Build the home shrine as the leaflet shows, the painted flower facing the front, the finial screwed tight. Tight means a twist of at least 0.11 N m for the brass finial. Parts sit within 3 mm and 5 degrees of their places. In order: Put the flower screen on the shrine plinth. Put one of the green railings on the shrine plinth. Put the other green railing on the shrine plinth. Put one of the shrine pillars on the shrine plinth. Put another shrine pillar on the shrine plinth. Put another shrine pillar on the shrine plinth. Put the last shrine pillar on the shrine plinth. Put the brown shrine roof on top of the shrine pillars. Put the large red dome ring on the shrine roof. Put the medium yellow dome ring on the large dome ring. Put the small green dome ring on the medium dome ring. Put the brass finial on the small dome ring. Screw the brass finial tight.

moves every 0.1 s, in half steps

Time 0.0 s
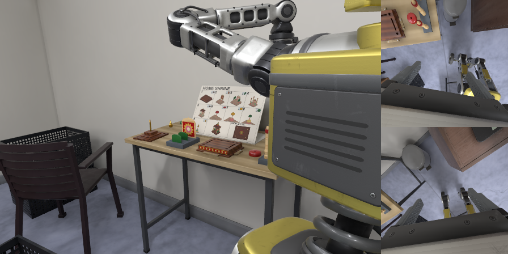C514 R656540403500600500551500414110e665497332 L569520444500600500551500414110e498473435

hold
hold
L500504500498502498500
L502508502496504496500
L506512504496506494500e498522510
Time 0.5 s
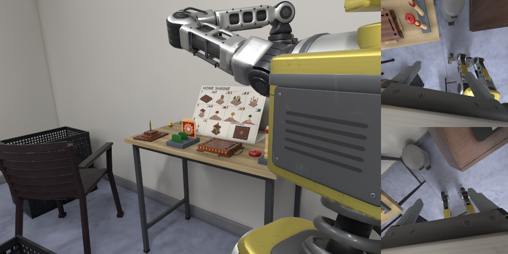C514 R656540403500600500551500414110e665497332 L569521444502600498549498413110e498474435

L510518506494510492500e498534516
L512524506492514490500e501544520
L516528504490518488500e501546520
L524532501490522488500e505548524
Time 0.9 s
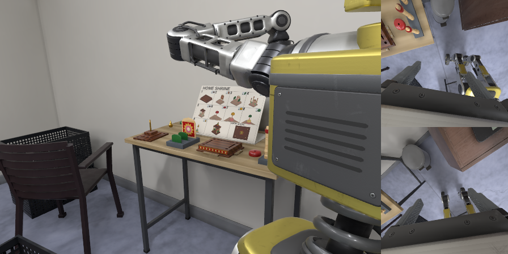C514 R656540403500600500551500414110e665497332 L573526445509599491539488409110e497483439

L530536499490526488500e515552530
L538538495490530488500e521558533
L544538493492534486500e529554533
L550538489494538486500e537550535
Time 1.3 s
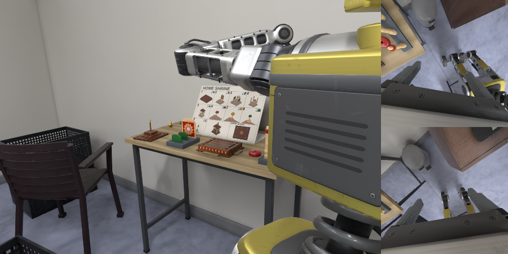C514 R656540403500600500551500414110e665497332 L581535444515597481515479403110e502494446

L554536485496542488500e547542537
L558534481500544490500e555534537
L559530478502546492500e561530534
L557526477506548494500
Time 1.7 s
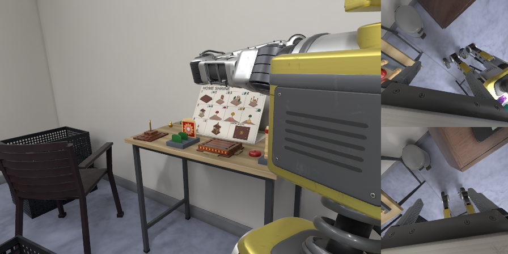C514 R656540403500600500551500414110e665497332 L593541440514596476481479404110e513502453

L553524479510548496500
L550520483512548498500
L544516487514546500500
L540512489516542500500e558488517
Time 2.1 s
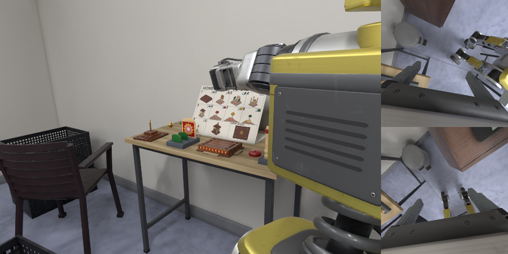C514 R656540403500600500551500414110e665497332 L604546436507598481448487415110e529509459

L534510493518538502500
L528506501520534501500
L522506503518530504500
L516504506516524504500
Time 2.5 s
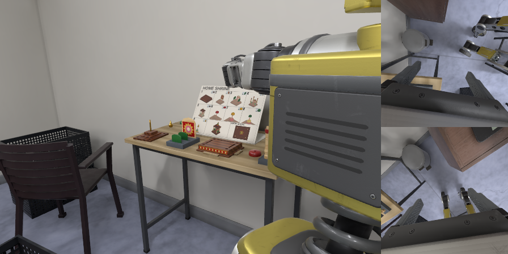C514 R656540403500600500551500414110e665497332 L609547436502600493429497429110e539507461

L512502506514518504500
L508500506510514504500
L504500506506510502500
hold
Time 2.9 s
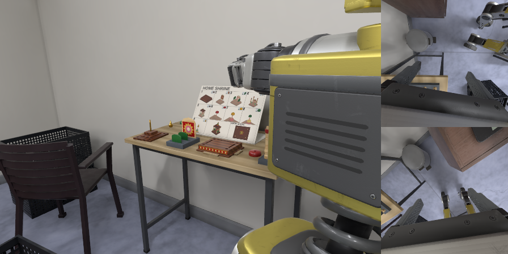C514 R656540403500600500551500414110e665497332 L611547438500600500423500436110e544507461

Le494448500
Le494448500
Le494448500
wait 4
B500500501
B500500505
B500500511
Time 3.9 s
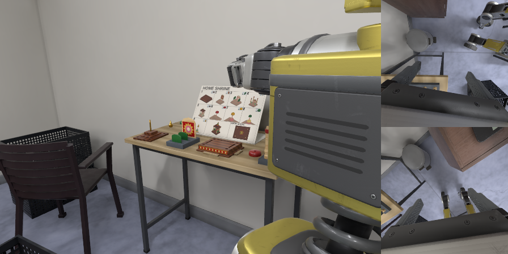C514 R656540403500600500551500414110e665497333 L610547438500600500424500436110e543507461

B501500517
B501500523
B501500529
B501500535
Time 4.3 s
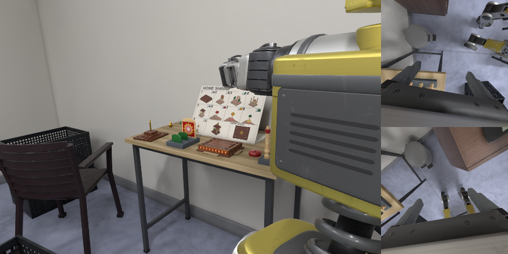C514 R652540409500600500557500418110e665497339 L604547441500600500428500431110e535507459

R498500502 B501500541
B501500546
L498500500 B501500551
B502500556
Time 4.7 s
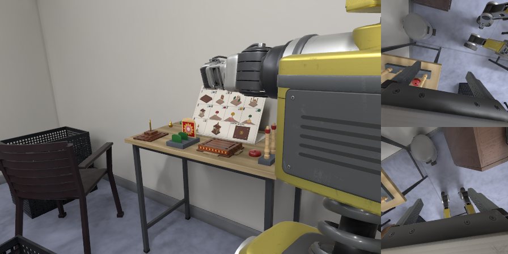C514 R641540421500600500567500426110e663497353 L589547445500600500438500422110e519507455

B502500561
B502500565
B502500569
B502500573
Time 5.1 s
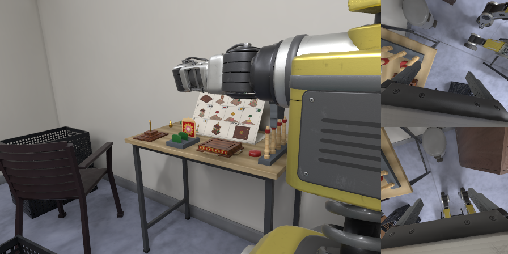C514 R623540434500600500580500440110e658497372 L567547449500600500454500411110e497507444

R498500500 B502500576
L498500500 B502501578
B502501581
B503500583
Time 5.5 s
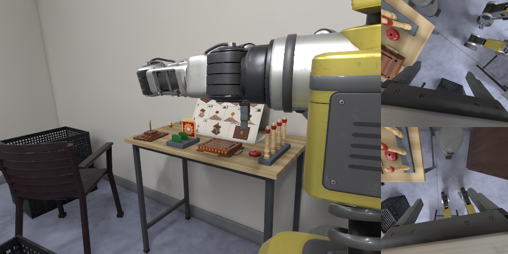C514 R598540446500600500592500461110e646497394 L541547447500600500476500403110e473507426

B503500585
B502500586
B502500587
B502500587
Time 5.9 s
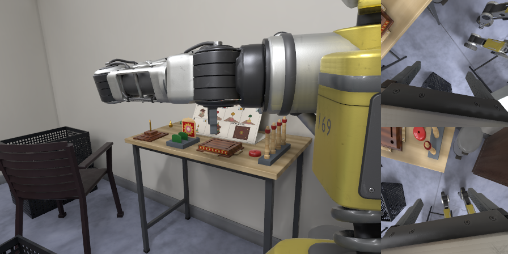C514 R569540451500600500599500485110e629497413 L513547438501600500501500400110e453507400

B503500586
B503500586
B503500585
B502500583
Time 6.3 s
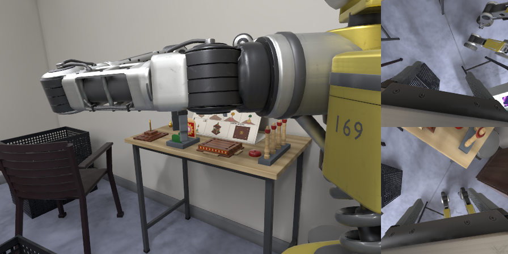C514 R539540450500600500599500511110e607497428 L489547422501600500527500404110e440507371

B502500581
B502501579
B502501577
B502500574
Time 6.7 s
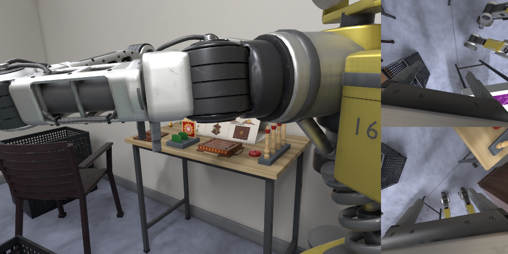C514 R513540441500600500594500534110e584497436 L470547403501600500549500413110e435507341

B502500570
B502500566
L500500502 B502500561
B502500557
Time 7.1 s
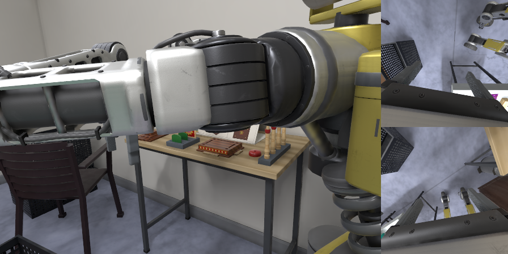C514 R493540429500600500585500552110e564497439 L459547383501600500565500424110e437507316

B502500552
R500500502 B501500547
B501500542
B501500537
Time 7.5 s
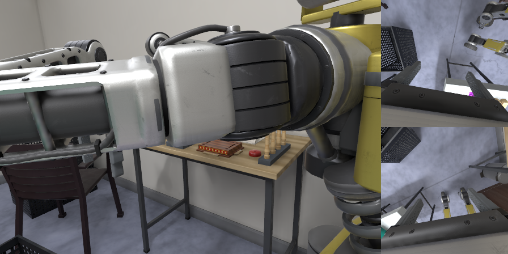C514 R480540419500600500577500564110e549497438 L453547368500600500575500434110e441507298

B501500531
R502500502 L500500502 B501500525
B501500518
B500500512
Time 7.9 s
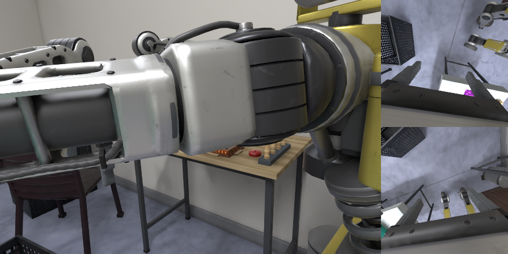C514 R474540412500600500572500570110e541497437 L451547360500600500580500440110e444507289

L500500502 B500500506
B502500502
B507500500
B514500500
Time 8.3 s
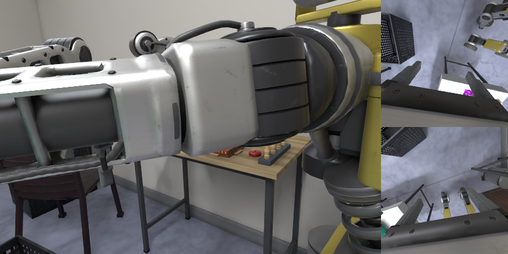C514 R473540412500600500571500570110e539497437 L450547359500600500581500441110e444507289

B521500500
B528500500
B535500500
B541500500
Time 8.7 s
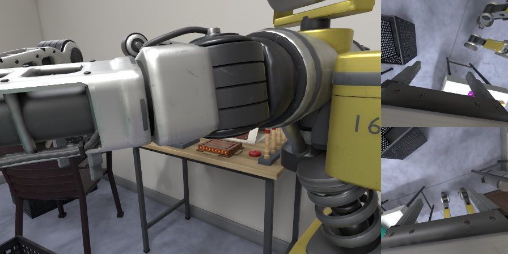C514 R465540420500600500571500570110e531497445 L442547367500600500581500441110e436507297

B547500500
B552500499
B557500499
B561500500
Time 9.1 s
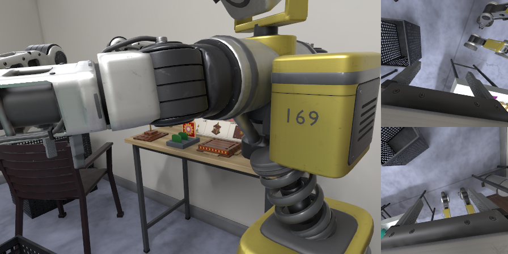C514 R450540436500600500571500570110e516497461 L427547383500600500581500441110e420507313

B565500500
B568500500
B570500499
L500500500 B572500499
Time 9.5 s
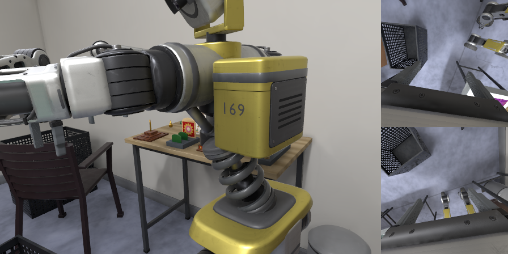C514 R429540456500600500571500570110e496497482 L407547404500600500581500441110e400507333

B573500500
B573500500
B573500500
B572500499
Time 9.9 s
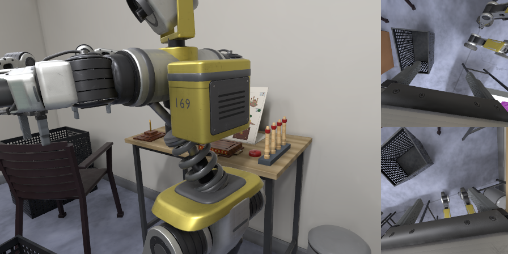C514 R407540479500600500571500570110e474497504 L385547426500600500581500441110e378507356

B571500500
B568500500
B565500500
B562500499
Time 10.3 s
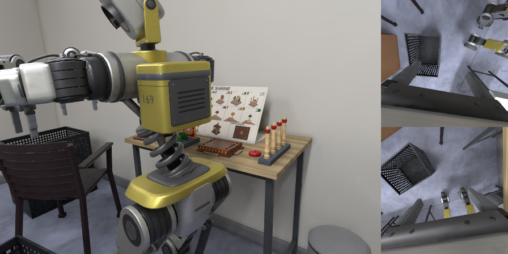C514 R387540500500600500571500570110e453497525 L364547447500600500581500441110e357507377

B558500499
B552500500
B547500500
B541500500
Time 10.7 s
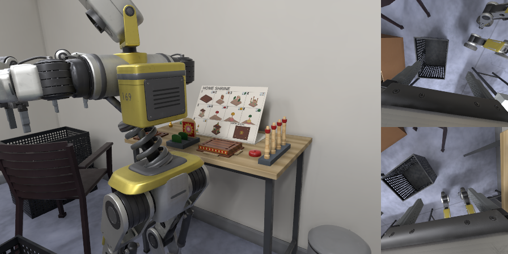C514 R371540516500600500571500570110e437497541 L348547464500600500581500441110e341507393

B535500500
B529500500
B522500500
B515500500
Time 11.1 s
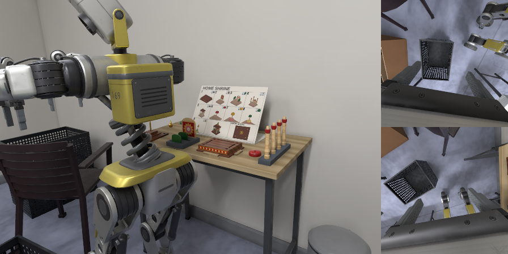C514 R361540526500600500571500570110e428497551 L339547473500600500580500441110e332507403

B508500500
B503500498
B500500494
B501500487
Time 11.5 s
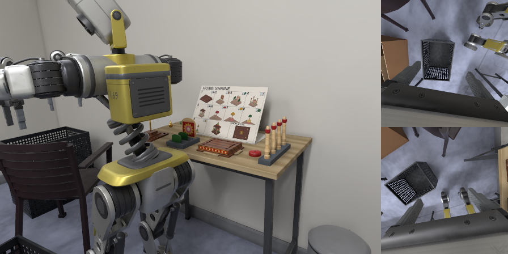C514 R361540528500600500572500570110e428497552 L337547475500600500580500440110e330507405

B502500480
R500500502 B503500473
L500500502 B504500467
R502500502 B505500460
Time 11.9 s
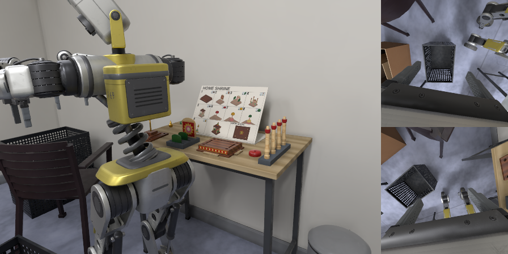C514 R366540535500600500577500564110e434497555 L339547485500600500575500434110e326507415

B505499454
B505499449
B506500444
B507500438
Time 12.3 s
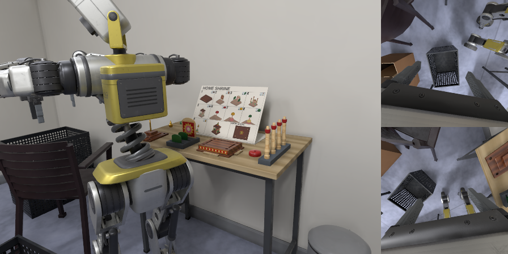C514 R378540549500600500586500552110e448497558 L343547503500600500565500424110e320507436

R500500500 L500500502 B507500433
B507499429
L502500500500502502500 B508499426
L500500500 B509499422
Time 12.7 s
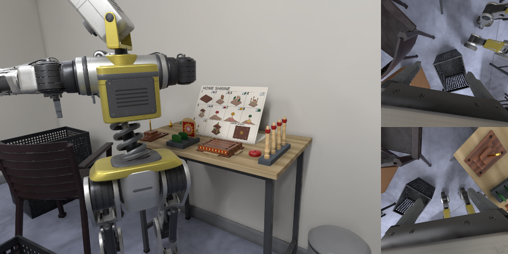C514 R397540565500600500594500533110e468497559 L354547527500600500547500412110e318507466

L500500500500500500500 B509500419
L500500500 B508500417
B508499416
B509499415
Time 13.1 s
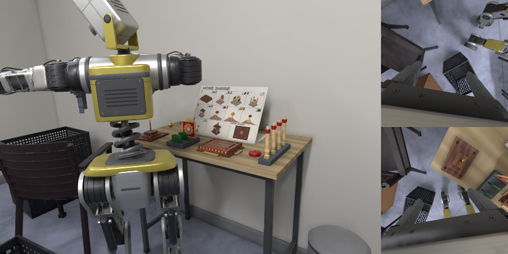C514 R423540577500600500600500509110e491497554 L372547551500600500524500403110e322507502

B510499414
B509500414
B509499415
B509499416
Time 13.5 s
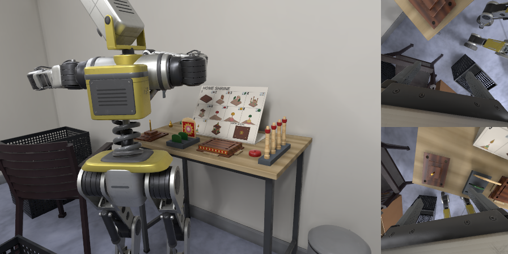C514 R453540583500600500599500483110e513497544 L397547571500600500499500400110e336507536

R502500500 B509499417
B508500420
B508500423
B508499426
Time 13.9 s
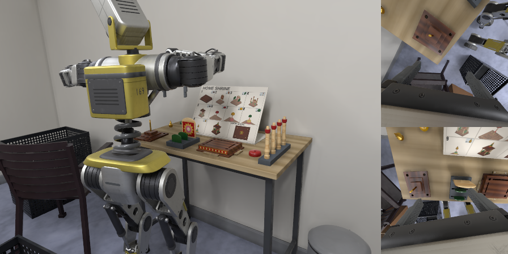C514 R482540582500600500592500460110e530497529 L425547584500600500475500403110e357507564

B508499429
R500500500 B507500434
B506500438
B506500443
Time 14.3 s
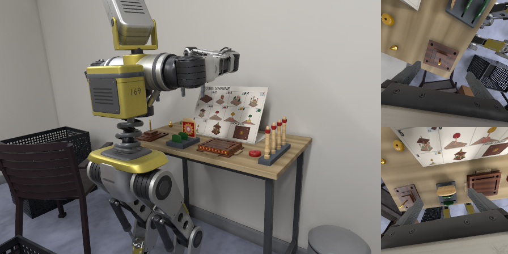C514 R505540575500600500582500443110e542497514 L449547589500600500456500410110e379507583

R500500500 B505499449
B505500455
R498500500 B504500461
L498500500 B504500467
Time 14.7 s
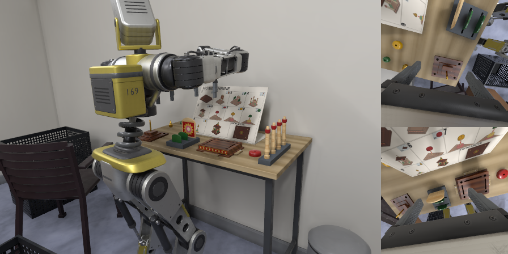C514 R520540568500600500573500432110e548497503 L467547589500600500444500417110e396507593

B503500474
R500500500 B502500481
L498500500 B501500488
R498500502 B500500494
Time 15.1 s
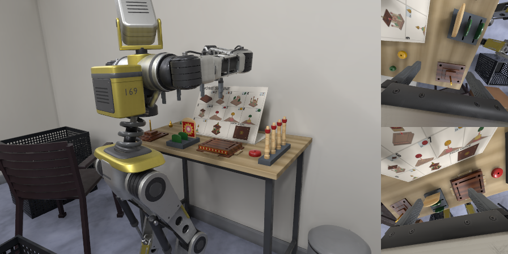C514 R526540565500600500569500427110e550497498 L474547589500600500439500421110e404507597

L498500500
hold
hold
hold
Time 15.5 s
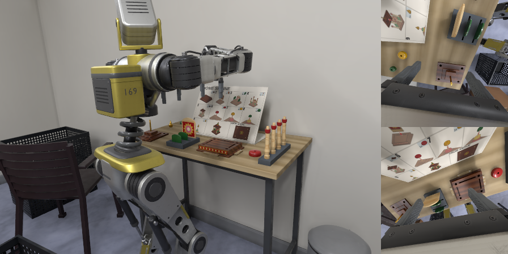C514 R526540565500600500569500427110e550497497 L474547589500600500439500421110e404507597

R512504486500500500460 L506510490500500500460
R525510467500502500460 L515522476500500500460
R545516445500504500460 L531534459500500500460
R556518429500504500472 L547542451500500500462
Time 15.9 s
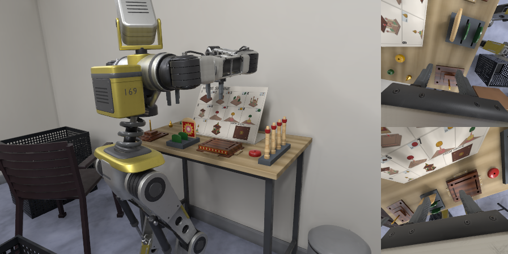C514 R531542558500600500568500426063e556498491 L477551584500600500439500421050e408509598

R564516418 L557542445
R566512416500502500500 L565538440
R568512416498504500500 L563534442
R568512416498504500500 L555532449
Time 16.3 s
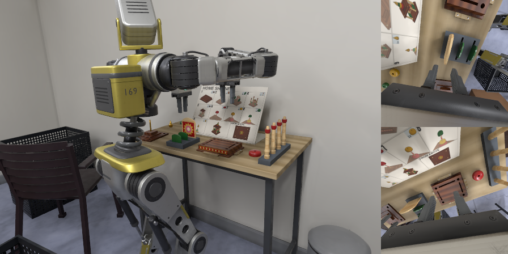C514 R545545541500600501566500425044e567501473 L490560572500600500439500421032e424514598

R568510416498504500500 L535532465
R568508418 L518534482
R570510418500502500500 L506540494
R570512420500504500500 L502544498
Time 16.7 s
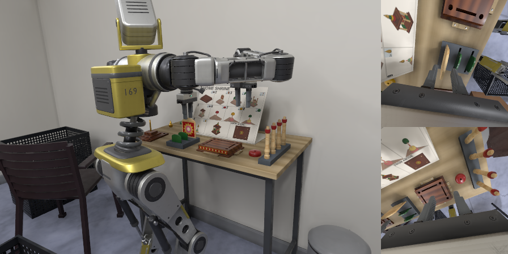C514 R560547523500600500564500423044e572503452 L495567567500600500439500421032e430518597

R570514420 L500536500e498508498
R570518422498504500500 L500520500
R570524422 L500508500
R568530428500504500500
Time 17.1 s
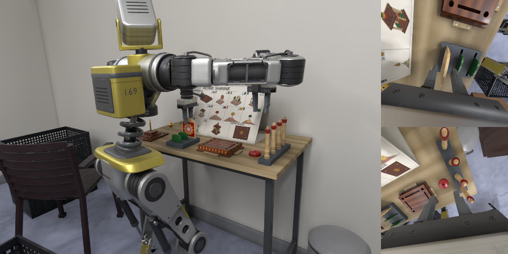C514 R575551506500600500562500422044e572505434 L495572567500600500439500421032e430520597

R555538445500504500500
R537542463
R518546482 L500500502
R506548494
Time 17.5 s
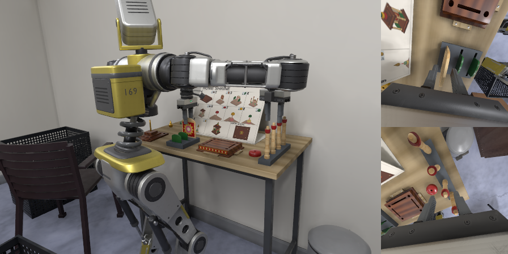C514 R583560497500600500561500421044e571508426 L495573567500600500439500421032e430520597

R502538500500502500500
R500522500
hold
hold
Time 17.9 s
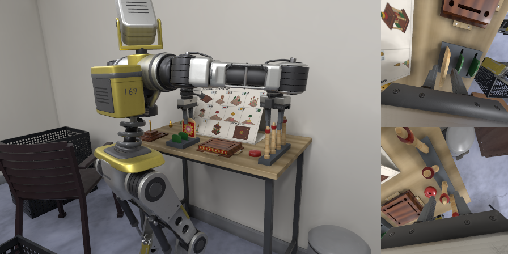C514 R584565497500600500560500420044e570510426 L495573567500600500439500421032e430520597

R500500500
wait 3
L502500498500500500468
hold
hold
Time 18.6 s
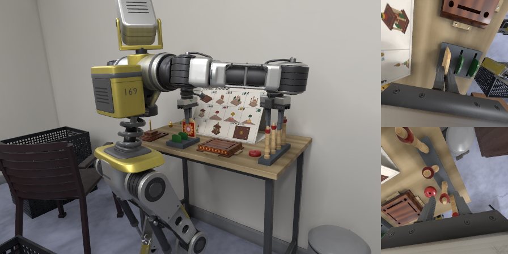C514 R584565497500600500560500420044e570510426 L496573566500600500439500421005e430520597

hold
L500496500
L500478500
L500460500
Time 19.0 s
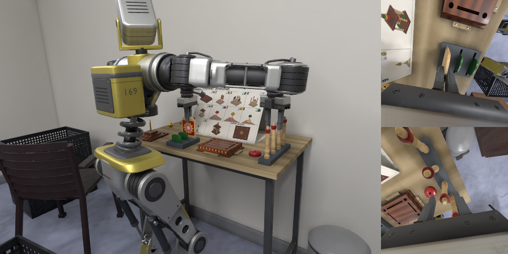C514 R584565497500600500560500420044e570510426 L496570567500600500439500421005e430519597

L506456498
L516462494
L544472483
L571482470
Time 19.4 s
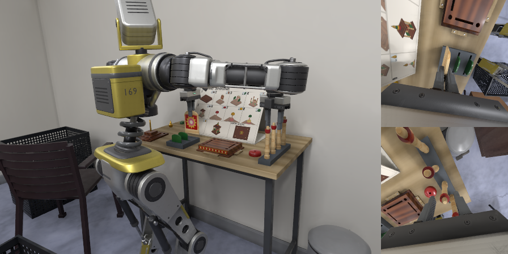C514 R584565497500600500560500420044e570510426 L502562564500600500439500421005e436516597

L591486458
L597486448
L590484436
L584484428
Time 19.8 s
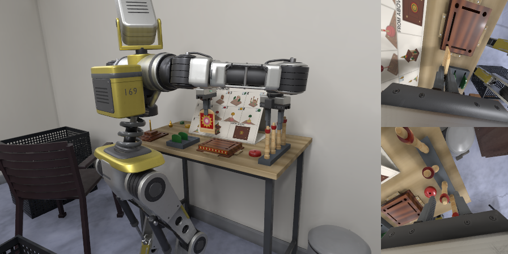C514 R584565497500600500560500420044e570510426 L521559552499600500439500421005e457515589

L582496426e591488442
L582510432
L569520448
L549526467
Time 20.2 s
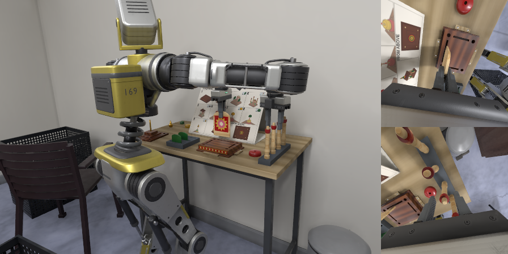C514 R584565497500600500560500420044e570510426 L537561539499600500439500421005e475514577

L526524485
L510518494
L502510500
hold
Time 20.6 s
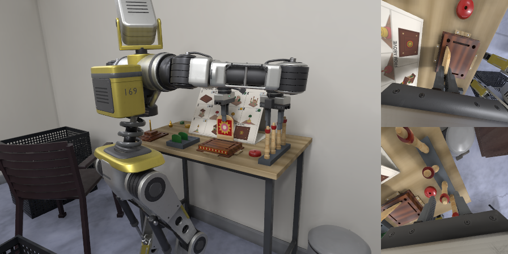C514 R584565497500600500560500420044e570510426 L539565538500600500439500421005e477516574

hold
L500500500
hold
L500502500
L502504500
L502508500
L500510500
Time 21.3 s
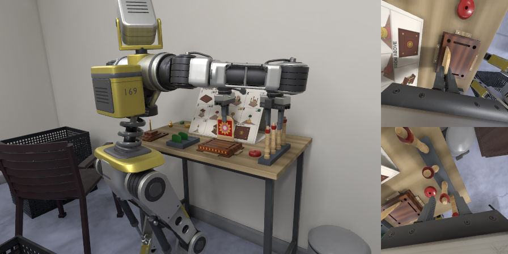C514 R584565497500600500560500420044e570510426 L540566538500600500439500421005e477516573

L500510500
L500510500
L500512500
L500512500
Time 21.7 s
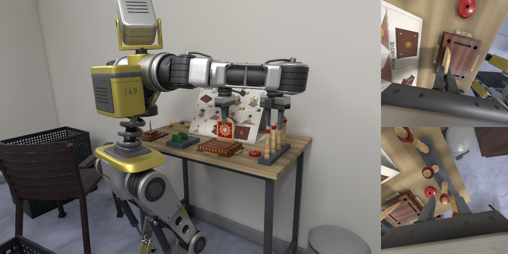C514 R584565497500600500560500420044e570510426 L540568538500600500439500421005e477518573

L500512500
L500510500
hold
hold
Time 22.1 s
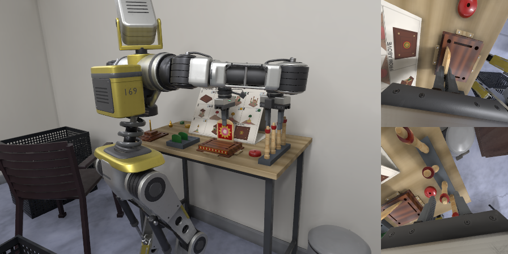C514 R584565497500600500560500420044e570510426 L540570538500600500439500421005e477518573

L500502500500500500510
L500502500500500500505
hold
hold
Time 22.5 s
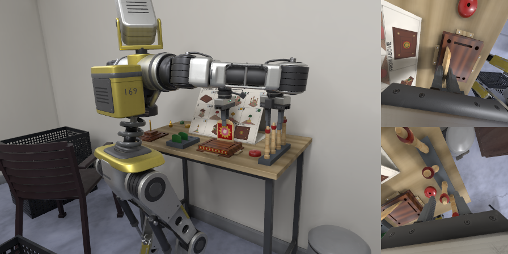C514 R584565497500600500560500420044e570510426 L540570538500600500439500421010e477519573

hold
hold
hold
hold
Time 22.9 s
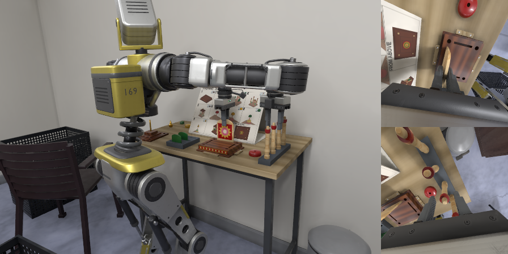C514 R584565497500600500560500420044e570510426 L540570538500600500439500421010e477519573

hold
L500496500
L500492500
L500488500
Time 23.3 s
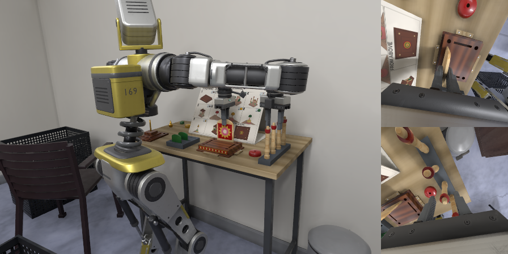C514 R584565497500600500560500420044e570510426 L540569538500600500439500421010e477518573

L500486500
L500480500
L498474500
L498468500
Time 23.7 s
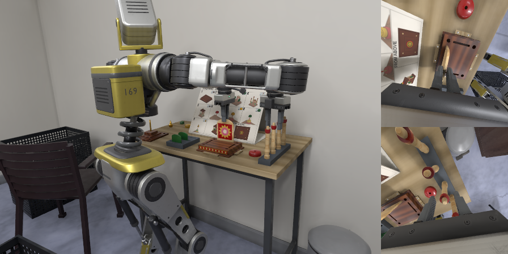C514 R584565497500600500560500420044e570510426 L539564538500600500439500421010e477516573

L494466506500500500518
L474468517
L451476529e459488543
L425492538
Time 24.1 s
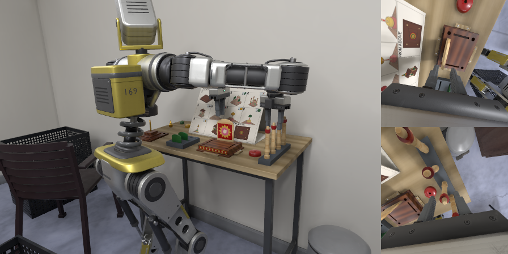C514 R584565497500600500560500420044e570510426 L532558542501600500439501421028e473513578

L407508538
L401524533
L403536528
L405546524
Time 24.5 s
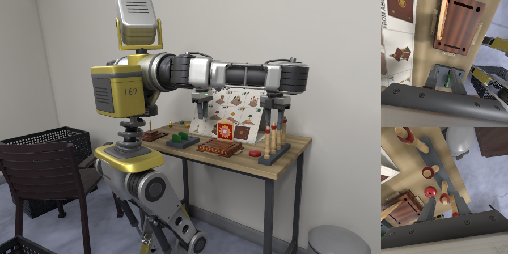C514 R584565497500600500560500420044e570510426 L511564549501600500439501421028e456517590

L407550524
L409554524
L415554526
L431550526
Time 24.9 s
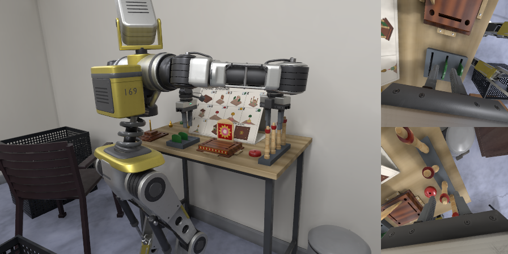C514 R584565497500600500560500420044e570510426 L493575554501600500439500421028e436523595

L449546523
L472546513
L492542504
L500530500e500506498
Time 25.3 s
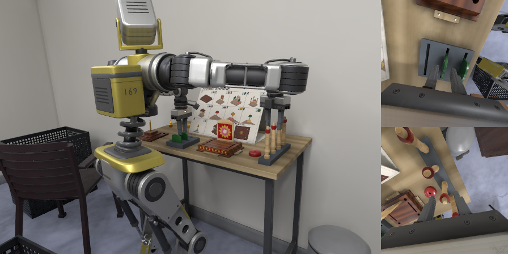C514 R584565497500600500560500420044e570510426 L488584557500600500439500421028e427526596

L500516500
L500506500
hold
hold
L502500500500500500472
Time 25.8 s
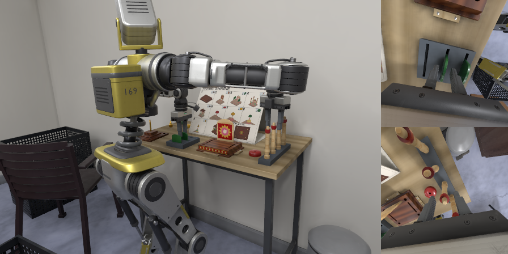C514 R584565497500600500560500420044e570510426 L488586557500600500439500421028e427526595

hold
hold
hold
L498494500
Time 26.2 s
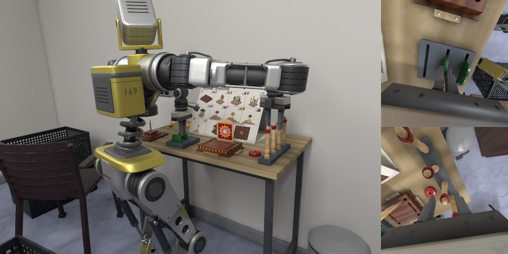C514 R584565497500600500560500420044e570510426 L488586557500600500439500421005e427526595

L498474500
L500456498500502500500
L506452490500508500500
L513458480500518500500
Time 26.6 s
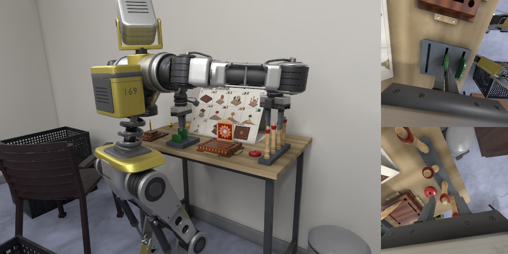C514 R584565497500600500560500420044e570510426 L488578556501600500437500423005e428523596

L523472467500528502500
L533486457500534502500
L537496453500536500500
L537500453500538498500
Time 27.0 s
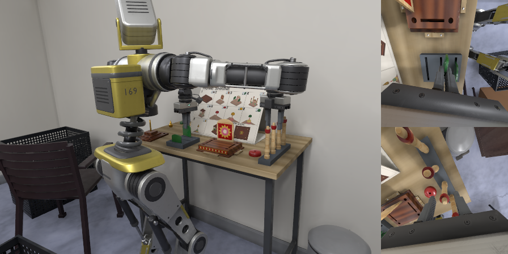C514 R584565497500600500560500420044e570510426 L494574548500600500420500439005e440523594

L539502455500538498500
L541502457500538500500
L543500457498538500500
L543500459498538500500
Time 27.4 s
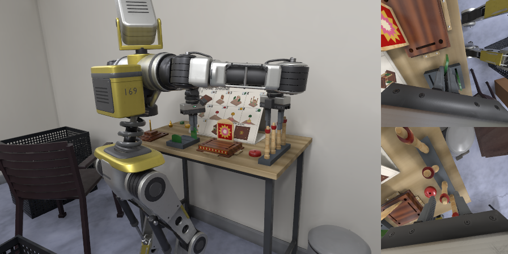C514 R584565497500600500560500420044e570510426 L503575538500600500407500464005e453523590

L545500461500538500500
L547500463500538500500
L549498467500538498500
L549498469500536498500
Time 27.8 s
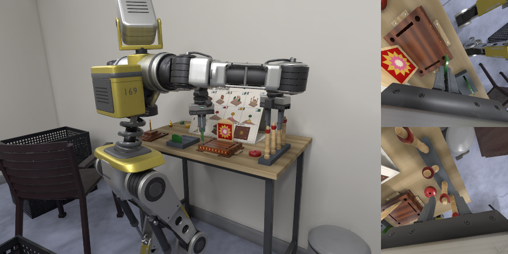C514 R584565497500600500560500420044e570510426 L513575530500600500400500492005e464523583

L551498471500536500500
L553498473500538500500
L553498477500538498500
L553498479500538498500
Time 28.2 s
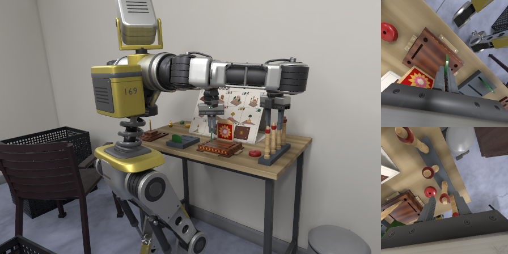C514 R584565497500600500560500420044e570510426 L524574524500600500402500520005e473521576

L556498481500538500500
L558500485500538500500
L558502487500538498500
L556504489500536498500
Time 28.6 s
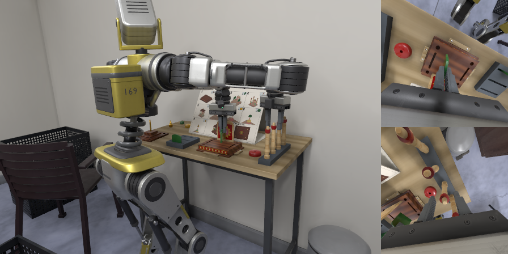C514 R584565497500600500560500420044e570510426 L536574521500600500411500546005e481519567

L550510493500532500500
L540516495500524500500
L520518495500514498500
L504514496
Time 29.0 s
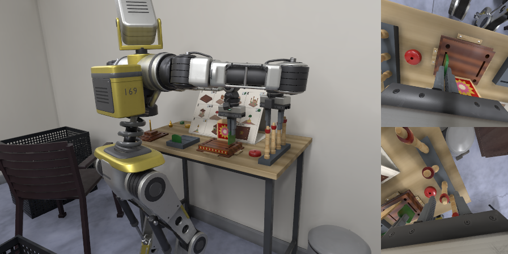C514 R584565497500600500560500420044e570510426 L544577519500600500421500562005e485519561

hold
L500502498
hold
L500500500
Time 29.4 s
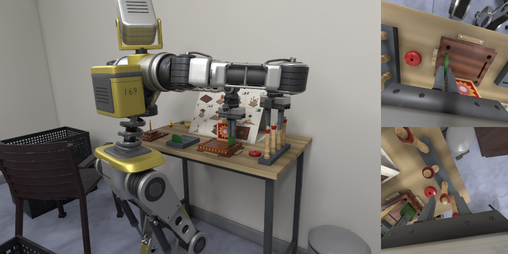C514 R584565497500600500560500420044e570510426 L544578519500600500421500562005e485520561

hold
L500502502
L500504500
L500508500
L500512500
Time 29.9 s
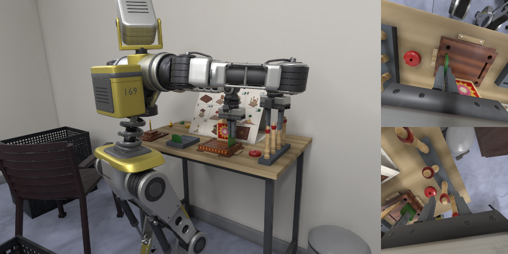C514 R584565497500600500560500420044e570510426 L544579519500600500421500562005e485520561

L500512500
L500512500
L500512500e502500498
L500512500e504496498
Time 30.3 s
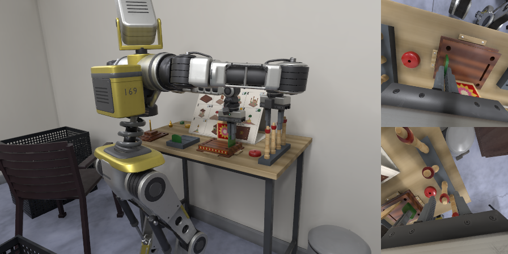C514 R584565497500600500560500420044e570510426 L544582519500600500421500562005e485521560

L500510500e502500498
L500510500
hold
hold
L500500500
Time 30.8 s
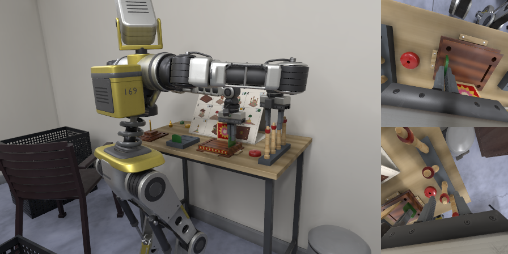C514 R584565497500600500560500420044e570510426 L544583519500600500421500562005e485521560

hold
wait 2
L500500500500500500517
hold
hold
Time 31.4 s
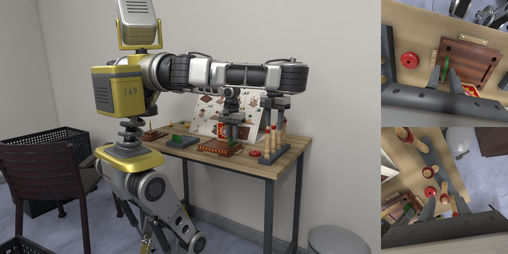C514 R584565497500600500560500420044e570510426 L544583519500600500421500562022e485521560

hold
L500494500
L500478500
L496462502500496500506
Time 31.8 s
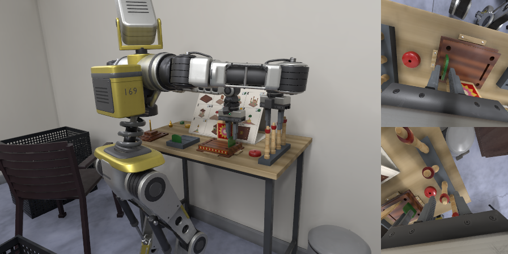C514 R584565497500600500560500420044e570510426 L544580519500600500421500562022e485520560

L486454502500488500500
L472454501500480500500
L458462503500472500500
L450472509500466502500
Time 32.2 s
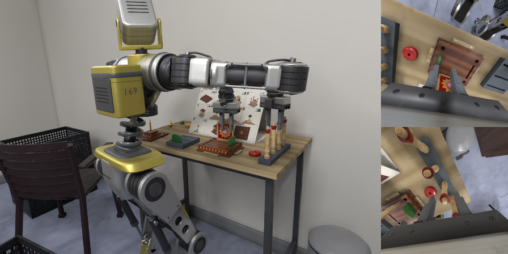C514 R584565497500600500560500420044e570510426 L537571520501600500412500547028e483517565

L446480515500462502500
L444486519500462500500
L445492523500462500500
L447496529500464502500
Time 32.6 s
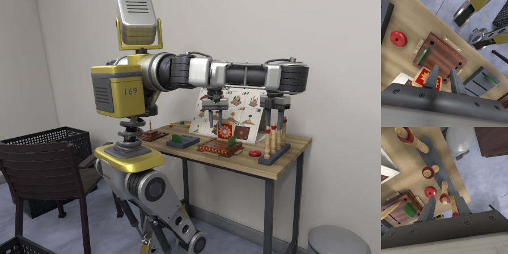C514 R584565497500600500560500420044e570510426 L526568524501600500402500521028e476517574

L451500535500464502500e459498541
L453502539500464500500
L455504539500462500500
L455508539500462502500
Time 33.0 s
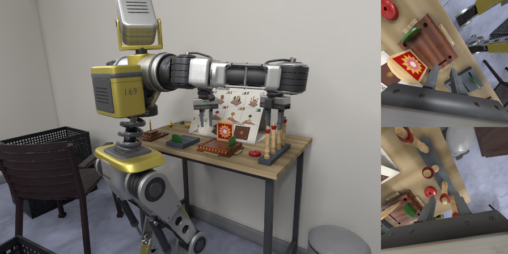C514 R584565497500600500560500420044e570510426 L516569532501600500400501494028e466518583

L455510541500464502500
L453510539500464500500
L453512535500464500500
L451512531500464500500
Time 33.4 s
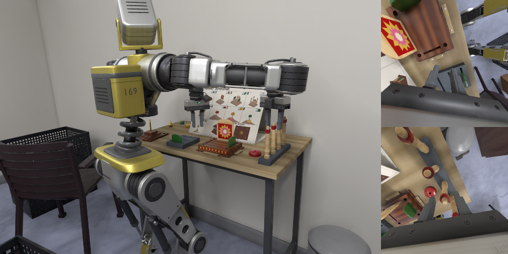C514 R584565497500600500560500420044e570510426 L506571540500600500405500467028e455520590

L449512529500464500500
L447512525500464500500
L444514519500462502500
L442514515500462502500
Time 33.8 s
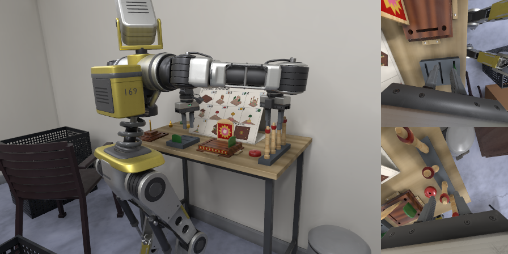C514 R584565497500600500560500420044e570510426 L494574545500600500418500443028e442522594

L442514511500464500500
L442518507500466500500
L446522503500466500500
L456528501500472502500
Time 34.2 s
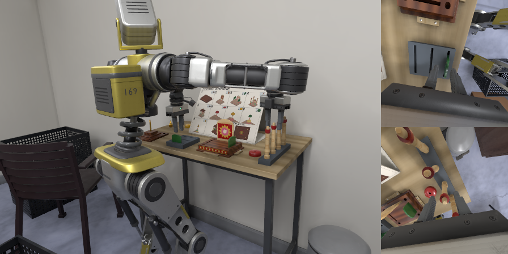C514 R584565497500600500560500420044e570510426 L482578547501600500435501424028e430524596

L474536501500486502500
L490540500500496500500
L498532500
L500518500
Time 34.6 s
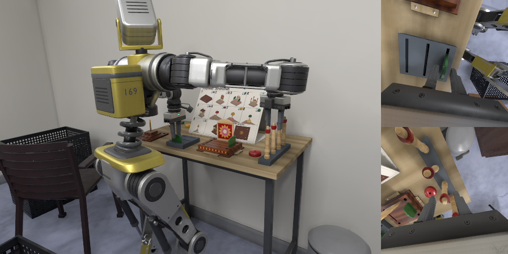C514 R584565497500600500560500420044e570510426 L480585547500600500438500421028e426528595

L502506500
hold
hold
L500500500500500500472
hold
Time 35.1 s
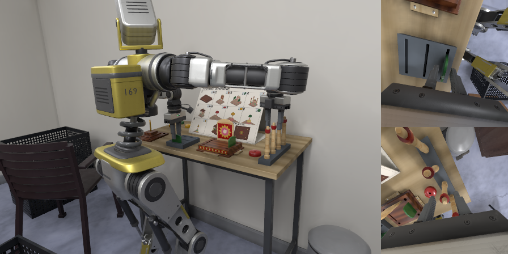C514 R584565497500600500560500420044e570510426 L480586547500600500438500421027e426528595

hold
hold
L500494500
L500476500
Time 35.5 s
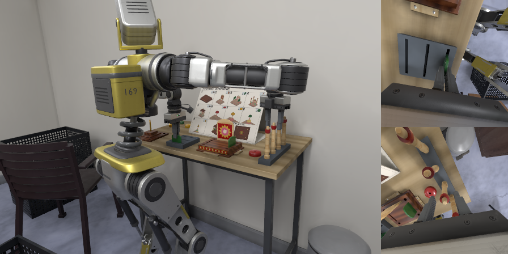C514 R584565497500600500560500420044e570510426 L480585547500600500438500421005e426528595

L502460500500498500500
L506458500500494500500
L514468498500486500500
L526482497500474500500
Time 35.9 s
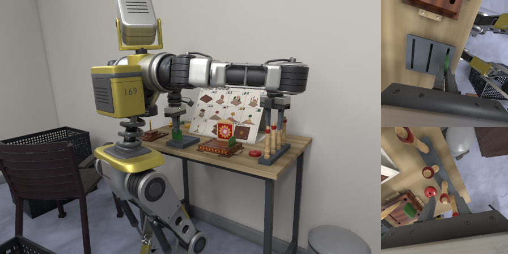C514 R584565497500600500560500420044e570510426 L481578547500600500442500418005e428525596

L534494497500466500500e534498495
L536498497500462500500
L536498497500462500500
L536498497498462500500
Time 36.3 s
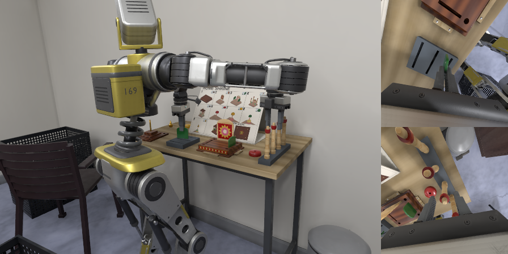C514 R584565497500600500560500420044e570510426 L489576546500600500466500406005e436526594

L536498499500462500500
L536498499500462500500
L534496499500462498500
L534494499500462498500
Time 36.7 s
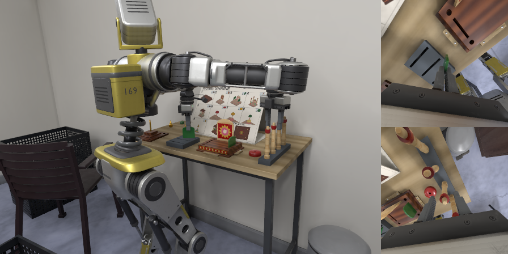C514 R584565497500600500560500420044e570510426 L496576546500600500494500400005e442527592

L536492499500462500500
L534492497500462500500
L534490495500462500500
L532488493500462500500
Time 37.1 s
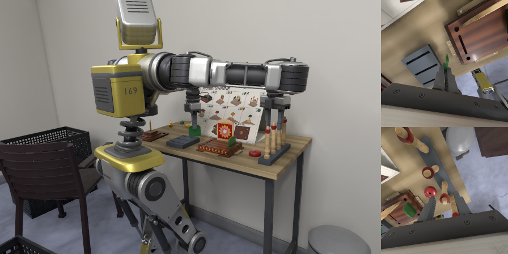C514 R584565497500600500560500420044e570510426 L504574545500600500523500403005e448528590

L532488491500462500500
L532492487500462500500
L532496483500462500500
L532502483500462498500
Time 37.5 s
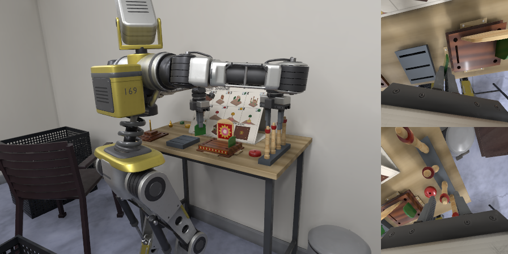C514 R584565497500600500560500420044e570510426 L511572543500600500549500413005e455529586

L532506483500462498500
L530508481500462500500e530504481
L528510481500464500500
L526516485500468500500
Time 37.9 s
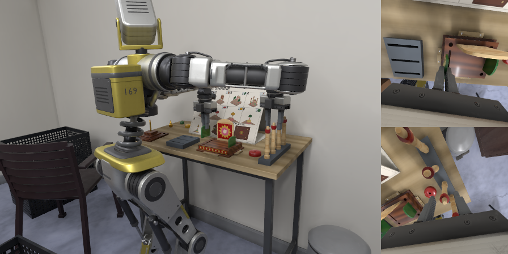C514 R584565497500600500560500420044e570510426 L517574539500600500571500430005e461530582

L520520489500476500500
L512520496500488500500
L506514502
hold
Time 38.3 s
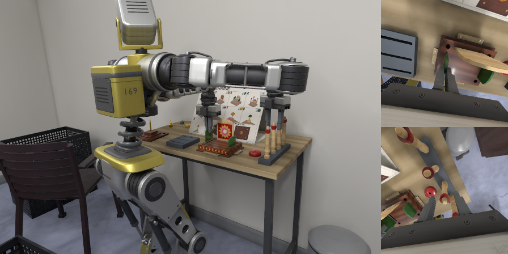C514 R584565497500600500560500420044e570510426 L520578538500600500579500438005e463533580

L500502502
hold
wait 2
L498496498502500498500
hold
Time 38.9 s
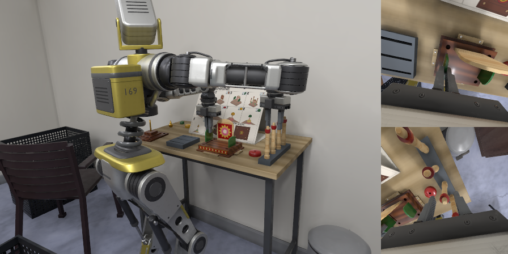C514 R584565497500600500560500420044e570510426 L520578538500600500579500438005e462533580

L498502500502500498500
L498510500
L498512500
L500512500
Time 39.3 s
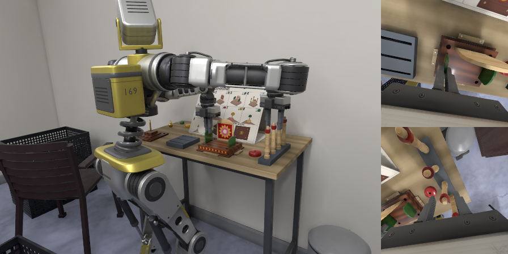C514 R584565497500600500560500420044e570510426 L520579538501600501579500438005e462533580

L500512500
L500514500
L500518500
L500498498
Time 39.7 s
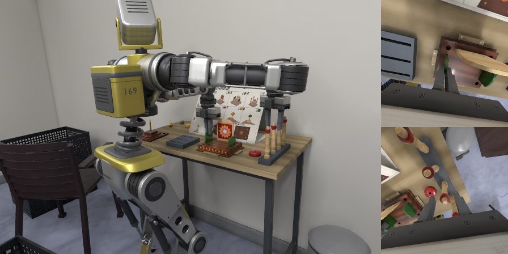C514 R584565497500600500560500420044e570510426 L520580538502600501579500438005e462534580

L498496496
hold
hold
hold
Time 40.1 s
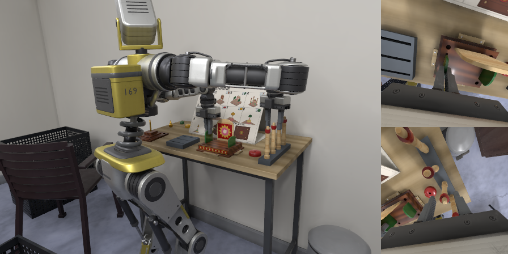C514 R584565497500600500560500420044e570510426 L520580538501600501579500438005e462534580

hold
hold
L500488500
L500480500
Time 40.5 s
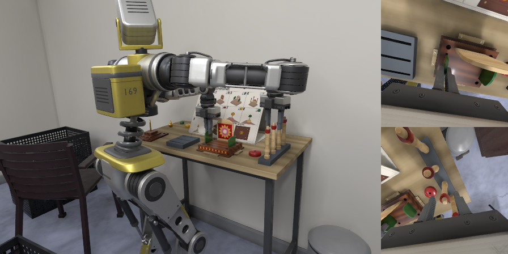C514 R584565497500600500560500420044e570510426 L520579538501600501579500438005e462533580

L500484500
hold
hold
hold
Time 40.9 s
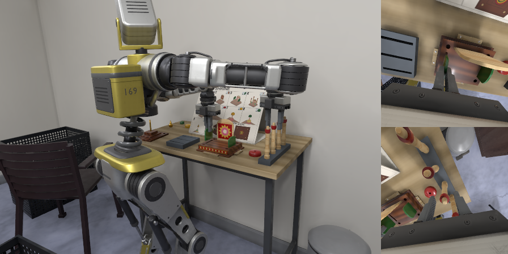C514 R584565497500600500560500420044e570510426 L520577538501600501579500438005e462533580

L500502500
L500504500
L500508500
L500510500
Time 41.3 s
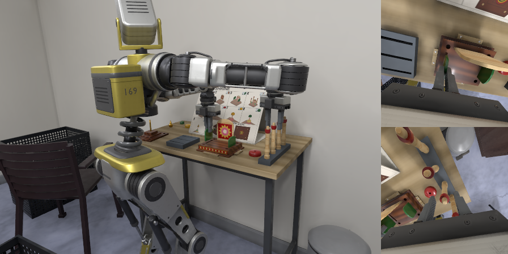C514 R584565497500600500560500420044e570510426 L520578538501600501579500438005e462533580

L500512500
L500512500
L500512500
L500510500
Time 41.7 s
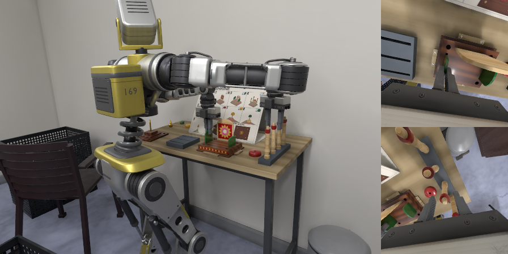C514 R584565497500600500560500420044e570510426 L520580538501600501579500438005e462534580

L500512500
L500516500
L500500500
hold
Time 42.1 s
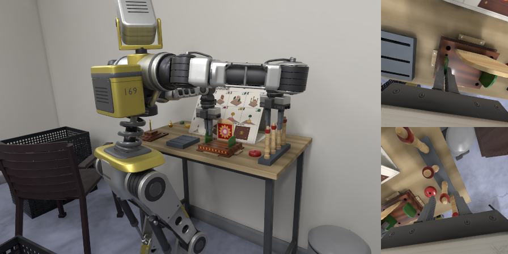C514 R584565497500600500560500420044e570510426 L520581538501600501579500438005e462534580

hold
hold
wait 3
L500502500
L500506500
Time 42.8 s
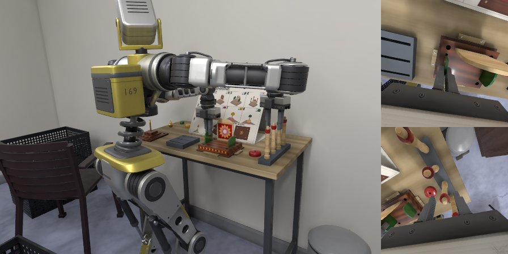C514 R584565497500600500560500420044e570510426 L520580538501600501579500438005e462534580

L500508500
L498508500
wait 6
L498508502
L500508502
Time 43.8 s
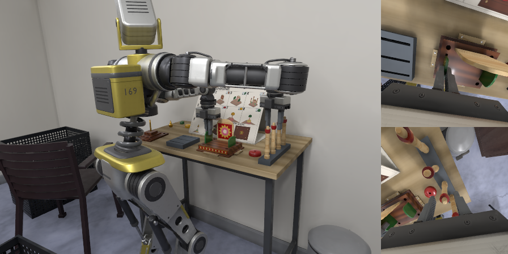C514 R584565497500600500560500420044e570510426 L520581538501600501579499438005e461534580

L502506500
L500506498
L498506500
L498508500
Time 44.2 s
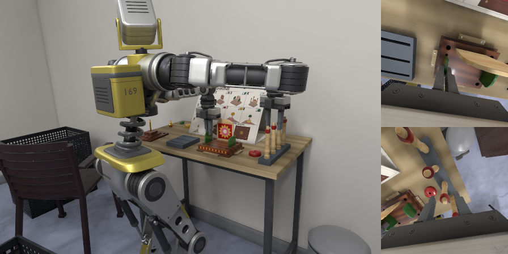C514 R584565497500600500560500420044e570510426 L520581538501600501579500438005e462534580

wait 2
L498506500
L498506498
L498508496
hold
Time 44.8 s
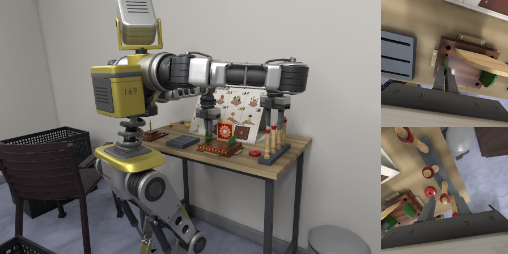C514 R584565497500600500560500420044e570510426 L520581538501600501579500438005e462535580

L496508494
hold
L494508496
hold
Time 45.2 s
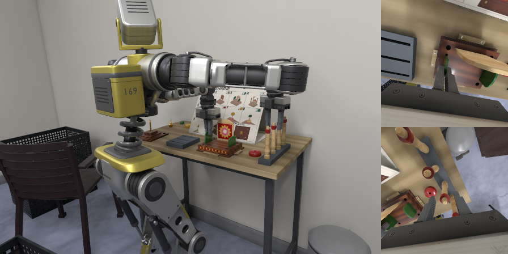C514 R584565497500600500560500420044e570510426 L520581538502600502579500438005e461535580

L494508498
hold
L494508500
L496508502
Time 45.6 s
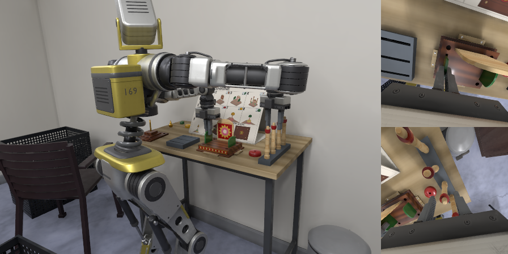C514 R584565497500600500560500420044e570510426 L520581538502600501579499438005e461535580

L498508502
hold
L500508502
L502508504
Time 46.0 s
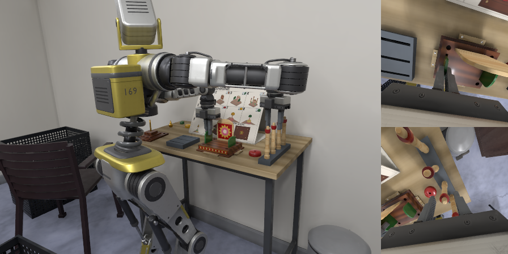C514 R584565497500600500560500420044e570510426 L520581538501600500579499438005e461535580

L502508502
L500506500
L498506500
hold
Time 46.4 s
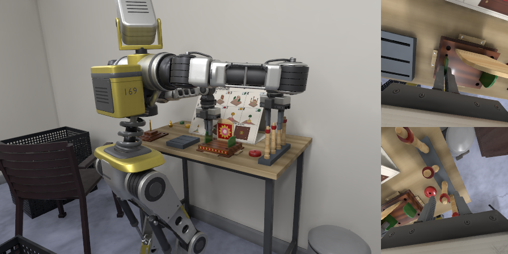C514 R584565497500600500560500420044e570510426 L520581538501600501579500438005e461535580

L498508500
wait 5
L500508500
L502508498
L504508496
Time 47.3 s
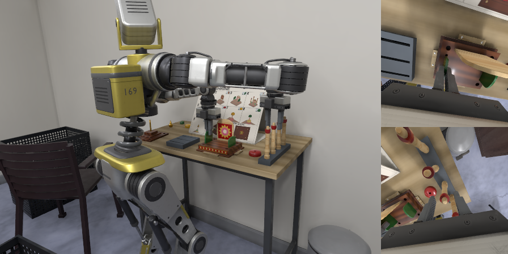C514 R584565497500600500560500420044e570510426 L520581538501600501579500438005e462535579

L502506496
L502506494
hold
L502508492
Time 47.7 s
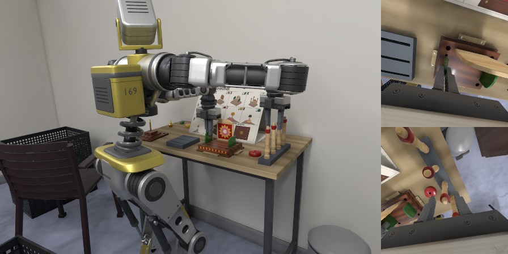C514 R584565497500600500560500420044e570510426 L520581538500600502579501438005e462535579

L500508490
L498506488
hold
L496508492
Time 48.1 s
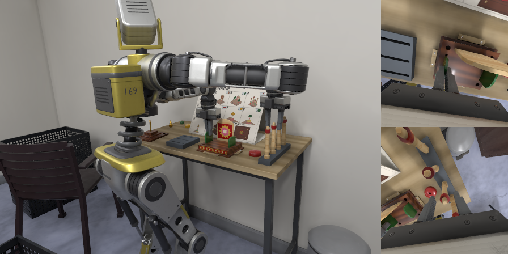C514 R584565497500600500560500420044e570510426 L520581537501600503579501438005e462535579

L494508492
L492508490
L492508492
L492508496
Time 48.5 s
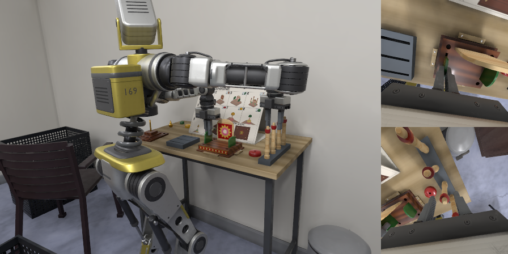C514 R584565497500600500560500420044e570510426 L519581537502600502579499438005e462535579

L494508500
L494508502
L492508504
L494508506
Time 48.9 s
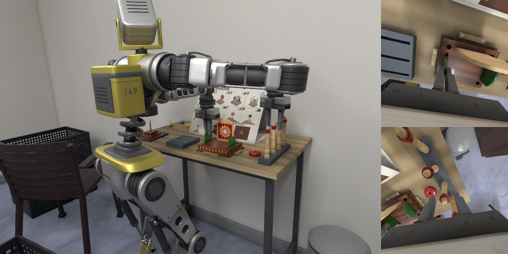C514 R584565497500600500560500420044e570510426 L519581537503600500579498438005e461535580

L496508508
L496508510
L496508512
L498508512
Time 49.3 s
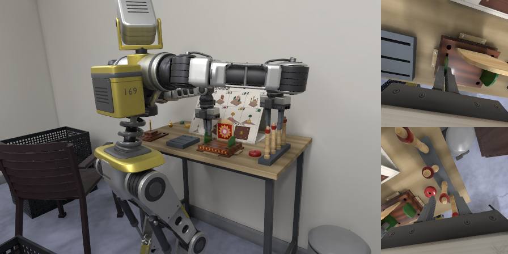C514 R584565497500600500560500420044e570510426 L519581538502600499578498438005e460535580

L500508506
L500508502
L498508502504500502500
hold
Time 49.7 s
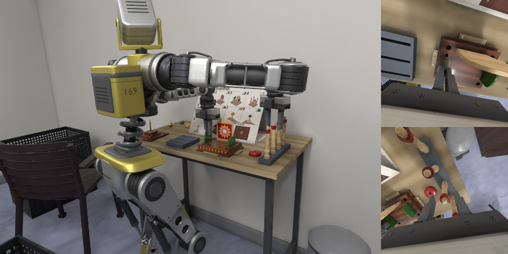C514 R584565497500600500560500420044e570510426 L519581538501600500578499438005e461535580

L498508502
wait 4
L500508504
L500508506
L502508506
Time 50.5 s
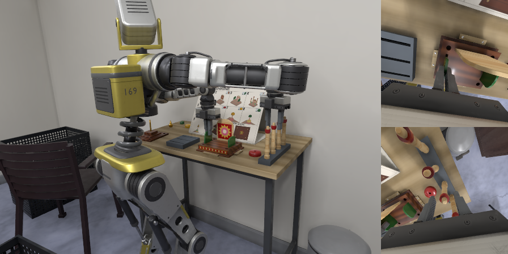C514 R584565497500600500560500420044e570510426 L520581538501600500578499438005e461535580

L502506506
L504506506
L504506504
L504506500
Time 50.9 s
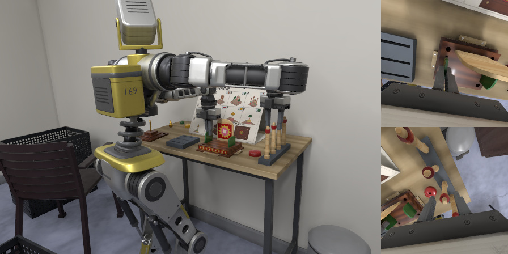C514 R584565497500600500560500420044e570510426 L520582539500600501578500438005e461535580

hold
L504506498
L504508496
L504508494
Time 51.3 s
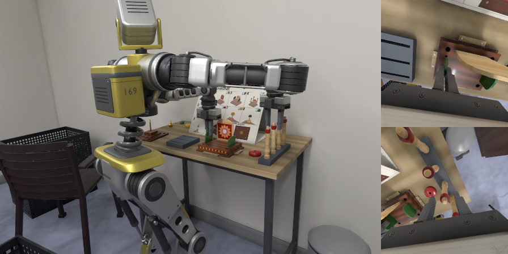C514 R583565497500600500560500420044e570510426 L520582539500600502578501438005e462535579

L504506492
L504506490
L504506488
L504506488
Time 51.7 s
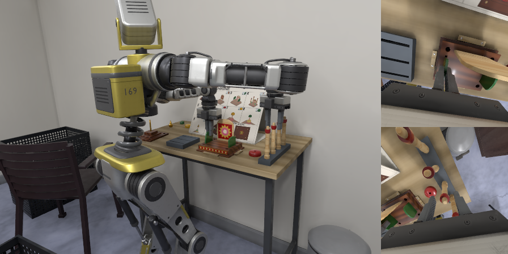C514 R584565497500600500560500420044e570510426 L521582538500600502579502438005e463535579

L502508488
L500506486
L498506484
hold
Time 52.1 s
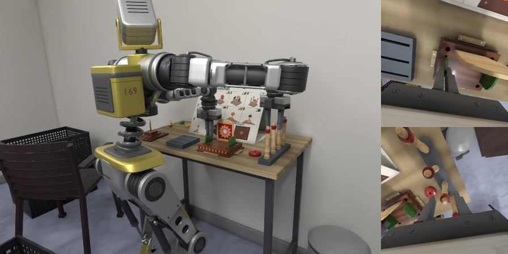C514 R584565497500600500560500420044e570510426 L521581538501600504579502438005e463535578

L498508488
L498508492
L498508496
L498508498
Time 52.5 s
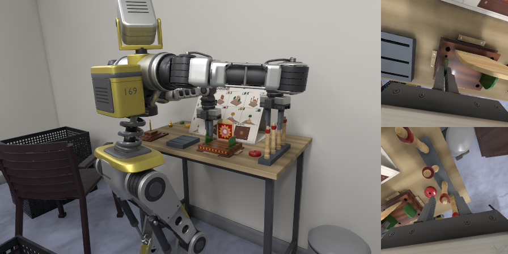C514 R584565497500600500560500420044e570510426 L521582538501600502579501438005e462535579

L500506500
L500506500
L500508500
hold
L498508498500498500500
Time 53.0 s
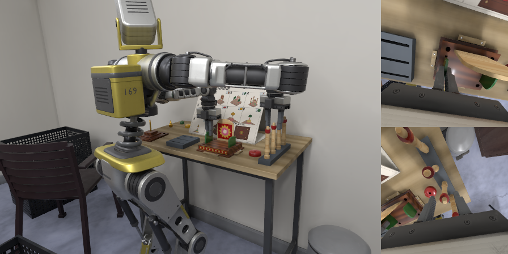C514 R584565497500600500560500420044e570510426 L521582538501600501578500438005e462535579

hold
L498508500
hold
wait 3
L496508498
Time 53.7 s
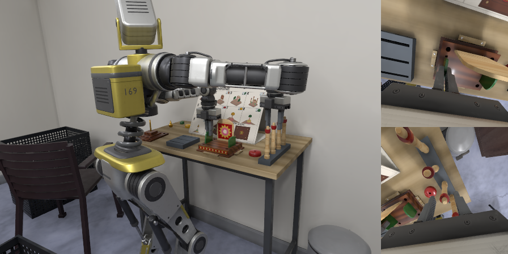C514 R584565497500600500560500420044e570510426 L520582538501600501579500439005e462535579

L494508496
hold
L492508498
L490508496
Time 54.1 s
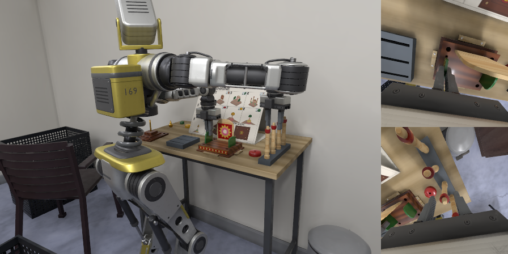C514 R584565497500600500560500420044e570510426 L520582538502600501579499439005e461535579

L488508494
L488510494
L488510498
L486510498
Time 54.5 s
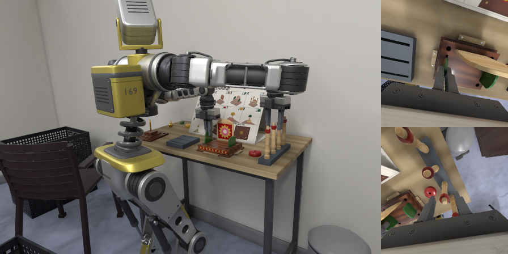C514 R584565497500600500560500420044e570510426 L520581538503600501579498439005e461535580

hold
L486510500
L486510502
hold
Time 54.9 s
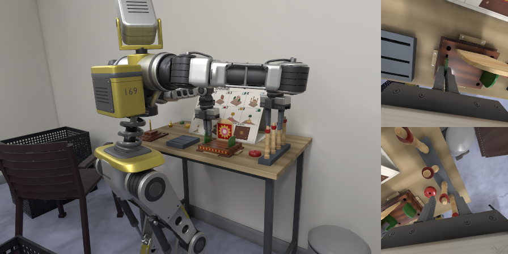C514 R584565497500600500560500420044e570510426 L519581538504600501579497439005e460536580

L488508504
L490510504
L494510504
L498510502
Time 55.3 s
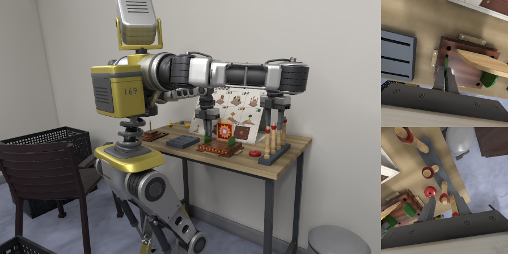C514 R584565497500600500560500420044e570510426 L519581538503600500579498439005e460536580

L500508502
L500508502502498502500
L496508502
hold
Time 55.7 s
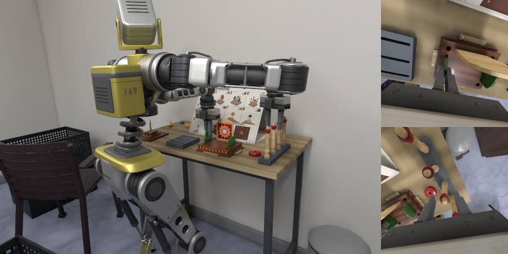C514 R584565497500600500560500420044e570510426 L520582538502600500579499439005e460536580

hold
L498508502
hold
L498508502502500502500
L500508502
hold
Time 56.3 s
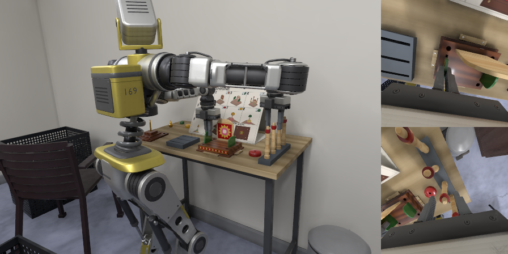C514 R584565497500600500560500420044e570510426 L520582538501600500579499439005e461536579

L498506502502502500500
L496506504
L498508506
L498508508
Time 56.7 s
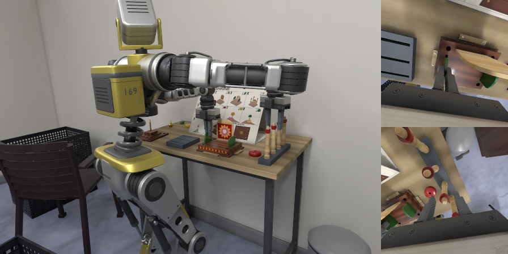C514 R584565497500600500560500420044e570510426 L520582538502600500579499438005e460536580

hold
L498506504
L498506504504498502500
L498508502
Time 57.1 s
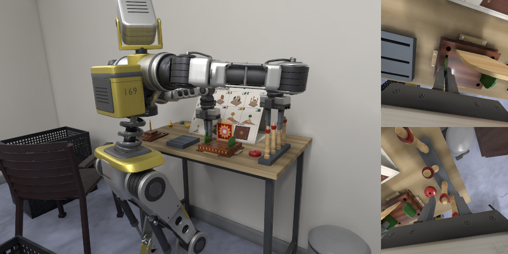C514 R584565497500600500560500420044e570510426 L520582538501600500579499439005e461536580

L498508502504498500500
L498510502502498500500
hold
L498508502500498502500
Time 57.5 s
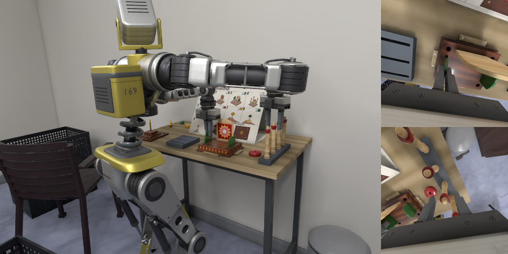C514 R584565497500600500560500420044e570510426 L520582538501600500580499439005e461536580

L498508502498500502500
hold
L498506500
hold
L498508498
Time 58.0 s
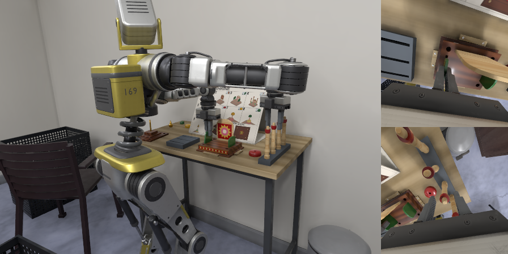C514 R584565497500600500560500420044e570510426 L520582538501600499579499439005e460536580

L496508498
hold
L494508500
L496508500
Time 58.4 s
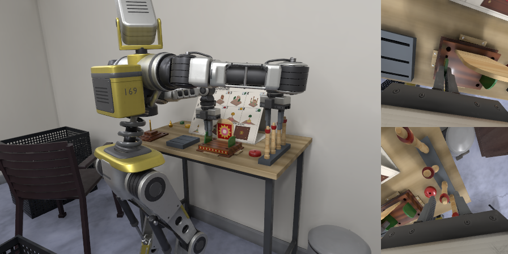C514 R584565497500600500560500420044e570510426 L520582538501600499579498439005e460536580

hold
L498508500
L500508500
L500508498
L500506496
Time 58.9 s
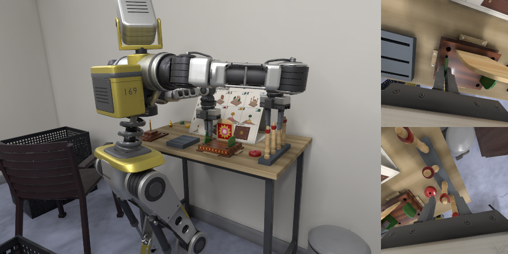C514 R584565497500600500560500420044e570510426 L520582538500600499580499439005e461536579

hold
hold
L498508494
hold
hold
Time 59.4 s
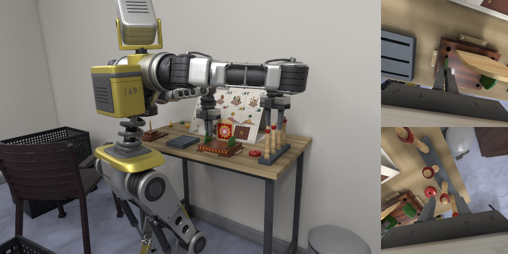C514 R584565497500600500560500420044e570510426 L520582538500600500579500439005e461536579

L500500500500500500500
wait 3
R500500500500500500460 L500500500500500500517
R500500500500500500460
R500500500500500500460
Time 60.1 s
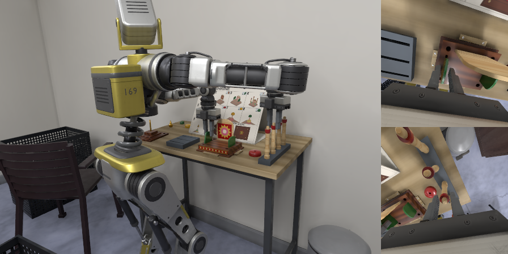C514 R584565497500600500560500420021e570510426 L520582538500600500579500439022e461536579

R500500500500500500490
R500492500500500500490 L500496500
R500472500500500500490 L500484496
R500450504 L492470498500502500514
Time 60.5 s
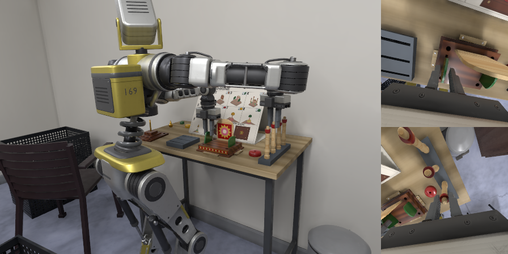C514 R584563497500600500560500420021e570509426 L520580538501600500579500439022e461535579

R500432512 L476460509500510500500
R495430530 L457456525500518500500e467462541
R485446558 L437456540500524500500e447452553
R472468583 L423464552500526500500e425462554
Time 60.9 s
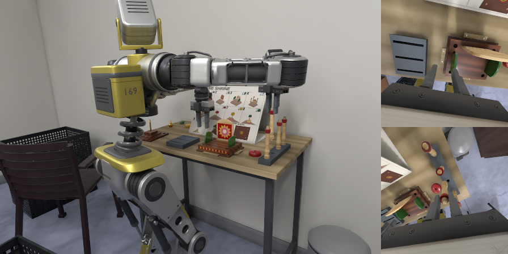C514 R582549503500600500560501420021e572505433 L511571542501600500572499431036e455528587

R456488595 L417474560498528502500
R444500597 L418482566498528502500
R438504596 L418488570500528502500
R434504592 L420494570502528502500
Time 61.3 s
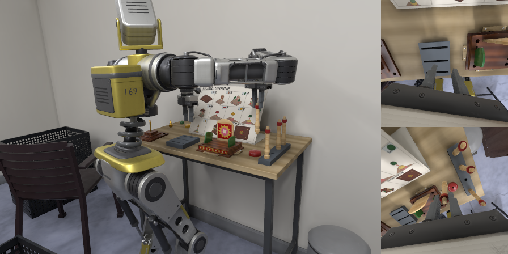C514 R571548524500600500560500420021e572505453 L494567556501600499556499417036e434524595

R428506586 L420500570500528500500
R422508582 L420504570500528500500
R416508576 L420506572500528500500
R412508570 L420506570500528502500
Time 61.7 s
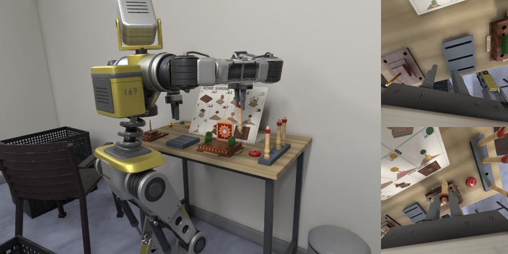C514 R555549542500600500560500420021e568505471 L477567571501600499538499407036e409519596

R407508560 L418506566500528502500
R405510546 L416506564502528500500
R405514522 L411506560502528500500
R416520498 L409502556500528500500
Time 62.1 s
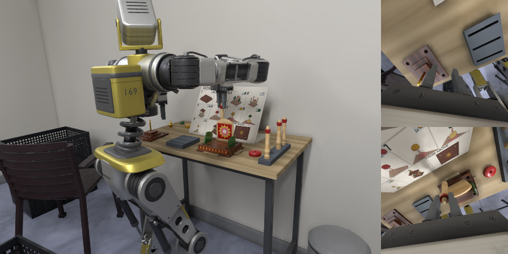C514 R535552551500600500560500420021e561506485 L459569585501600500518500402036e386511590

R441526477 L409498548500528500500
R469528473 L417500536502528502500
R492524482 L437506522502524502500
R502516496 L460512511500518500500
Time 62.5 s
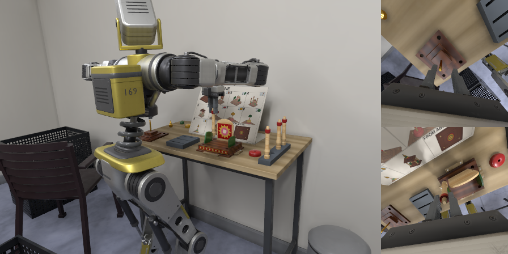C514 R527557547500600500560500420021e561509484 L442569593500600500499500400036e372502580

L484514506
L498512502
R500500500 L504508500
hold
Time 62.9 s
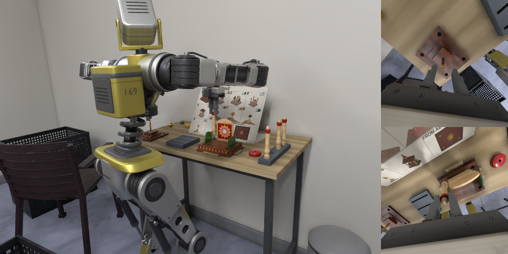C514 R527558547500600500560500420021e561510484 L440571594501600500495500400036e371501579

L500500500
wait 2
R500502500
R500506500
R500510500
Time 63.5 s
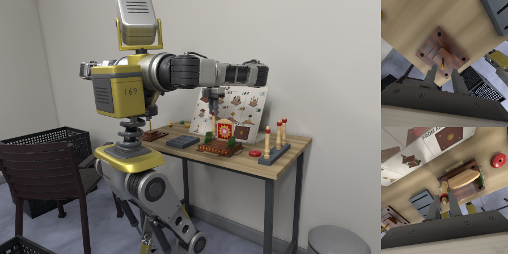C514 R527558547500600500560500420021e561510484 L440571594500600500495500400036e371501579

R500510500
R500512500
R500512500
R502512500
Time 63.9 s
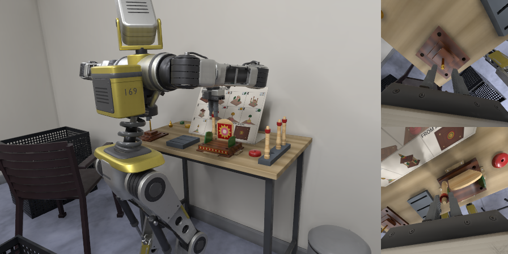C514 R527561547500600500560500420021e561511484 L440571594500600500495500400036e371501579

R500512500
R500510500
hold
hold
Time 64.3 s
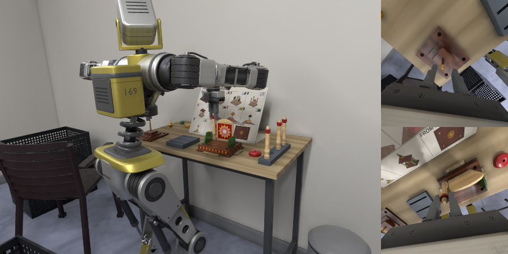C514 R527563547500600500560500420021e561512484 L440571594501600500495500400036e371501579

R500502500500500500513
hold
hold
hold
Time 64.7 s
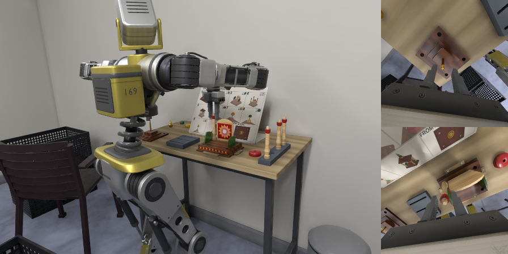C514 R527563547500600500560500420034e561512484 L440571594500600500495500400036e371501579

R500492500
R500472500
R504456498500500500510
R510450490
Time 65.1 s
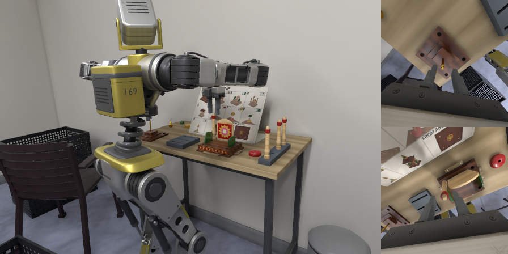C514 R527556547500600500560500420044e561510484 L440571594501600500495500400036e371501579

R523452473
R547458451
R564468430
R572480418
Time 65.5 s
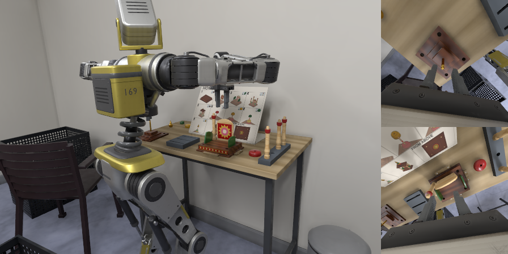C514 R538548535500600500560500420044e567506473 L440571594501600500495500400036e371501579

R574488414
R572494412
R570498410
R568504408e509498392
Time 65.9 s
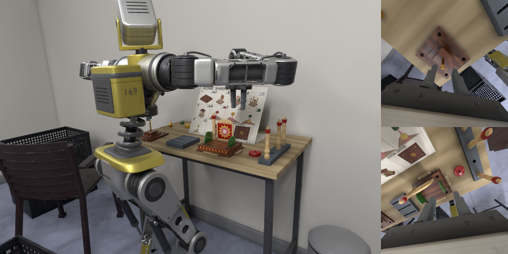C514 R553547516500600501560501420044e572506451 L440571594501600500495500400036e371501579

R566510408e501494390
R564514408e491502396
R562520408e483506398 Le502500502
R558528409
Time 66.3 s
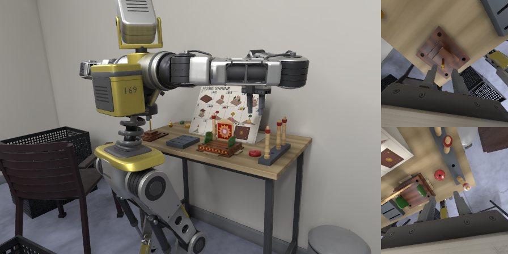C514 R567551496500600500560500420044e571506428 L440572594500600500495500400036e371500579

R550534415
R538534435
R523540457
R511546480
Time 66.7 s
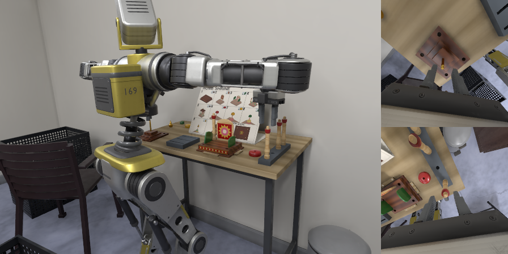C514 R574559484500600500560500420044e566507413 L440571594501600500495500400036e371501579

R502546494
R500532502
R500516502
R500506500
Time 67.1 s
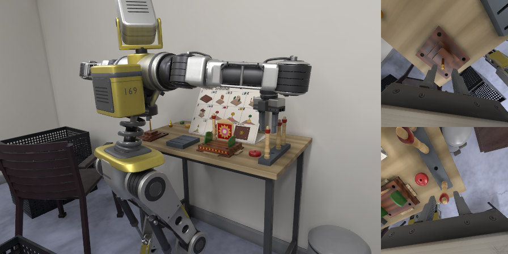C514 R574565484500600500560500420044e566509412 L440571594501600500495500400036e371501579

R500502500
hold
hold
R500500500500500500460
R500500500500500500460
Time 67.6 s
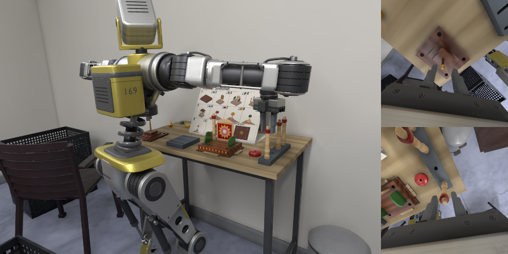C514 R574565484500600500560500420021e566509412 L440571594500600500495500400036e371501579

R500500500500500500467
hold
R500492500
R500474500
R496450504
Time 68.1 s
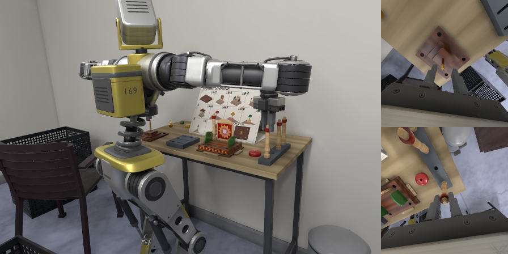C514 R574563484500600500560500420021e566508412 L440571594500600500495500400036e371501579

R488426512500502500500
R473416525500506500500
R449426539500508500500
R427446550500508500500e522482559
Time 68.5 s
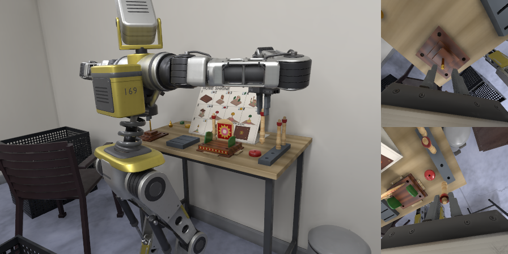C514 R568547489500600500557500418021e568505418 L440571594500600500495500400036e371501579

R413470554500510500500e522484569
R405488554500510500500e520490580
R403502554500510502500e516498586
R405508556500510502500
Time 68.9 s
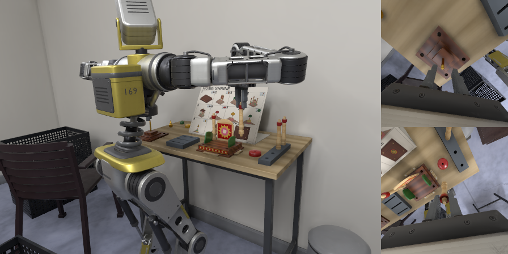C514 R548543501501600500551500414021e572503434 L440571594500600500495500400036e371501579

R405516556500510502500
R407522558500510500500
R412526562502510500500
R416530564502510502500
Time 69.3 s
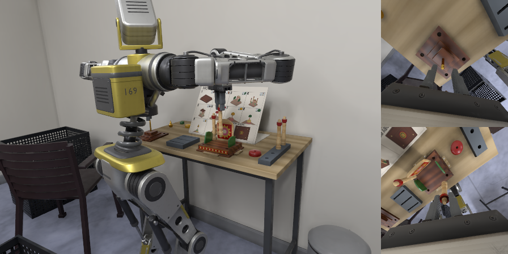C514 R529547513501600500545499411021e572504457 L440571594500600500495500400036e371501579

R420534568500510502500
R430534564500508500500
R447532553502508500500
R469530535
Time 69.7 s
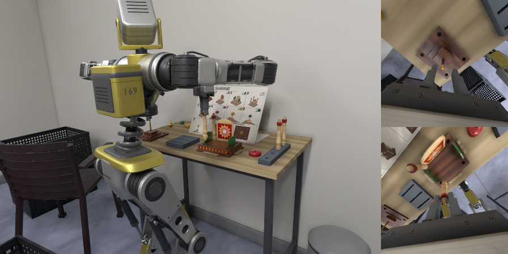C514 R514554526500600499539499408021e565508477 L440571594500600500495500400036e371501579

R490524516
R500516504
hold
hold
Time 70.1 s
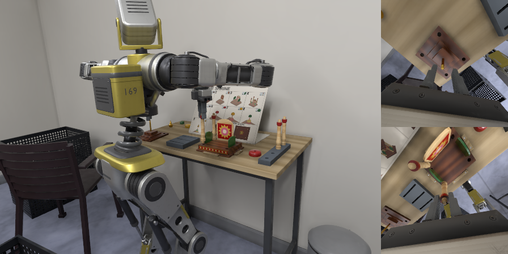C514 R513558529500600500538500408021e564510478 L440571594500600500495500400036e371501579

hold
R500500500
R502502500
R502504502
R502508502500502500500
R500512500
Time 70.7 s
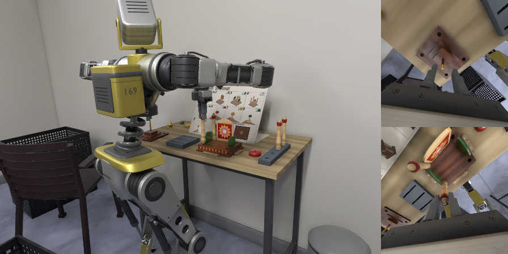C514 R513559529500600500538500407021e564510478 L440571594500600500495500400036e371501579

R500512498
R500512498
R500516500
R500500500
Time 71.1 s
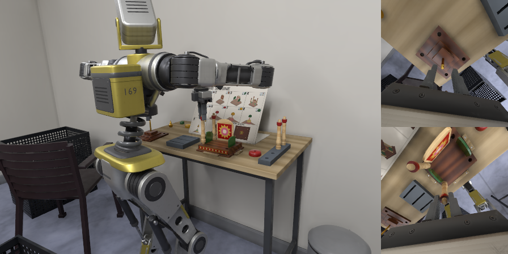C514 R513560529500600501538501407021e564511478 L440571594501600500495500400036e371501579

hold
hold
hold
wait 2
R500494500
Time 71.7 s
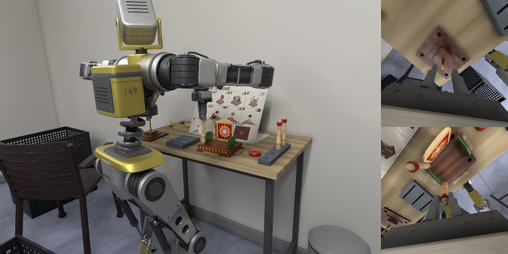C514 R513560529500600500538500407021e564511478 L440571594501600500495500400036e371501579

R500488500
R500490500
hold
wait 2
R500502500
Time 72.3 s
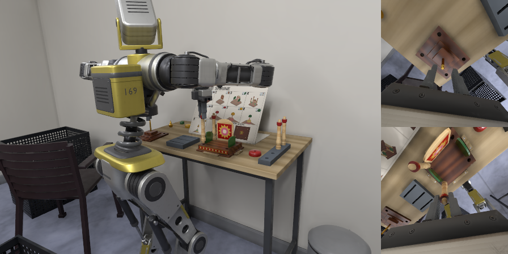C514 R513558529500600500538500407021e564510478 L440571594501600500495500400036e371501579

R500504500
R500508498
R500510498
R500512500
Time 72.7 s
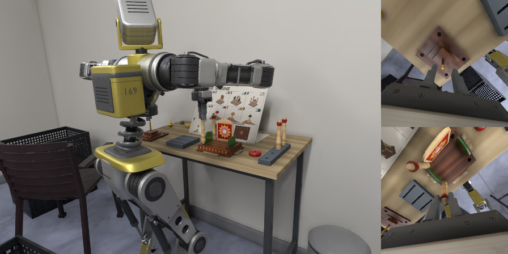C514 R513559529500600500538500407021e564511478 L440571594500600500495500400036e371501579

R500512500
R500512500
R500512500
R500510500
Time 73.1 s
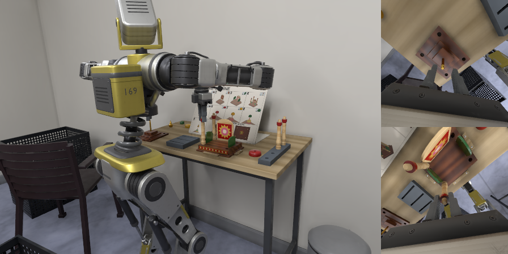C514 R513562529500600500538500407021e564512478 L440571594500600500495500400036e371501579

R500506500
hold
hold
R500502500500500500513
hold
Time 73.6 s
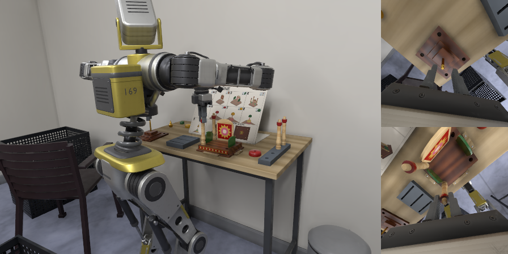C514 R513563528500600500538500407028e564512478 L440571594501600500495500400036e371501579

hold
hold
R500488500
R500470500
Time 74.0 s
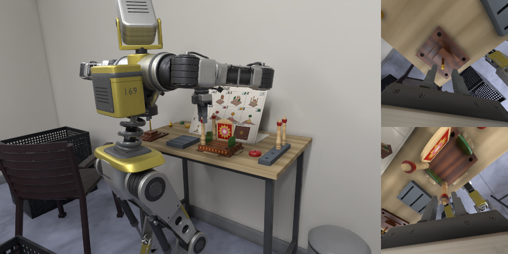C514 R513562528500600500538500407034e564512478 L440571594500600500495500400036e371501579

R502458500500504500510
R510454498500510500500
R532454497500518500500
R560456494498520500500
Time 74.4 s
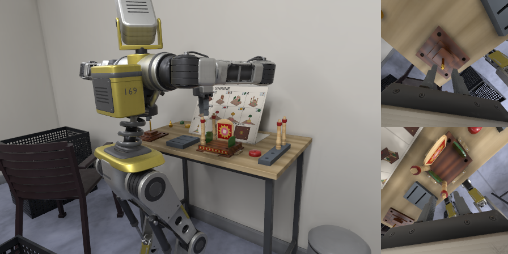C514 R516553528500600500531500405044e565507476 L440571594501600500495500400036e371501579

R584462498498522500500
R598474502500522500500
R604486507500520500500
R604498511500520500500
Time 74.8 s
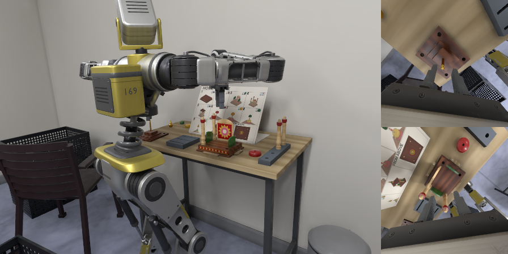C514 R535547528500600500516500401044e569504466 L440571594501600500495500400036e371501579

R604508513500522500500
R604516513500522498500
R606520509500520498500
R604522505500520498500
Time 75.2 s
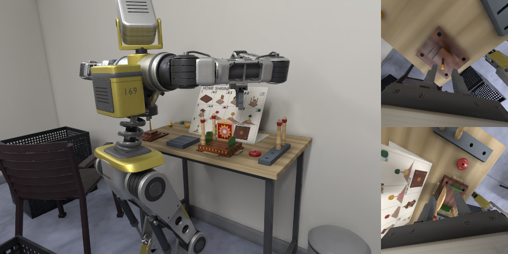C514 R558549531499600500500500400044e571505461 L440571594501600500495500400036e371501579

R604524499500522498500
R604522495500522500500
R604518489500520500500
R604516483500520498500
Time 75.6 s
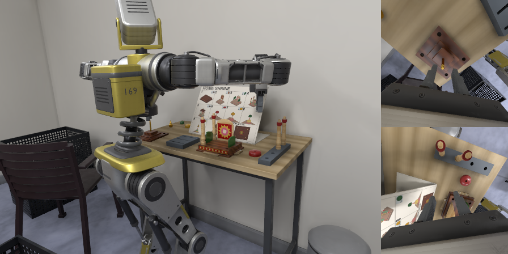C514 R580554530499600499484499401044e571507459 L440571594501600500495500400036e371501579

R601514475500522498500
R595510472500522498500
R577510472500520498500
R551512479500520498500
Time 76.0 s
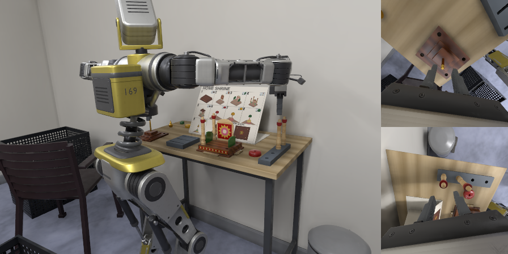C514 R600556524500600499469499405044e571507459 L440571594501600500495500400036e371501579

R528524487500516500500
R512538496500510500500
R502540500
R498528500
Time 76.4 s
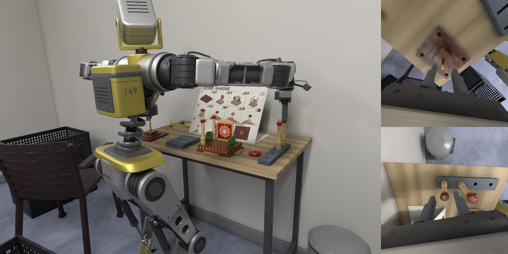C514 R604563523499600499461499408044e571509459 L440571594500600500495500400036e371501579

R500512500
R500504500
R500502500
hold
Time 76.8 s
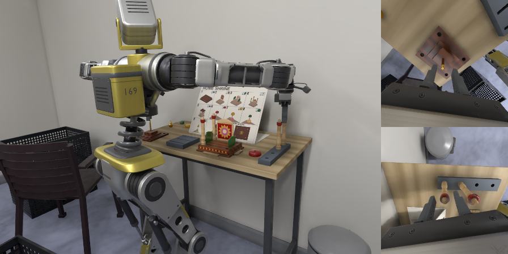C514 R604565523500600499461499408044e571510459 L440571594500600500495500400036e371501579

hold
R500500500500500500460
R500500500500500500460
R500500500500500500461
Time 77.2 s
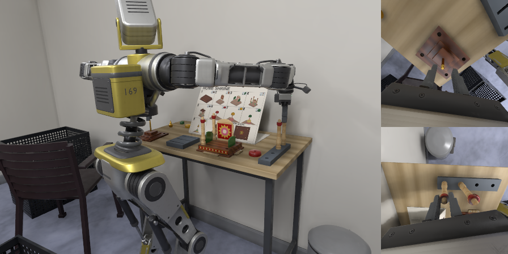C514 R604565523500600499461499408021e571510459 L440571594501600500495500400036e371501579

hold
R500488500
R500468500
R494456500502502500500
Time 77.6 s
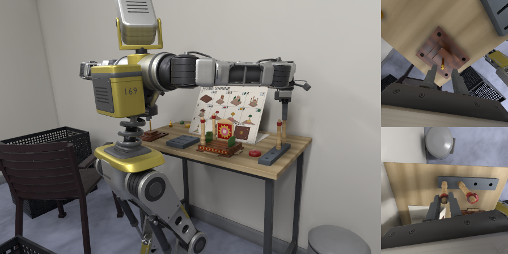C514 R604561523500600499461499408021e571509459 L440571594500600500495500400036e371501579

R484456502502504500500
R462458511500508500500
R435458526498510500500
R411462534498512500500
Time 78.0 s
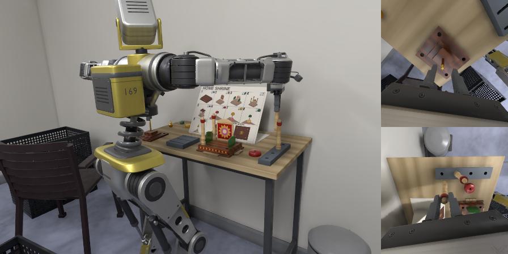C514 R593552526500600499456500410021e571506458 L440571594500600500495500400036e371501579

R399470539500514500500
R395482531500514500500
R390498517500514502500
R388514503500514502500
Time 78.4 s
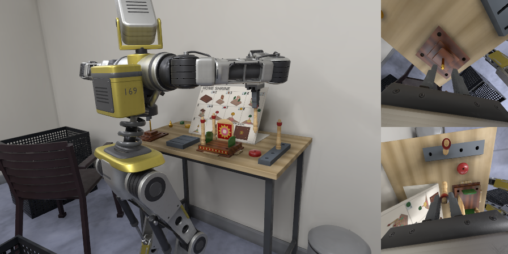C514 R570549531500600499447500415021e571505460 L440571594500600500495500400036e371501579

R390524491500514502500
R406530486500512502500
R430532488500510502500
R458530491500508500500e500508498
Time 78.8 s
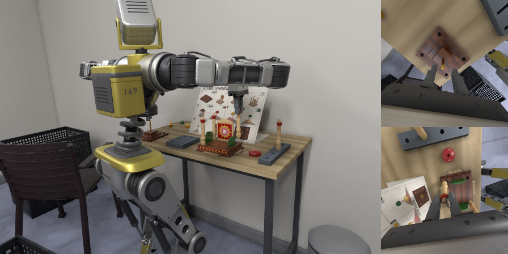C514 R552555529500600499440499420021e571509460 L440571594500600500495500400036e371501579

R482524494500504500500
R498514498
R502506498
hold
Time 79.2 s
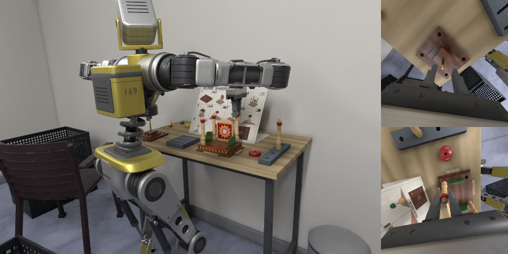C514 R551558528500600499439499421021e571510460 L440571594500600500495500400036e371501579

hold
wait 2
R502502502
R502506502
R500510500
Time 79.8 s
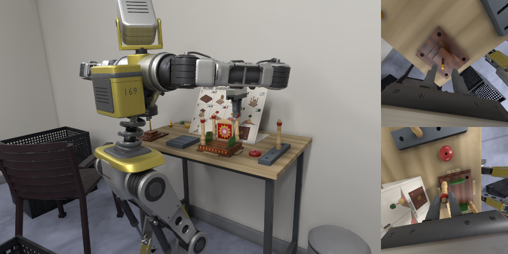C514 R552559529500600499439499421021e571510460 L440571594501600500495500400036e371501579

R500512500
R500512500
R500512500
R500510500
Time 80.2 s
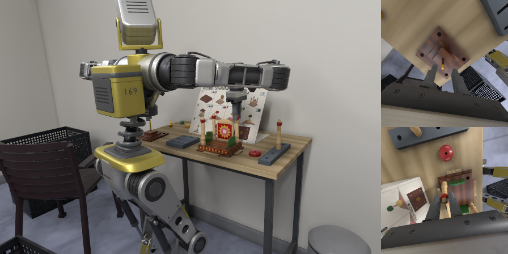C514 R552561528500600499439499421021e571511459 L440571594500600500495500400036e371501579

R500510500
R500508500
hold
R500502500
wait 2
R500502500500500500513
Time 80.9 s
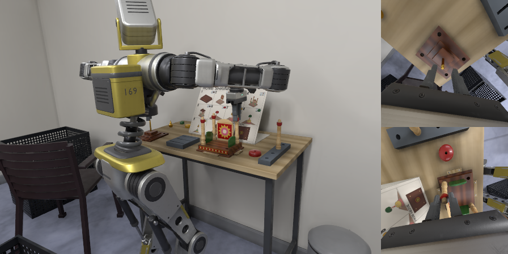C514 R552563528500600499439500421021e571512459 L440571594501600500495500400036e371501579

hold
hold
hold
R500490500
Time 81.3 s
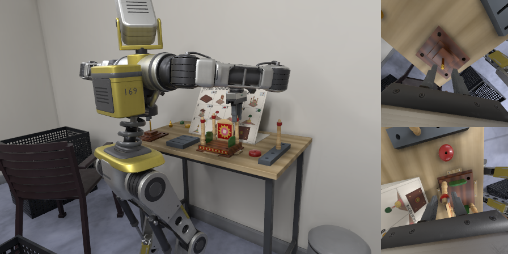C514 R552563528500600499439500421034e571512459 L440571594500600500495500400036e371501579

R500472500
R502458498500502500500
R506454496500506500500
R522462485500510500510
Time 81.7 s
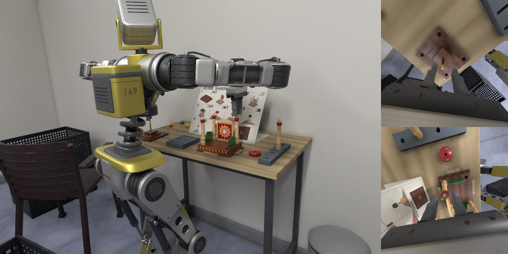C514 R552555528500600500438500422034e571509459 L440571594501600500495500400036e371501579

R545472471500512500500
R569482458500512500500
R585488454500512500500
R591494456500512500500
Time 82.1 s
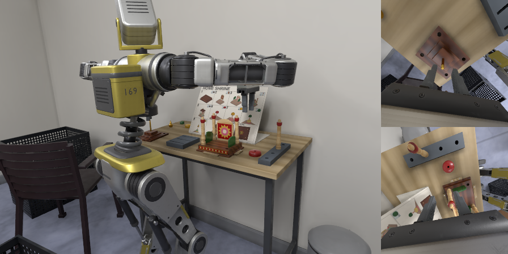C514 R565551520500600500431500428044e573507449 L440571594501600500495500400036e371501579

R593498460500512500500
R595504464500512500500
R595512468500512500500
R579524474500512498500
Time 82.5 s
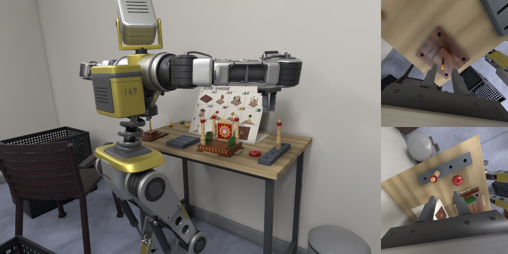C514 R585552512499600500425499434044e573507442 L440571594501600500495500400036e371501579

R558538483500512498500
R532546491500510498500
R514552496
R502546500500502500500
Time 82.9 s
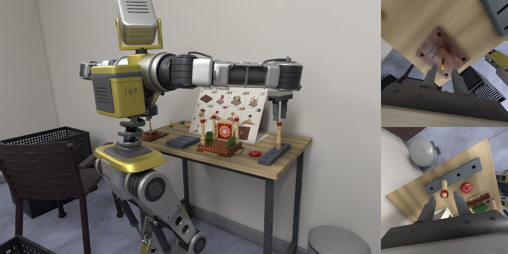C514 R594561510500600500420500439044e573510441 L440571594501600500495500400036e371501579

R500530500
R500514500
R500504500
hold
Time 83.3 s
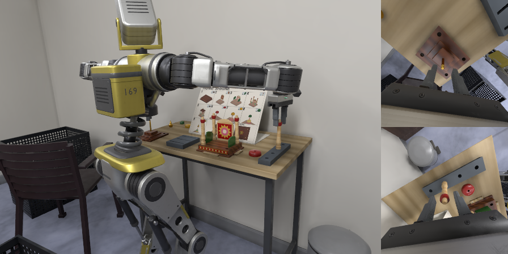C514 R594565510500600500420500440044e572511441 L440571594501600500495500400036e371501579

hold
R498500500500500500460
R498500500500500500460
R500500500500500500473
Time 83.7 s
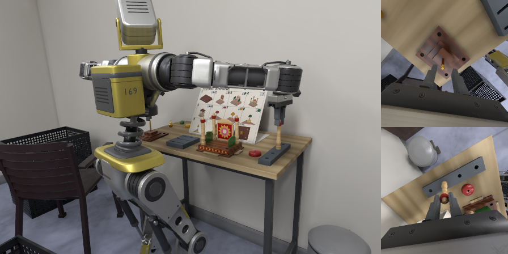C514 R594565510500600500420500440021e572511441 L440571594501600500495500400036e371501579

hold
R500490500
R500472500
R498456500
R496446498500502500500
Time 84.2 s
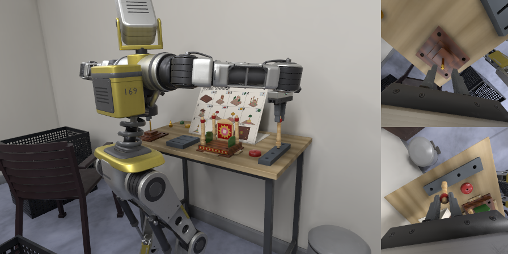C514 R593560510500600500420500440021e573510441 L440571594500600500495500400036e371501579

R482456492500506500500
R460476485500508500500
R435494480500510500500
R415502478498510500500
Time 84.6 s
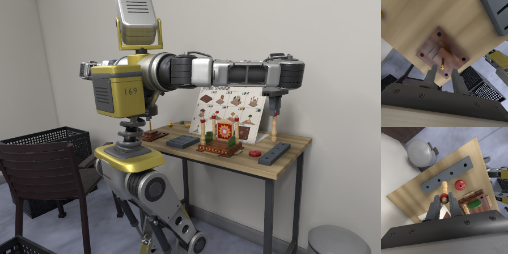C514 R585554507501600500417501444021e572508436 L440571594500600500495500400036e371501579

R401502480498510502500e497494474
R398500483500510502500e497492478
R398496487500510502500e498500494
R396492493500508502500e500504508
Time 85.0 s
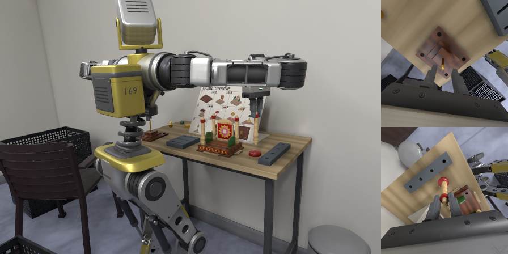C514 R564554503500600500413500450021e572507432 L440571594500600500495500400036e371500579

R396490499500508502500e503498524
R398488507500510500500
R410490516500510500500
R429498528500510502500
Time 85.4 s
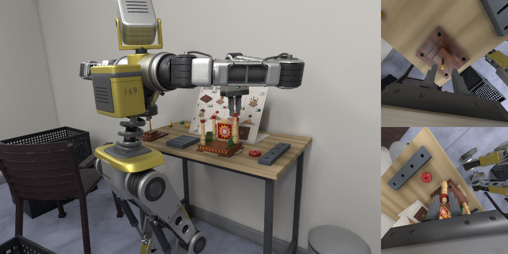C514 R543551504501600500410501456021e573507440 L440571594501600500495500400036e371501579

R455512531500510502500
R481528526500508500500
R496532518500506500500
R500526506
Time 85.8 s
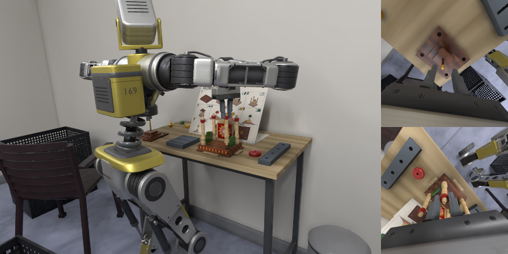C514 R537556510500600500408500462021e572510448 L440571594500600500495500400036e371501579

R502516498
R502506498
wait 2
R500500500
R498502500
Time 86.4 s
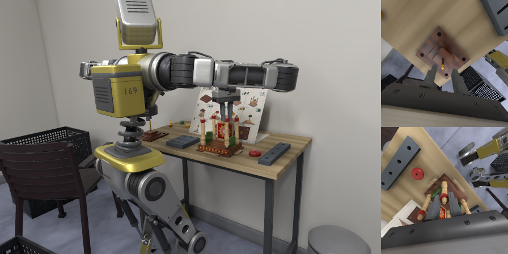C514 R537558510500600500408500462021e572511447 L440571594500600500495500400036e371501579

R498506500
R500510500
R500512500
R500512500
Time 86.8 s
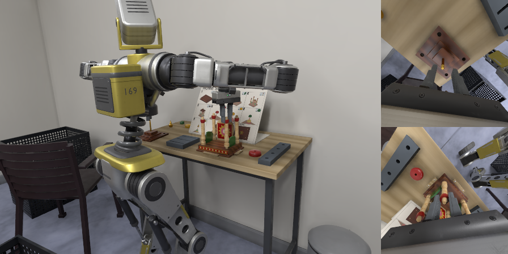C514 R537560510500600500408500462021e572512447 L440571594500600500495500400036e371501579

R500510500
R500510500
R500512500
R500510500
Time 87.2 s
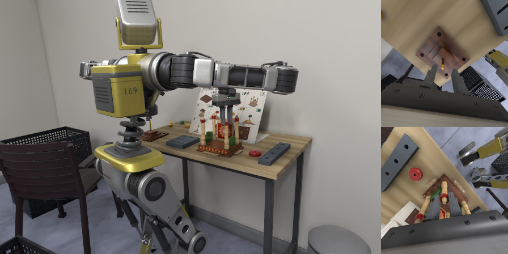C514 R537562510500600500408500462021e572513447 L440571594500600500495500400036e371501579

hold
hold
R500502500500500500513 L502512504
R500498500 L504524508
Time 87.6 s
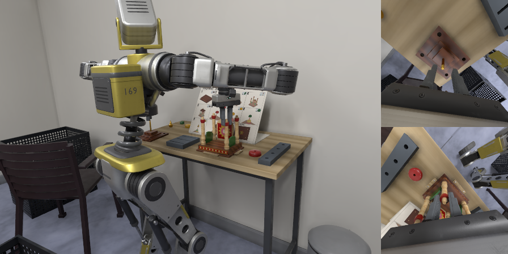C514 R537563510500600500408500462021e572513447 L440572594501600500495500400036e371501579

R500482500 L504542506
R502462500502502500500 L502554504
R506452498506510502500 L500552500
R518452496510520504500 L500542500500500500464
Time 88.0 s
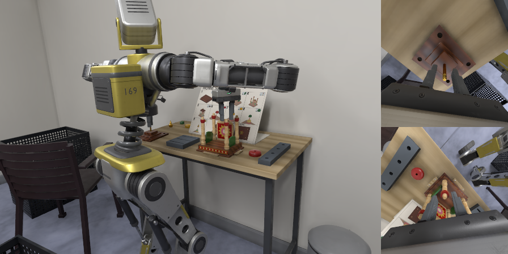C514 R538556510500600502406500465034e572510446 L440582595500600500495500400036e373504581

R546466487512528504500 L502522500
R574484480512530504500 L500508500
R591504474514532504500
R597520474514530502500
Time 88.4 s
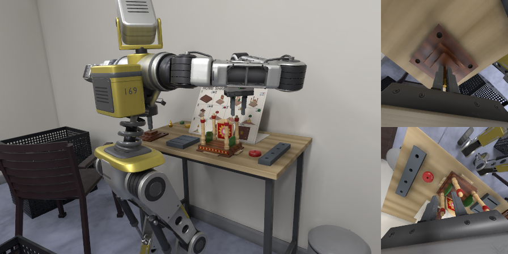C514 R551552506498599511401500486034e572509431 L440585595500600500495500400008e374505582

R593532474514530500500
R585536474514530500500
R565532478512528500500
R544524485510522498500
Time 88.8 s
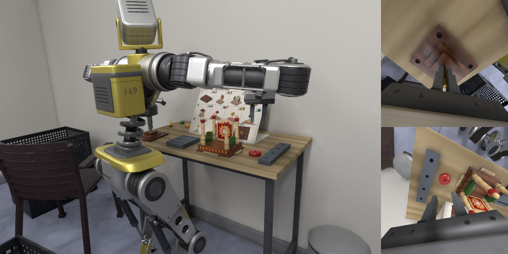C514 R569559500501598521400500507034e567510417 L440585595500600500495500400008e374505582

R520512491506512498500
R506504498
hold
hold
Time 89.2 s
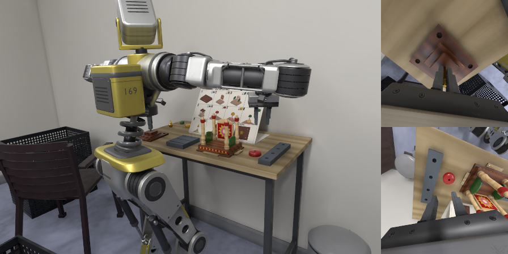C514 R572560499503597524401500513034e566510414 L440585595500600500495500400008e374505582

R484496510496506500490
R465492523492512502500e515498538
R441488539490516502500e522500565 L500500500
R423484550488518502500e524504587
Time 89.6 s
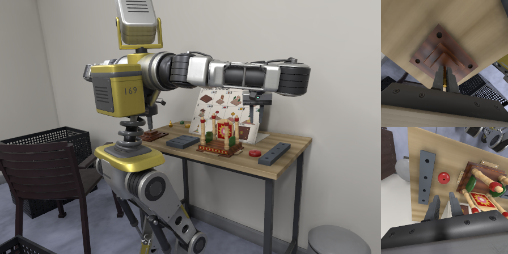C514 R565559504504598519402500520024e569510422 L440585595500600500495500400008e374504582

R413484556488520502500e523502601
R411484560488520502500
R412486564488520504500
R414486568488520504500
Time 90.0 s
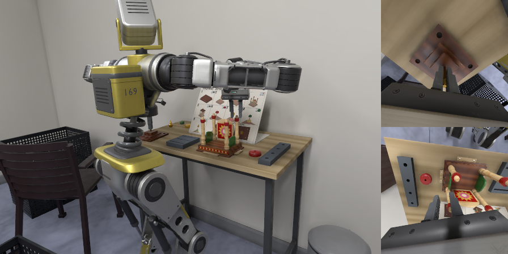C514 R546556517504599510406500534024e572511446 L440585595500600500495500400008e374505582

R416488568490520506500
R420488570490520506500
R424492572490520506500
R430498570490518506500
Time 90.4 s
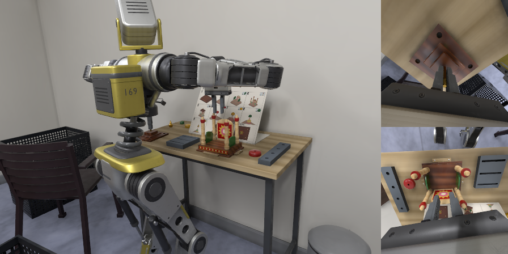C514 R529553532501600501412500548024e567510472 L440585595500600500495500400008e374505582

R447510549490518506500
R469524529490518506500
R486552512492516506500
R494574504496512504500
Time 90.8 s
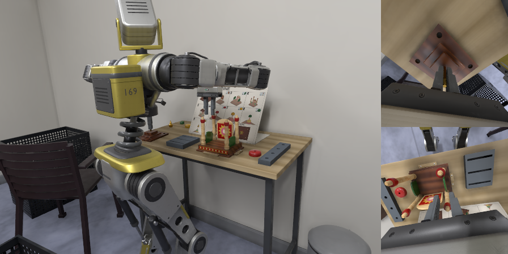C514 R521559539496600494419500558024e561513482 L440585595500600500495500400008e374505582

R500578500498506502500
R500566500
R500544500
R500524498
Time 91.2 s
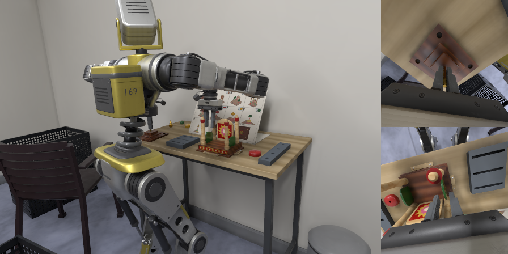C514 R521573540495600493421500561024e560520482 L440585595500600500495500400008e374505582

hold
R500502500
hold
hold
R500502500
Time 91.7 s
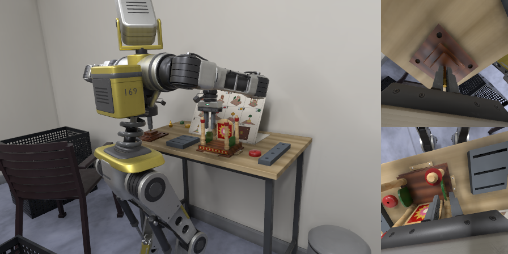C514 R521574539495600493420500561024e560520481 L440585595500600500495500400008e374505582

R500506498
R500510498
R500510498
R500512498
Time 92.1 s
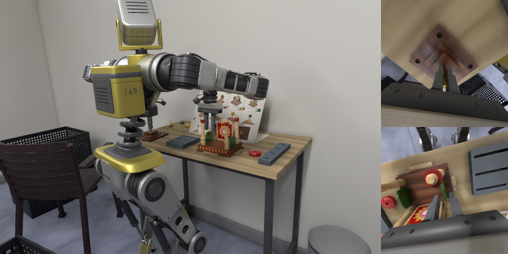C514 R521576539495600493420500561024e560521481 L440585595500600500495500400008e374505582

R500512500
R500512500
R500510500
R500510500
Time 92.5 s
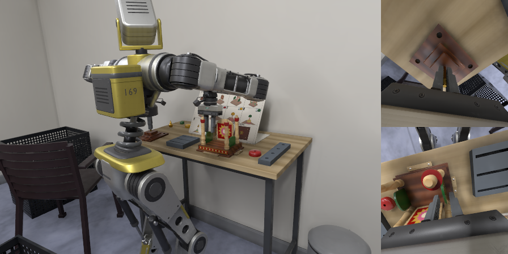C514 R521578539495600493420500561024e560522481 L440585595500600500495500400008e374505582

R500508500
R500506500
hold
hold
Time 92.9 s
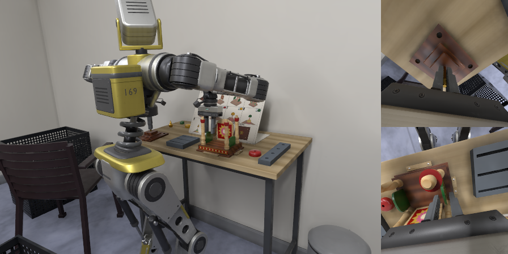C514 R521579539495600493420500561024e560523481 L440585595500600500495500400008e374505582

R500500500500500500494
hold
R500500500500500500494
hold
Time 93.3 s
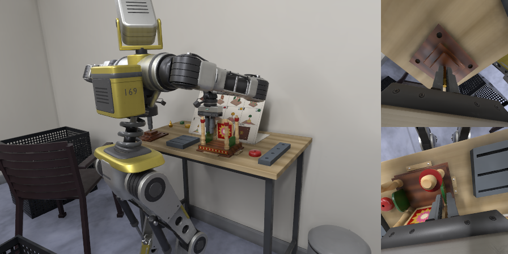C514 R521579539495600493420500561012e560523481 L440585595500600500495500400008e374505582

R498500500500500500496
hold
R500500500500500500497
hold
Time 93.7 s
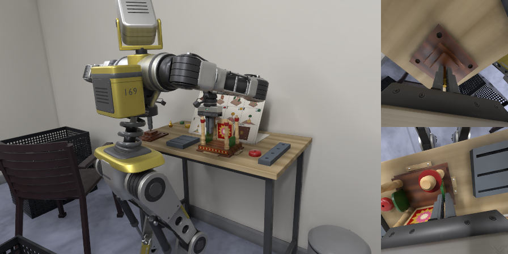C514 R521579539495600493420500561005e560523481 L440585595500600500495500400008e374505582

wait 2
R500498498
R498496496500500500504
R496494496
R494494494
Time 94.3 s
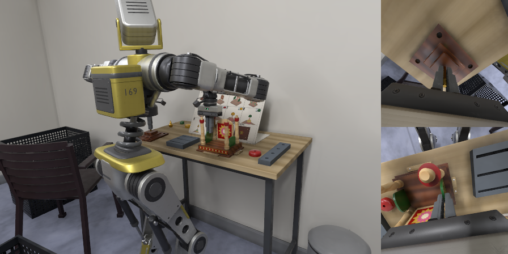C514 R521579539495600493421500561005e560523480 L440585595500600500495500400008e374505582

R494494492
R494496492
R494496494
hold
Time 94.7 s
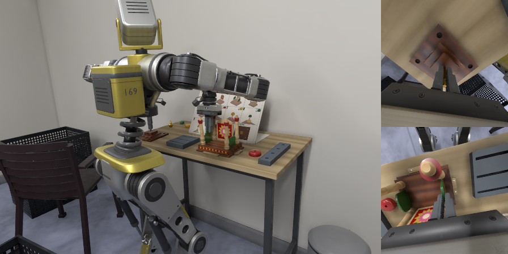C514 R520577538495600494420500561005e561522480 L440585595500600500495500400008e374505582

R498500498
R502500502
R504500506
R504500510
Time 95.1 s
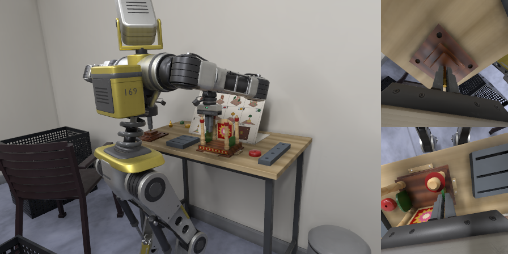C514 R520577538495600493420500561005e560522480 L440585595500600500495500400008e374505582

R504500508
hold
hold
hold
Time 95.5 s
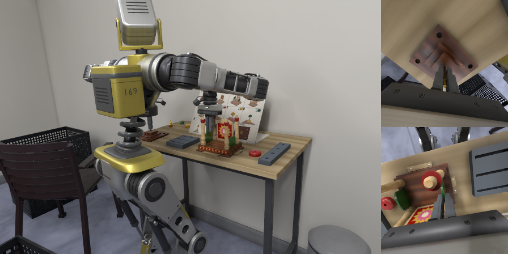C514 R521577539495600493420500561005e560522481 L440585595500600500495500400008e374505582

hold
hold
hold
hold
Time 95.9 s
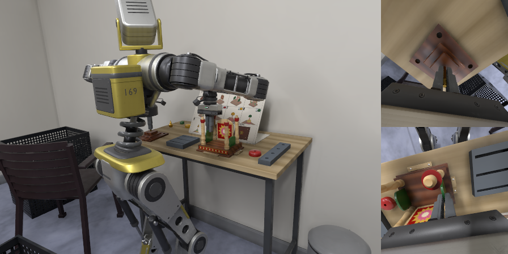C514 R521577539495600493420500561005e560522481 L440585595500600500495500400008e374505582

hold
hold
R500502500
R500504500
R500506498
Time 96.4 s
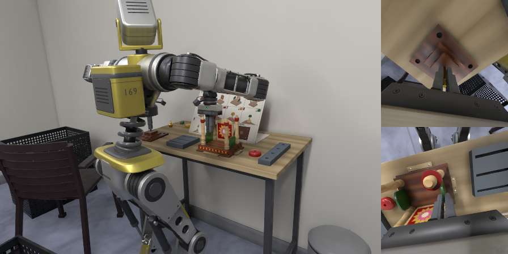C514 R521578539495600493420500561005e560522481 L440585595500600500495500400008e374505582

R498508498
R498508498
R498508498
R496510496
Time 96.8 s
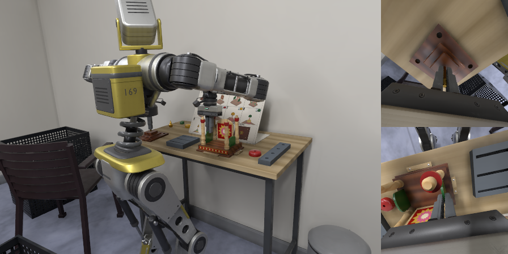C514 R521579539495600493420500561005e560523481 L440585595500600500495500400008e374505582

R500500500
hold
hold
hold
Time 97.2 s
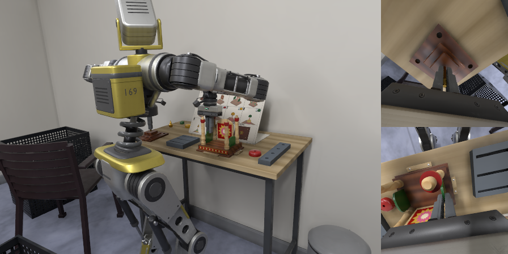C514 R520579539495600493420500561005e560523481 L440585595500600500495500400008e374505582

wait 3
R500500498
R498500496
R496500494
R496500494
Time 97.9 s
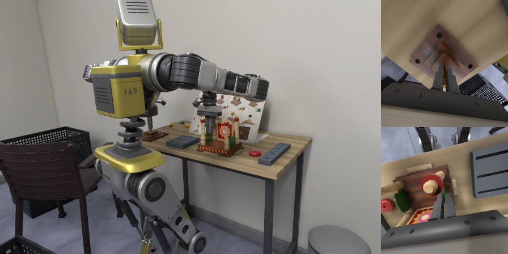C514 R520579538495600493420500561005e560523480 L440585595500600500495500400008e374505582

hold
R498502498
R498504498
R500506498
R500510500
R500512500
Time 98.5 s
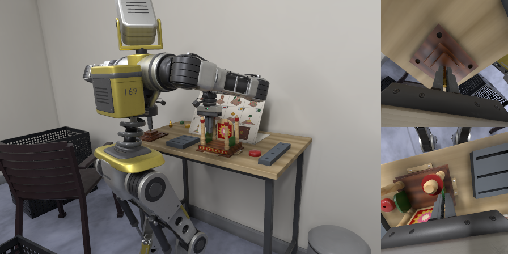C514 R520579538495600493420500561005e560523480 L440585595500600500495500400008e374505582

R498514498
R498514496
R500500500500500500500
R498498496
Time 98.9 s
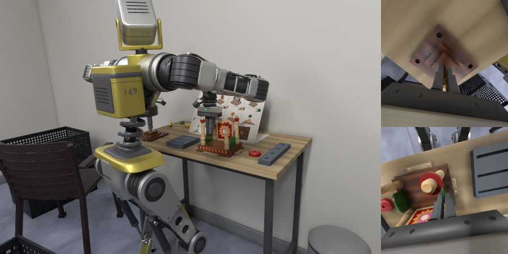C514 R520579538495600494421500561005e560523480 L440585595500600500495500400008e374505582

hold
hold
hold
hold
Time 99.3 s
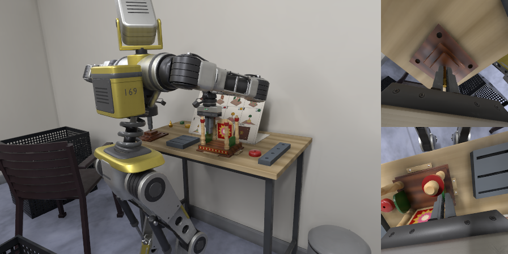C514 R520579538495600494420500561005e560523480 L440585595500600500495500400008e374505582

hold
hold
R498498498
R496498496
R494498494498500502500
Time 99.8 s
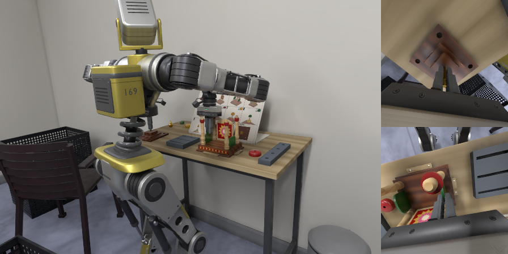C514 R520579538496600494421500561005e560523480 L440585595500600500495500400008e374505582

R492498492498500502500
hold
hold
R500502500
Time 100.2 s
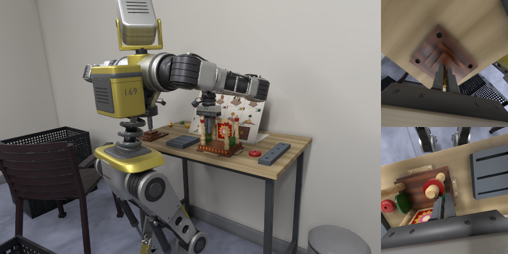C514 R519578537495600494421500561005e561523480 L440585595500600500495500400008e374505582

R502502504
R504502506
R506502508
R506500508
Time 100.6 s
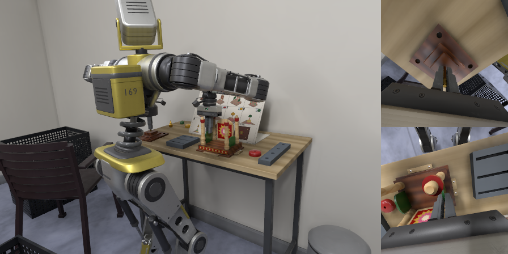C514 R520579538495600493421500561005e560523480 L440585595500600500495500400008e374505582

R504500508
hold
hold
hold
R502502500
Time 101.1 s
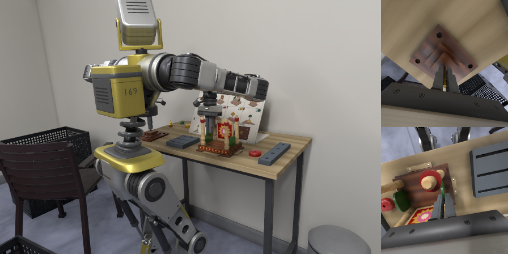C514 R520579539495600493421500561005e560523481 L440585595500600500495500400008e374505582

R502504500
R502506502
R500506502
R500506500
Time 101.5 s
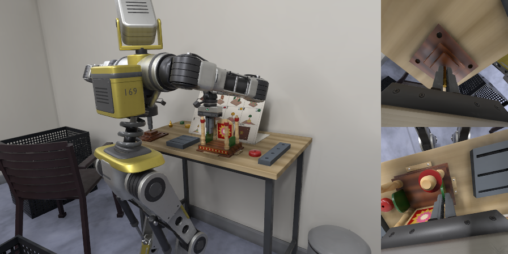C514 R521580539495600493421500561005e560523481 L440585595500600500495500400008e374505582

hold
R498504498
R498506496
R496506494
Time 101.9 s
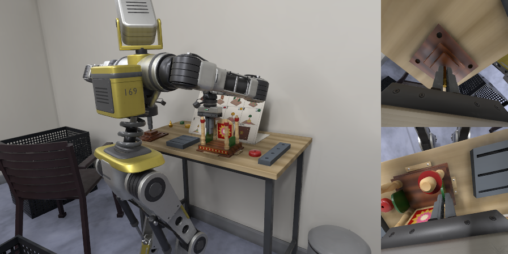C514 R521580539495600494421500561005e560524480 L440585595500600500495500400008e374505582

R496508494
R496510494
R496510496
R498510498
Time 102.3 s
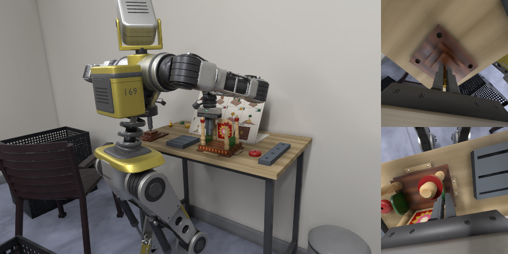C514 R520581538495600494421500561005e560524480 L440585595500600500495500400008e374505582

R500512498
R500500500
hold
R502498502
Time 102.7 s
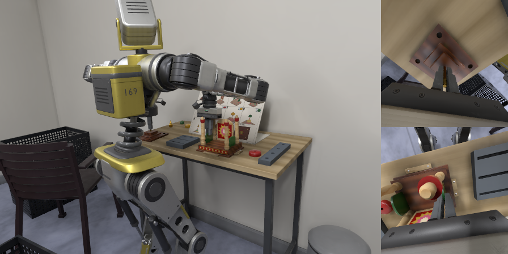C514 R520581538494600493420500561005e560524480 L440585595500600500495500400008e374505582

hold
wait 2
R500500500500500500517
hold
hold
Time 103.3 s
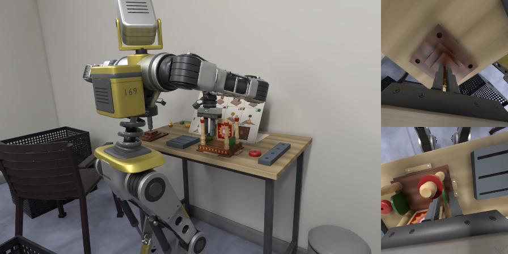C514 R520581538494600493421500561022e560524480 L440585595500600500495500400008e374505582

R500500500
R500492500
R500476500
R500454500
R500428500
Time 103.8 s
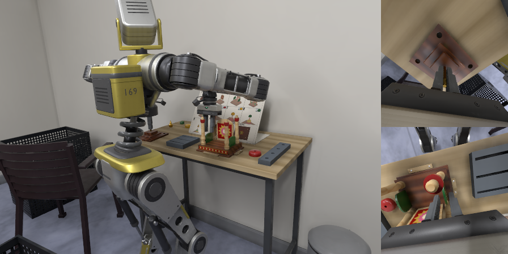C514 R520576538494600493420500561022e561522480 L440585595500600500495500400008e374505582

R500418500
R500428500
R508448494502498498512
R525466479506490496500
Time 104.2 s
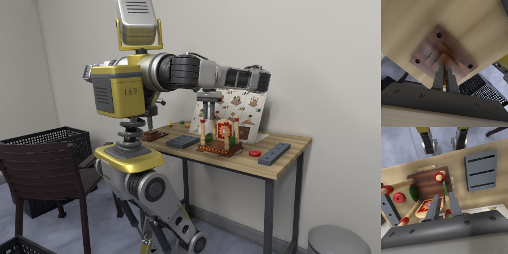C514 R520561537495600494420500560023e562515481 L440585595500600500495500400008e374505582

R545478461508484494500
R563486446510480494500
R574490438510478494500
R580496436512478494500
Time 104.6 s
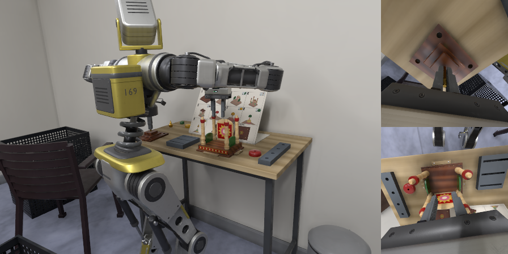C514 R533557527500600501413500549034e569512465 L440585595500600500495500400008e374505582

R582500436512478494500
R582506438512478494500
R585510442512480494500
R585512444512480496500
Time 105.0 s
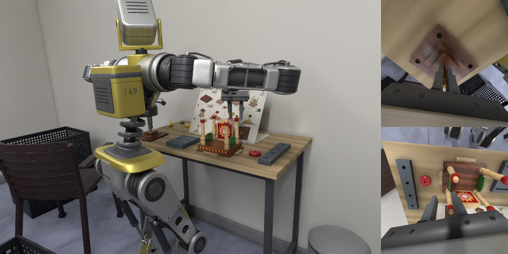C514 R550558514504599510406500534034e572512441 L440585595500600500495500400008e374505582

R585512444512478496500
R581510446512478496500
R571508452512480496500
R553504463512482498500
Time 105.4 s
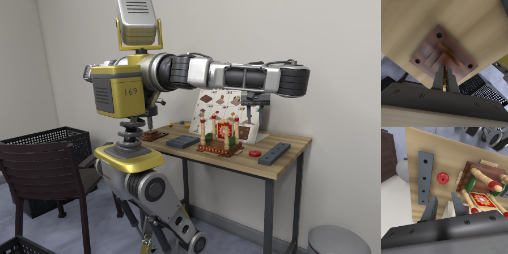C514 R567560502504598520402500519034e568511419 L440585595500600500495500400008e374505582

R533500477508486498500
R516498490
hold
R500502500500500500500
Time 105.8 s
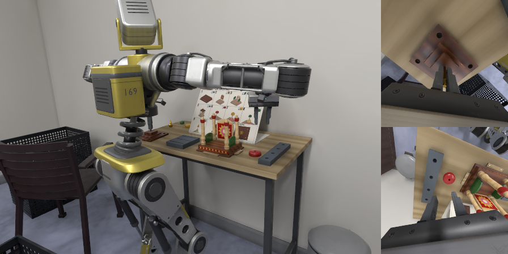C514 R572560499504597524401501513034e566510414 L440585595500600500495500400008e374505582

hold
hold
L502480500500498500500
L506456498500496500500
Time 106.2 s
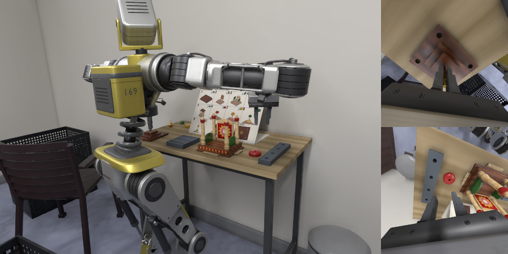C514 R572560499504597524401501513034e566510414 L441584595500600500496500400008e374505581

L524430489500484500500
L545416479500470500500
L565418468500464500500
L577428460500464500500
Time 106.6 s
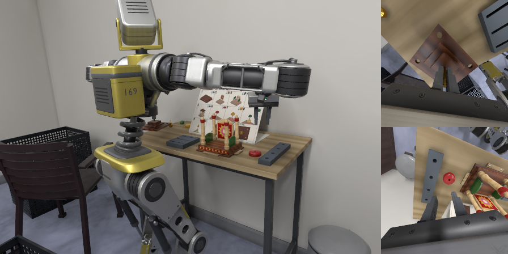C514 R572560499504597524401501513034e566510414 L449568591500600500514500401008e377506584

L583436454500464500500
L585440452500462500500
L585444448500462498500e603518543
L585450444500462498500e609510537
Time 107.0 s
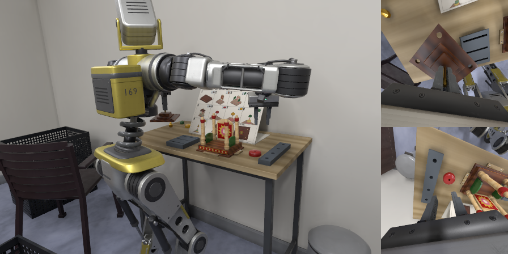C514 R572560499504597524401501513034e566510414 L467555581500600500540500408008e397512594

L585454440500462500500e617504531
L586458438500462500500e619482523
L584460436500462500500e614458513
L584464432500462498500e612446501
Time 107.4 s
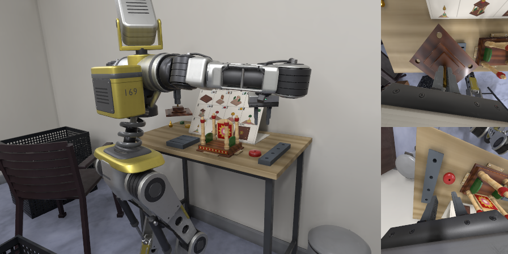C514 R572560499504597524401501513034e566511414 L485546568500600501564501423008e423508599

Re500494498 L584470430500462498500e610450491
L584474430500462498500e612464479
R500500500 L584480428498462500500e607476471
L586482428498462500500
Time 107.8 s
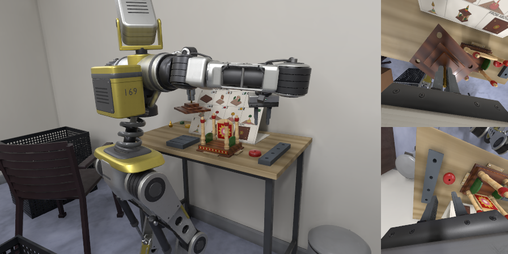C514 R572560499504597524401501513034e566510414 L503541552500600500583500444008e447500595

L586486428500462498500
L586492428500462498500
L586498428500462498500
L582502432500464498500
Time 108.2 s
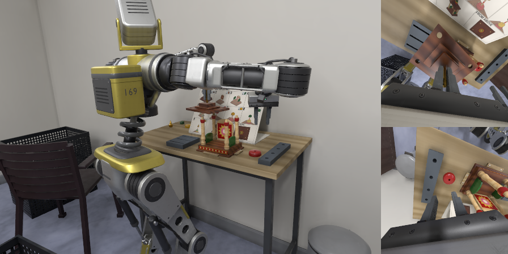C514 R572560499504597524401501513034e566510414 L521539537500600500595501469008e468497583

L569510444500468498500
L549516461500474500500
L526518483500484500500
L508514500
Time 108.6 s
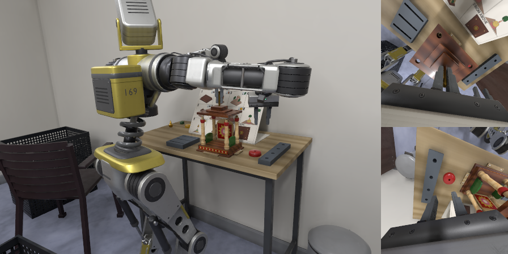C514 R572560499504597524401501513034e566510414 L532542528499600501599501488008e478497574

hold
hold
hold
hold
L500500500
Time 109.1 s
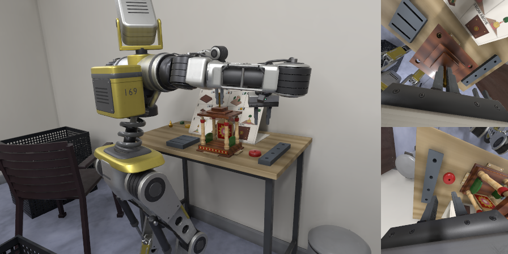C514 R572560499504597524401501513034e566510414 L532543528500600501599500488008e478498574

L500502500
L500506500
L500508500
L500510500
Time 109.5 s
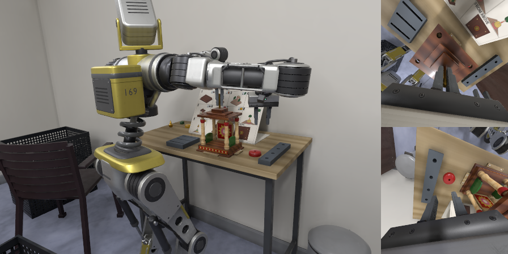C514 R572560499504597524401501513034e566510414 L532545528500600501599500488008e478499574

L500510500
L498510500
L498510500
L500510500
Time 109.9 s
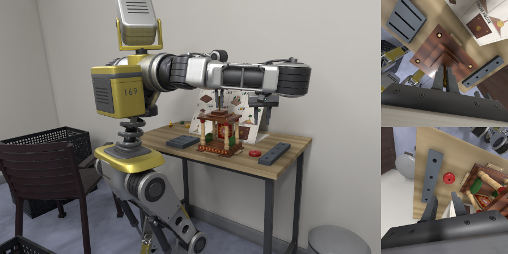C514 R572560499504597524401501513034e566510414 L532547528500600501599500488008e478500574

L500508500
hold
L500502500500500500500
hold
hold
L500498500
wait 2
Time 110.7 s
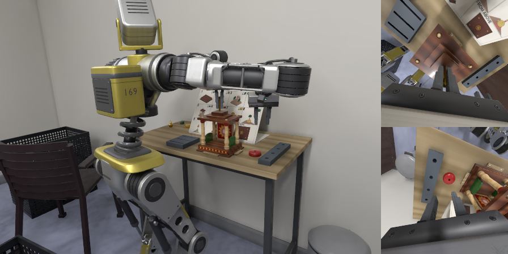C514 R572560499504597524401501513034e566510414 L532548528500600500599500488008e477501575

hold
hold
R498514506496500500540 L500500500500500500522
R498532512490500502540 L500498500
R495556520484500502540 L500482500
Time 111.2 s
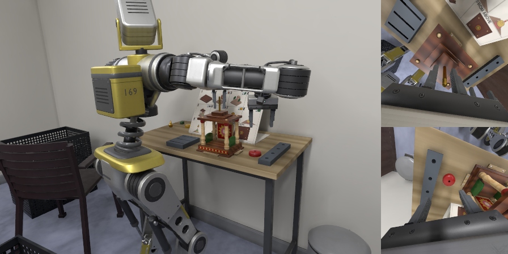C514 R572565501503598519401500513078e567511417 L532547528500600500599500488030e477501575

R491572526480500503510 L500462500
R485582528480500503500 L500442500
R481582526482502502500 L500432504502502500538
R484570518484502502500 L496442512504506500500e492454500
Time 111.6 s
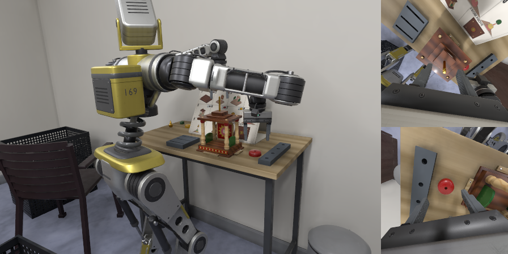C514 R568582507501600505401500514079e570518431 L532535529500600501599500487068e478495574

R490554508486500502500 L489462528506506500500e480452511
R496536500 L475482557506504500500e461472533
R498522496498500500500 L464496581504506500500e445492549
R500508498 L454508593504506500500e433508558
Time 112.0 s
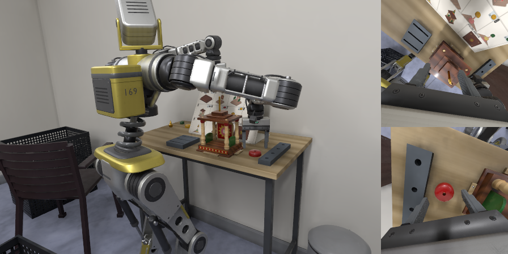C514 R567589507500600500401500514079e570522436 L526531542501600505598500482068e470489580

L450516595504506500500
L448524593506506500500
L448528591506506500500
L448532591504506500500
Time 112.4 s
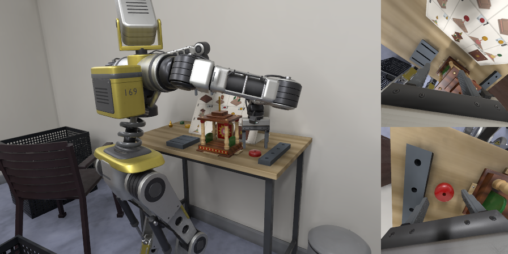C514 R567589507500600500401500514079e570522435 L515537562502600508598500478068e454493591

L448534591504504498500
L448538589506504498500
L450540587506506500500e421518522
L452544587506506500500e422514516
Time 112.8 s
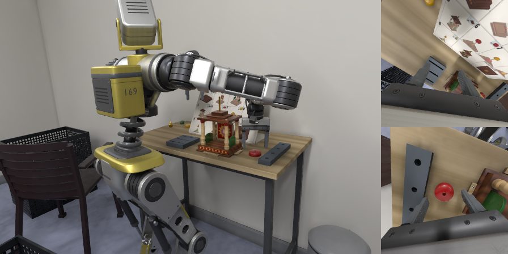C514 R567589507500600500401500514079e570522435 L504545581503599512597500474068e437498598

L454544589506506500500
L456548589504506500500
L458548589504506500500
L462550589506504498500
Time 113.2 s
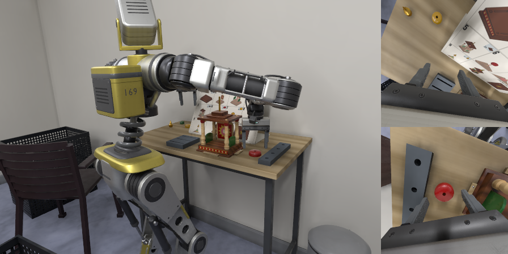C514 R567589507500600500401500514079e570522435 L495555601505599515595500470068e422503599

L466552589506504498500
L470556589504506498500
L476558589504506498500
L484560588506506498500
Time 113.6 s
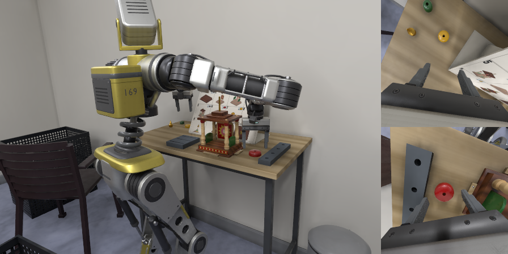C514 R567589507500600500401500514079e570522435 L489567620507598518594500466068e415507599

L492562588506506498500
L504564586506506498500
L516566578506504498500
L519562558506504498500
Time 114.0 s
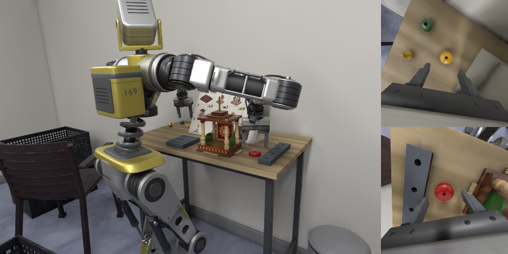C514 R567589507500600500401500514079e570522435 L490581637509597521593500462068e419513599

L519554536504504498500
L514536520
L508518512
L504506504
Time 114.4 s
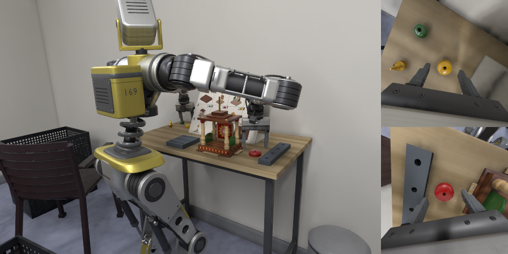C514 R567589507500600500401500514079e570522435 L493588641509597522592500461068e425517598

hold
hold
hold
R500516498 L500500500
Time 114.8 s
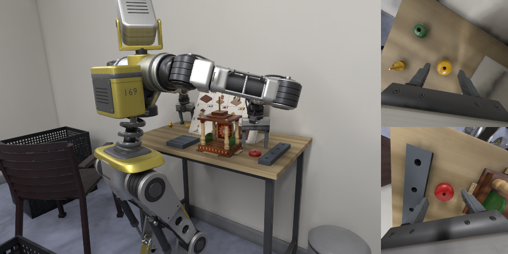C514 R567589507500600500401500514079e570522435 L493588641510597522592500461068e425517598

R500530498
R500536498
R500532500
R500520500
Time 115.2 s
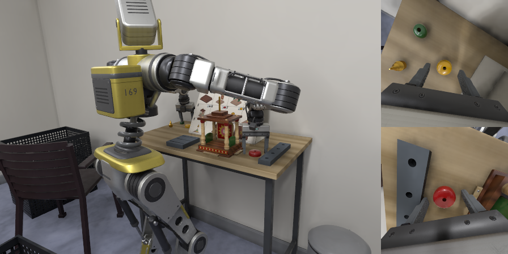C514 R567596507500600500401500514079e569525436 L493588641510597522592500461068e425517598

hold
hold
R500500500500500500460
R500500500500500500460
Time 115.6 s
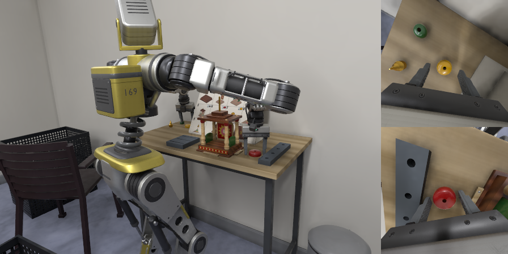C514 R567596506500600500401500514053e569525436 L493588641510597522592500461068e425517598

R500500500500500500460
R500500500500500500490
R500500500500500500490
R500500500500500500490
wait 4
R500480500
R498456498
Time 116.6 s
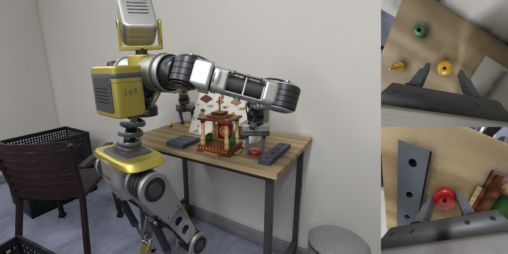C514 R567594507500600500401500514052e569525436 L493588641510597522592500461068e425517598

R490430492
R480412487
R476400491e508458488
R474398497e508458500
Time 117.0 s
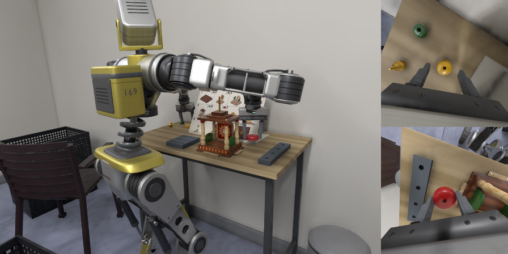C514 R563575505500600501401500514052e571518433 L493588641510597522592500461068e425517598

R472400511e508462516
R475402525
R477404541
R475408549
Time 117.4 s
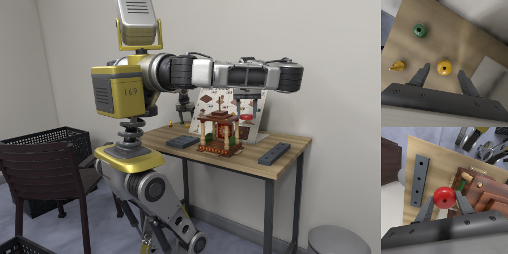C514 R558554511500600500401500514052e572510439 L493588641510597522592500461068e425517598

R471412555500498500500
R465416557e498444570 Le500500500
R455422559e492424568
R445430555e486430566
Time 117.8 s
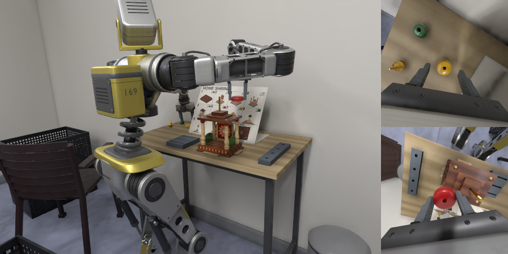C514 R549536523500600500401500513052e572498454 L493588641510597522592500461068e425517598

R431444546e482446562
R421462534e477448557
R428484520e483462536
R446504505
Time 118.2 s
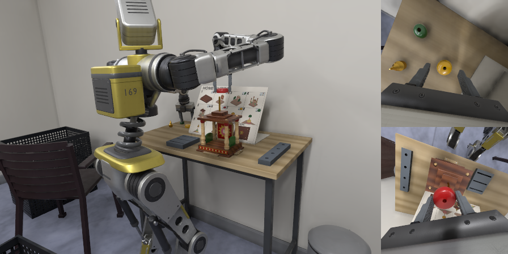C514 R534529529501600500401500513052e568488466 L493588641510597522592500461068e425517598

R472516497
R490516496
R498510496
hold
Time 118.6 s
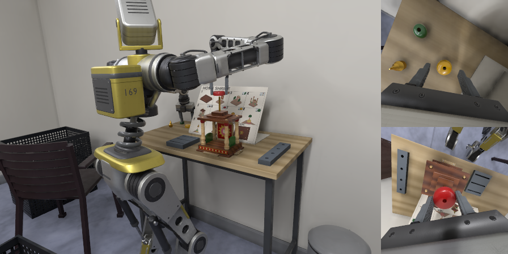C514 R532532528500600500401500513052e568488467 L493588641510597522592500461068e425517598

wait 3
R502502500
R502506500
R500510500
R500510500
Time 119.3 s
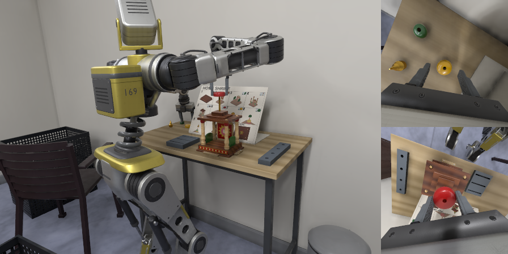C514 R532533528500600500401500513052e568489466 L493588641510597522592500461068e425517598

R500510500
R500508500
hold
hold
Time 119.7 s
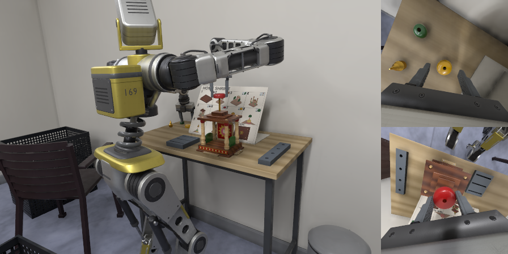C514 R532535528500600500401500513052e568490466 L493588641510597522592500461068e425517598

R500516500
R500536500
R500556500
R500564500
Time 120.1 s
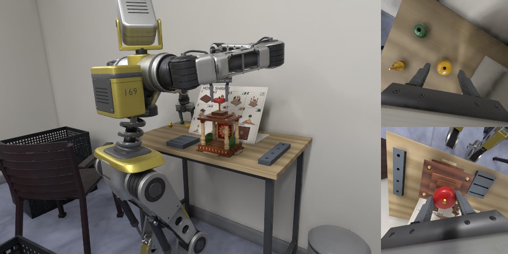C514 R532542528500600500401500513052e569493466 L493588641510597522592500461068e425517598

R500556500
R500538500
R500518500
hold
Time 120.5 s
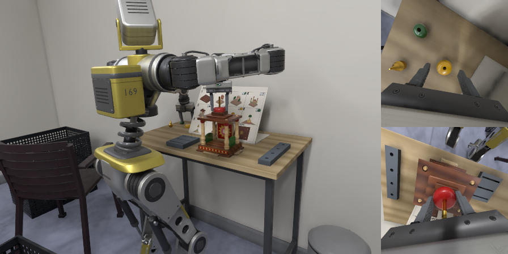C514 R532550528500600500401500513052e569498466 L493588641510597522592500461068e425517598

hold
R500502500500500500515 L502514502
R500498500 L504528502
R500480500 L504536500
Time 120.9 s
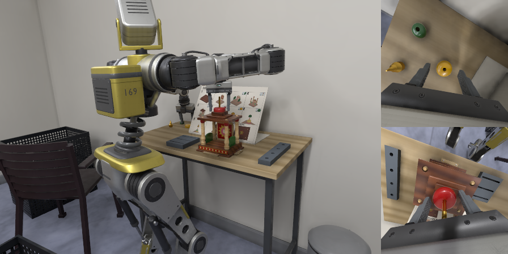C514 R532551528500600500401500513067e569498466 L493591641510597522592500461068e426519598

R500454500 L500534500500500500460
R500430500 L498520500500500500460
R502418500 L500508500500500500460
R512428498 L502500500500500500460
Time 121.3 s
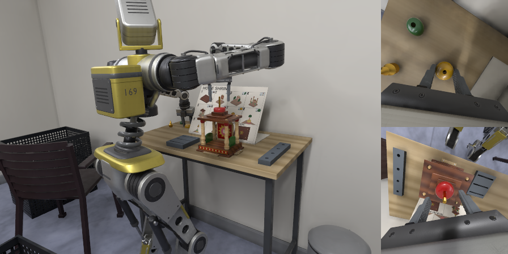C514 R532537528500600501401500513067e568492466 L493596642510597522592500461041e427521597

R526446493 L500500500500500500490
R556460485 L500500500500500500490
R585466478 L500500500500500500490
R601472473
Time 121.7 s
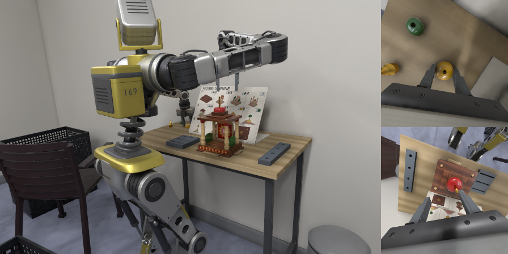C514 R543527525500600500401500513067e570489460 L493596642510597522592500461041e427521597

R607478473e507484446
R609484473e503480450
R609488473e501488460
R607498473
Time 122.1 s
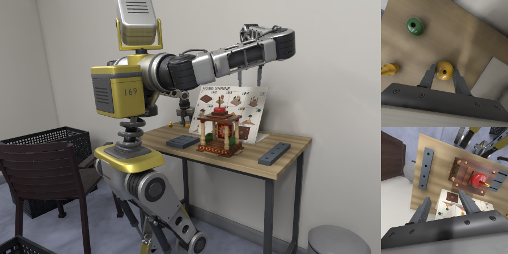C514 R566524519499600501401499513067e571486449 L493596641510597522592500461041e427521597

R601502477
R582506486
R556508493
R526506497
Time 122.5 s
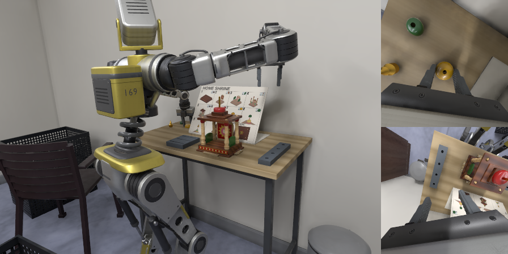C514 R584524516499600500401499513067e571488447 L493596641510597522592500461041e427521597

R508502500
hold
hold
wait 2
L500482498e498484504
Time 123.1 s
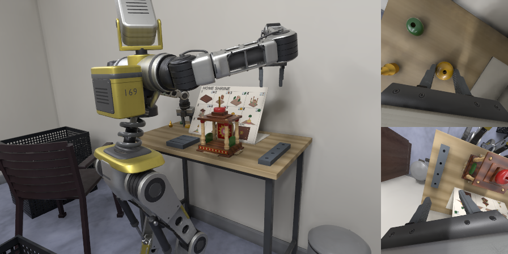C514 R585525516500600500401500513067e571488447 L493596641510597522592500461041e427521597

L498462494
L491438478
L487424458
L491414444
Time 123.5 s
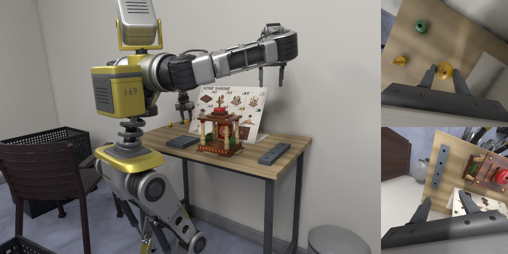C514 R585525516500600500401500513067e571488447 L492584637510597522592500461041e421515598

L496416436
L502420430
L510422424
L516426420e502470502
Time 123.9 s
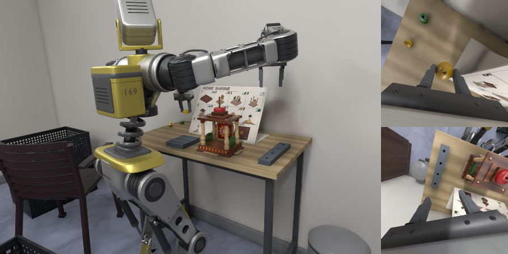C514 R585525516500600500401500513067e571488447 L492566622510597522592500461041e416509599

Re500500500 L522430419e516468502
R500500500 L528434417
L532440415
L536444413
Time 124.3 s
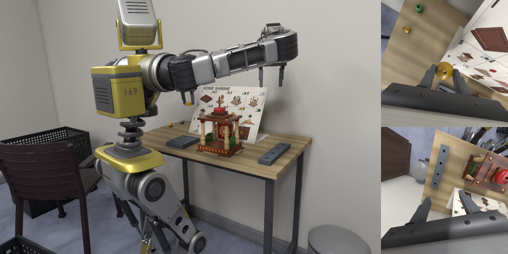C514 R585525516500600500401500513067e571488447 L498552604510597522592500461041e421503599

L538448413
L542452411
L544454411e570472490
L546458411e578470484
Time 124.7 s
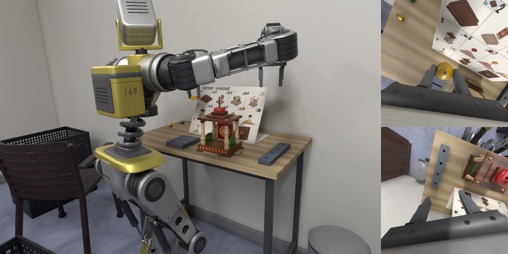C514 R585525516500600500401500513067e571488447 L506542586509597522592500461041e434498598

L548462409500500500500e581472478
L550468409e583476472
L550470409e581462464
L550474407e577454458
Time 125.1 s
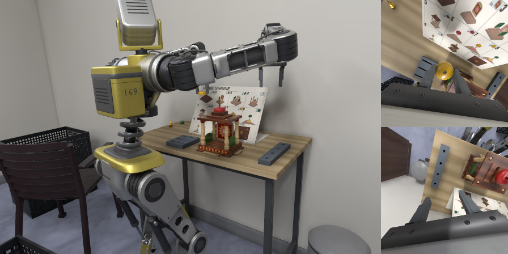C514 R585525516500600500401500513067e571488447 L517534566509597522592500461041e452492592

L548476407e575460452
L548480405
L546482403
L542488401e564464434
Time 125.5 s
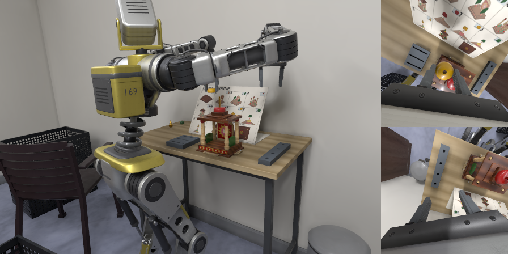C514 R585525516500600500401500513067e571488447 L527530545509597522592500462041e468485581

L534494405e554462433
L524502423
L513510446
L505514476
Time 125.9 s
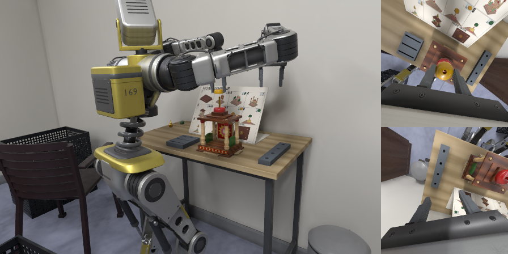C514 R585525516500600500401500513067e571488447 L532530529509597523592500461041e477480569

L502514498
hold
hold
hold
hold
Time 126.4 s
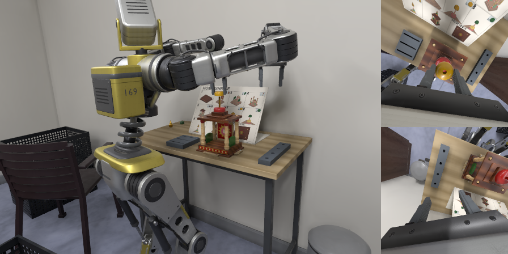C514 R585525516500600500401500513067e571488447 L532532528509597522592500461041e478481569

L500502502
L500504502
L500506502
L500510500
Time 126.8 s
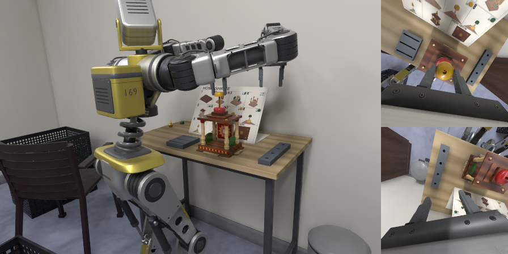C514 R585525516500600500401500513067e571488447 L532532529509597522592500461041e478482569

L500512500
L500510500
L500506500
hold
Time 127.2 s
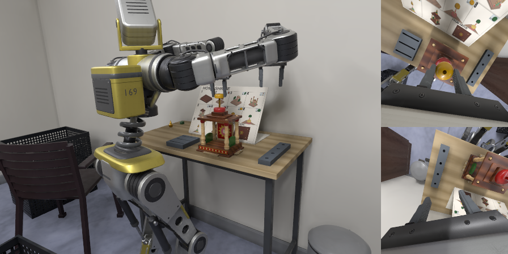C514 R585525516500600500401500513067e571488447 L532534529509597522592500461041e478483569

hold
L500512500
L500526500
L500540500
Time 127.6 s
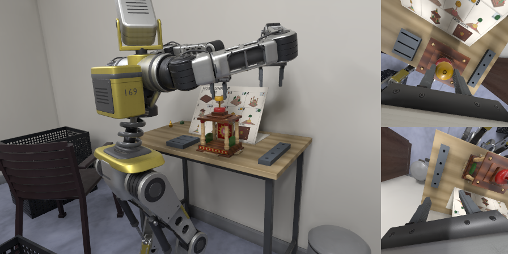C514 R585525516500600500401500513067e571488447 L532538529509597522592500461041e478484570

L500544500
L500540500
L500528500
L500514500
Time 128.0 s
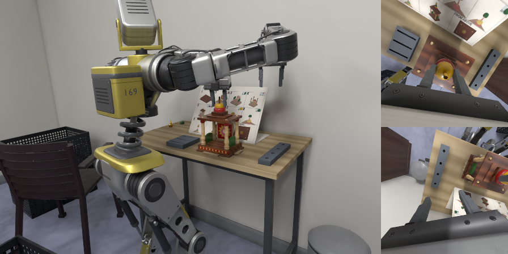C514 R585525516500600500401500513067e571488447 L532545529509597522592500461041e479489570

hold
hold
L500500500
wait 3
L500500500500500500516
hold
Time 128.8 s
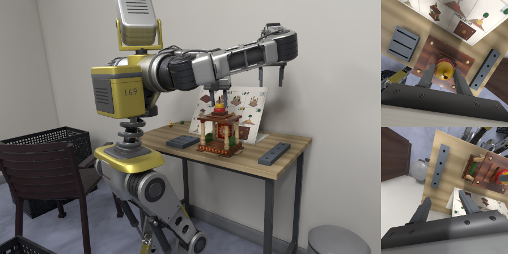C514 R585525516500600500401500513067e571488447 L532545529509597522592500461057e479489570

hold
hold
L500492500
L500474500
L500456500
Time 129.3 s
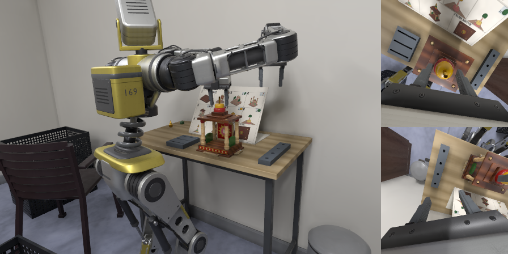C514 R585525516500600500401500513067e571488447 L532543529509597522592500461057e479488570

L500442500502498500500
L500444510506498498500
L497462530508500498500
L491484558508500498500
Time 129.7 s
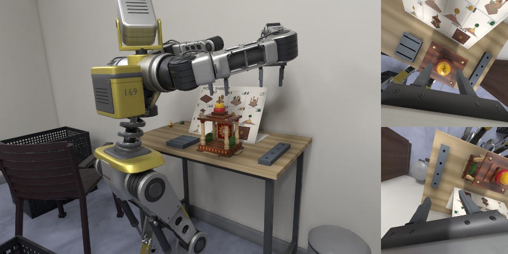C514 R585525516500600501401500513067e571488447 L532532531510596526592500462057e477482570

L482504584506500498500
L475516601506500496500e439504560
L467526607508500496500
L463530603508500498500
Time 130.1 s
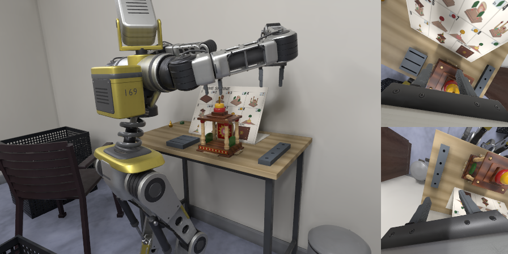C514 R585525516500600500401500513067e571488447 L527535552513594530592499462057e465483582

L458536599508500498500
L456540597508500498500
L452542595508500498500
L452544593508500498500e421522536
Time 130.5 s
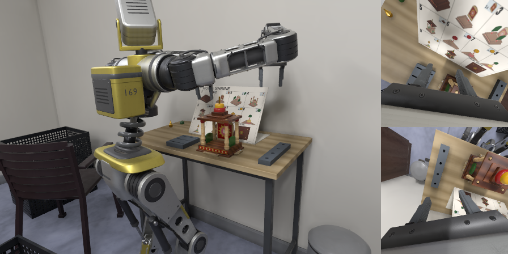C514 R585525516500600501401500513067e571488447 L518543573515592536592500462057e449489593

L450546591508500498500e419520530
L450548589508500496500e419522524
L448550589508500496500
L448550589508500498500
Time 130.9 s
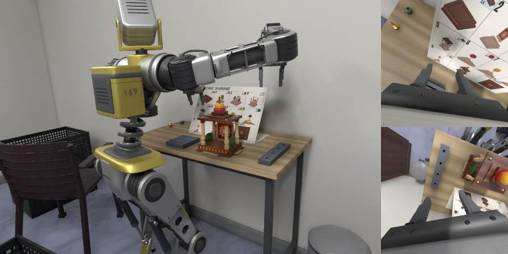C514 R585525516500600500401500513067e571488447 L507553592517590541592500462057e432494598

L448550587508500498500
L450550587508500498500
L450550589508500496500
L452550589508500496500e442518495
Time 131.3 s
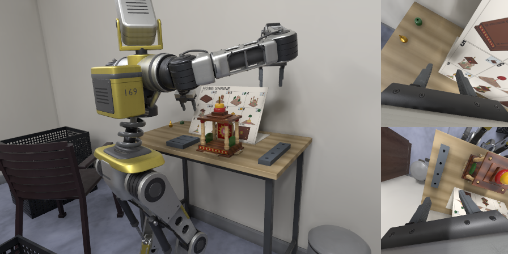C514 R585525516500600500401500513067e571488447 L496564611519587545592500461057e416501599

L454550591508500498500e450514495
L458544593510500498500e458516497
L458544595508500496500e470514495
L462544599508500496500e478516495
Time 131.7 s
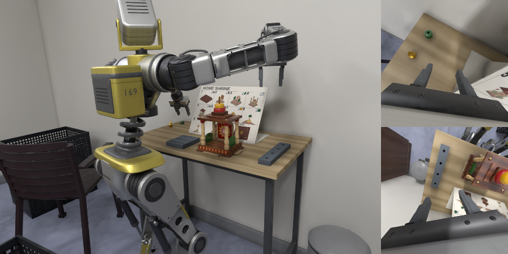C514 R585525516500600500401500513067e571488447 L487574631521584550592500461057e408504598

L471540603508500496500
L479536605508500498500
L487532606508500498500
L495526600508500496500
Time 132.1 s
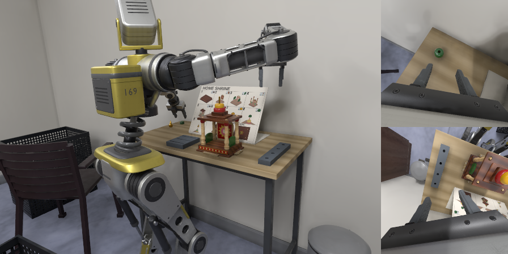C514 R585525516500600500401500513067e571488447 L482583654523580555592501461057e409508598

L504522582506500496500
L509518558506500498500
L509512532
L506508514
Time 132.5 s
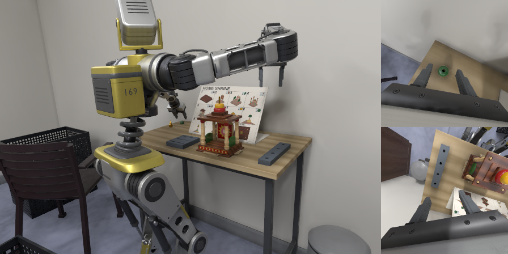C514 R585525516500600500401500513067e571488447 L482587667524578558592501461057e416512598

hold
hold
hold
hold
L502514502
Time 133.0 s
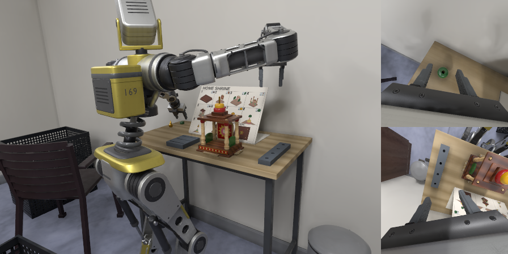C514 R585525516500600500401500513067e571488447 L483587667524578558592500461057e416512599

L504528502e516508500
L502536500e518512500
L500532502e516516500
L500522500e508510498
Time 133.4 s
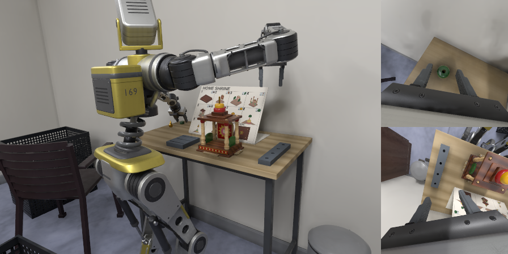C514 R585525516500600500401500513067e571488447 L483594668524578558592500461057e420515598

hold
hold
L500498500500500500460
L500500500500500500460
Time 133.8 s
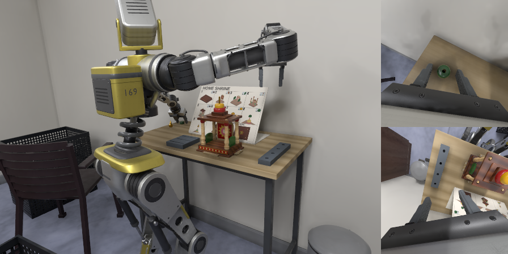C514 R585525516500600500401500513067e571488447 L483595668524578558592500461056e420515598

L500500500500500500460
L500500500500500500469
hold
hold
L500484498
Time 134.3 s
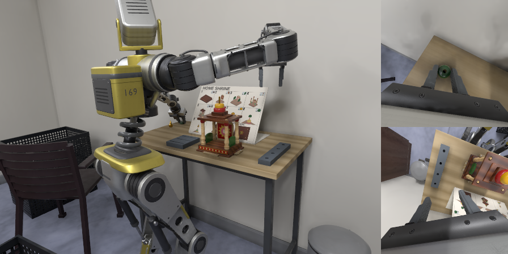C514 R585525516500600500401500513067e571488447 L483594668524578558592501461031e420515598

L500468490500502500500
L505452468498504500500
L509446442498508500500
L514440424500510500500
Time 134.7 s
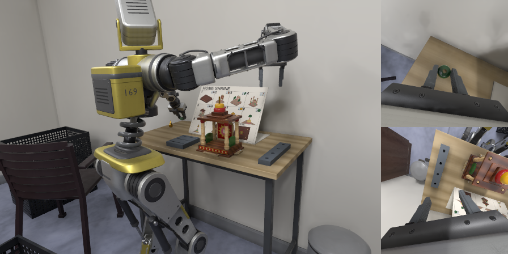C514 R585525516500600500401500513067e571488447 L484584659527578557590500457031e413510598

L518438414500510500500
L524436407500510500500e466472495
L526438407500510500500e476472497
L528440407500510500500e486478498
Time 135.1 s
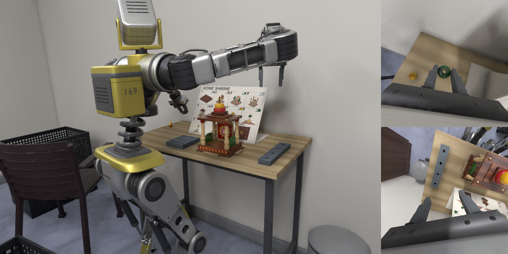C514 R585525516500600500401500513067e571488447 L489570640531577555587500451031e405504597

L530444407498510500500e496482498
L534442407498510500500e504480500
L538444405500510500500e518480504
L540448405500510500500
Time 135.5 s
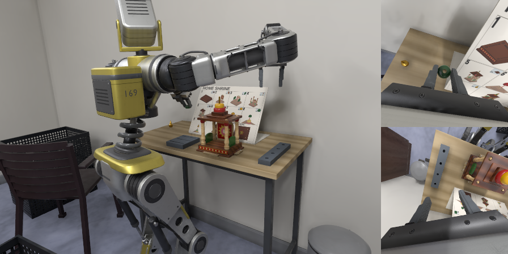C514 R585525516500600500401500513067e571489447 L496558620535577553583500444031e406501597

L542448407500510500500
L542452407500510500500
L546452407500510500500e558472505
L546454405498510500500e564470502
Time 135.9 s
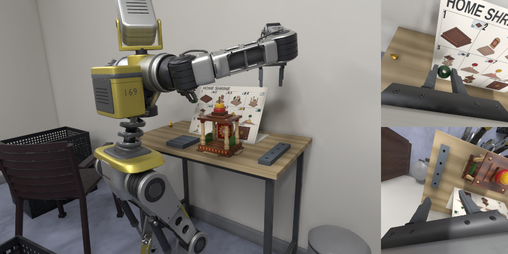C514 R585525516500600500401500513067e571488447 L505548600539577550579500439031e416496599

L546454405498510500500e570468498
L546458405500510502500e582468492
L548462403500512500500e584466486
L548464401500512500500
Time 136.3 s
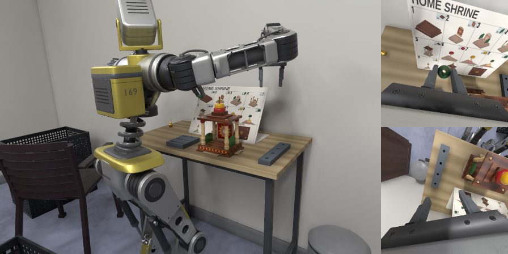C514 R585525516500600500401500513067e571488447 L515539579543578546574500432031e432489597

L546466401500510500500
L545468399500510500500
L543472399500510500500
L539476397500510500500e585472452
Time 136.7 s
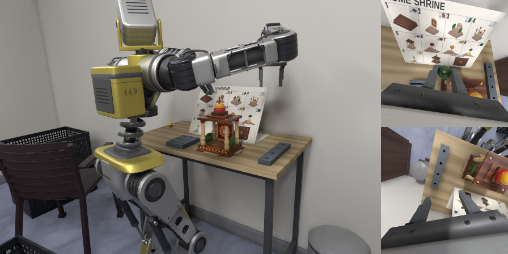C514 R585525516500600500401500513067e571488447 L524532557545578544569501427031e452483590

L535478395498510500500e581472444
L533480391498510500500e577478442
L527486395500510500500e572486438
L520496411500510498500e557490447
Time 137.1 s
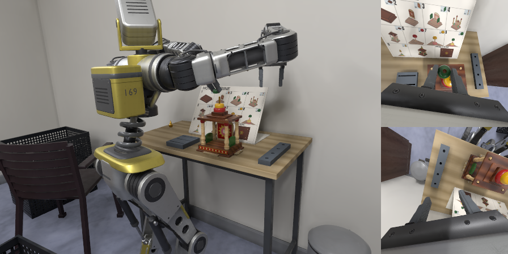C514 R585525516500600500401500513067e571488447 L531529534548578540563501423031e469478577

L512504436500508498500
L509508470
L508510496
L506508504
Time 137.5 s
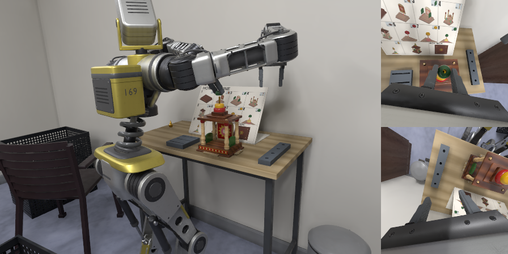C514 R585525516500600500401500513067e571488447 L533530529550578539561500421031e474478572

hold
L500500500500502500500
hold
hold
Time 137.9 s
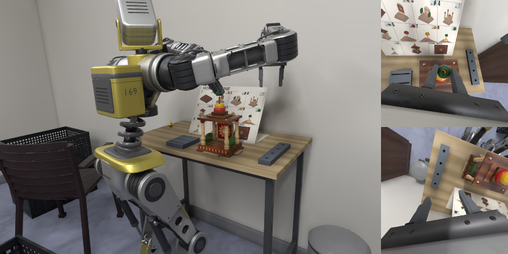C514 R585525516500600500401500513067e571488447 L533531529550578538561500421031e474479572

hold
L500500502
L500502502
L500508502
L500510500
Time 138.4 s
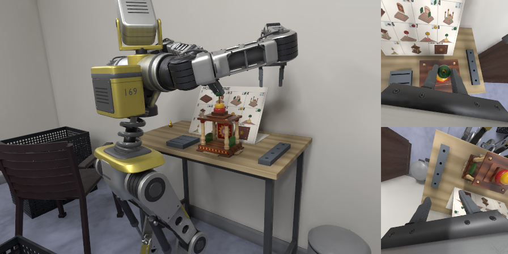C514 R585525516500600500401500513067e571488447 L533532529550578538561500421031e474479573

L500512500
L500510500
L500506500
hold
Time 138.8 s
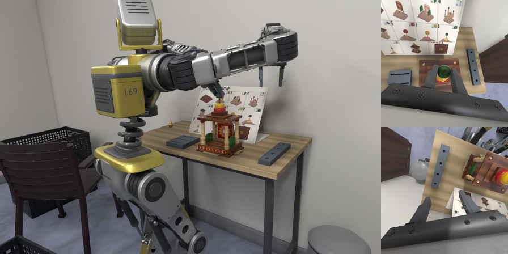C514 R585525516500600500401500513067e571488447 L533533529550578538561500421031e474480573

hold
L500514500
L500528500
L500534500
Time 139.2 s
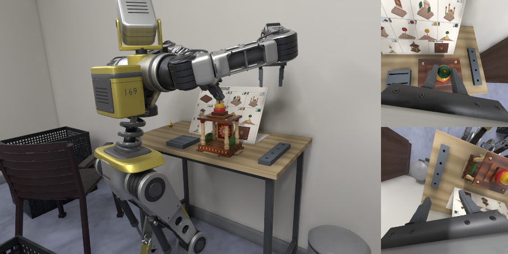C514 R585525516500600500401500513067e571488447 L533537529550578538561500421031e475482573

L500528500
L500516498
hold
hold
hold
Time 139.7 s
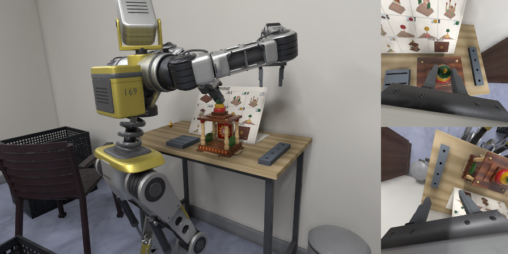C514 R585525516500600500401500513067e571488447 L533540529550577538561500421031e476484572

L500502500500500502515
hold
hold
hold
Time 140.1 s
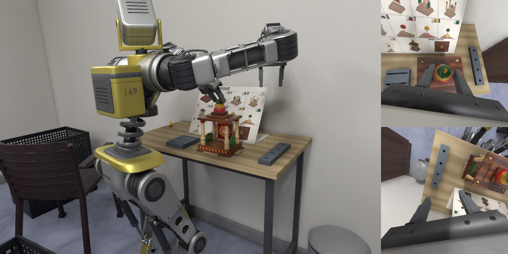C514 R585525516500600500401500513067e571488447 L533540529550578539561501421046e476484572

L500488500
L500470500
L496456504498494502500
L492456510494488504500
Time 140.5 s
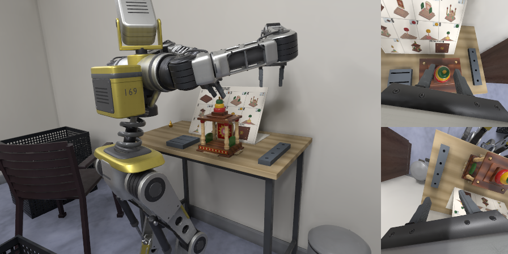C514 R585525516500600500401500513067e571488447 L532533530548579539563500422046e475481572

L481464528492484508504e476480515
L465474557492480510500e457486535
L452484579490480510500e437496554
L444496591490480508500
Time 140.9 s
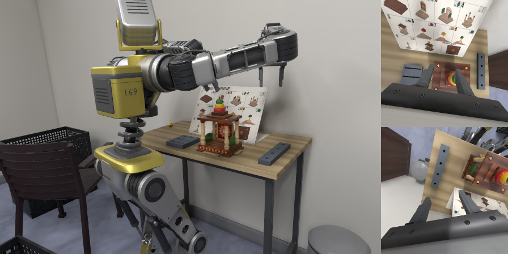C514 R585525516500600501401500513067e571488447 L524528543537584539573500432050e466479579

L440508596490480508500
L440518594490478508500
L440524594490478508500
L442530593490480508500
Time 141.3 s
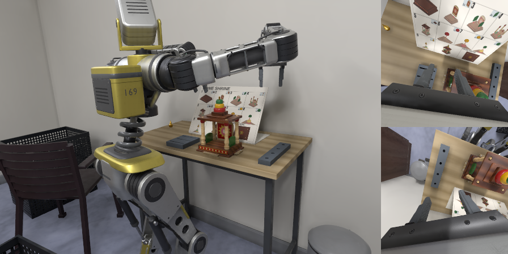C514 R585525516500600501401500513067e571488447 L512532563526589537583499444050e448484592

L444536591488480508500e413526532
L446538589488478508500
L446540589488478506500
L446546587488480506500
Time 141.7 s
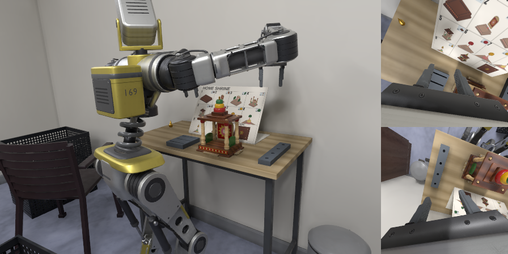C514 R585525516500600501401500513067e571488447 L500541582516593532590499457050e430491598

L448548587488480506500
L448548585488480506500
L450550583488480504500
L450554583488478504500e446522497
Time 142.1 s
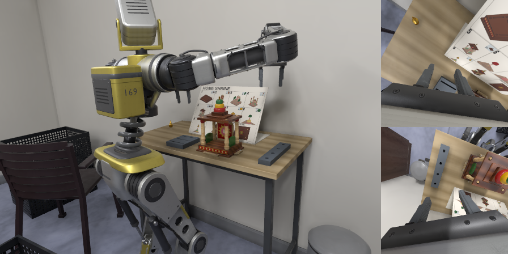C514 R585525516500600501401500513067e571488447 L489552600508597525596500471050e415498599

L452554583488478504500e456514495
L454554583488480502500
L454554583488480502500
L454554583488480502500
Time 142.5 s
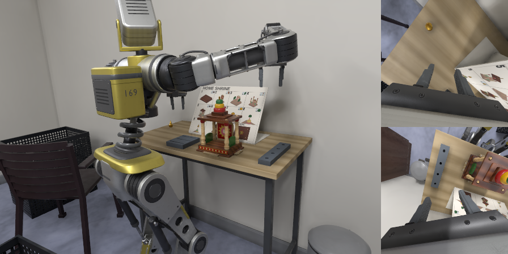C514 R585525516500600501401500513067e571488447 L479564618502599516599500486050e407502598

L454556583488480502500
L456554583488478500500
L458552583488480500500
L460548585488480500500
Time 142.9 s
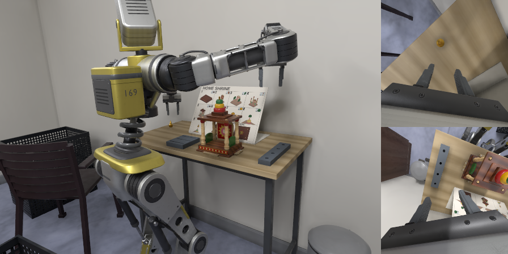C514 R585525516500600501401500513067e571488447 L470575636500600507600500501050e407506598

L464544577488480500500e534516505
L474536561490484498500e536512505
L485526538494490498500
L493518520498494500500
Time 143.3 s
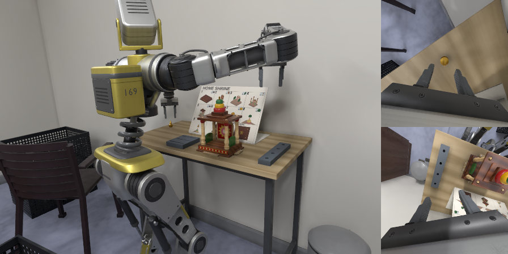C514 R585525516500600500401500513067e571488447 L465582647500600500599500512050e414510599

L498512508
hold
hold
hold
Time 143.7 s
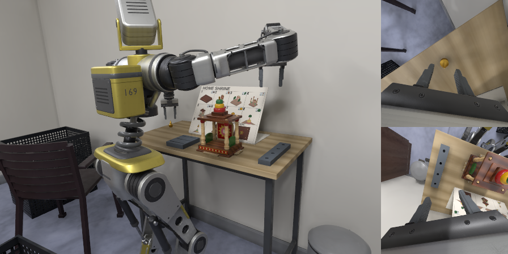C514 R585525516500600500401500513067e571488447 L465583648500600500599500512050e415510599

L500512500
L500528502
L500544500
L500550500
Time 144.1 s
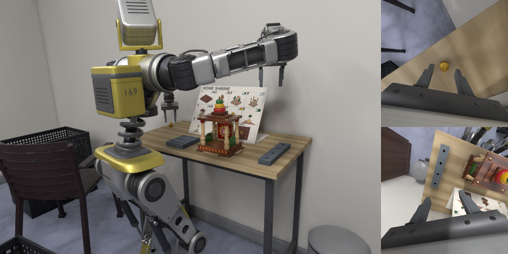C514 R585525516500600500401500513067e571488447 L465590648500600500599500512050e417513598

L500544500
L500532500
L500516500
hold
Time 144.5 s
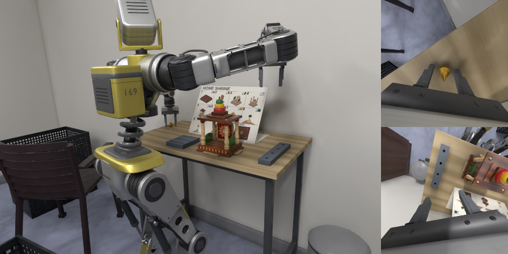C514 R585525516500600500401500513067e571488447 L465596648500600500599500512050e419516598

hold
L500500500500500500460
L498500500500500500460
L498500500500500500460
L500500500500500500475
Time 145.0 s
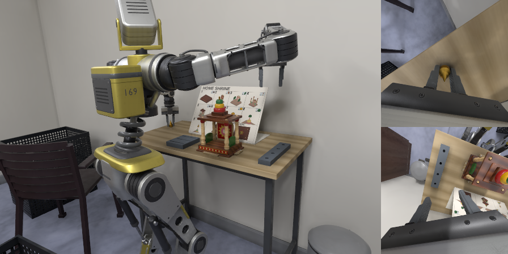C514 R585525516500600500401500513067e571488447 L465596648500600500599500512025e419516598

hold
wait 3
L502486498
L504470494
L513456476
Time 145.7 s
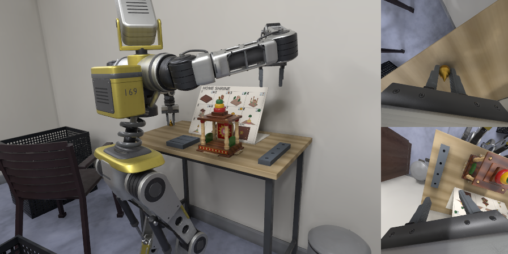C514 R585525516500600500401500513067e571488447 L465593648500600500599500512025e418515598

L527450455
L536446437e476468501
L542444425e480468501
L544444419e488474500
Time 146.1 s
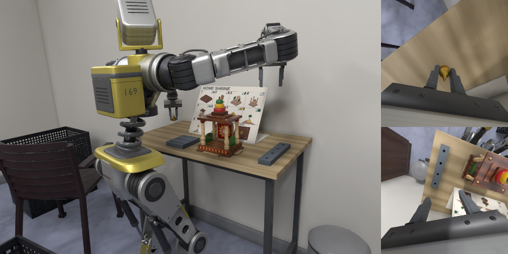C514 R585525516500600500401500513067e571488447 L472582635500600501599500512025e413509598

L544446417e494478500
L544446417
L544450415
L544448415
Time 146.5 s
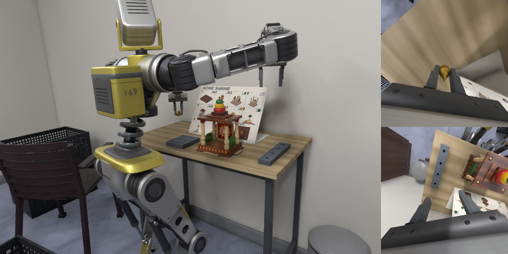C514 R585525516500600500401500513067e571488447 L481570617500600500599500512025e413505599

L544448415
L544450415
L546452415e536476501
Re500498502 L544454413
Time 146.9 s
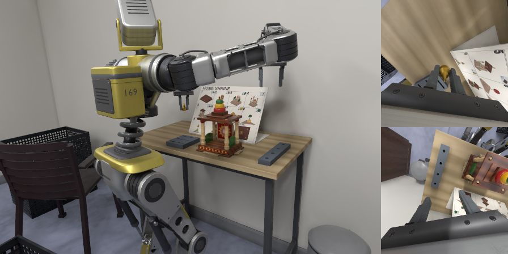C514 R585525516500600500401500513067e571488447 L491560599500600500599500512025e419501599

L544454413e550476499
L544452413
L544458411
L546456413
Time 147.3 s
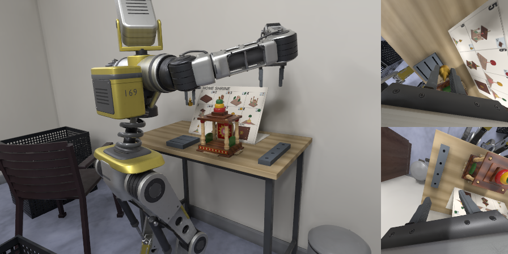C514 R585525516500600500401500513067e571488447 L500550580500600500599500512025e431496598

L548458413
L548458413
L548460413
L550462413e575468468
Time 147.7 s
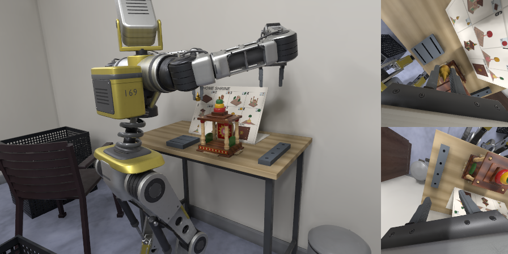C514 R585525516500600500401500513067e571488447 L510541561500600500599500512025e446491594

L552464411
L554464413500498498500
L556466415
L558468417
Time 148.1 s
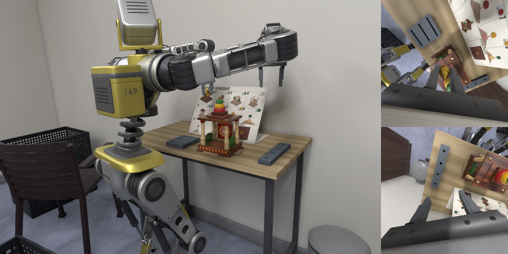C514 R585525516500600500401500513067e571488447 L522533543500600500599500513025e463485584

L556474421
L546486437
L535496455
L517504480
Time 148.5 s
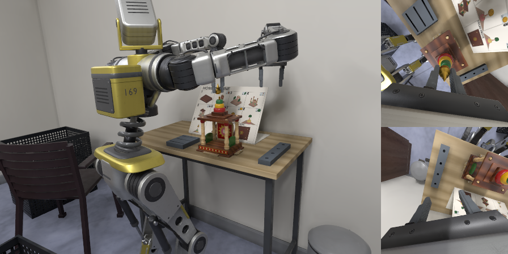C514 R585525516500600500401500513067e571488447 L532530529500600500599500513025e475483573

L504510498
hold
hold
L500500500
hold
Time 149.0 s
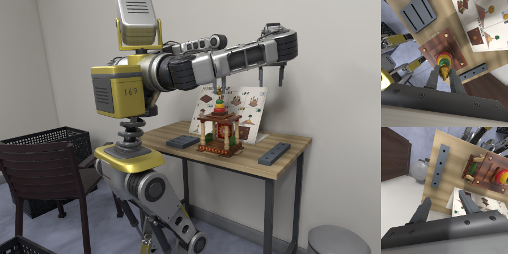C514 R585525516500600500401500513067e571488447 L532531528500600500599500513025e476484573

hold
L500502500
L500504500
L500508500e498498500
L500510500e498498500
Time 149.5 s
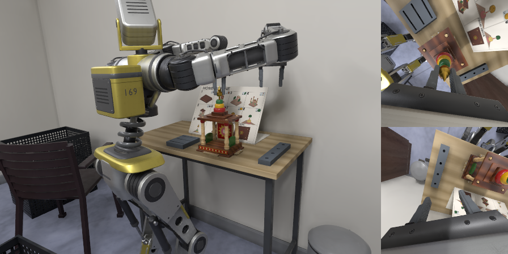C514 R585525516500600500401500513067e571488447 L532533528500600500599500513025e476484573

L500510500
L500510500
L500512500
L500508500
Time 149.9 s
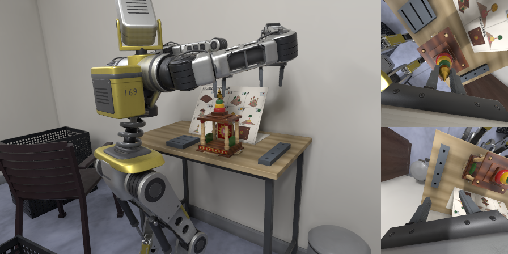C514 R585525516500600500401500513067e571488447 L532535528500600500599500513025e476484573

hold
L500502500
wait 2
L500502500500528500500
L500502500500572500500
L500502500500602500500
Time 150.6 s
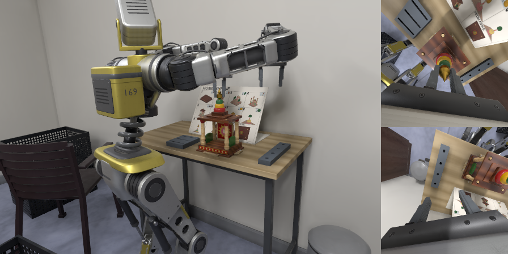C514 R585525516500600500401500513067e571488447 L532535528500600500599500490025e476486573

L500502500500612500500e502512502
L500502500500614500500
L500502500500614500500
L500502500500612500500
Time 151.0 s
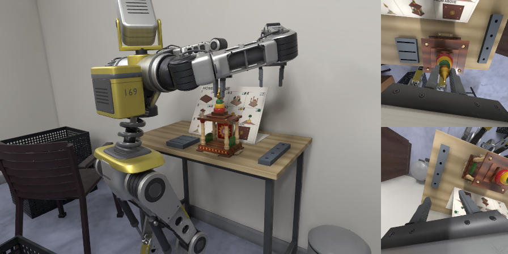C514 R585525516500600500401500513067e571488447 L532535528500600500560500420025e476489574

L500502500500612500500e502506500
L500502500500612500500
L500502500500612500500
L500502500500612500500
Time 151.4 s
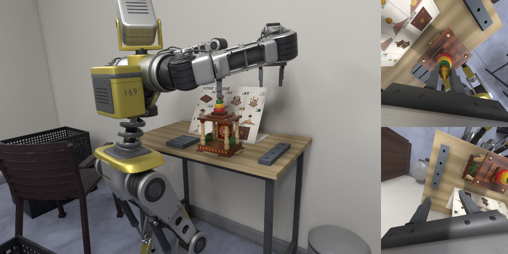C514 R585525516500600500401500513067e571488447 L532535528500600500482500402025e477491574

L500502500500612500500
L500502500500612500500e504506498
L500502500500612500500
L500502502500612500500
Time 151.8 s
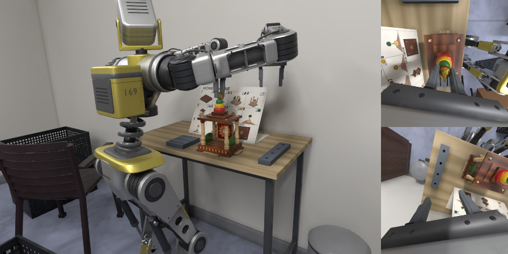C514 R585525516500600500401500513067e571488447 L532535528500600500416500446025e477493574

L500502502500612500500
L500502500500612500500
L500502500500614500500e500502500
L500502500500614500500
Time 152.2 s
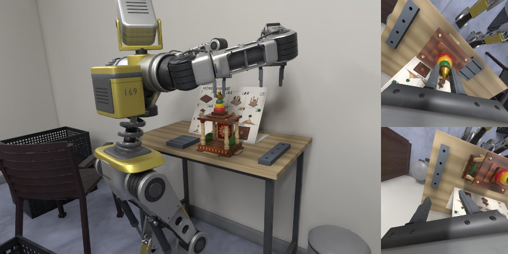C514 R585525516500600500401500513067e571488447 L532535528500600500403500526025e478495573

L500502500500612500500
L500502500500612500500e500502500
L500502500500612500500e494480502
L500502500500612500500
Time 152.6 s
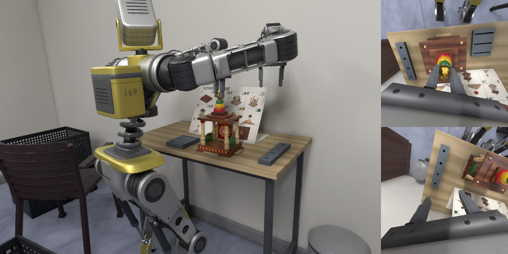C514 R585525516500600500401500513067e571488447 L532535528500600500453500588025e478494574

L500502500500612500500
L500502500500612500500
L500500500500612500500e498504502
L500500500500584500500
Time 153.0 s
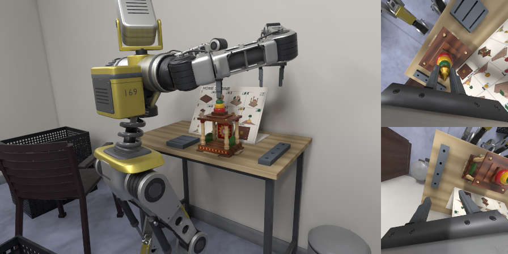C514 R585525516500600500401500513067e571488447 L532535528500600500533500595025e478494574

L500500500500540500500
hold
hold
L500502500500500500510
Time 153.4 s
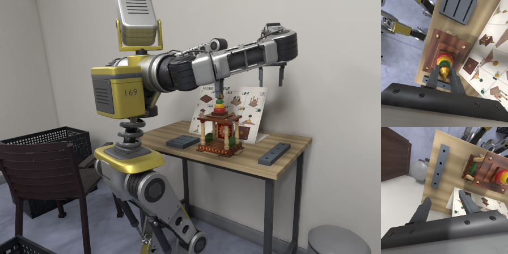C514 R585525516500600500401500513067e571488447 L532535528500600500549500587025e478495574

L500502500500500500509
hold
hold
L500498500500488500500
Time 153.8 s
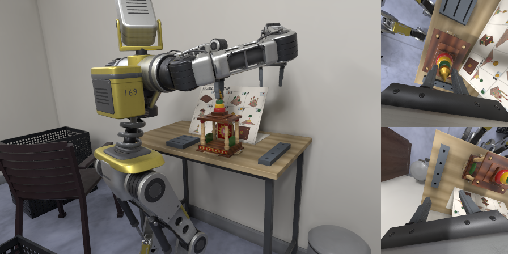C514 R585525516500600500401500513067e571488447 L532536528500600500549500587034e478495574

L500498500500448500500
L502498500500408500500
L502500500500390500500e496490502
L500500500500386500500
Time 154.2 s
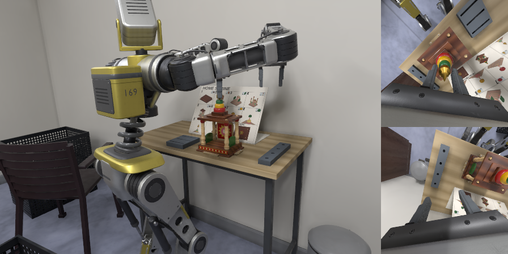C514 R585525516500600500401500513067e571488447 L532535528500600500495500600034e478494573

L498500500500386500500
L500500500500386500500
L500500500500386500500e498488500
L500500500500386500500
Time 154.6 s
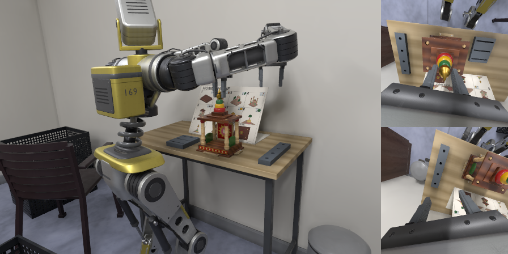C514 R585525516500600500401500513067e571488447 L532535528500600500422500563034e477492574

L500500500500386500500
L500500500500386500500e498486498
L500500500500386500500
L500500500500386500500
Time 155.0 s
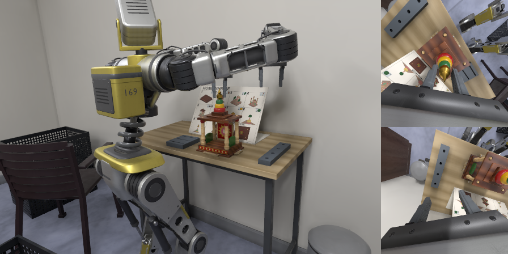C514 R585525516500600500401500513067e571488447 L532535528500600500401500485034e477489574

L500500500500386500500
L500500500500386500500e498484498
L500500500500386500500
L500498500500386500500
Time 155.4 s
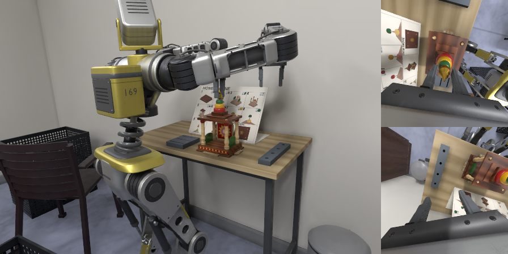C514 R585525516500600500401500513067e571488447 L532535528500600500445500416034e476487573

L500500502500386500500e496484498
L500500500500386500500
L500500500500386500500
L500500500498386500500e496484498
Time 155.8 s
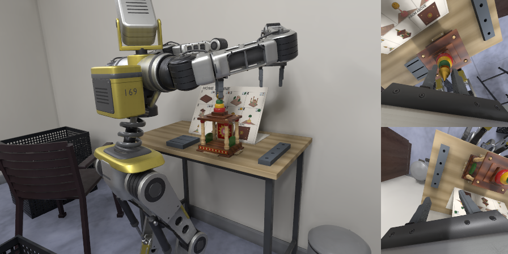C514 R585525516500600500401500513067e571488447 L532535528500600500526501403034e476484573

L500500500498386500500
L500500500500386500500
L500500500500386500500e496478494
L500500500500386500500
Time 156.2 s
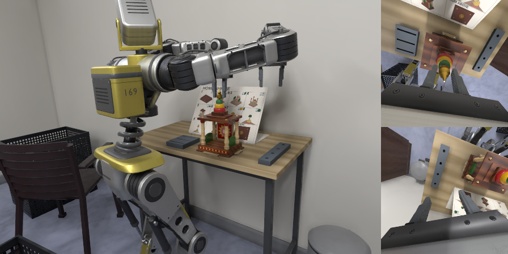C514 R585525516500600500401500513067e571488447 L532535528500600500589500454034e475480572

L500500500500386500500
L500500500500396500500
L500500500500438500500
L500500500500478500500
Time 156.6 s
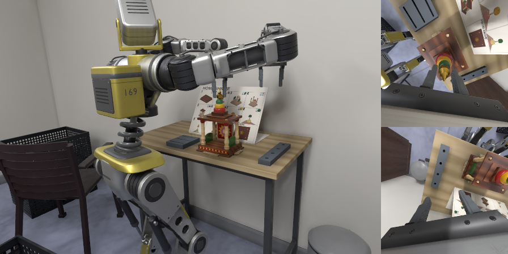C514 R585525516500600500401500513067e571488447 L532535529500600500598500521034e474477571

hold
L500500500500500500466
hold
hold
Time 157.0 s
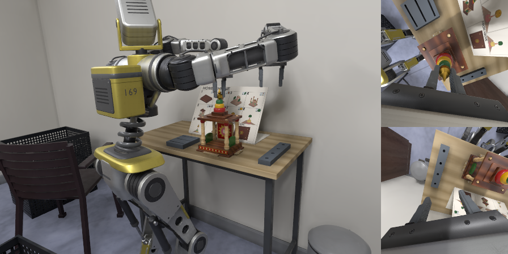C514 R585525516500600500401500513067e571488447 L532535528500600500597500523025e474477571

hold
L500500500500512500500
L500500500500552500500e500502500
L500500500500592500500
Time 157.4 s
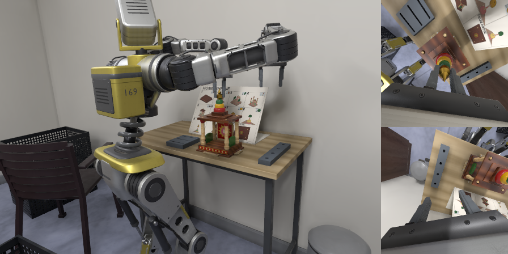C514 R585525516500600500401500513067e571488447 L532535529500600500600500497025e474477571

L500500500500610500500
L500500500500612500500
L500500500500614500500e504516504
L500500500500614500500
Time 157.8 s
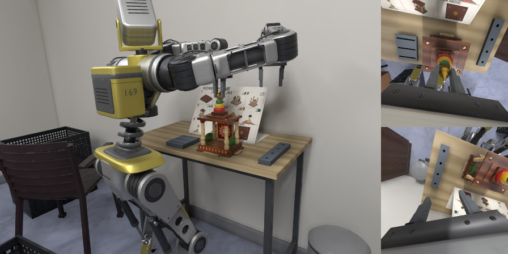C514 R585525516500600500401500513067e571488447 L532535528500600500566500424025e475481572

L500500500500614500500
L500500500500614500500
L500500500500614500500e502512502
L500500498500614500500
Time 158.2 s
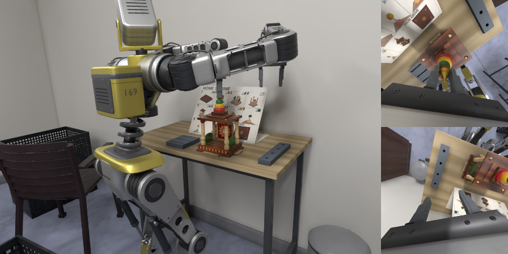C514 R585525516500600500401500513067e571488447 L532535528500600500488500401025e476485573

L500500500500614500500
L500500500500614500500e502512502
L500500500500614500500
L500500500500614500500
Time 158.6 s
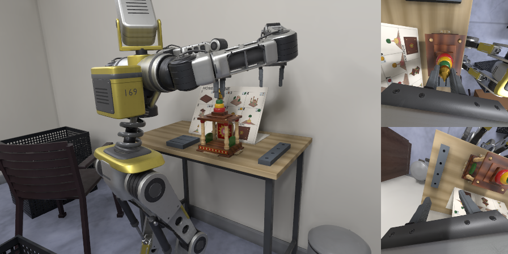C514 R585525516500600500401500513067e571488447 L532536528500600500418500442025e476488573

L500500500500614500500e502512502
L500500500500614500500
L500500500500614500500
L500500500500614500500e502508500
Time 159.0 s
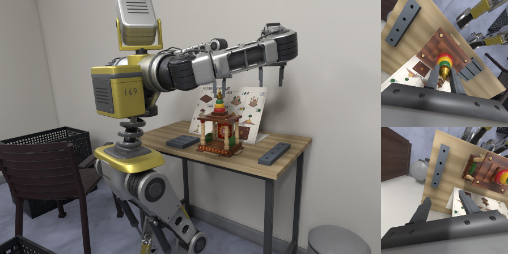C514 R585525516500600500401500513067e571488447 L532536528500600500402500522025e477491574

L500500500500614500500
L500500500500616500500
L500500500500616500500
L500500500500614500500e500502500
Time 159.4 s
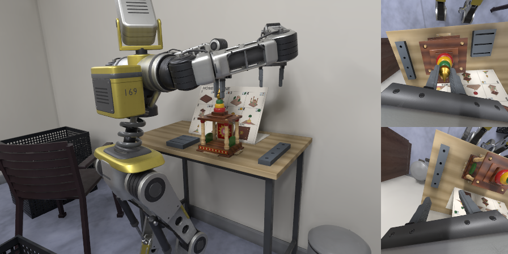C514 R585525516500600500401500513067e571488447 L532536528500600500452500588025e477493574

L500500500500614500500
L500500500500614500500
L500500500500612500500
L500502500500602500500
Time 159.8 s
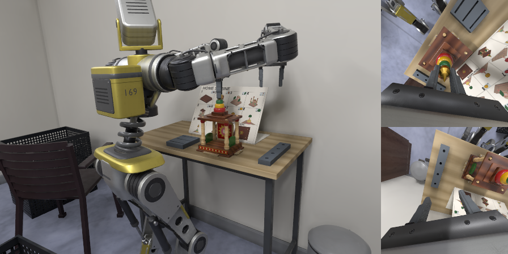C514 R585525516500600500401500513067e571488447 L532536528500600500531500595025e478495574

L500500500500562500500
L500500500500522500500
hold
hold
L500500500500500500510
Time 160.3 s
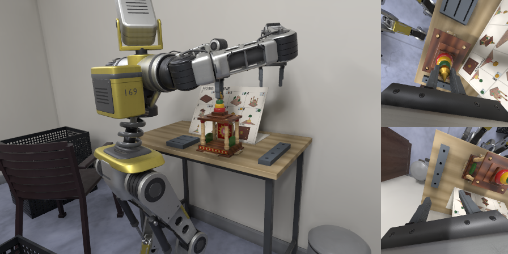C514 R585525516500600500401500513067e571488447 L532536528500600500548500588025e478496574

L500500500500500500509
hold
hold
L500500500500490500500e496492502
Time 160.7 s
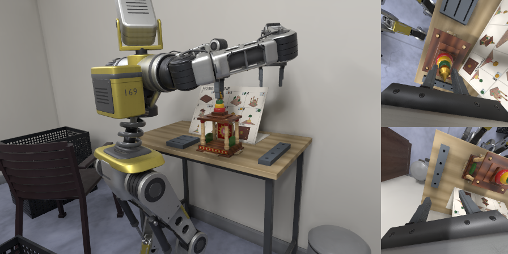C514 R585525516500600500401500513067e571488447 L532536528500600500548500588034e478496574

L500500500500448500500e498488500
L500500500500408500500
L500498500500390500500
L500498500500386500500
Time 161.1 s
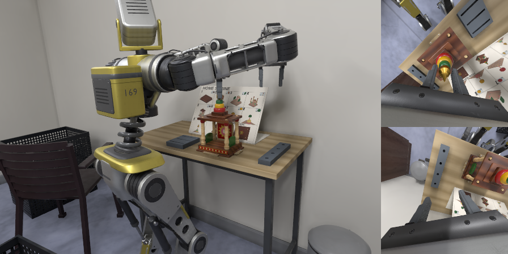C514 R585525516500600500401500513067e571488447 L532536528500600500494500600034e477494574

L500500500500386500500e498488500
L500500500500386500500
L500500500500386500500
L500500500500386500500
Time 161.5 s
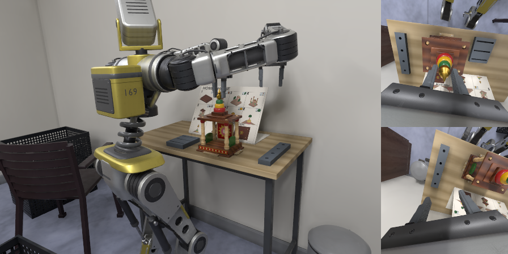C514 R585525516500600500401500513067e571488447 L532536528500600500422500563034e477492574

L500500500500386500500e500488498
L500500500500386500500
L500500500500386500500
L500500500500386500500e498486498
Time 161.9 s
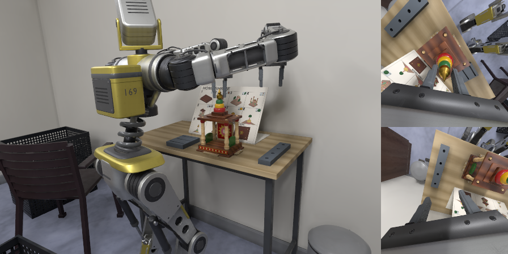C514 R585525516500600500401500513067e571488447 L532536528500600500401500484034e477490574

L500500500500386500500
L500500500500386500500
L500500500498386500500e496486500
L500500500498386500500
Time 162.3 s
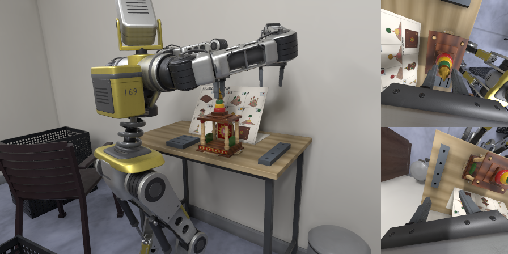C514 R585525516500600500401500513067e571488447 L532536528500600500446500416034e476487573

L500500500500386500500
L500500500500386500500e498484496
L500500500500386500500
L500500500500386500500
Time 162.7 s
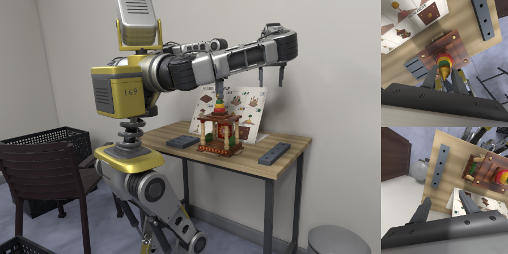C514 R585525516500600500401500513067e571488447 L532536528500600500526500404034e476484573

L500500500500386500500e496482496
L500500500500386500500
L500500500500386500500
L500500500500386500500e494478496
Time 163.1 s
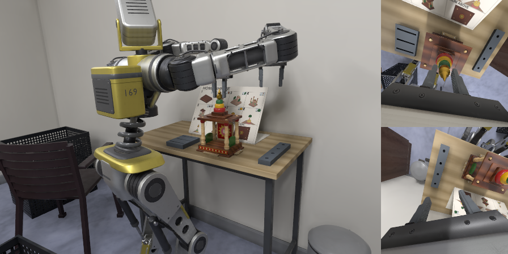C514 R585525516500600500401500513067e571488447 L532536528500600500589500455034e475481572

L500500500500386500500
L500500500500396500500
L500500500500436500500
hold
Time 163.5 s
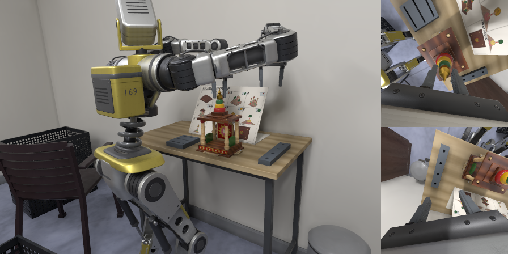C514 R585525516500600500401500513067e571488447 L532536528500600500598500522034e474477571

hold
L500500500500500500466
hold
hold
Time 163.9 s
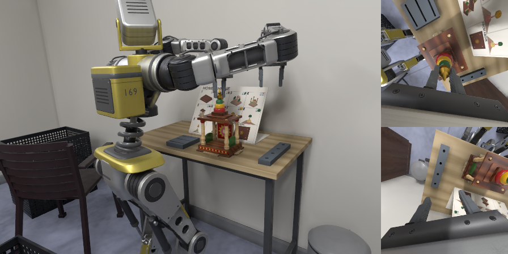C514 R585525516500600500401500513067e571488447 L532536528500600500597500524025e474477571

hold
L500500500500512500500
L500500500500552500500
L500500500500592500500e502512504
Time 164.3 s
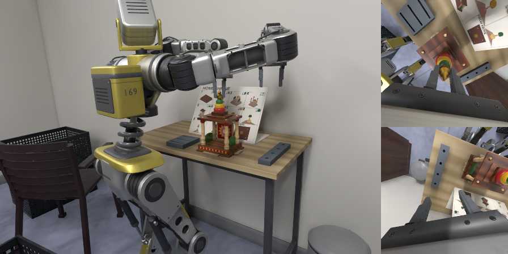C514 R585525516500600500401500513067e571488447 L532536528500600500600500498025e474478571

L500500500500610500500
L500500500500614500500
L500500500500614500500
L500500500500614500500e502514504
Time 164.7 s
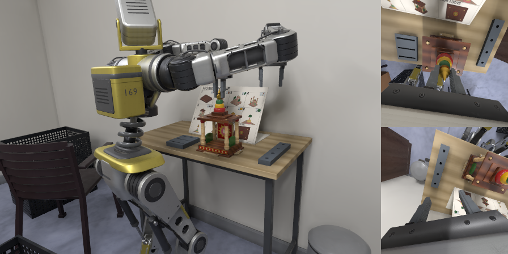C514 R585525516500600500401500513067e571488447 L532536528500600500566500425025e475482573

L500500500500614500500
L500500500500614500500
L500500500500614500500
L500500500500614500500e502512502
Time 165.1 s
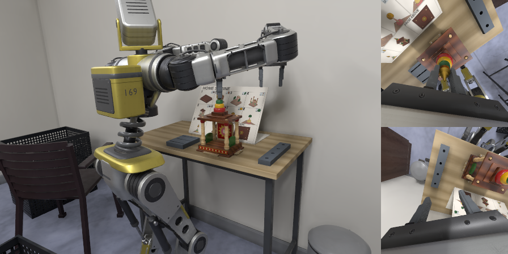C514 R585525516500600500401500513067e571488447 L532536528500600500489500401025e476486573

L500500500500614500500
L500500500500614502500
L500500500500614500500e504510500
L500500500500614500500
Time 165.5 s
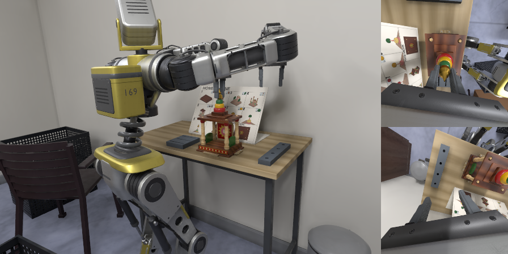C514 R585525516500600500401500513067e571488447 L532536529500600500419500442025e476488574

L500500500500614500500
L500500500500614500500
L500500500500614500500e502508500
L500502498500614500500
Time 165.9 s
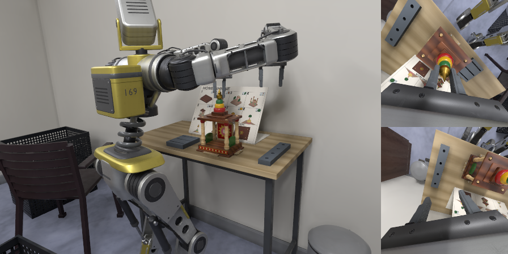C514 R585525516500600500401500513067e571488447 L532536529500600500402500521025e477491574

L500502498500614500500
L500502500500614500500e502508500
L500502500500614500500
L500502500500614500500
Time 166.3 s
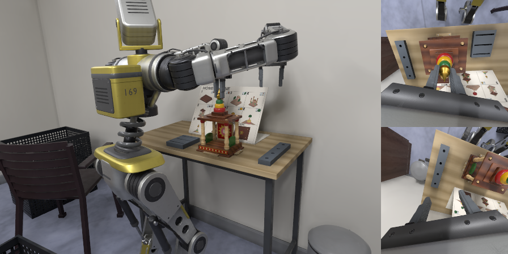C514 R585525516500600500401500513067e571488447 L532536528500600500450500587025e477493574

L500502500500614500500
L500502500500614500500e500504500
L500502500500612500500
L500502500500598500500
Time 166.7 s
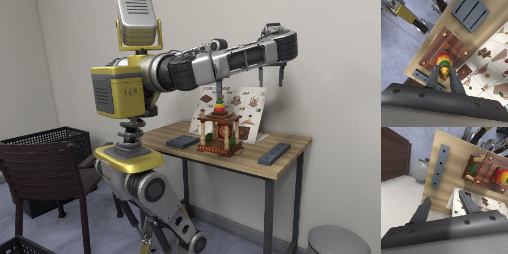C514 R585525516500600500401500513067e571488447 L532536528500600500529500596025e478494574

L500502500500560500500
hold
hold
L500502500500500500510
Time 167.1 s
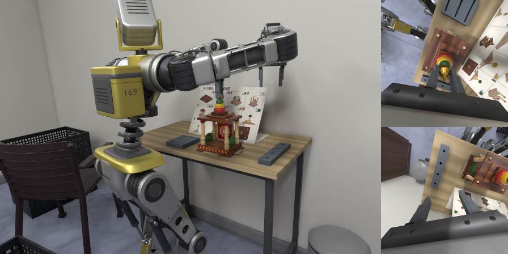C514 R585525516500600500401500513067e571488447 L532536528500600500545500589026e478495574

L500502500500500500509
hold
L500498500500470500500
L500498500500426500500
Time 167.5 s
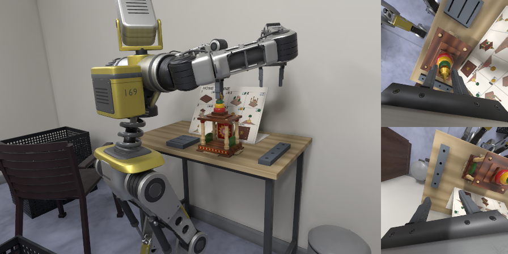C514 R585525516500600500401500513067e571488447 L532536528500600500531500595034e478495574

L500498500500396500500e498488500
L500500500500386500500
L500500500500386500500
L500500500500386500500e498488500
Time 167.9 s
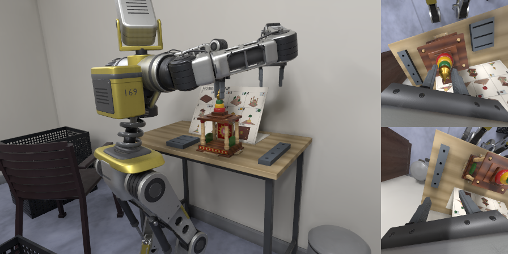C514 R585525516500600500401500513067e571488447 L532536528500600500452500588034e477494574

L500498500500386500500
L500498500500386500500
L500500500500386500500
L500500500500386500500e500488498
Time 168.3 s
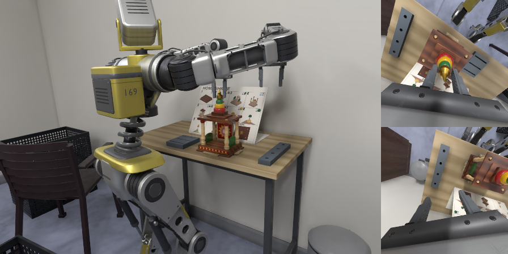C514 R585525516500600500401500513067e571488447 L532536528500600500403500523034e477492574

L500500500500386500500
L500500500500386500500
L500500500500386500500e498486498
L500500500500386500500
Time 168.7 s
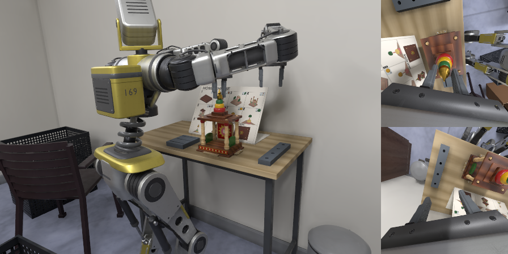C514 R585525516500600500401500513067e571488447 L532536528500600500418500443034e477489574

L500500500500386500500
L500500500498386500500e498486498
L500500500500386500500
L500500502500386500500
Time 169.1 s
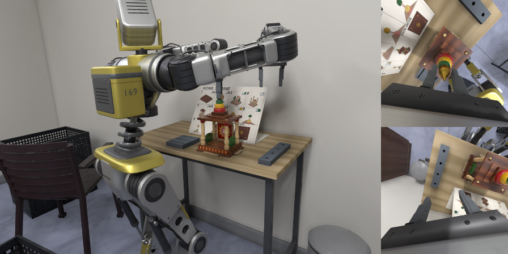C514 R585525516500600500401500513067e571488447 L532536528500600500487500401034e476486573

L500500500500386500500
L500500500500386500500e496482498
L500500500500386500500
L500500500500386500500
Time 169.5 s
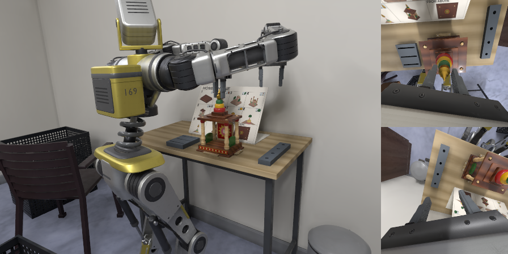C514 R585525516500600500401500513067e571488447 L532536528500600500565500424034e475483573

L500500500500414500500e496484496
L500500500498460500500
hold
L500500500500500500466
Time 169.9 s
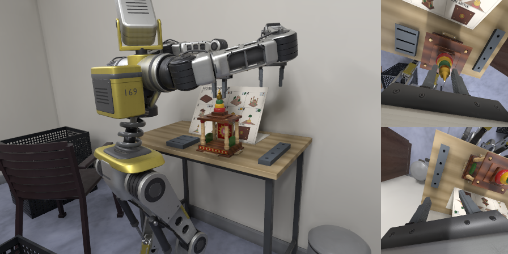C514 R585525516500600500401500513067e571488447 L532536529500600500584500446034e475481572

hold
hold
hold
hold
L500500500500528500500
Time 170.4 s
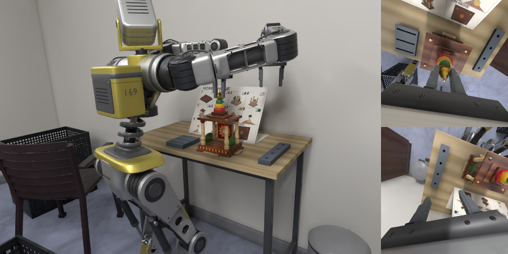C514 R585525516500600500401500513067e571488447 L532536528500600500583500444025e475481572

L500500500500574500500
L500500500500604500500
L500500500500612500500e504514502
L500500500500614500500
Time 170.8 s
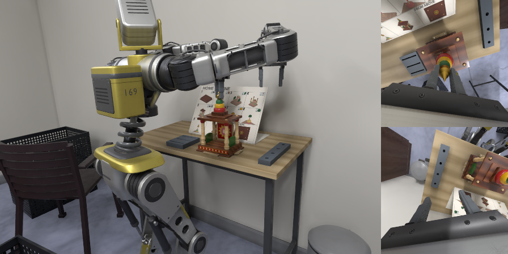C514 R585525516500600500401500513067e571488447 L532536528500600500523500403025e476485573

L500500500500614500500
L500500500500614500500e502512502
L500500500500614500500
L500500500500614500500
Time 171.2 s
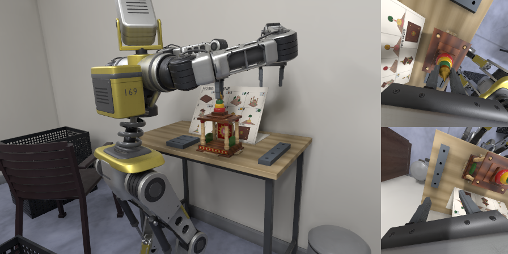C514 R585525516500600500401500513067e571488447 L532536528500600500443500418025e476487573

L500500500500614500500
L500500500500614500500e502508500
L500500500500616500500
L500500500500616500500
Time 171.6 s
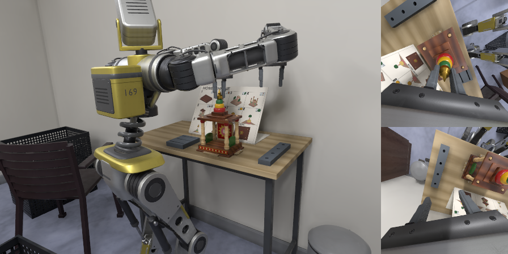C514 R585525516500600500401500513067e571488447 L532536529500600500401500488025e477490574

L500500500500614500500
L500500498500614500500e502508500
L500500500500614500500
L500500500500614500500
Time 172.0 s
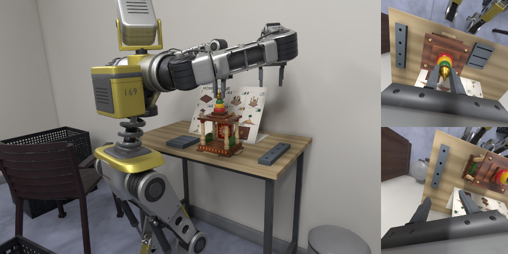C514 R585525516500600500401500513067e571488447 L532536529500600500424500565025e477493574

L500500500500614500500e504506498
L500500500500614500500
L500500500500614500500
L500500500500614500500e500504500
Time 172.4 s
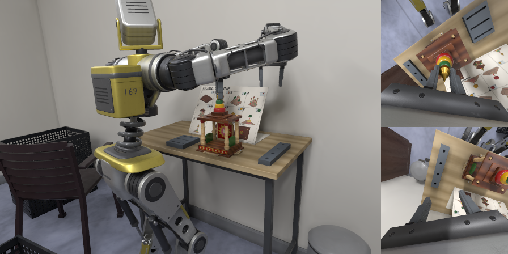C514 R585525516500600500401500513067e571488447 L532536528500600500498500600025e478495574

L500500500500612500500
L500500500500582500500
L500500500500540500500
hold
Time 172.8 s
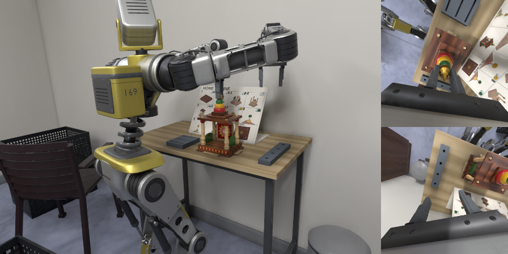C514 R585525516500600500401500513067e571488447 L532536528500600500545500589025e478495574

hold
L500500500500498500510
L500500500500500500509
L500500500500500500500
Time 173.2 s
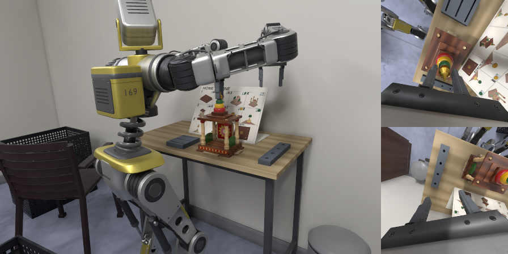C514 R585525516500600500401500513067e571488447 L532536528500600500545500589034e478495574

L500500500500472500500
L500500500500426500500
L500500500500398500500e498488500
L500500500500390500500
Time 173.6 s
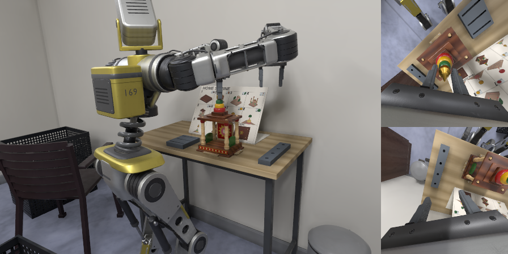C514 R585525516500600500401500513067e571488447 L532536528500600500492500600034e478495574

L500498500500388500500
L500498500500388500500
L500500500500388500500e498488500
L500500500500388500500
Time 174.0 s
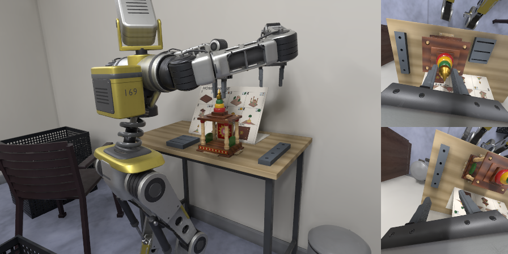C514 R585525516500600500401500513067e571488447 L532536528500600500421500562034e477493574

L500500500500388500500
L500500500500388500500
L500500500500388500500e496486500
L500500500500388500500
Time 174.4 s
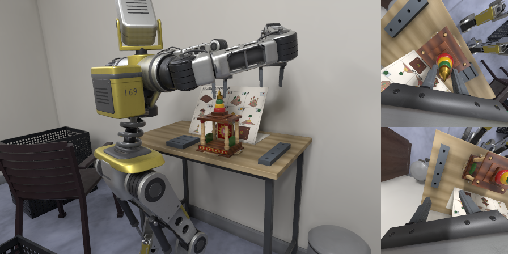C514 R585525516500600500401500513067e571488447 L532536528500600500401500484034e477491574

L500500500500388500500
L500500500500388500500
L500500500500388500500e496486500
L500500500500388500500
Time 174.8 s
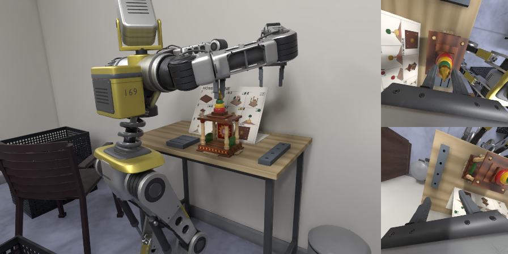C514 R585525516500600500401500513067e571488447 L532536528500600500444501417034e476488573

L500500500498388500500
L500500500498388500500e498486498
L500500500500388500500
L500500500500390500500
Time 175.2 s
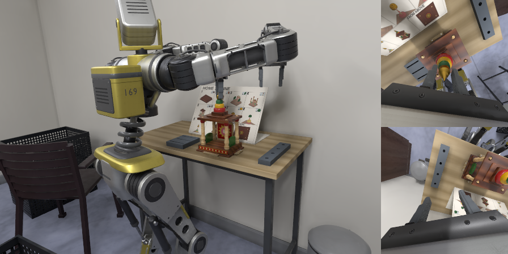C514 R585525516500600500401500513067e571488447 L532536528500600500523500403034e476485573

L500500500500390500500e496484498
L500500500500388500500
L498500500500388500500
L500500500500388500500e496478494
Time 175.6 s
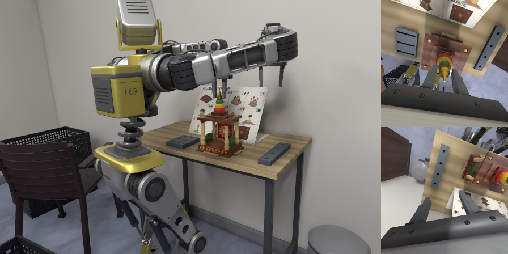C514 R585525516500600500401500513067e571488447 L532536528500600500587500450034e475482573

L500500500500416500500
L500498500500460500500
L500500500
L500500500500500500466
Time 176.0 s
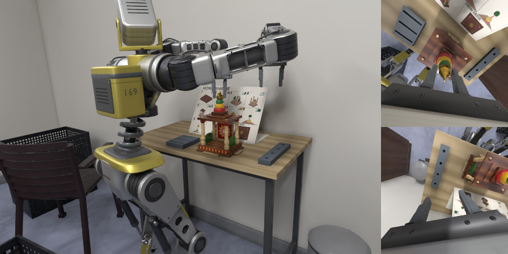C514 R585525516500600500401500513067e571488447 L532536528500600500597500476030e475480572

hold
L500500500
hold
hold
L500500500500528500500
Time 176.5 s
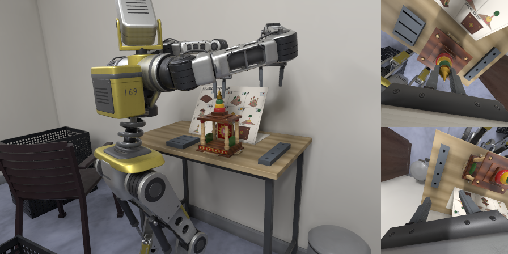C514 R585525516500600500401500513067e571488447 L532536528500600500597500474025e475480572

L500500500500572500500
L500500500500602500500
L500500500500610500500e502516504
L500500500500610500500
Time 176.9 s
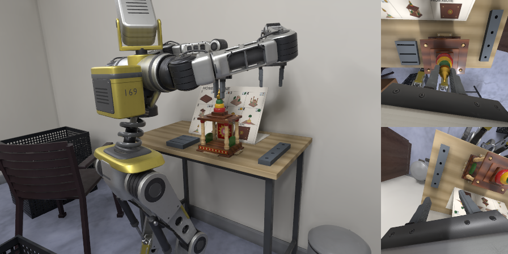C514 R585525516500600500401500513067e571488447 L532536528500600500555500416025e475483573

L500500500500610500500
L500500500500610500500e504514502
L500502500500610500500
L500502500500610500500
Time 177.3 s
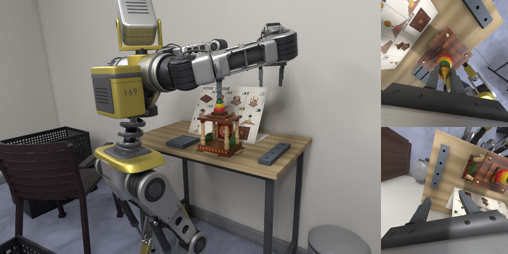C514 R585525516500600500401500513067e571488447 L532536528500600500478500403025e476487573

L500502500500610500500e502512502
L500502500500612500500
L500502500500612500500
L500502500500610500500e502510500
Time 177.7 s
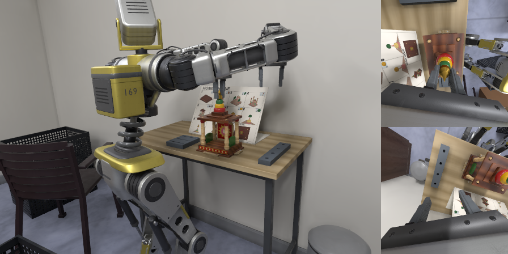C514 R585525516500600500401500513067e571488447 L532536528500600500414500450025e477490574

L500502500500610500500
L500502500500610500500
L500502500500610500500
L500502500500612500500e502506500
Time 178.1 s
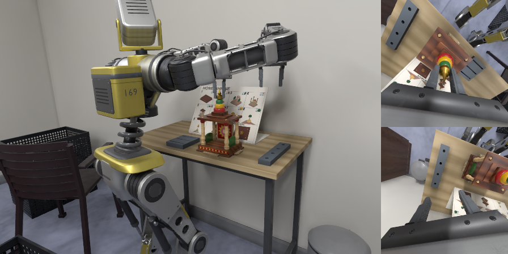C514 R585525516500600500401500513067e571488447 L532536528500600500404500528025e477492574

L500502500500612500500
L500502500500592500500
L500504500500564500500
L500506500500548500500
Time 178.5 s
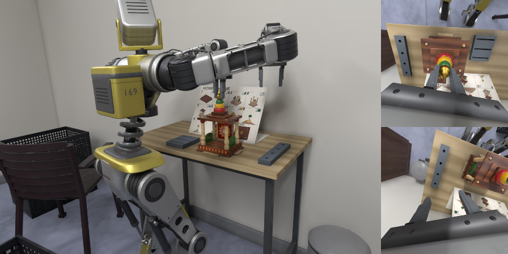C514 R585525516500600500401500513067e571488447 L532536528500600500436500577025e477493574

L500508500500542500500
L500508500500540500500
L500510500500540500500
L500510500500536500500e500500500
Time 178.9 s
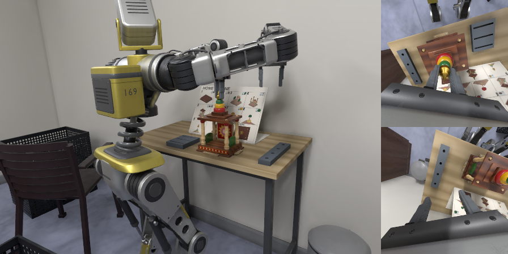C514 R585525516500600500401500513067e571488447 L532536528500600500462500592025e477495574

L500510500500528500500
L500510500500522502500
L500510500500520502500
L500510500500518500500
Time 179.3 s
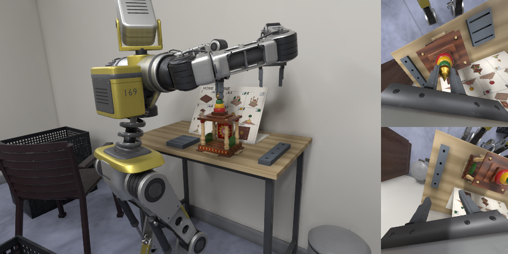C514 R585525516500600500401500513067e571488447 L532536528500600500478500598025e477494574

L500510500500518500500
L500510500500520500500
L500510500500520500500
L500510500500520502500
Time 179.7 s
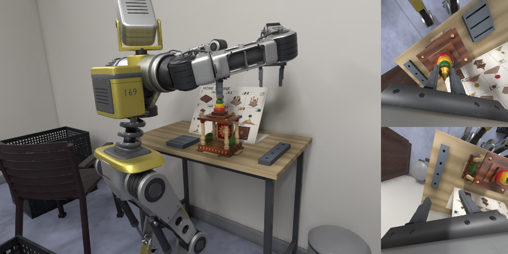C514 R585525516500600500401500513067e571488447 L532536528501600500492500600025e477495574

L500510500500520502500
L500510500500520500500
L498510500500520500500
L498510500500520502500
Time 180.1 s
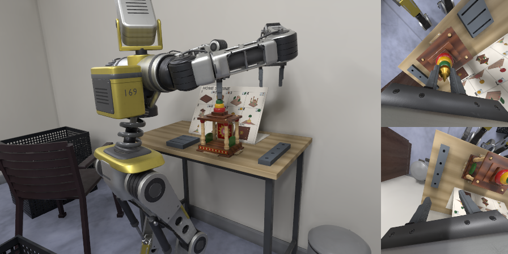C514 R585525516500600500401500513067e571488447 L532537528500600500506500600026e477495574

L500508500500520502500
L500508500500516500500
hold
hold
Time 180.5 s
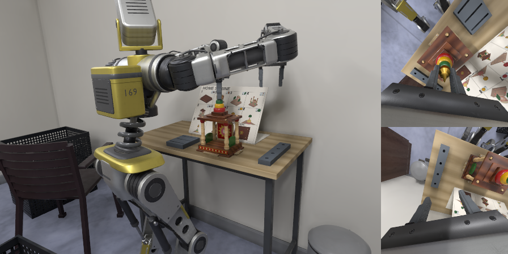C514 R585525516500600500401500513067e571488447 L532537528501600500515500599025e478495574

hold
L500506500500506502500
L500506500500514502500
L500506500500516500500
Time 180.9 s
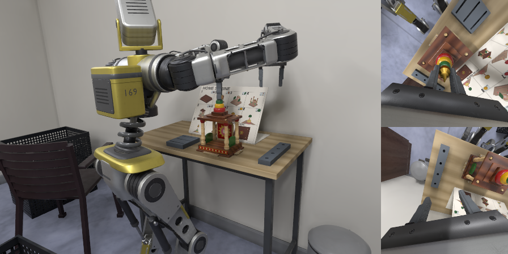C514 R585525516500600500401500513067e571488447 L532537529500600500521500598025e478496574

L500506500500516500500
hold
hold
hold
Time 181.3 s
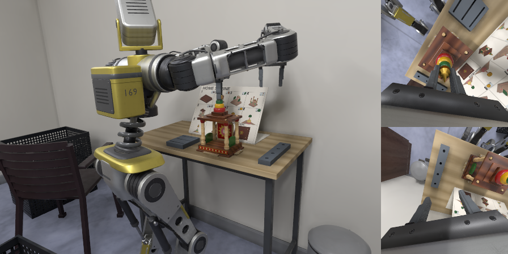C514 R585525516500600500401500513067e571488447 L532537529500600500526500597025e478496574

L500506500500508500500
L500506500500514500500
L500506500500512500500
hold
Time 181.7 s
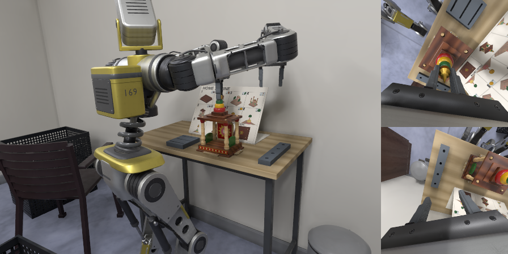C514 R585525516500600500401500513067e571488447 L532537528500600500533500594025e478496574

hold
L500506500500508500500
L500506500500514500500
hold
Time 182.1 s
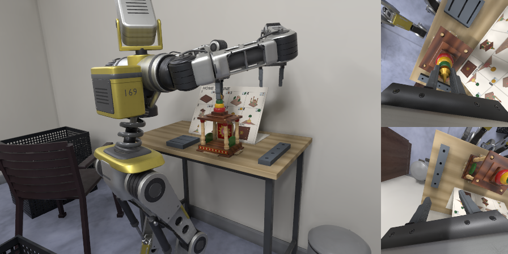C514 R585525516500600500401500513067e571488447 L532537528501600500539500592025e478496574

L500506500500504502500
hold
hold
L500500500500488500500e500494500
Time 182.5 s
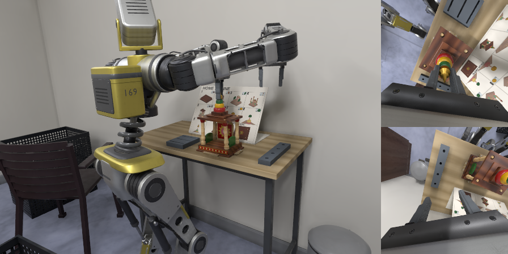C514 R585525516500600500401500513067e571488447 L532537528500600500539500592025e478496574

L500496500500478500510
L500496500500484500509
L500496500500494500500
hold
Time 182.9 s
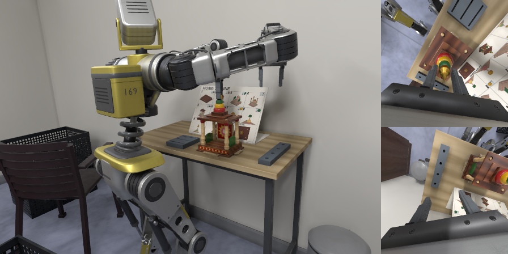C514 R585525516500600500401500513067e571488447 L532536529500600500530500595034e478495574

L500500500500492500500
L500500498500454500500
L500500498500412500500e498490500
L500500500500390500500
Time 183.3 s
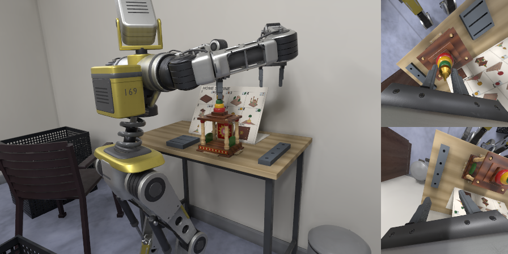C514 R585525516500600500401500513067e571488447 L532536528500600500487500599034e478494574

L500500502500394500500
L500500500500432500500
L500500500500474500500
hold
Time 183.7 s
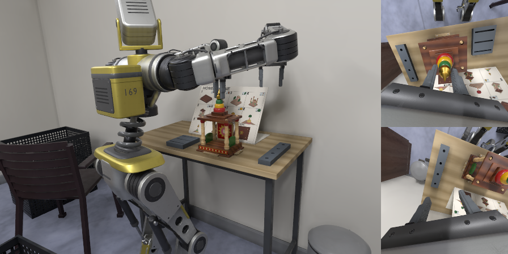C514 R585525516500600500401500513067e571488447 L532536528500600500449500586034e477494574

L500500500500500500466
hold
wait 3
L500506500
L500510500500502500500
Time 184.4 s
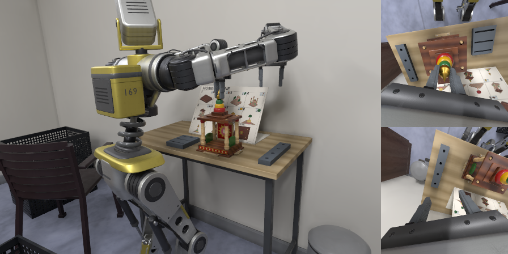C514 R585525516500600500401500513067e571488447 L532536528500600500449500586025e477494574

L500510500500508500500
L500510500500514502500
L500510500500516502500
L500510500500516500500
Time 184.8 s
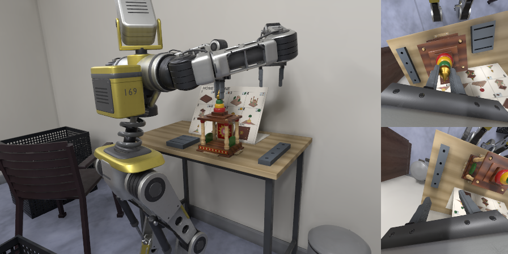C514 R585525516500600500401500513067e571488447 L532536528500600500456500590025e478494574

L500510500500512500500
hold
hold
L500510500500510502500
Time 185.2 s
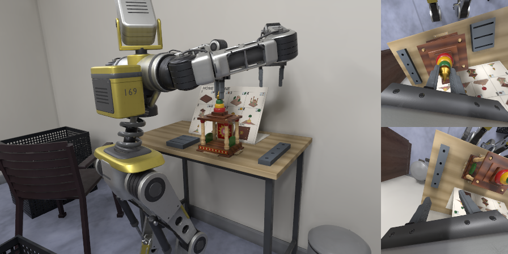C514 R585525516500600500401500513067e571488447 L532536528501600500460500592025e477494574

L500510500500516502500
hold
L498508500500506500500
hold
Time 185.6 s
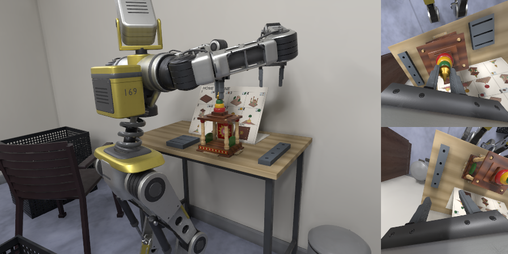C514 R585525516500600500401500513067e571488447 L532536528501600500466500594025e478494574

hold
L500506500500494502500
L500502500500486502515e498494500
hold
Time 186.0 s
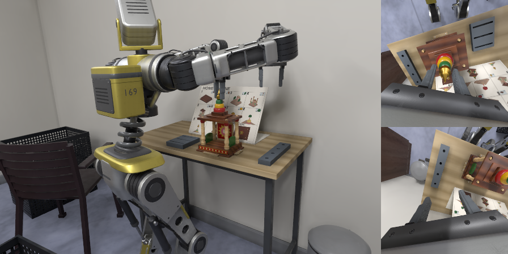C514 R585525516500600500401500513067e571488447 L532537528500600500460500592040e478494574

L500500502500496500500
hold
L500496500
L500484498
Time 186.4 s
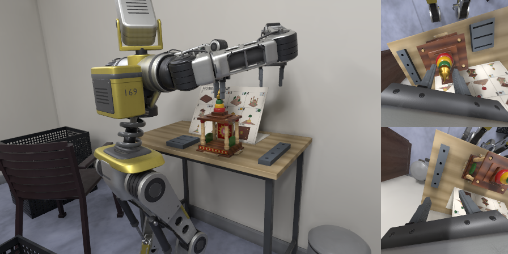C514 R585525516500600500401500513067e571488447 L532536528500600500459500591040e477494574

L500466498500500500520
L498444500e496462494
L494430498e490440492
L478430491e482436496
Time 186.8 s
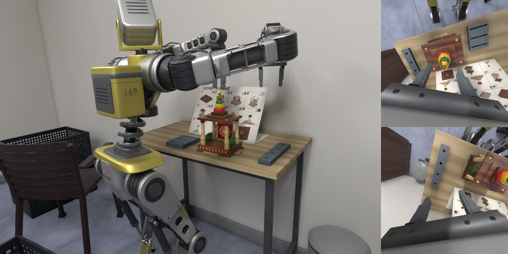C514 R585525516500600500401500513067e571488447 L531524528500600500459500591060e477486572

L460442483e474438501
L440460482e466456513
L428478484e463476525
L424502490
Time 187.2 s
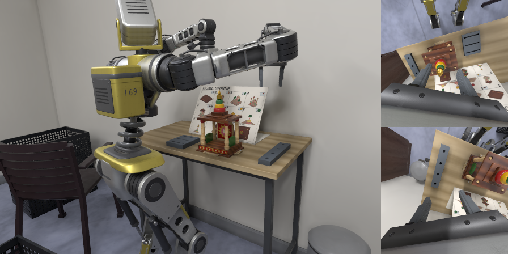C514 R585525516500600500401500513067e571488447 L518516524500600500460500591060e470476575

L428520496
L446528501
L466524503
L484514500
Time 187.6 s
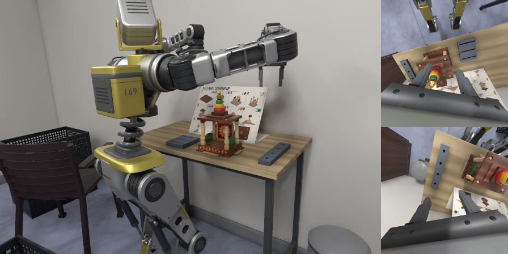C514 R585525516500600500401500513067e571488447 L508521525500600500459500591060e464478581

hold
hold
hold
hold
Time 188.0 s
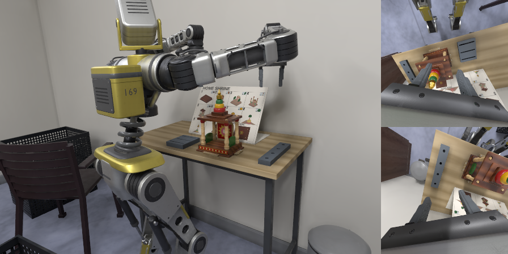C514 R585525516500600500401500513067e571488447 L508522524500600500459500591060e464478581

hold
hold
hold
hold
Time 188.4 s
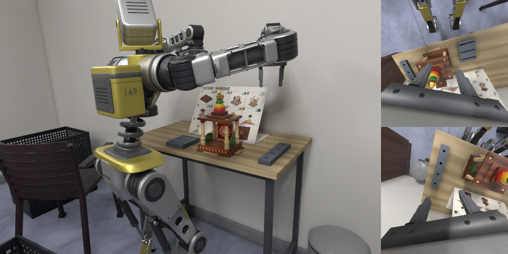C514 R585525516500600500401500513067e571488447 L508522524500600500459500591060e464478581

done
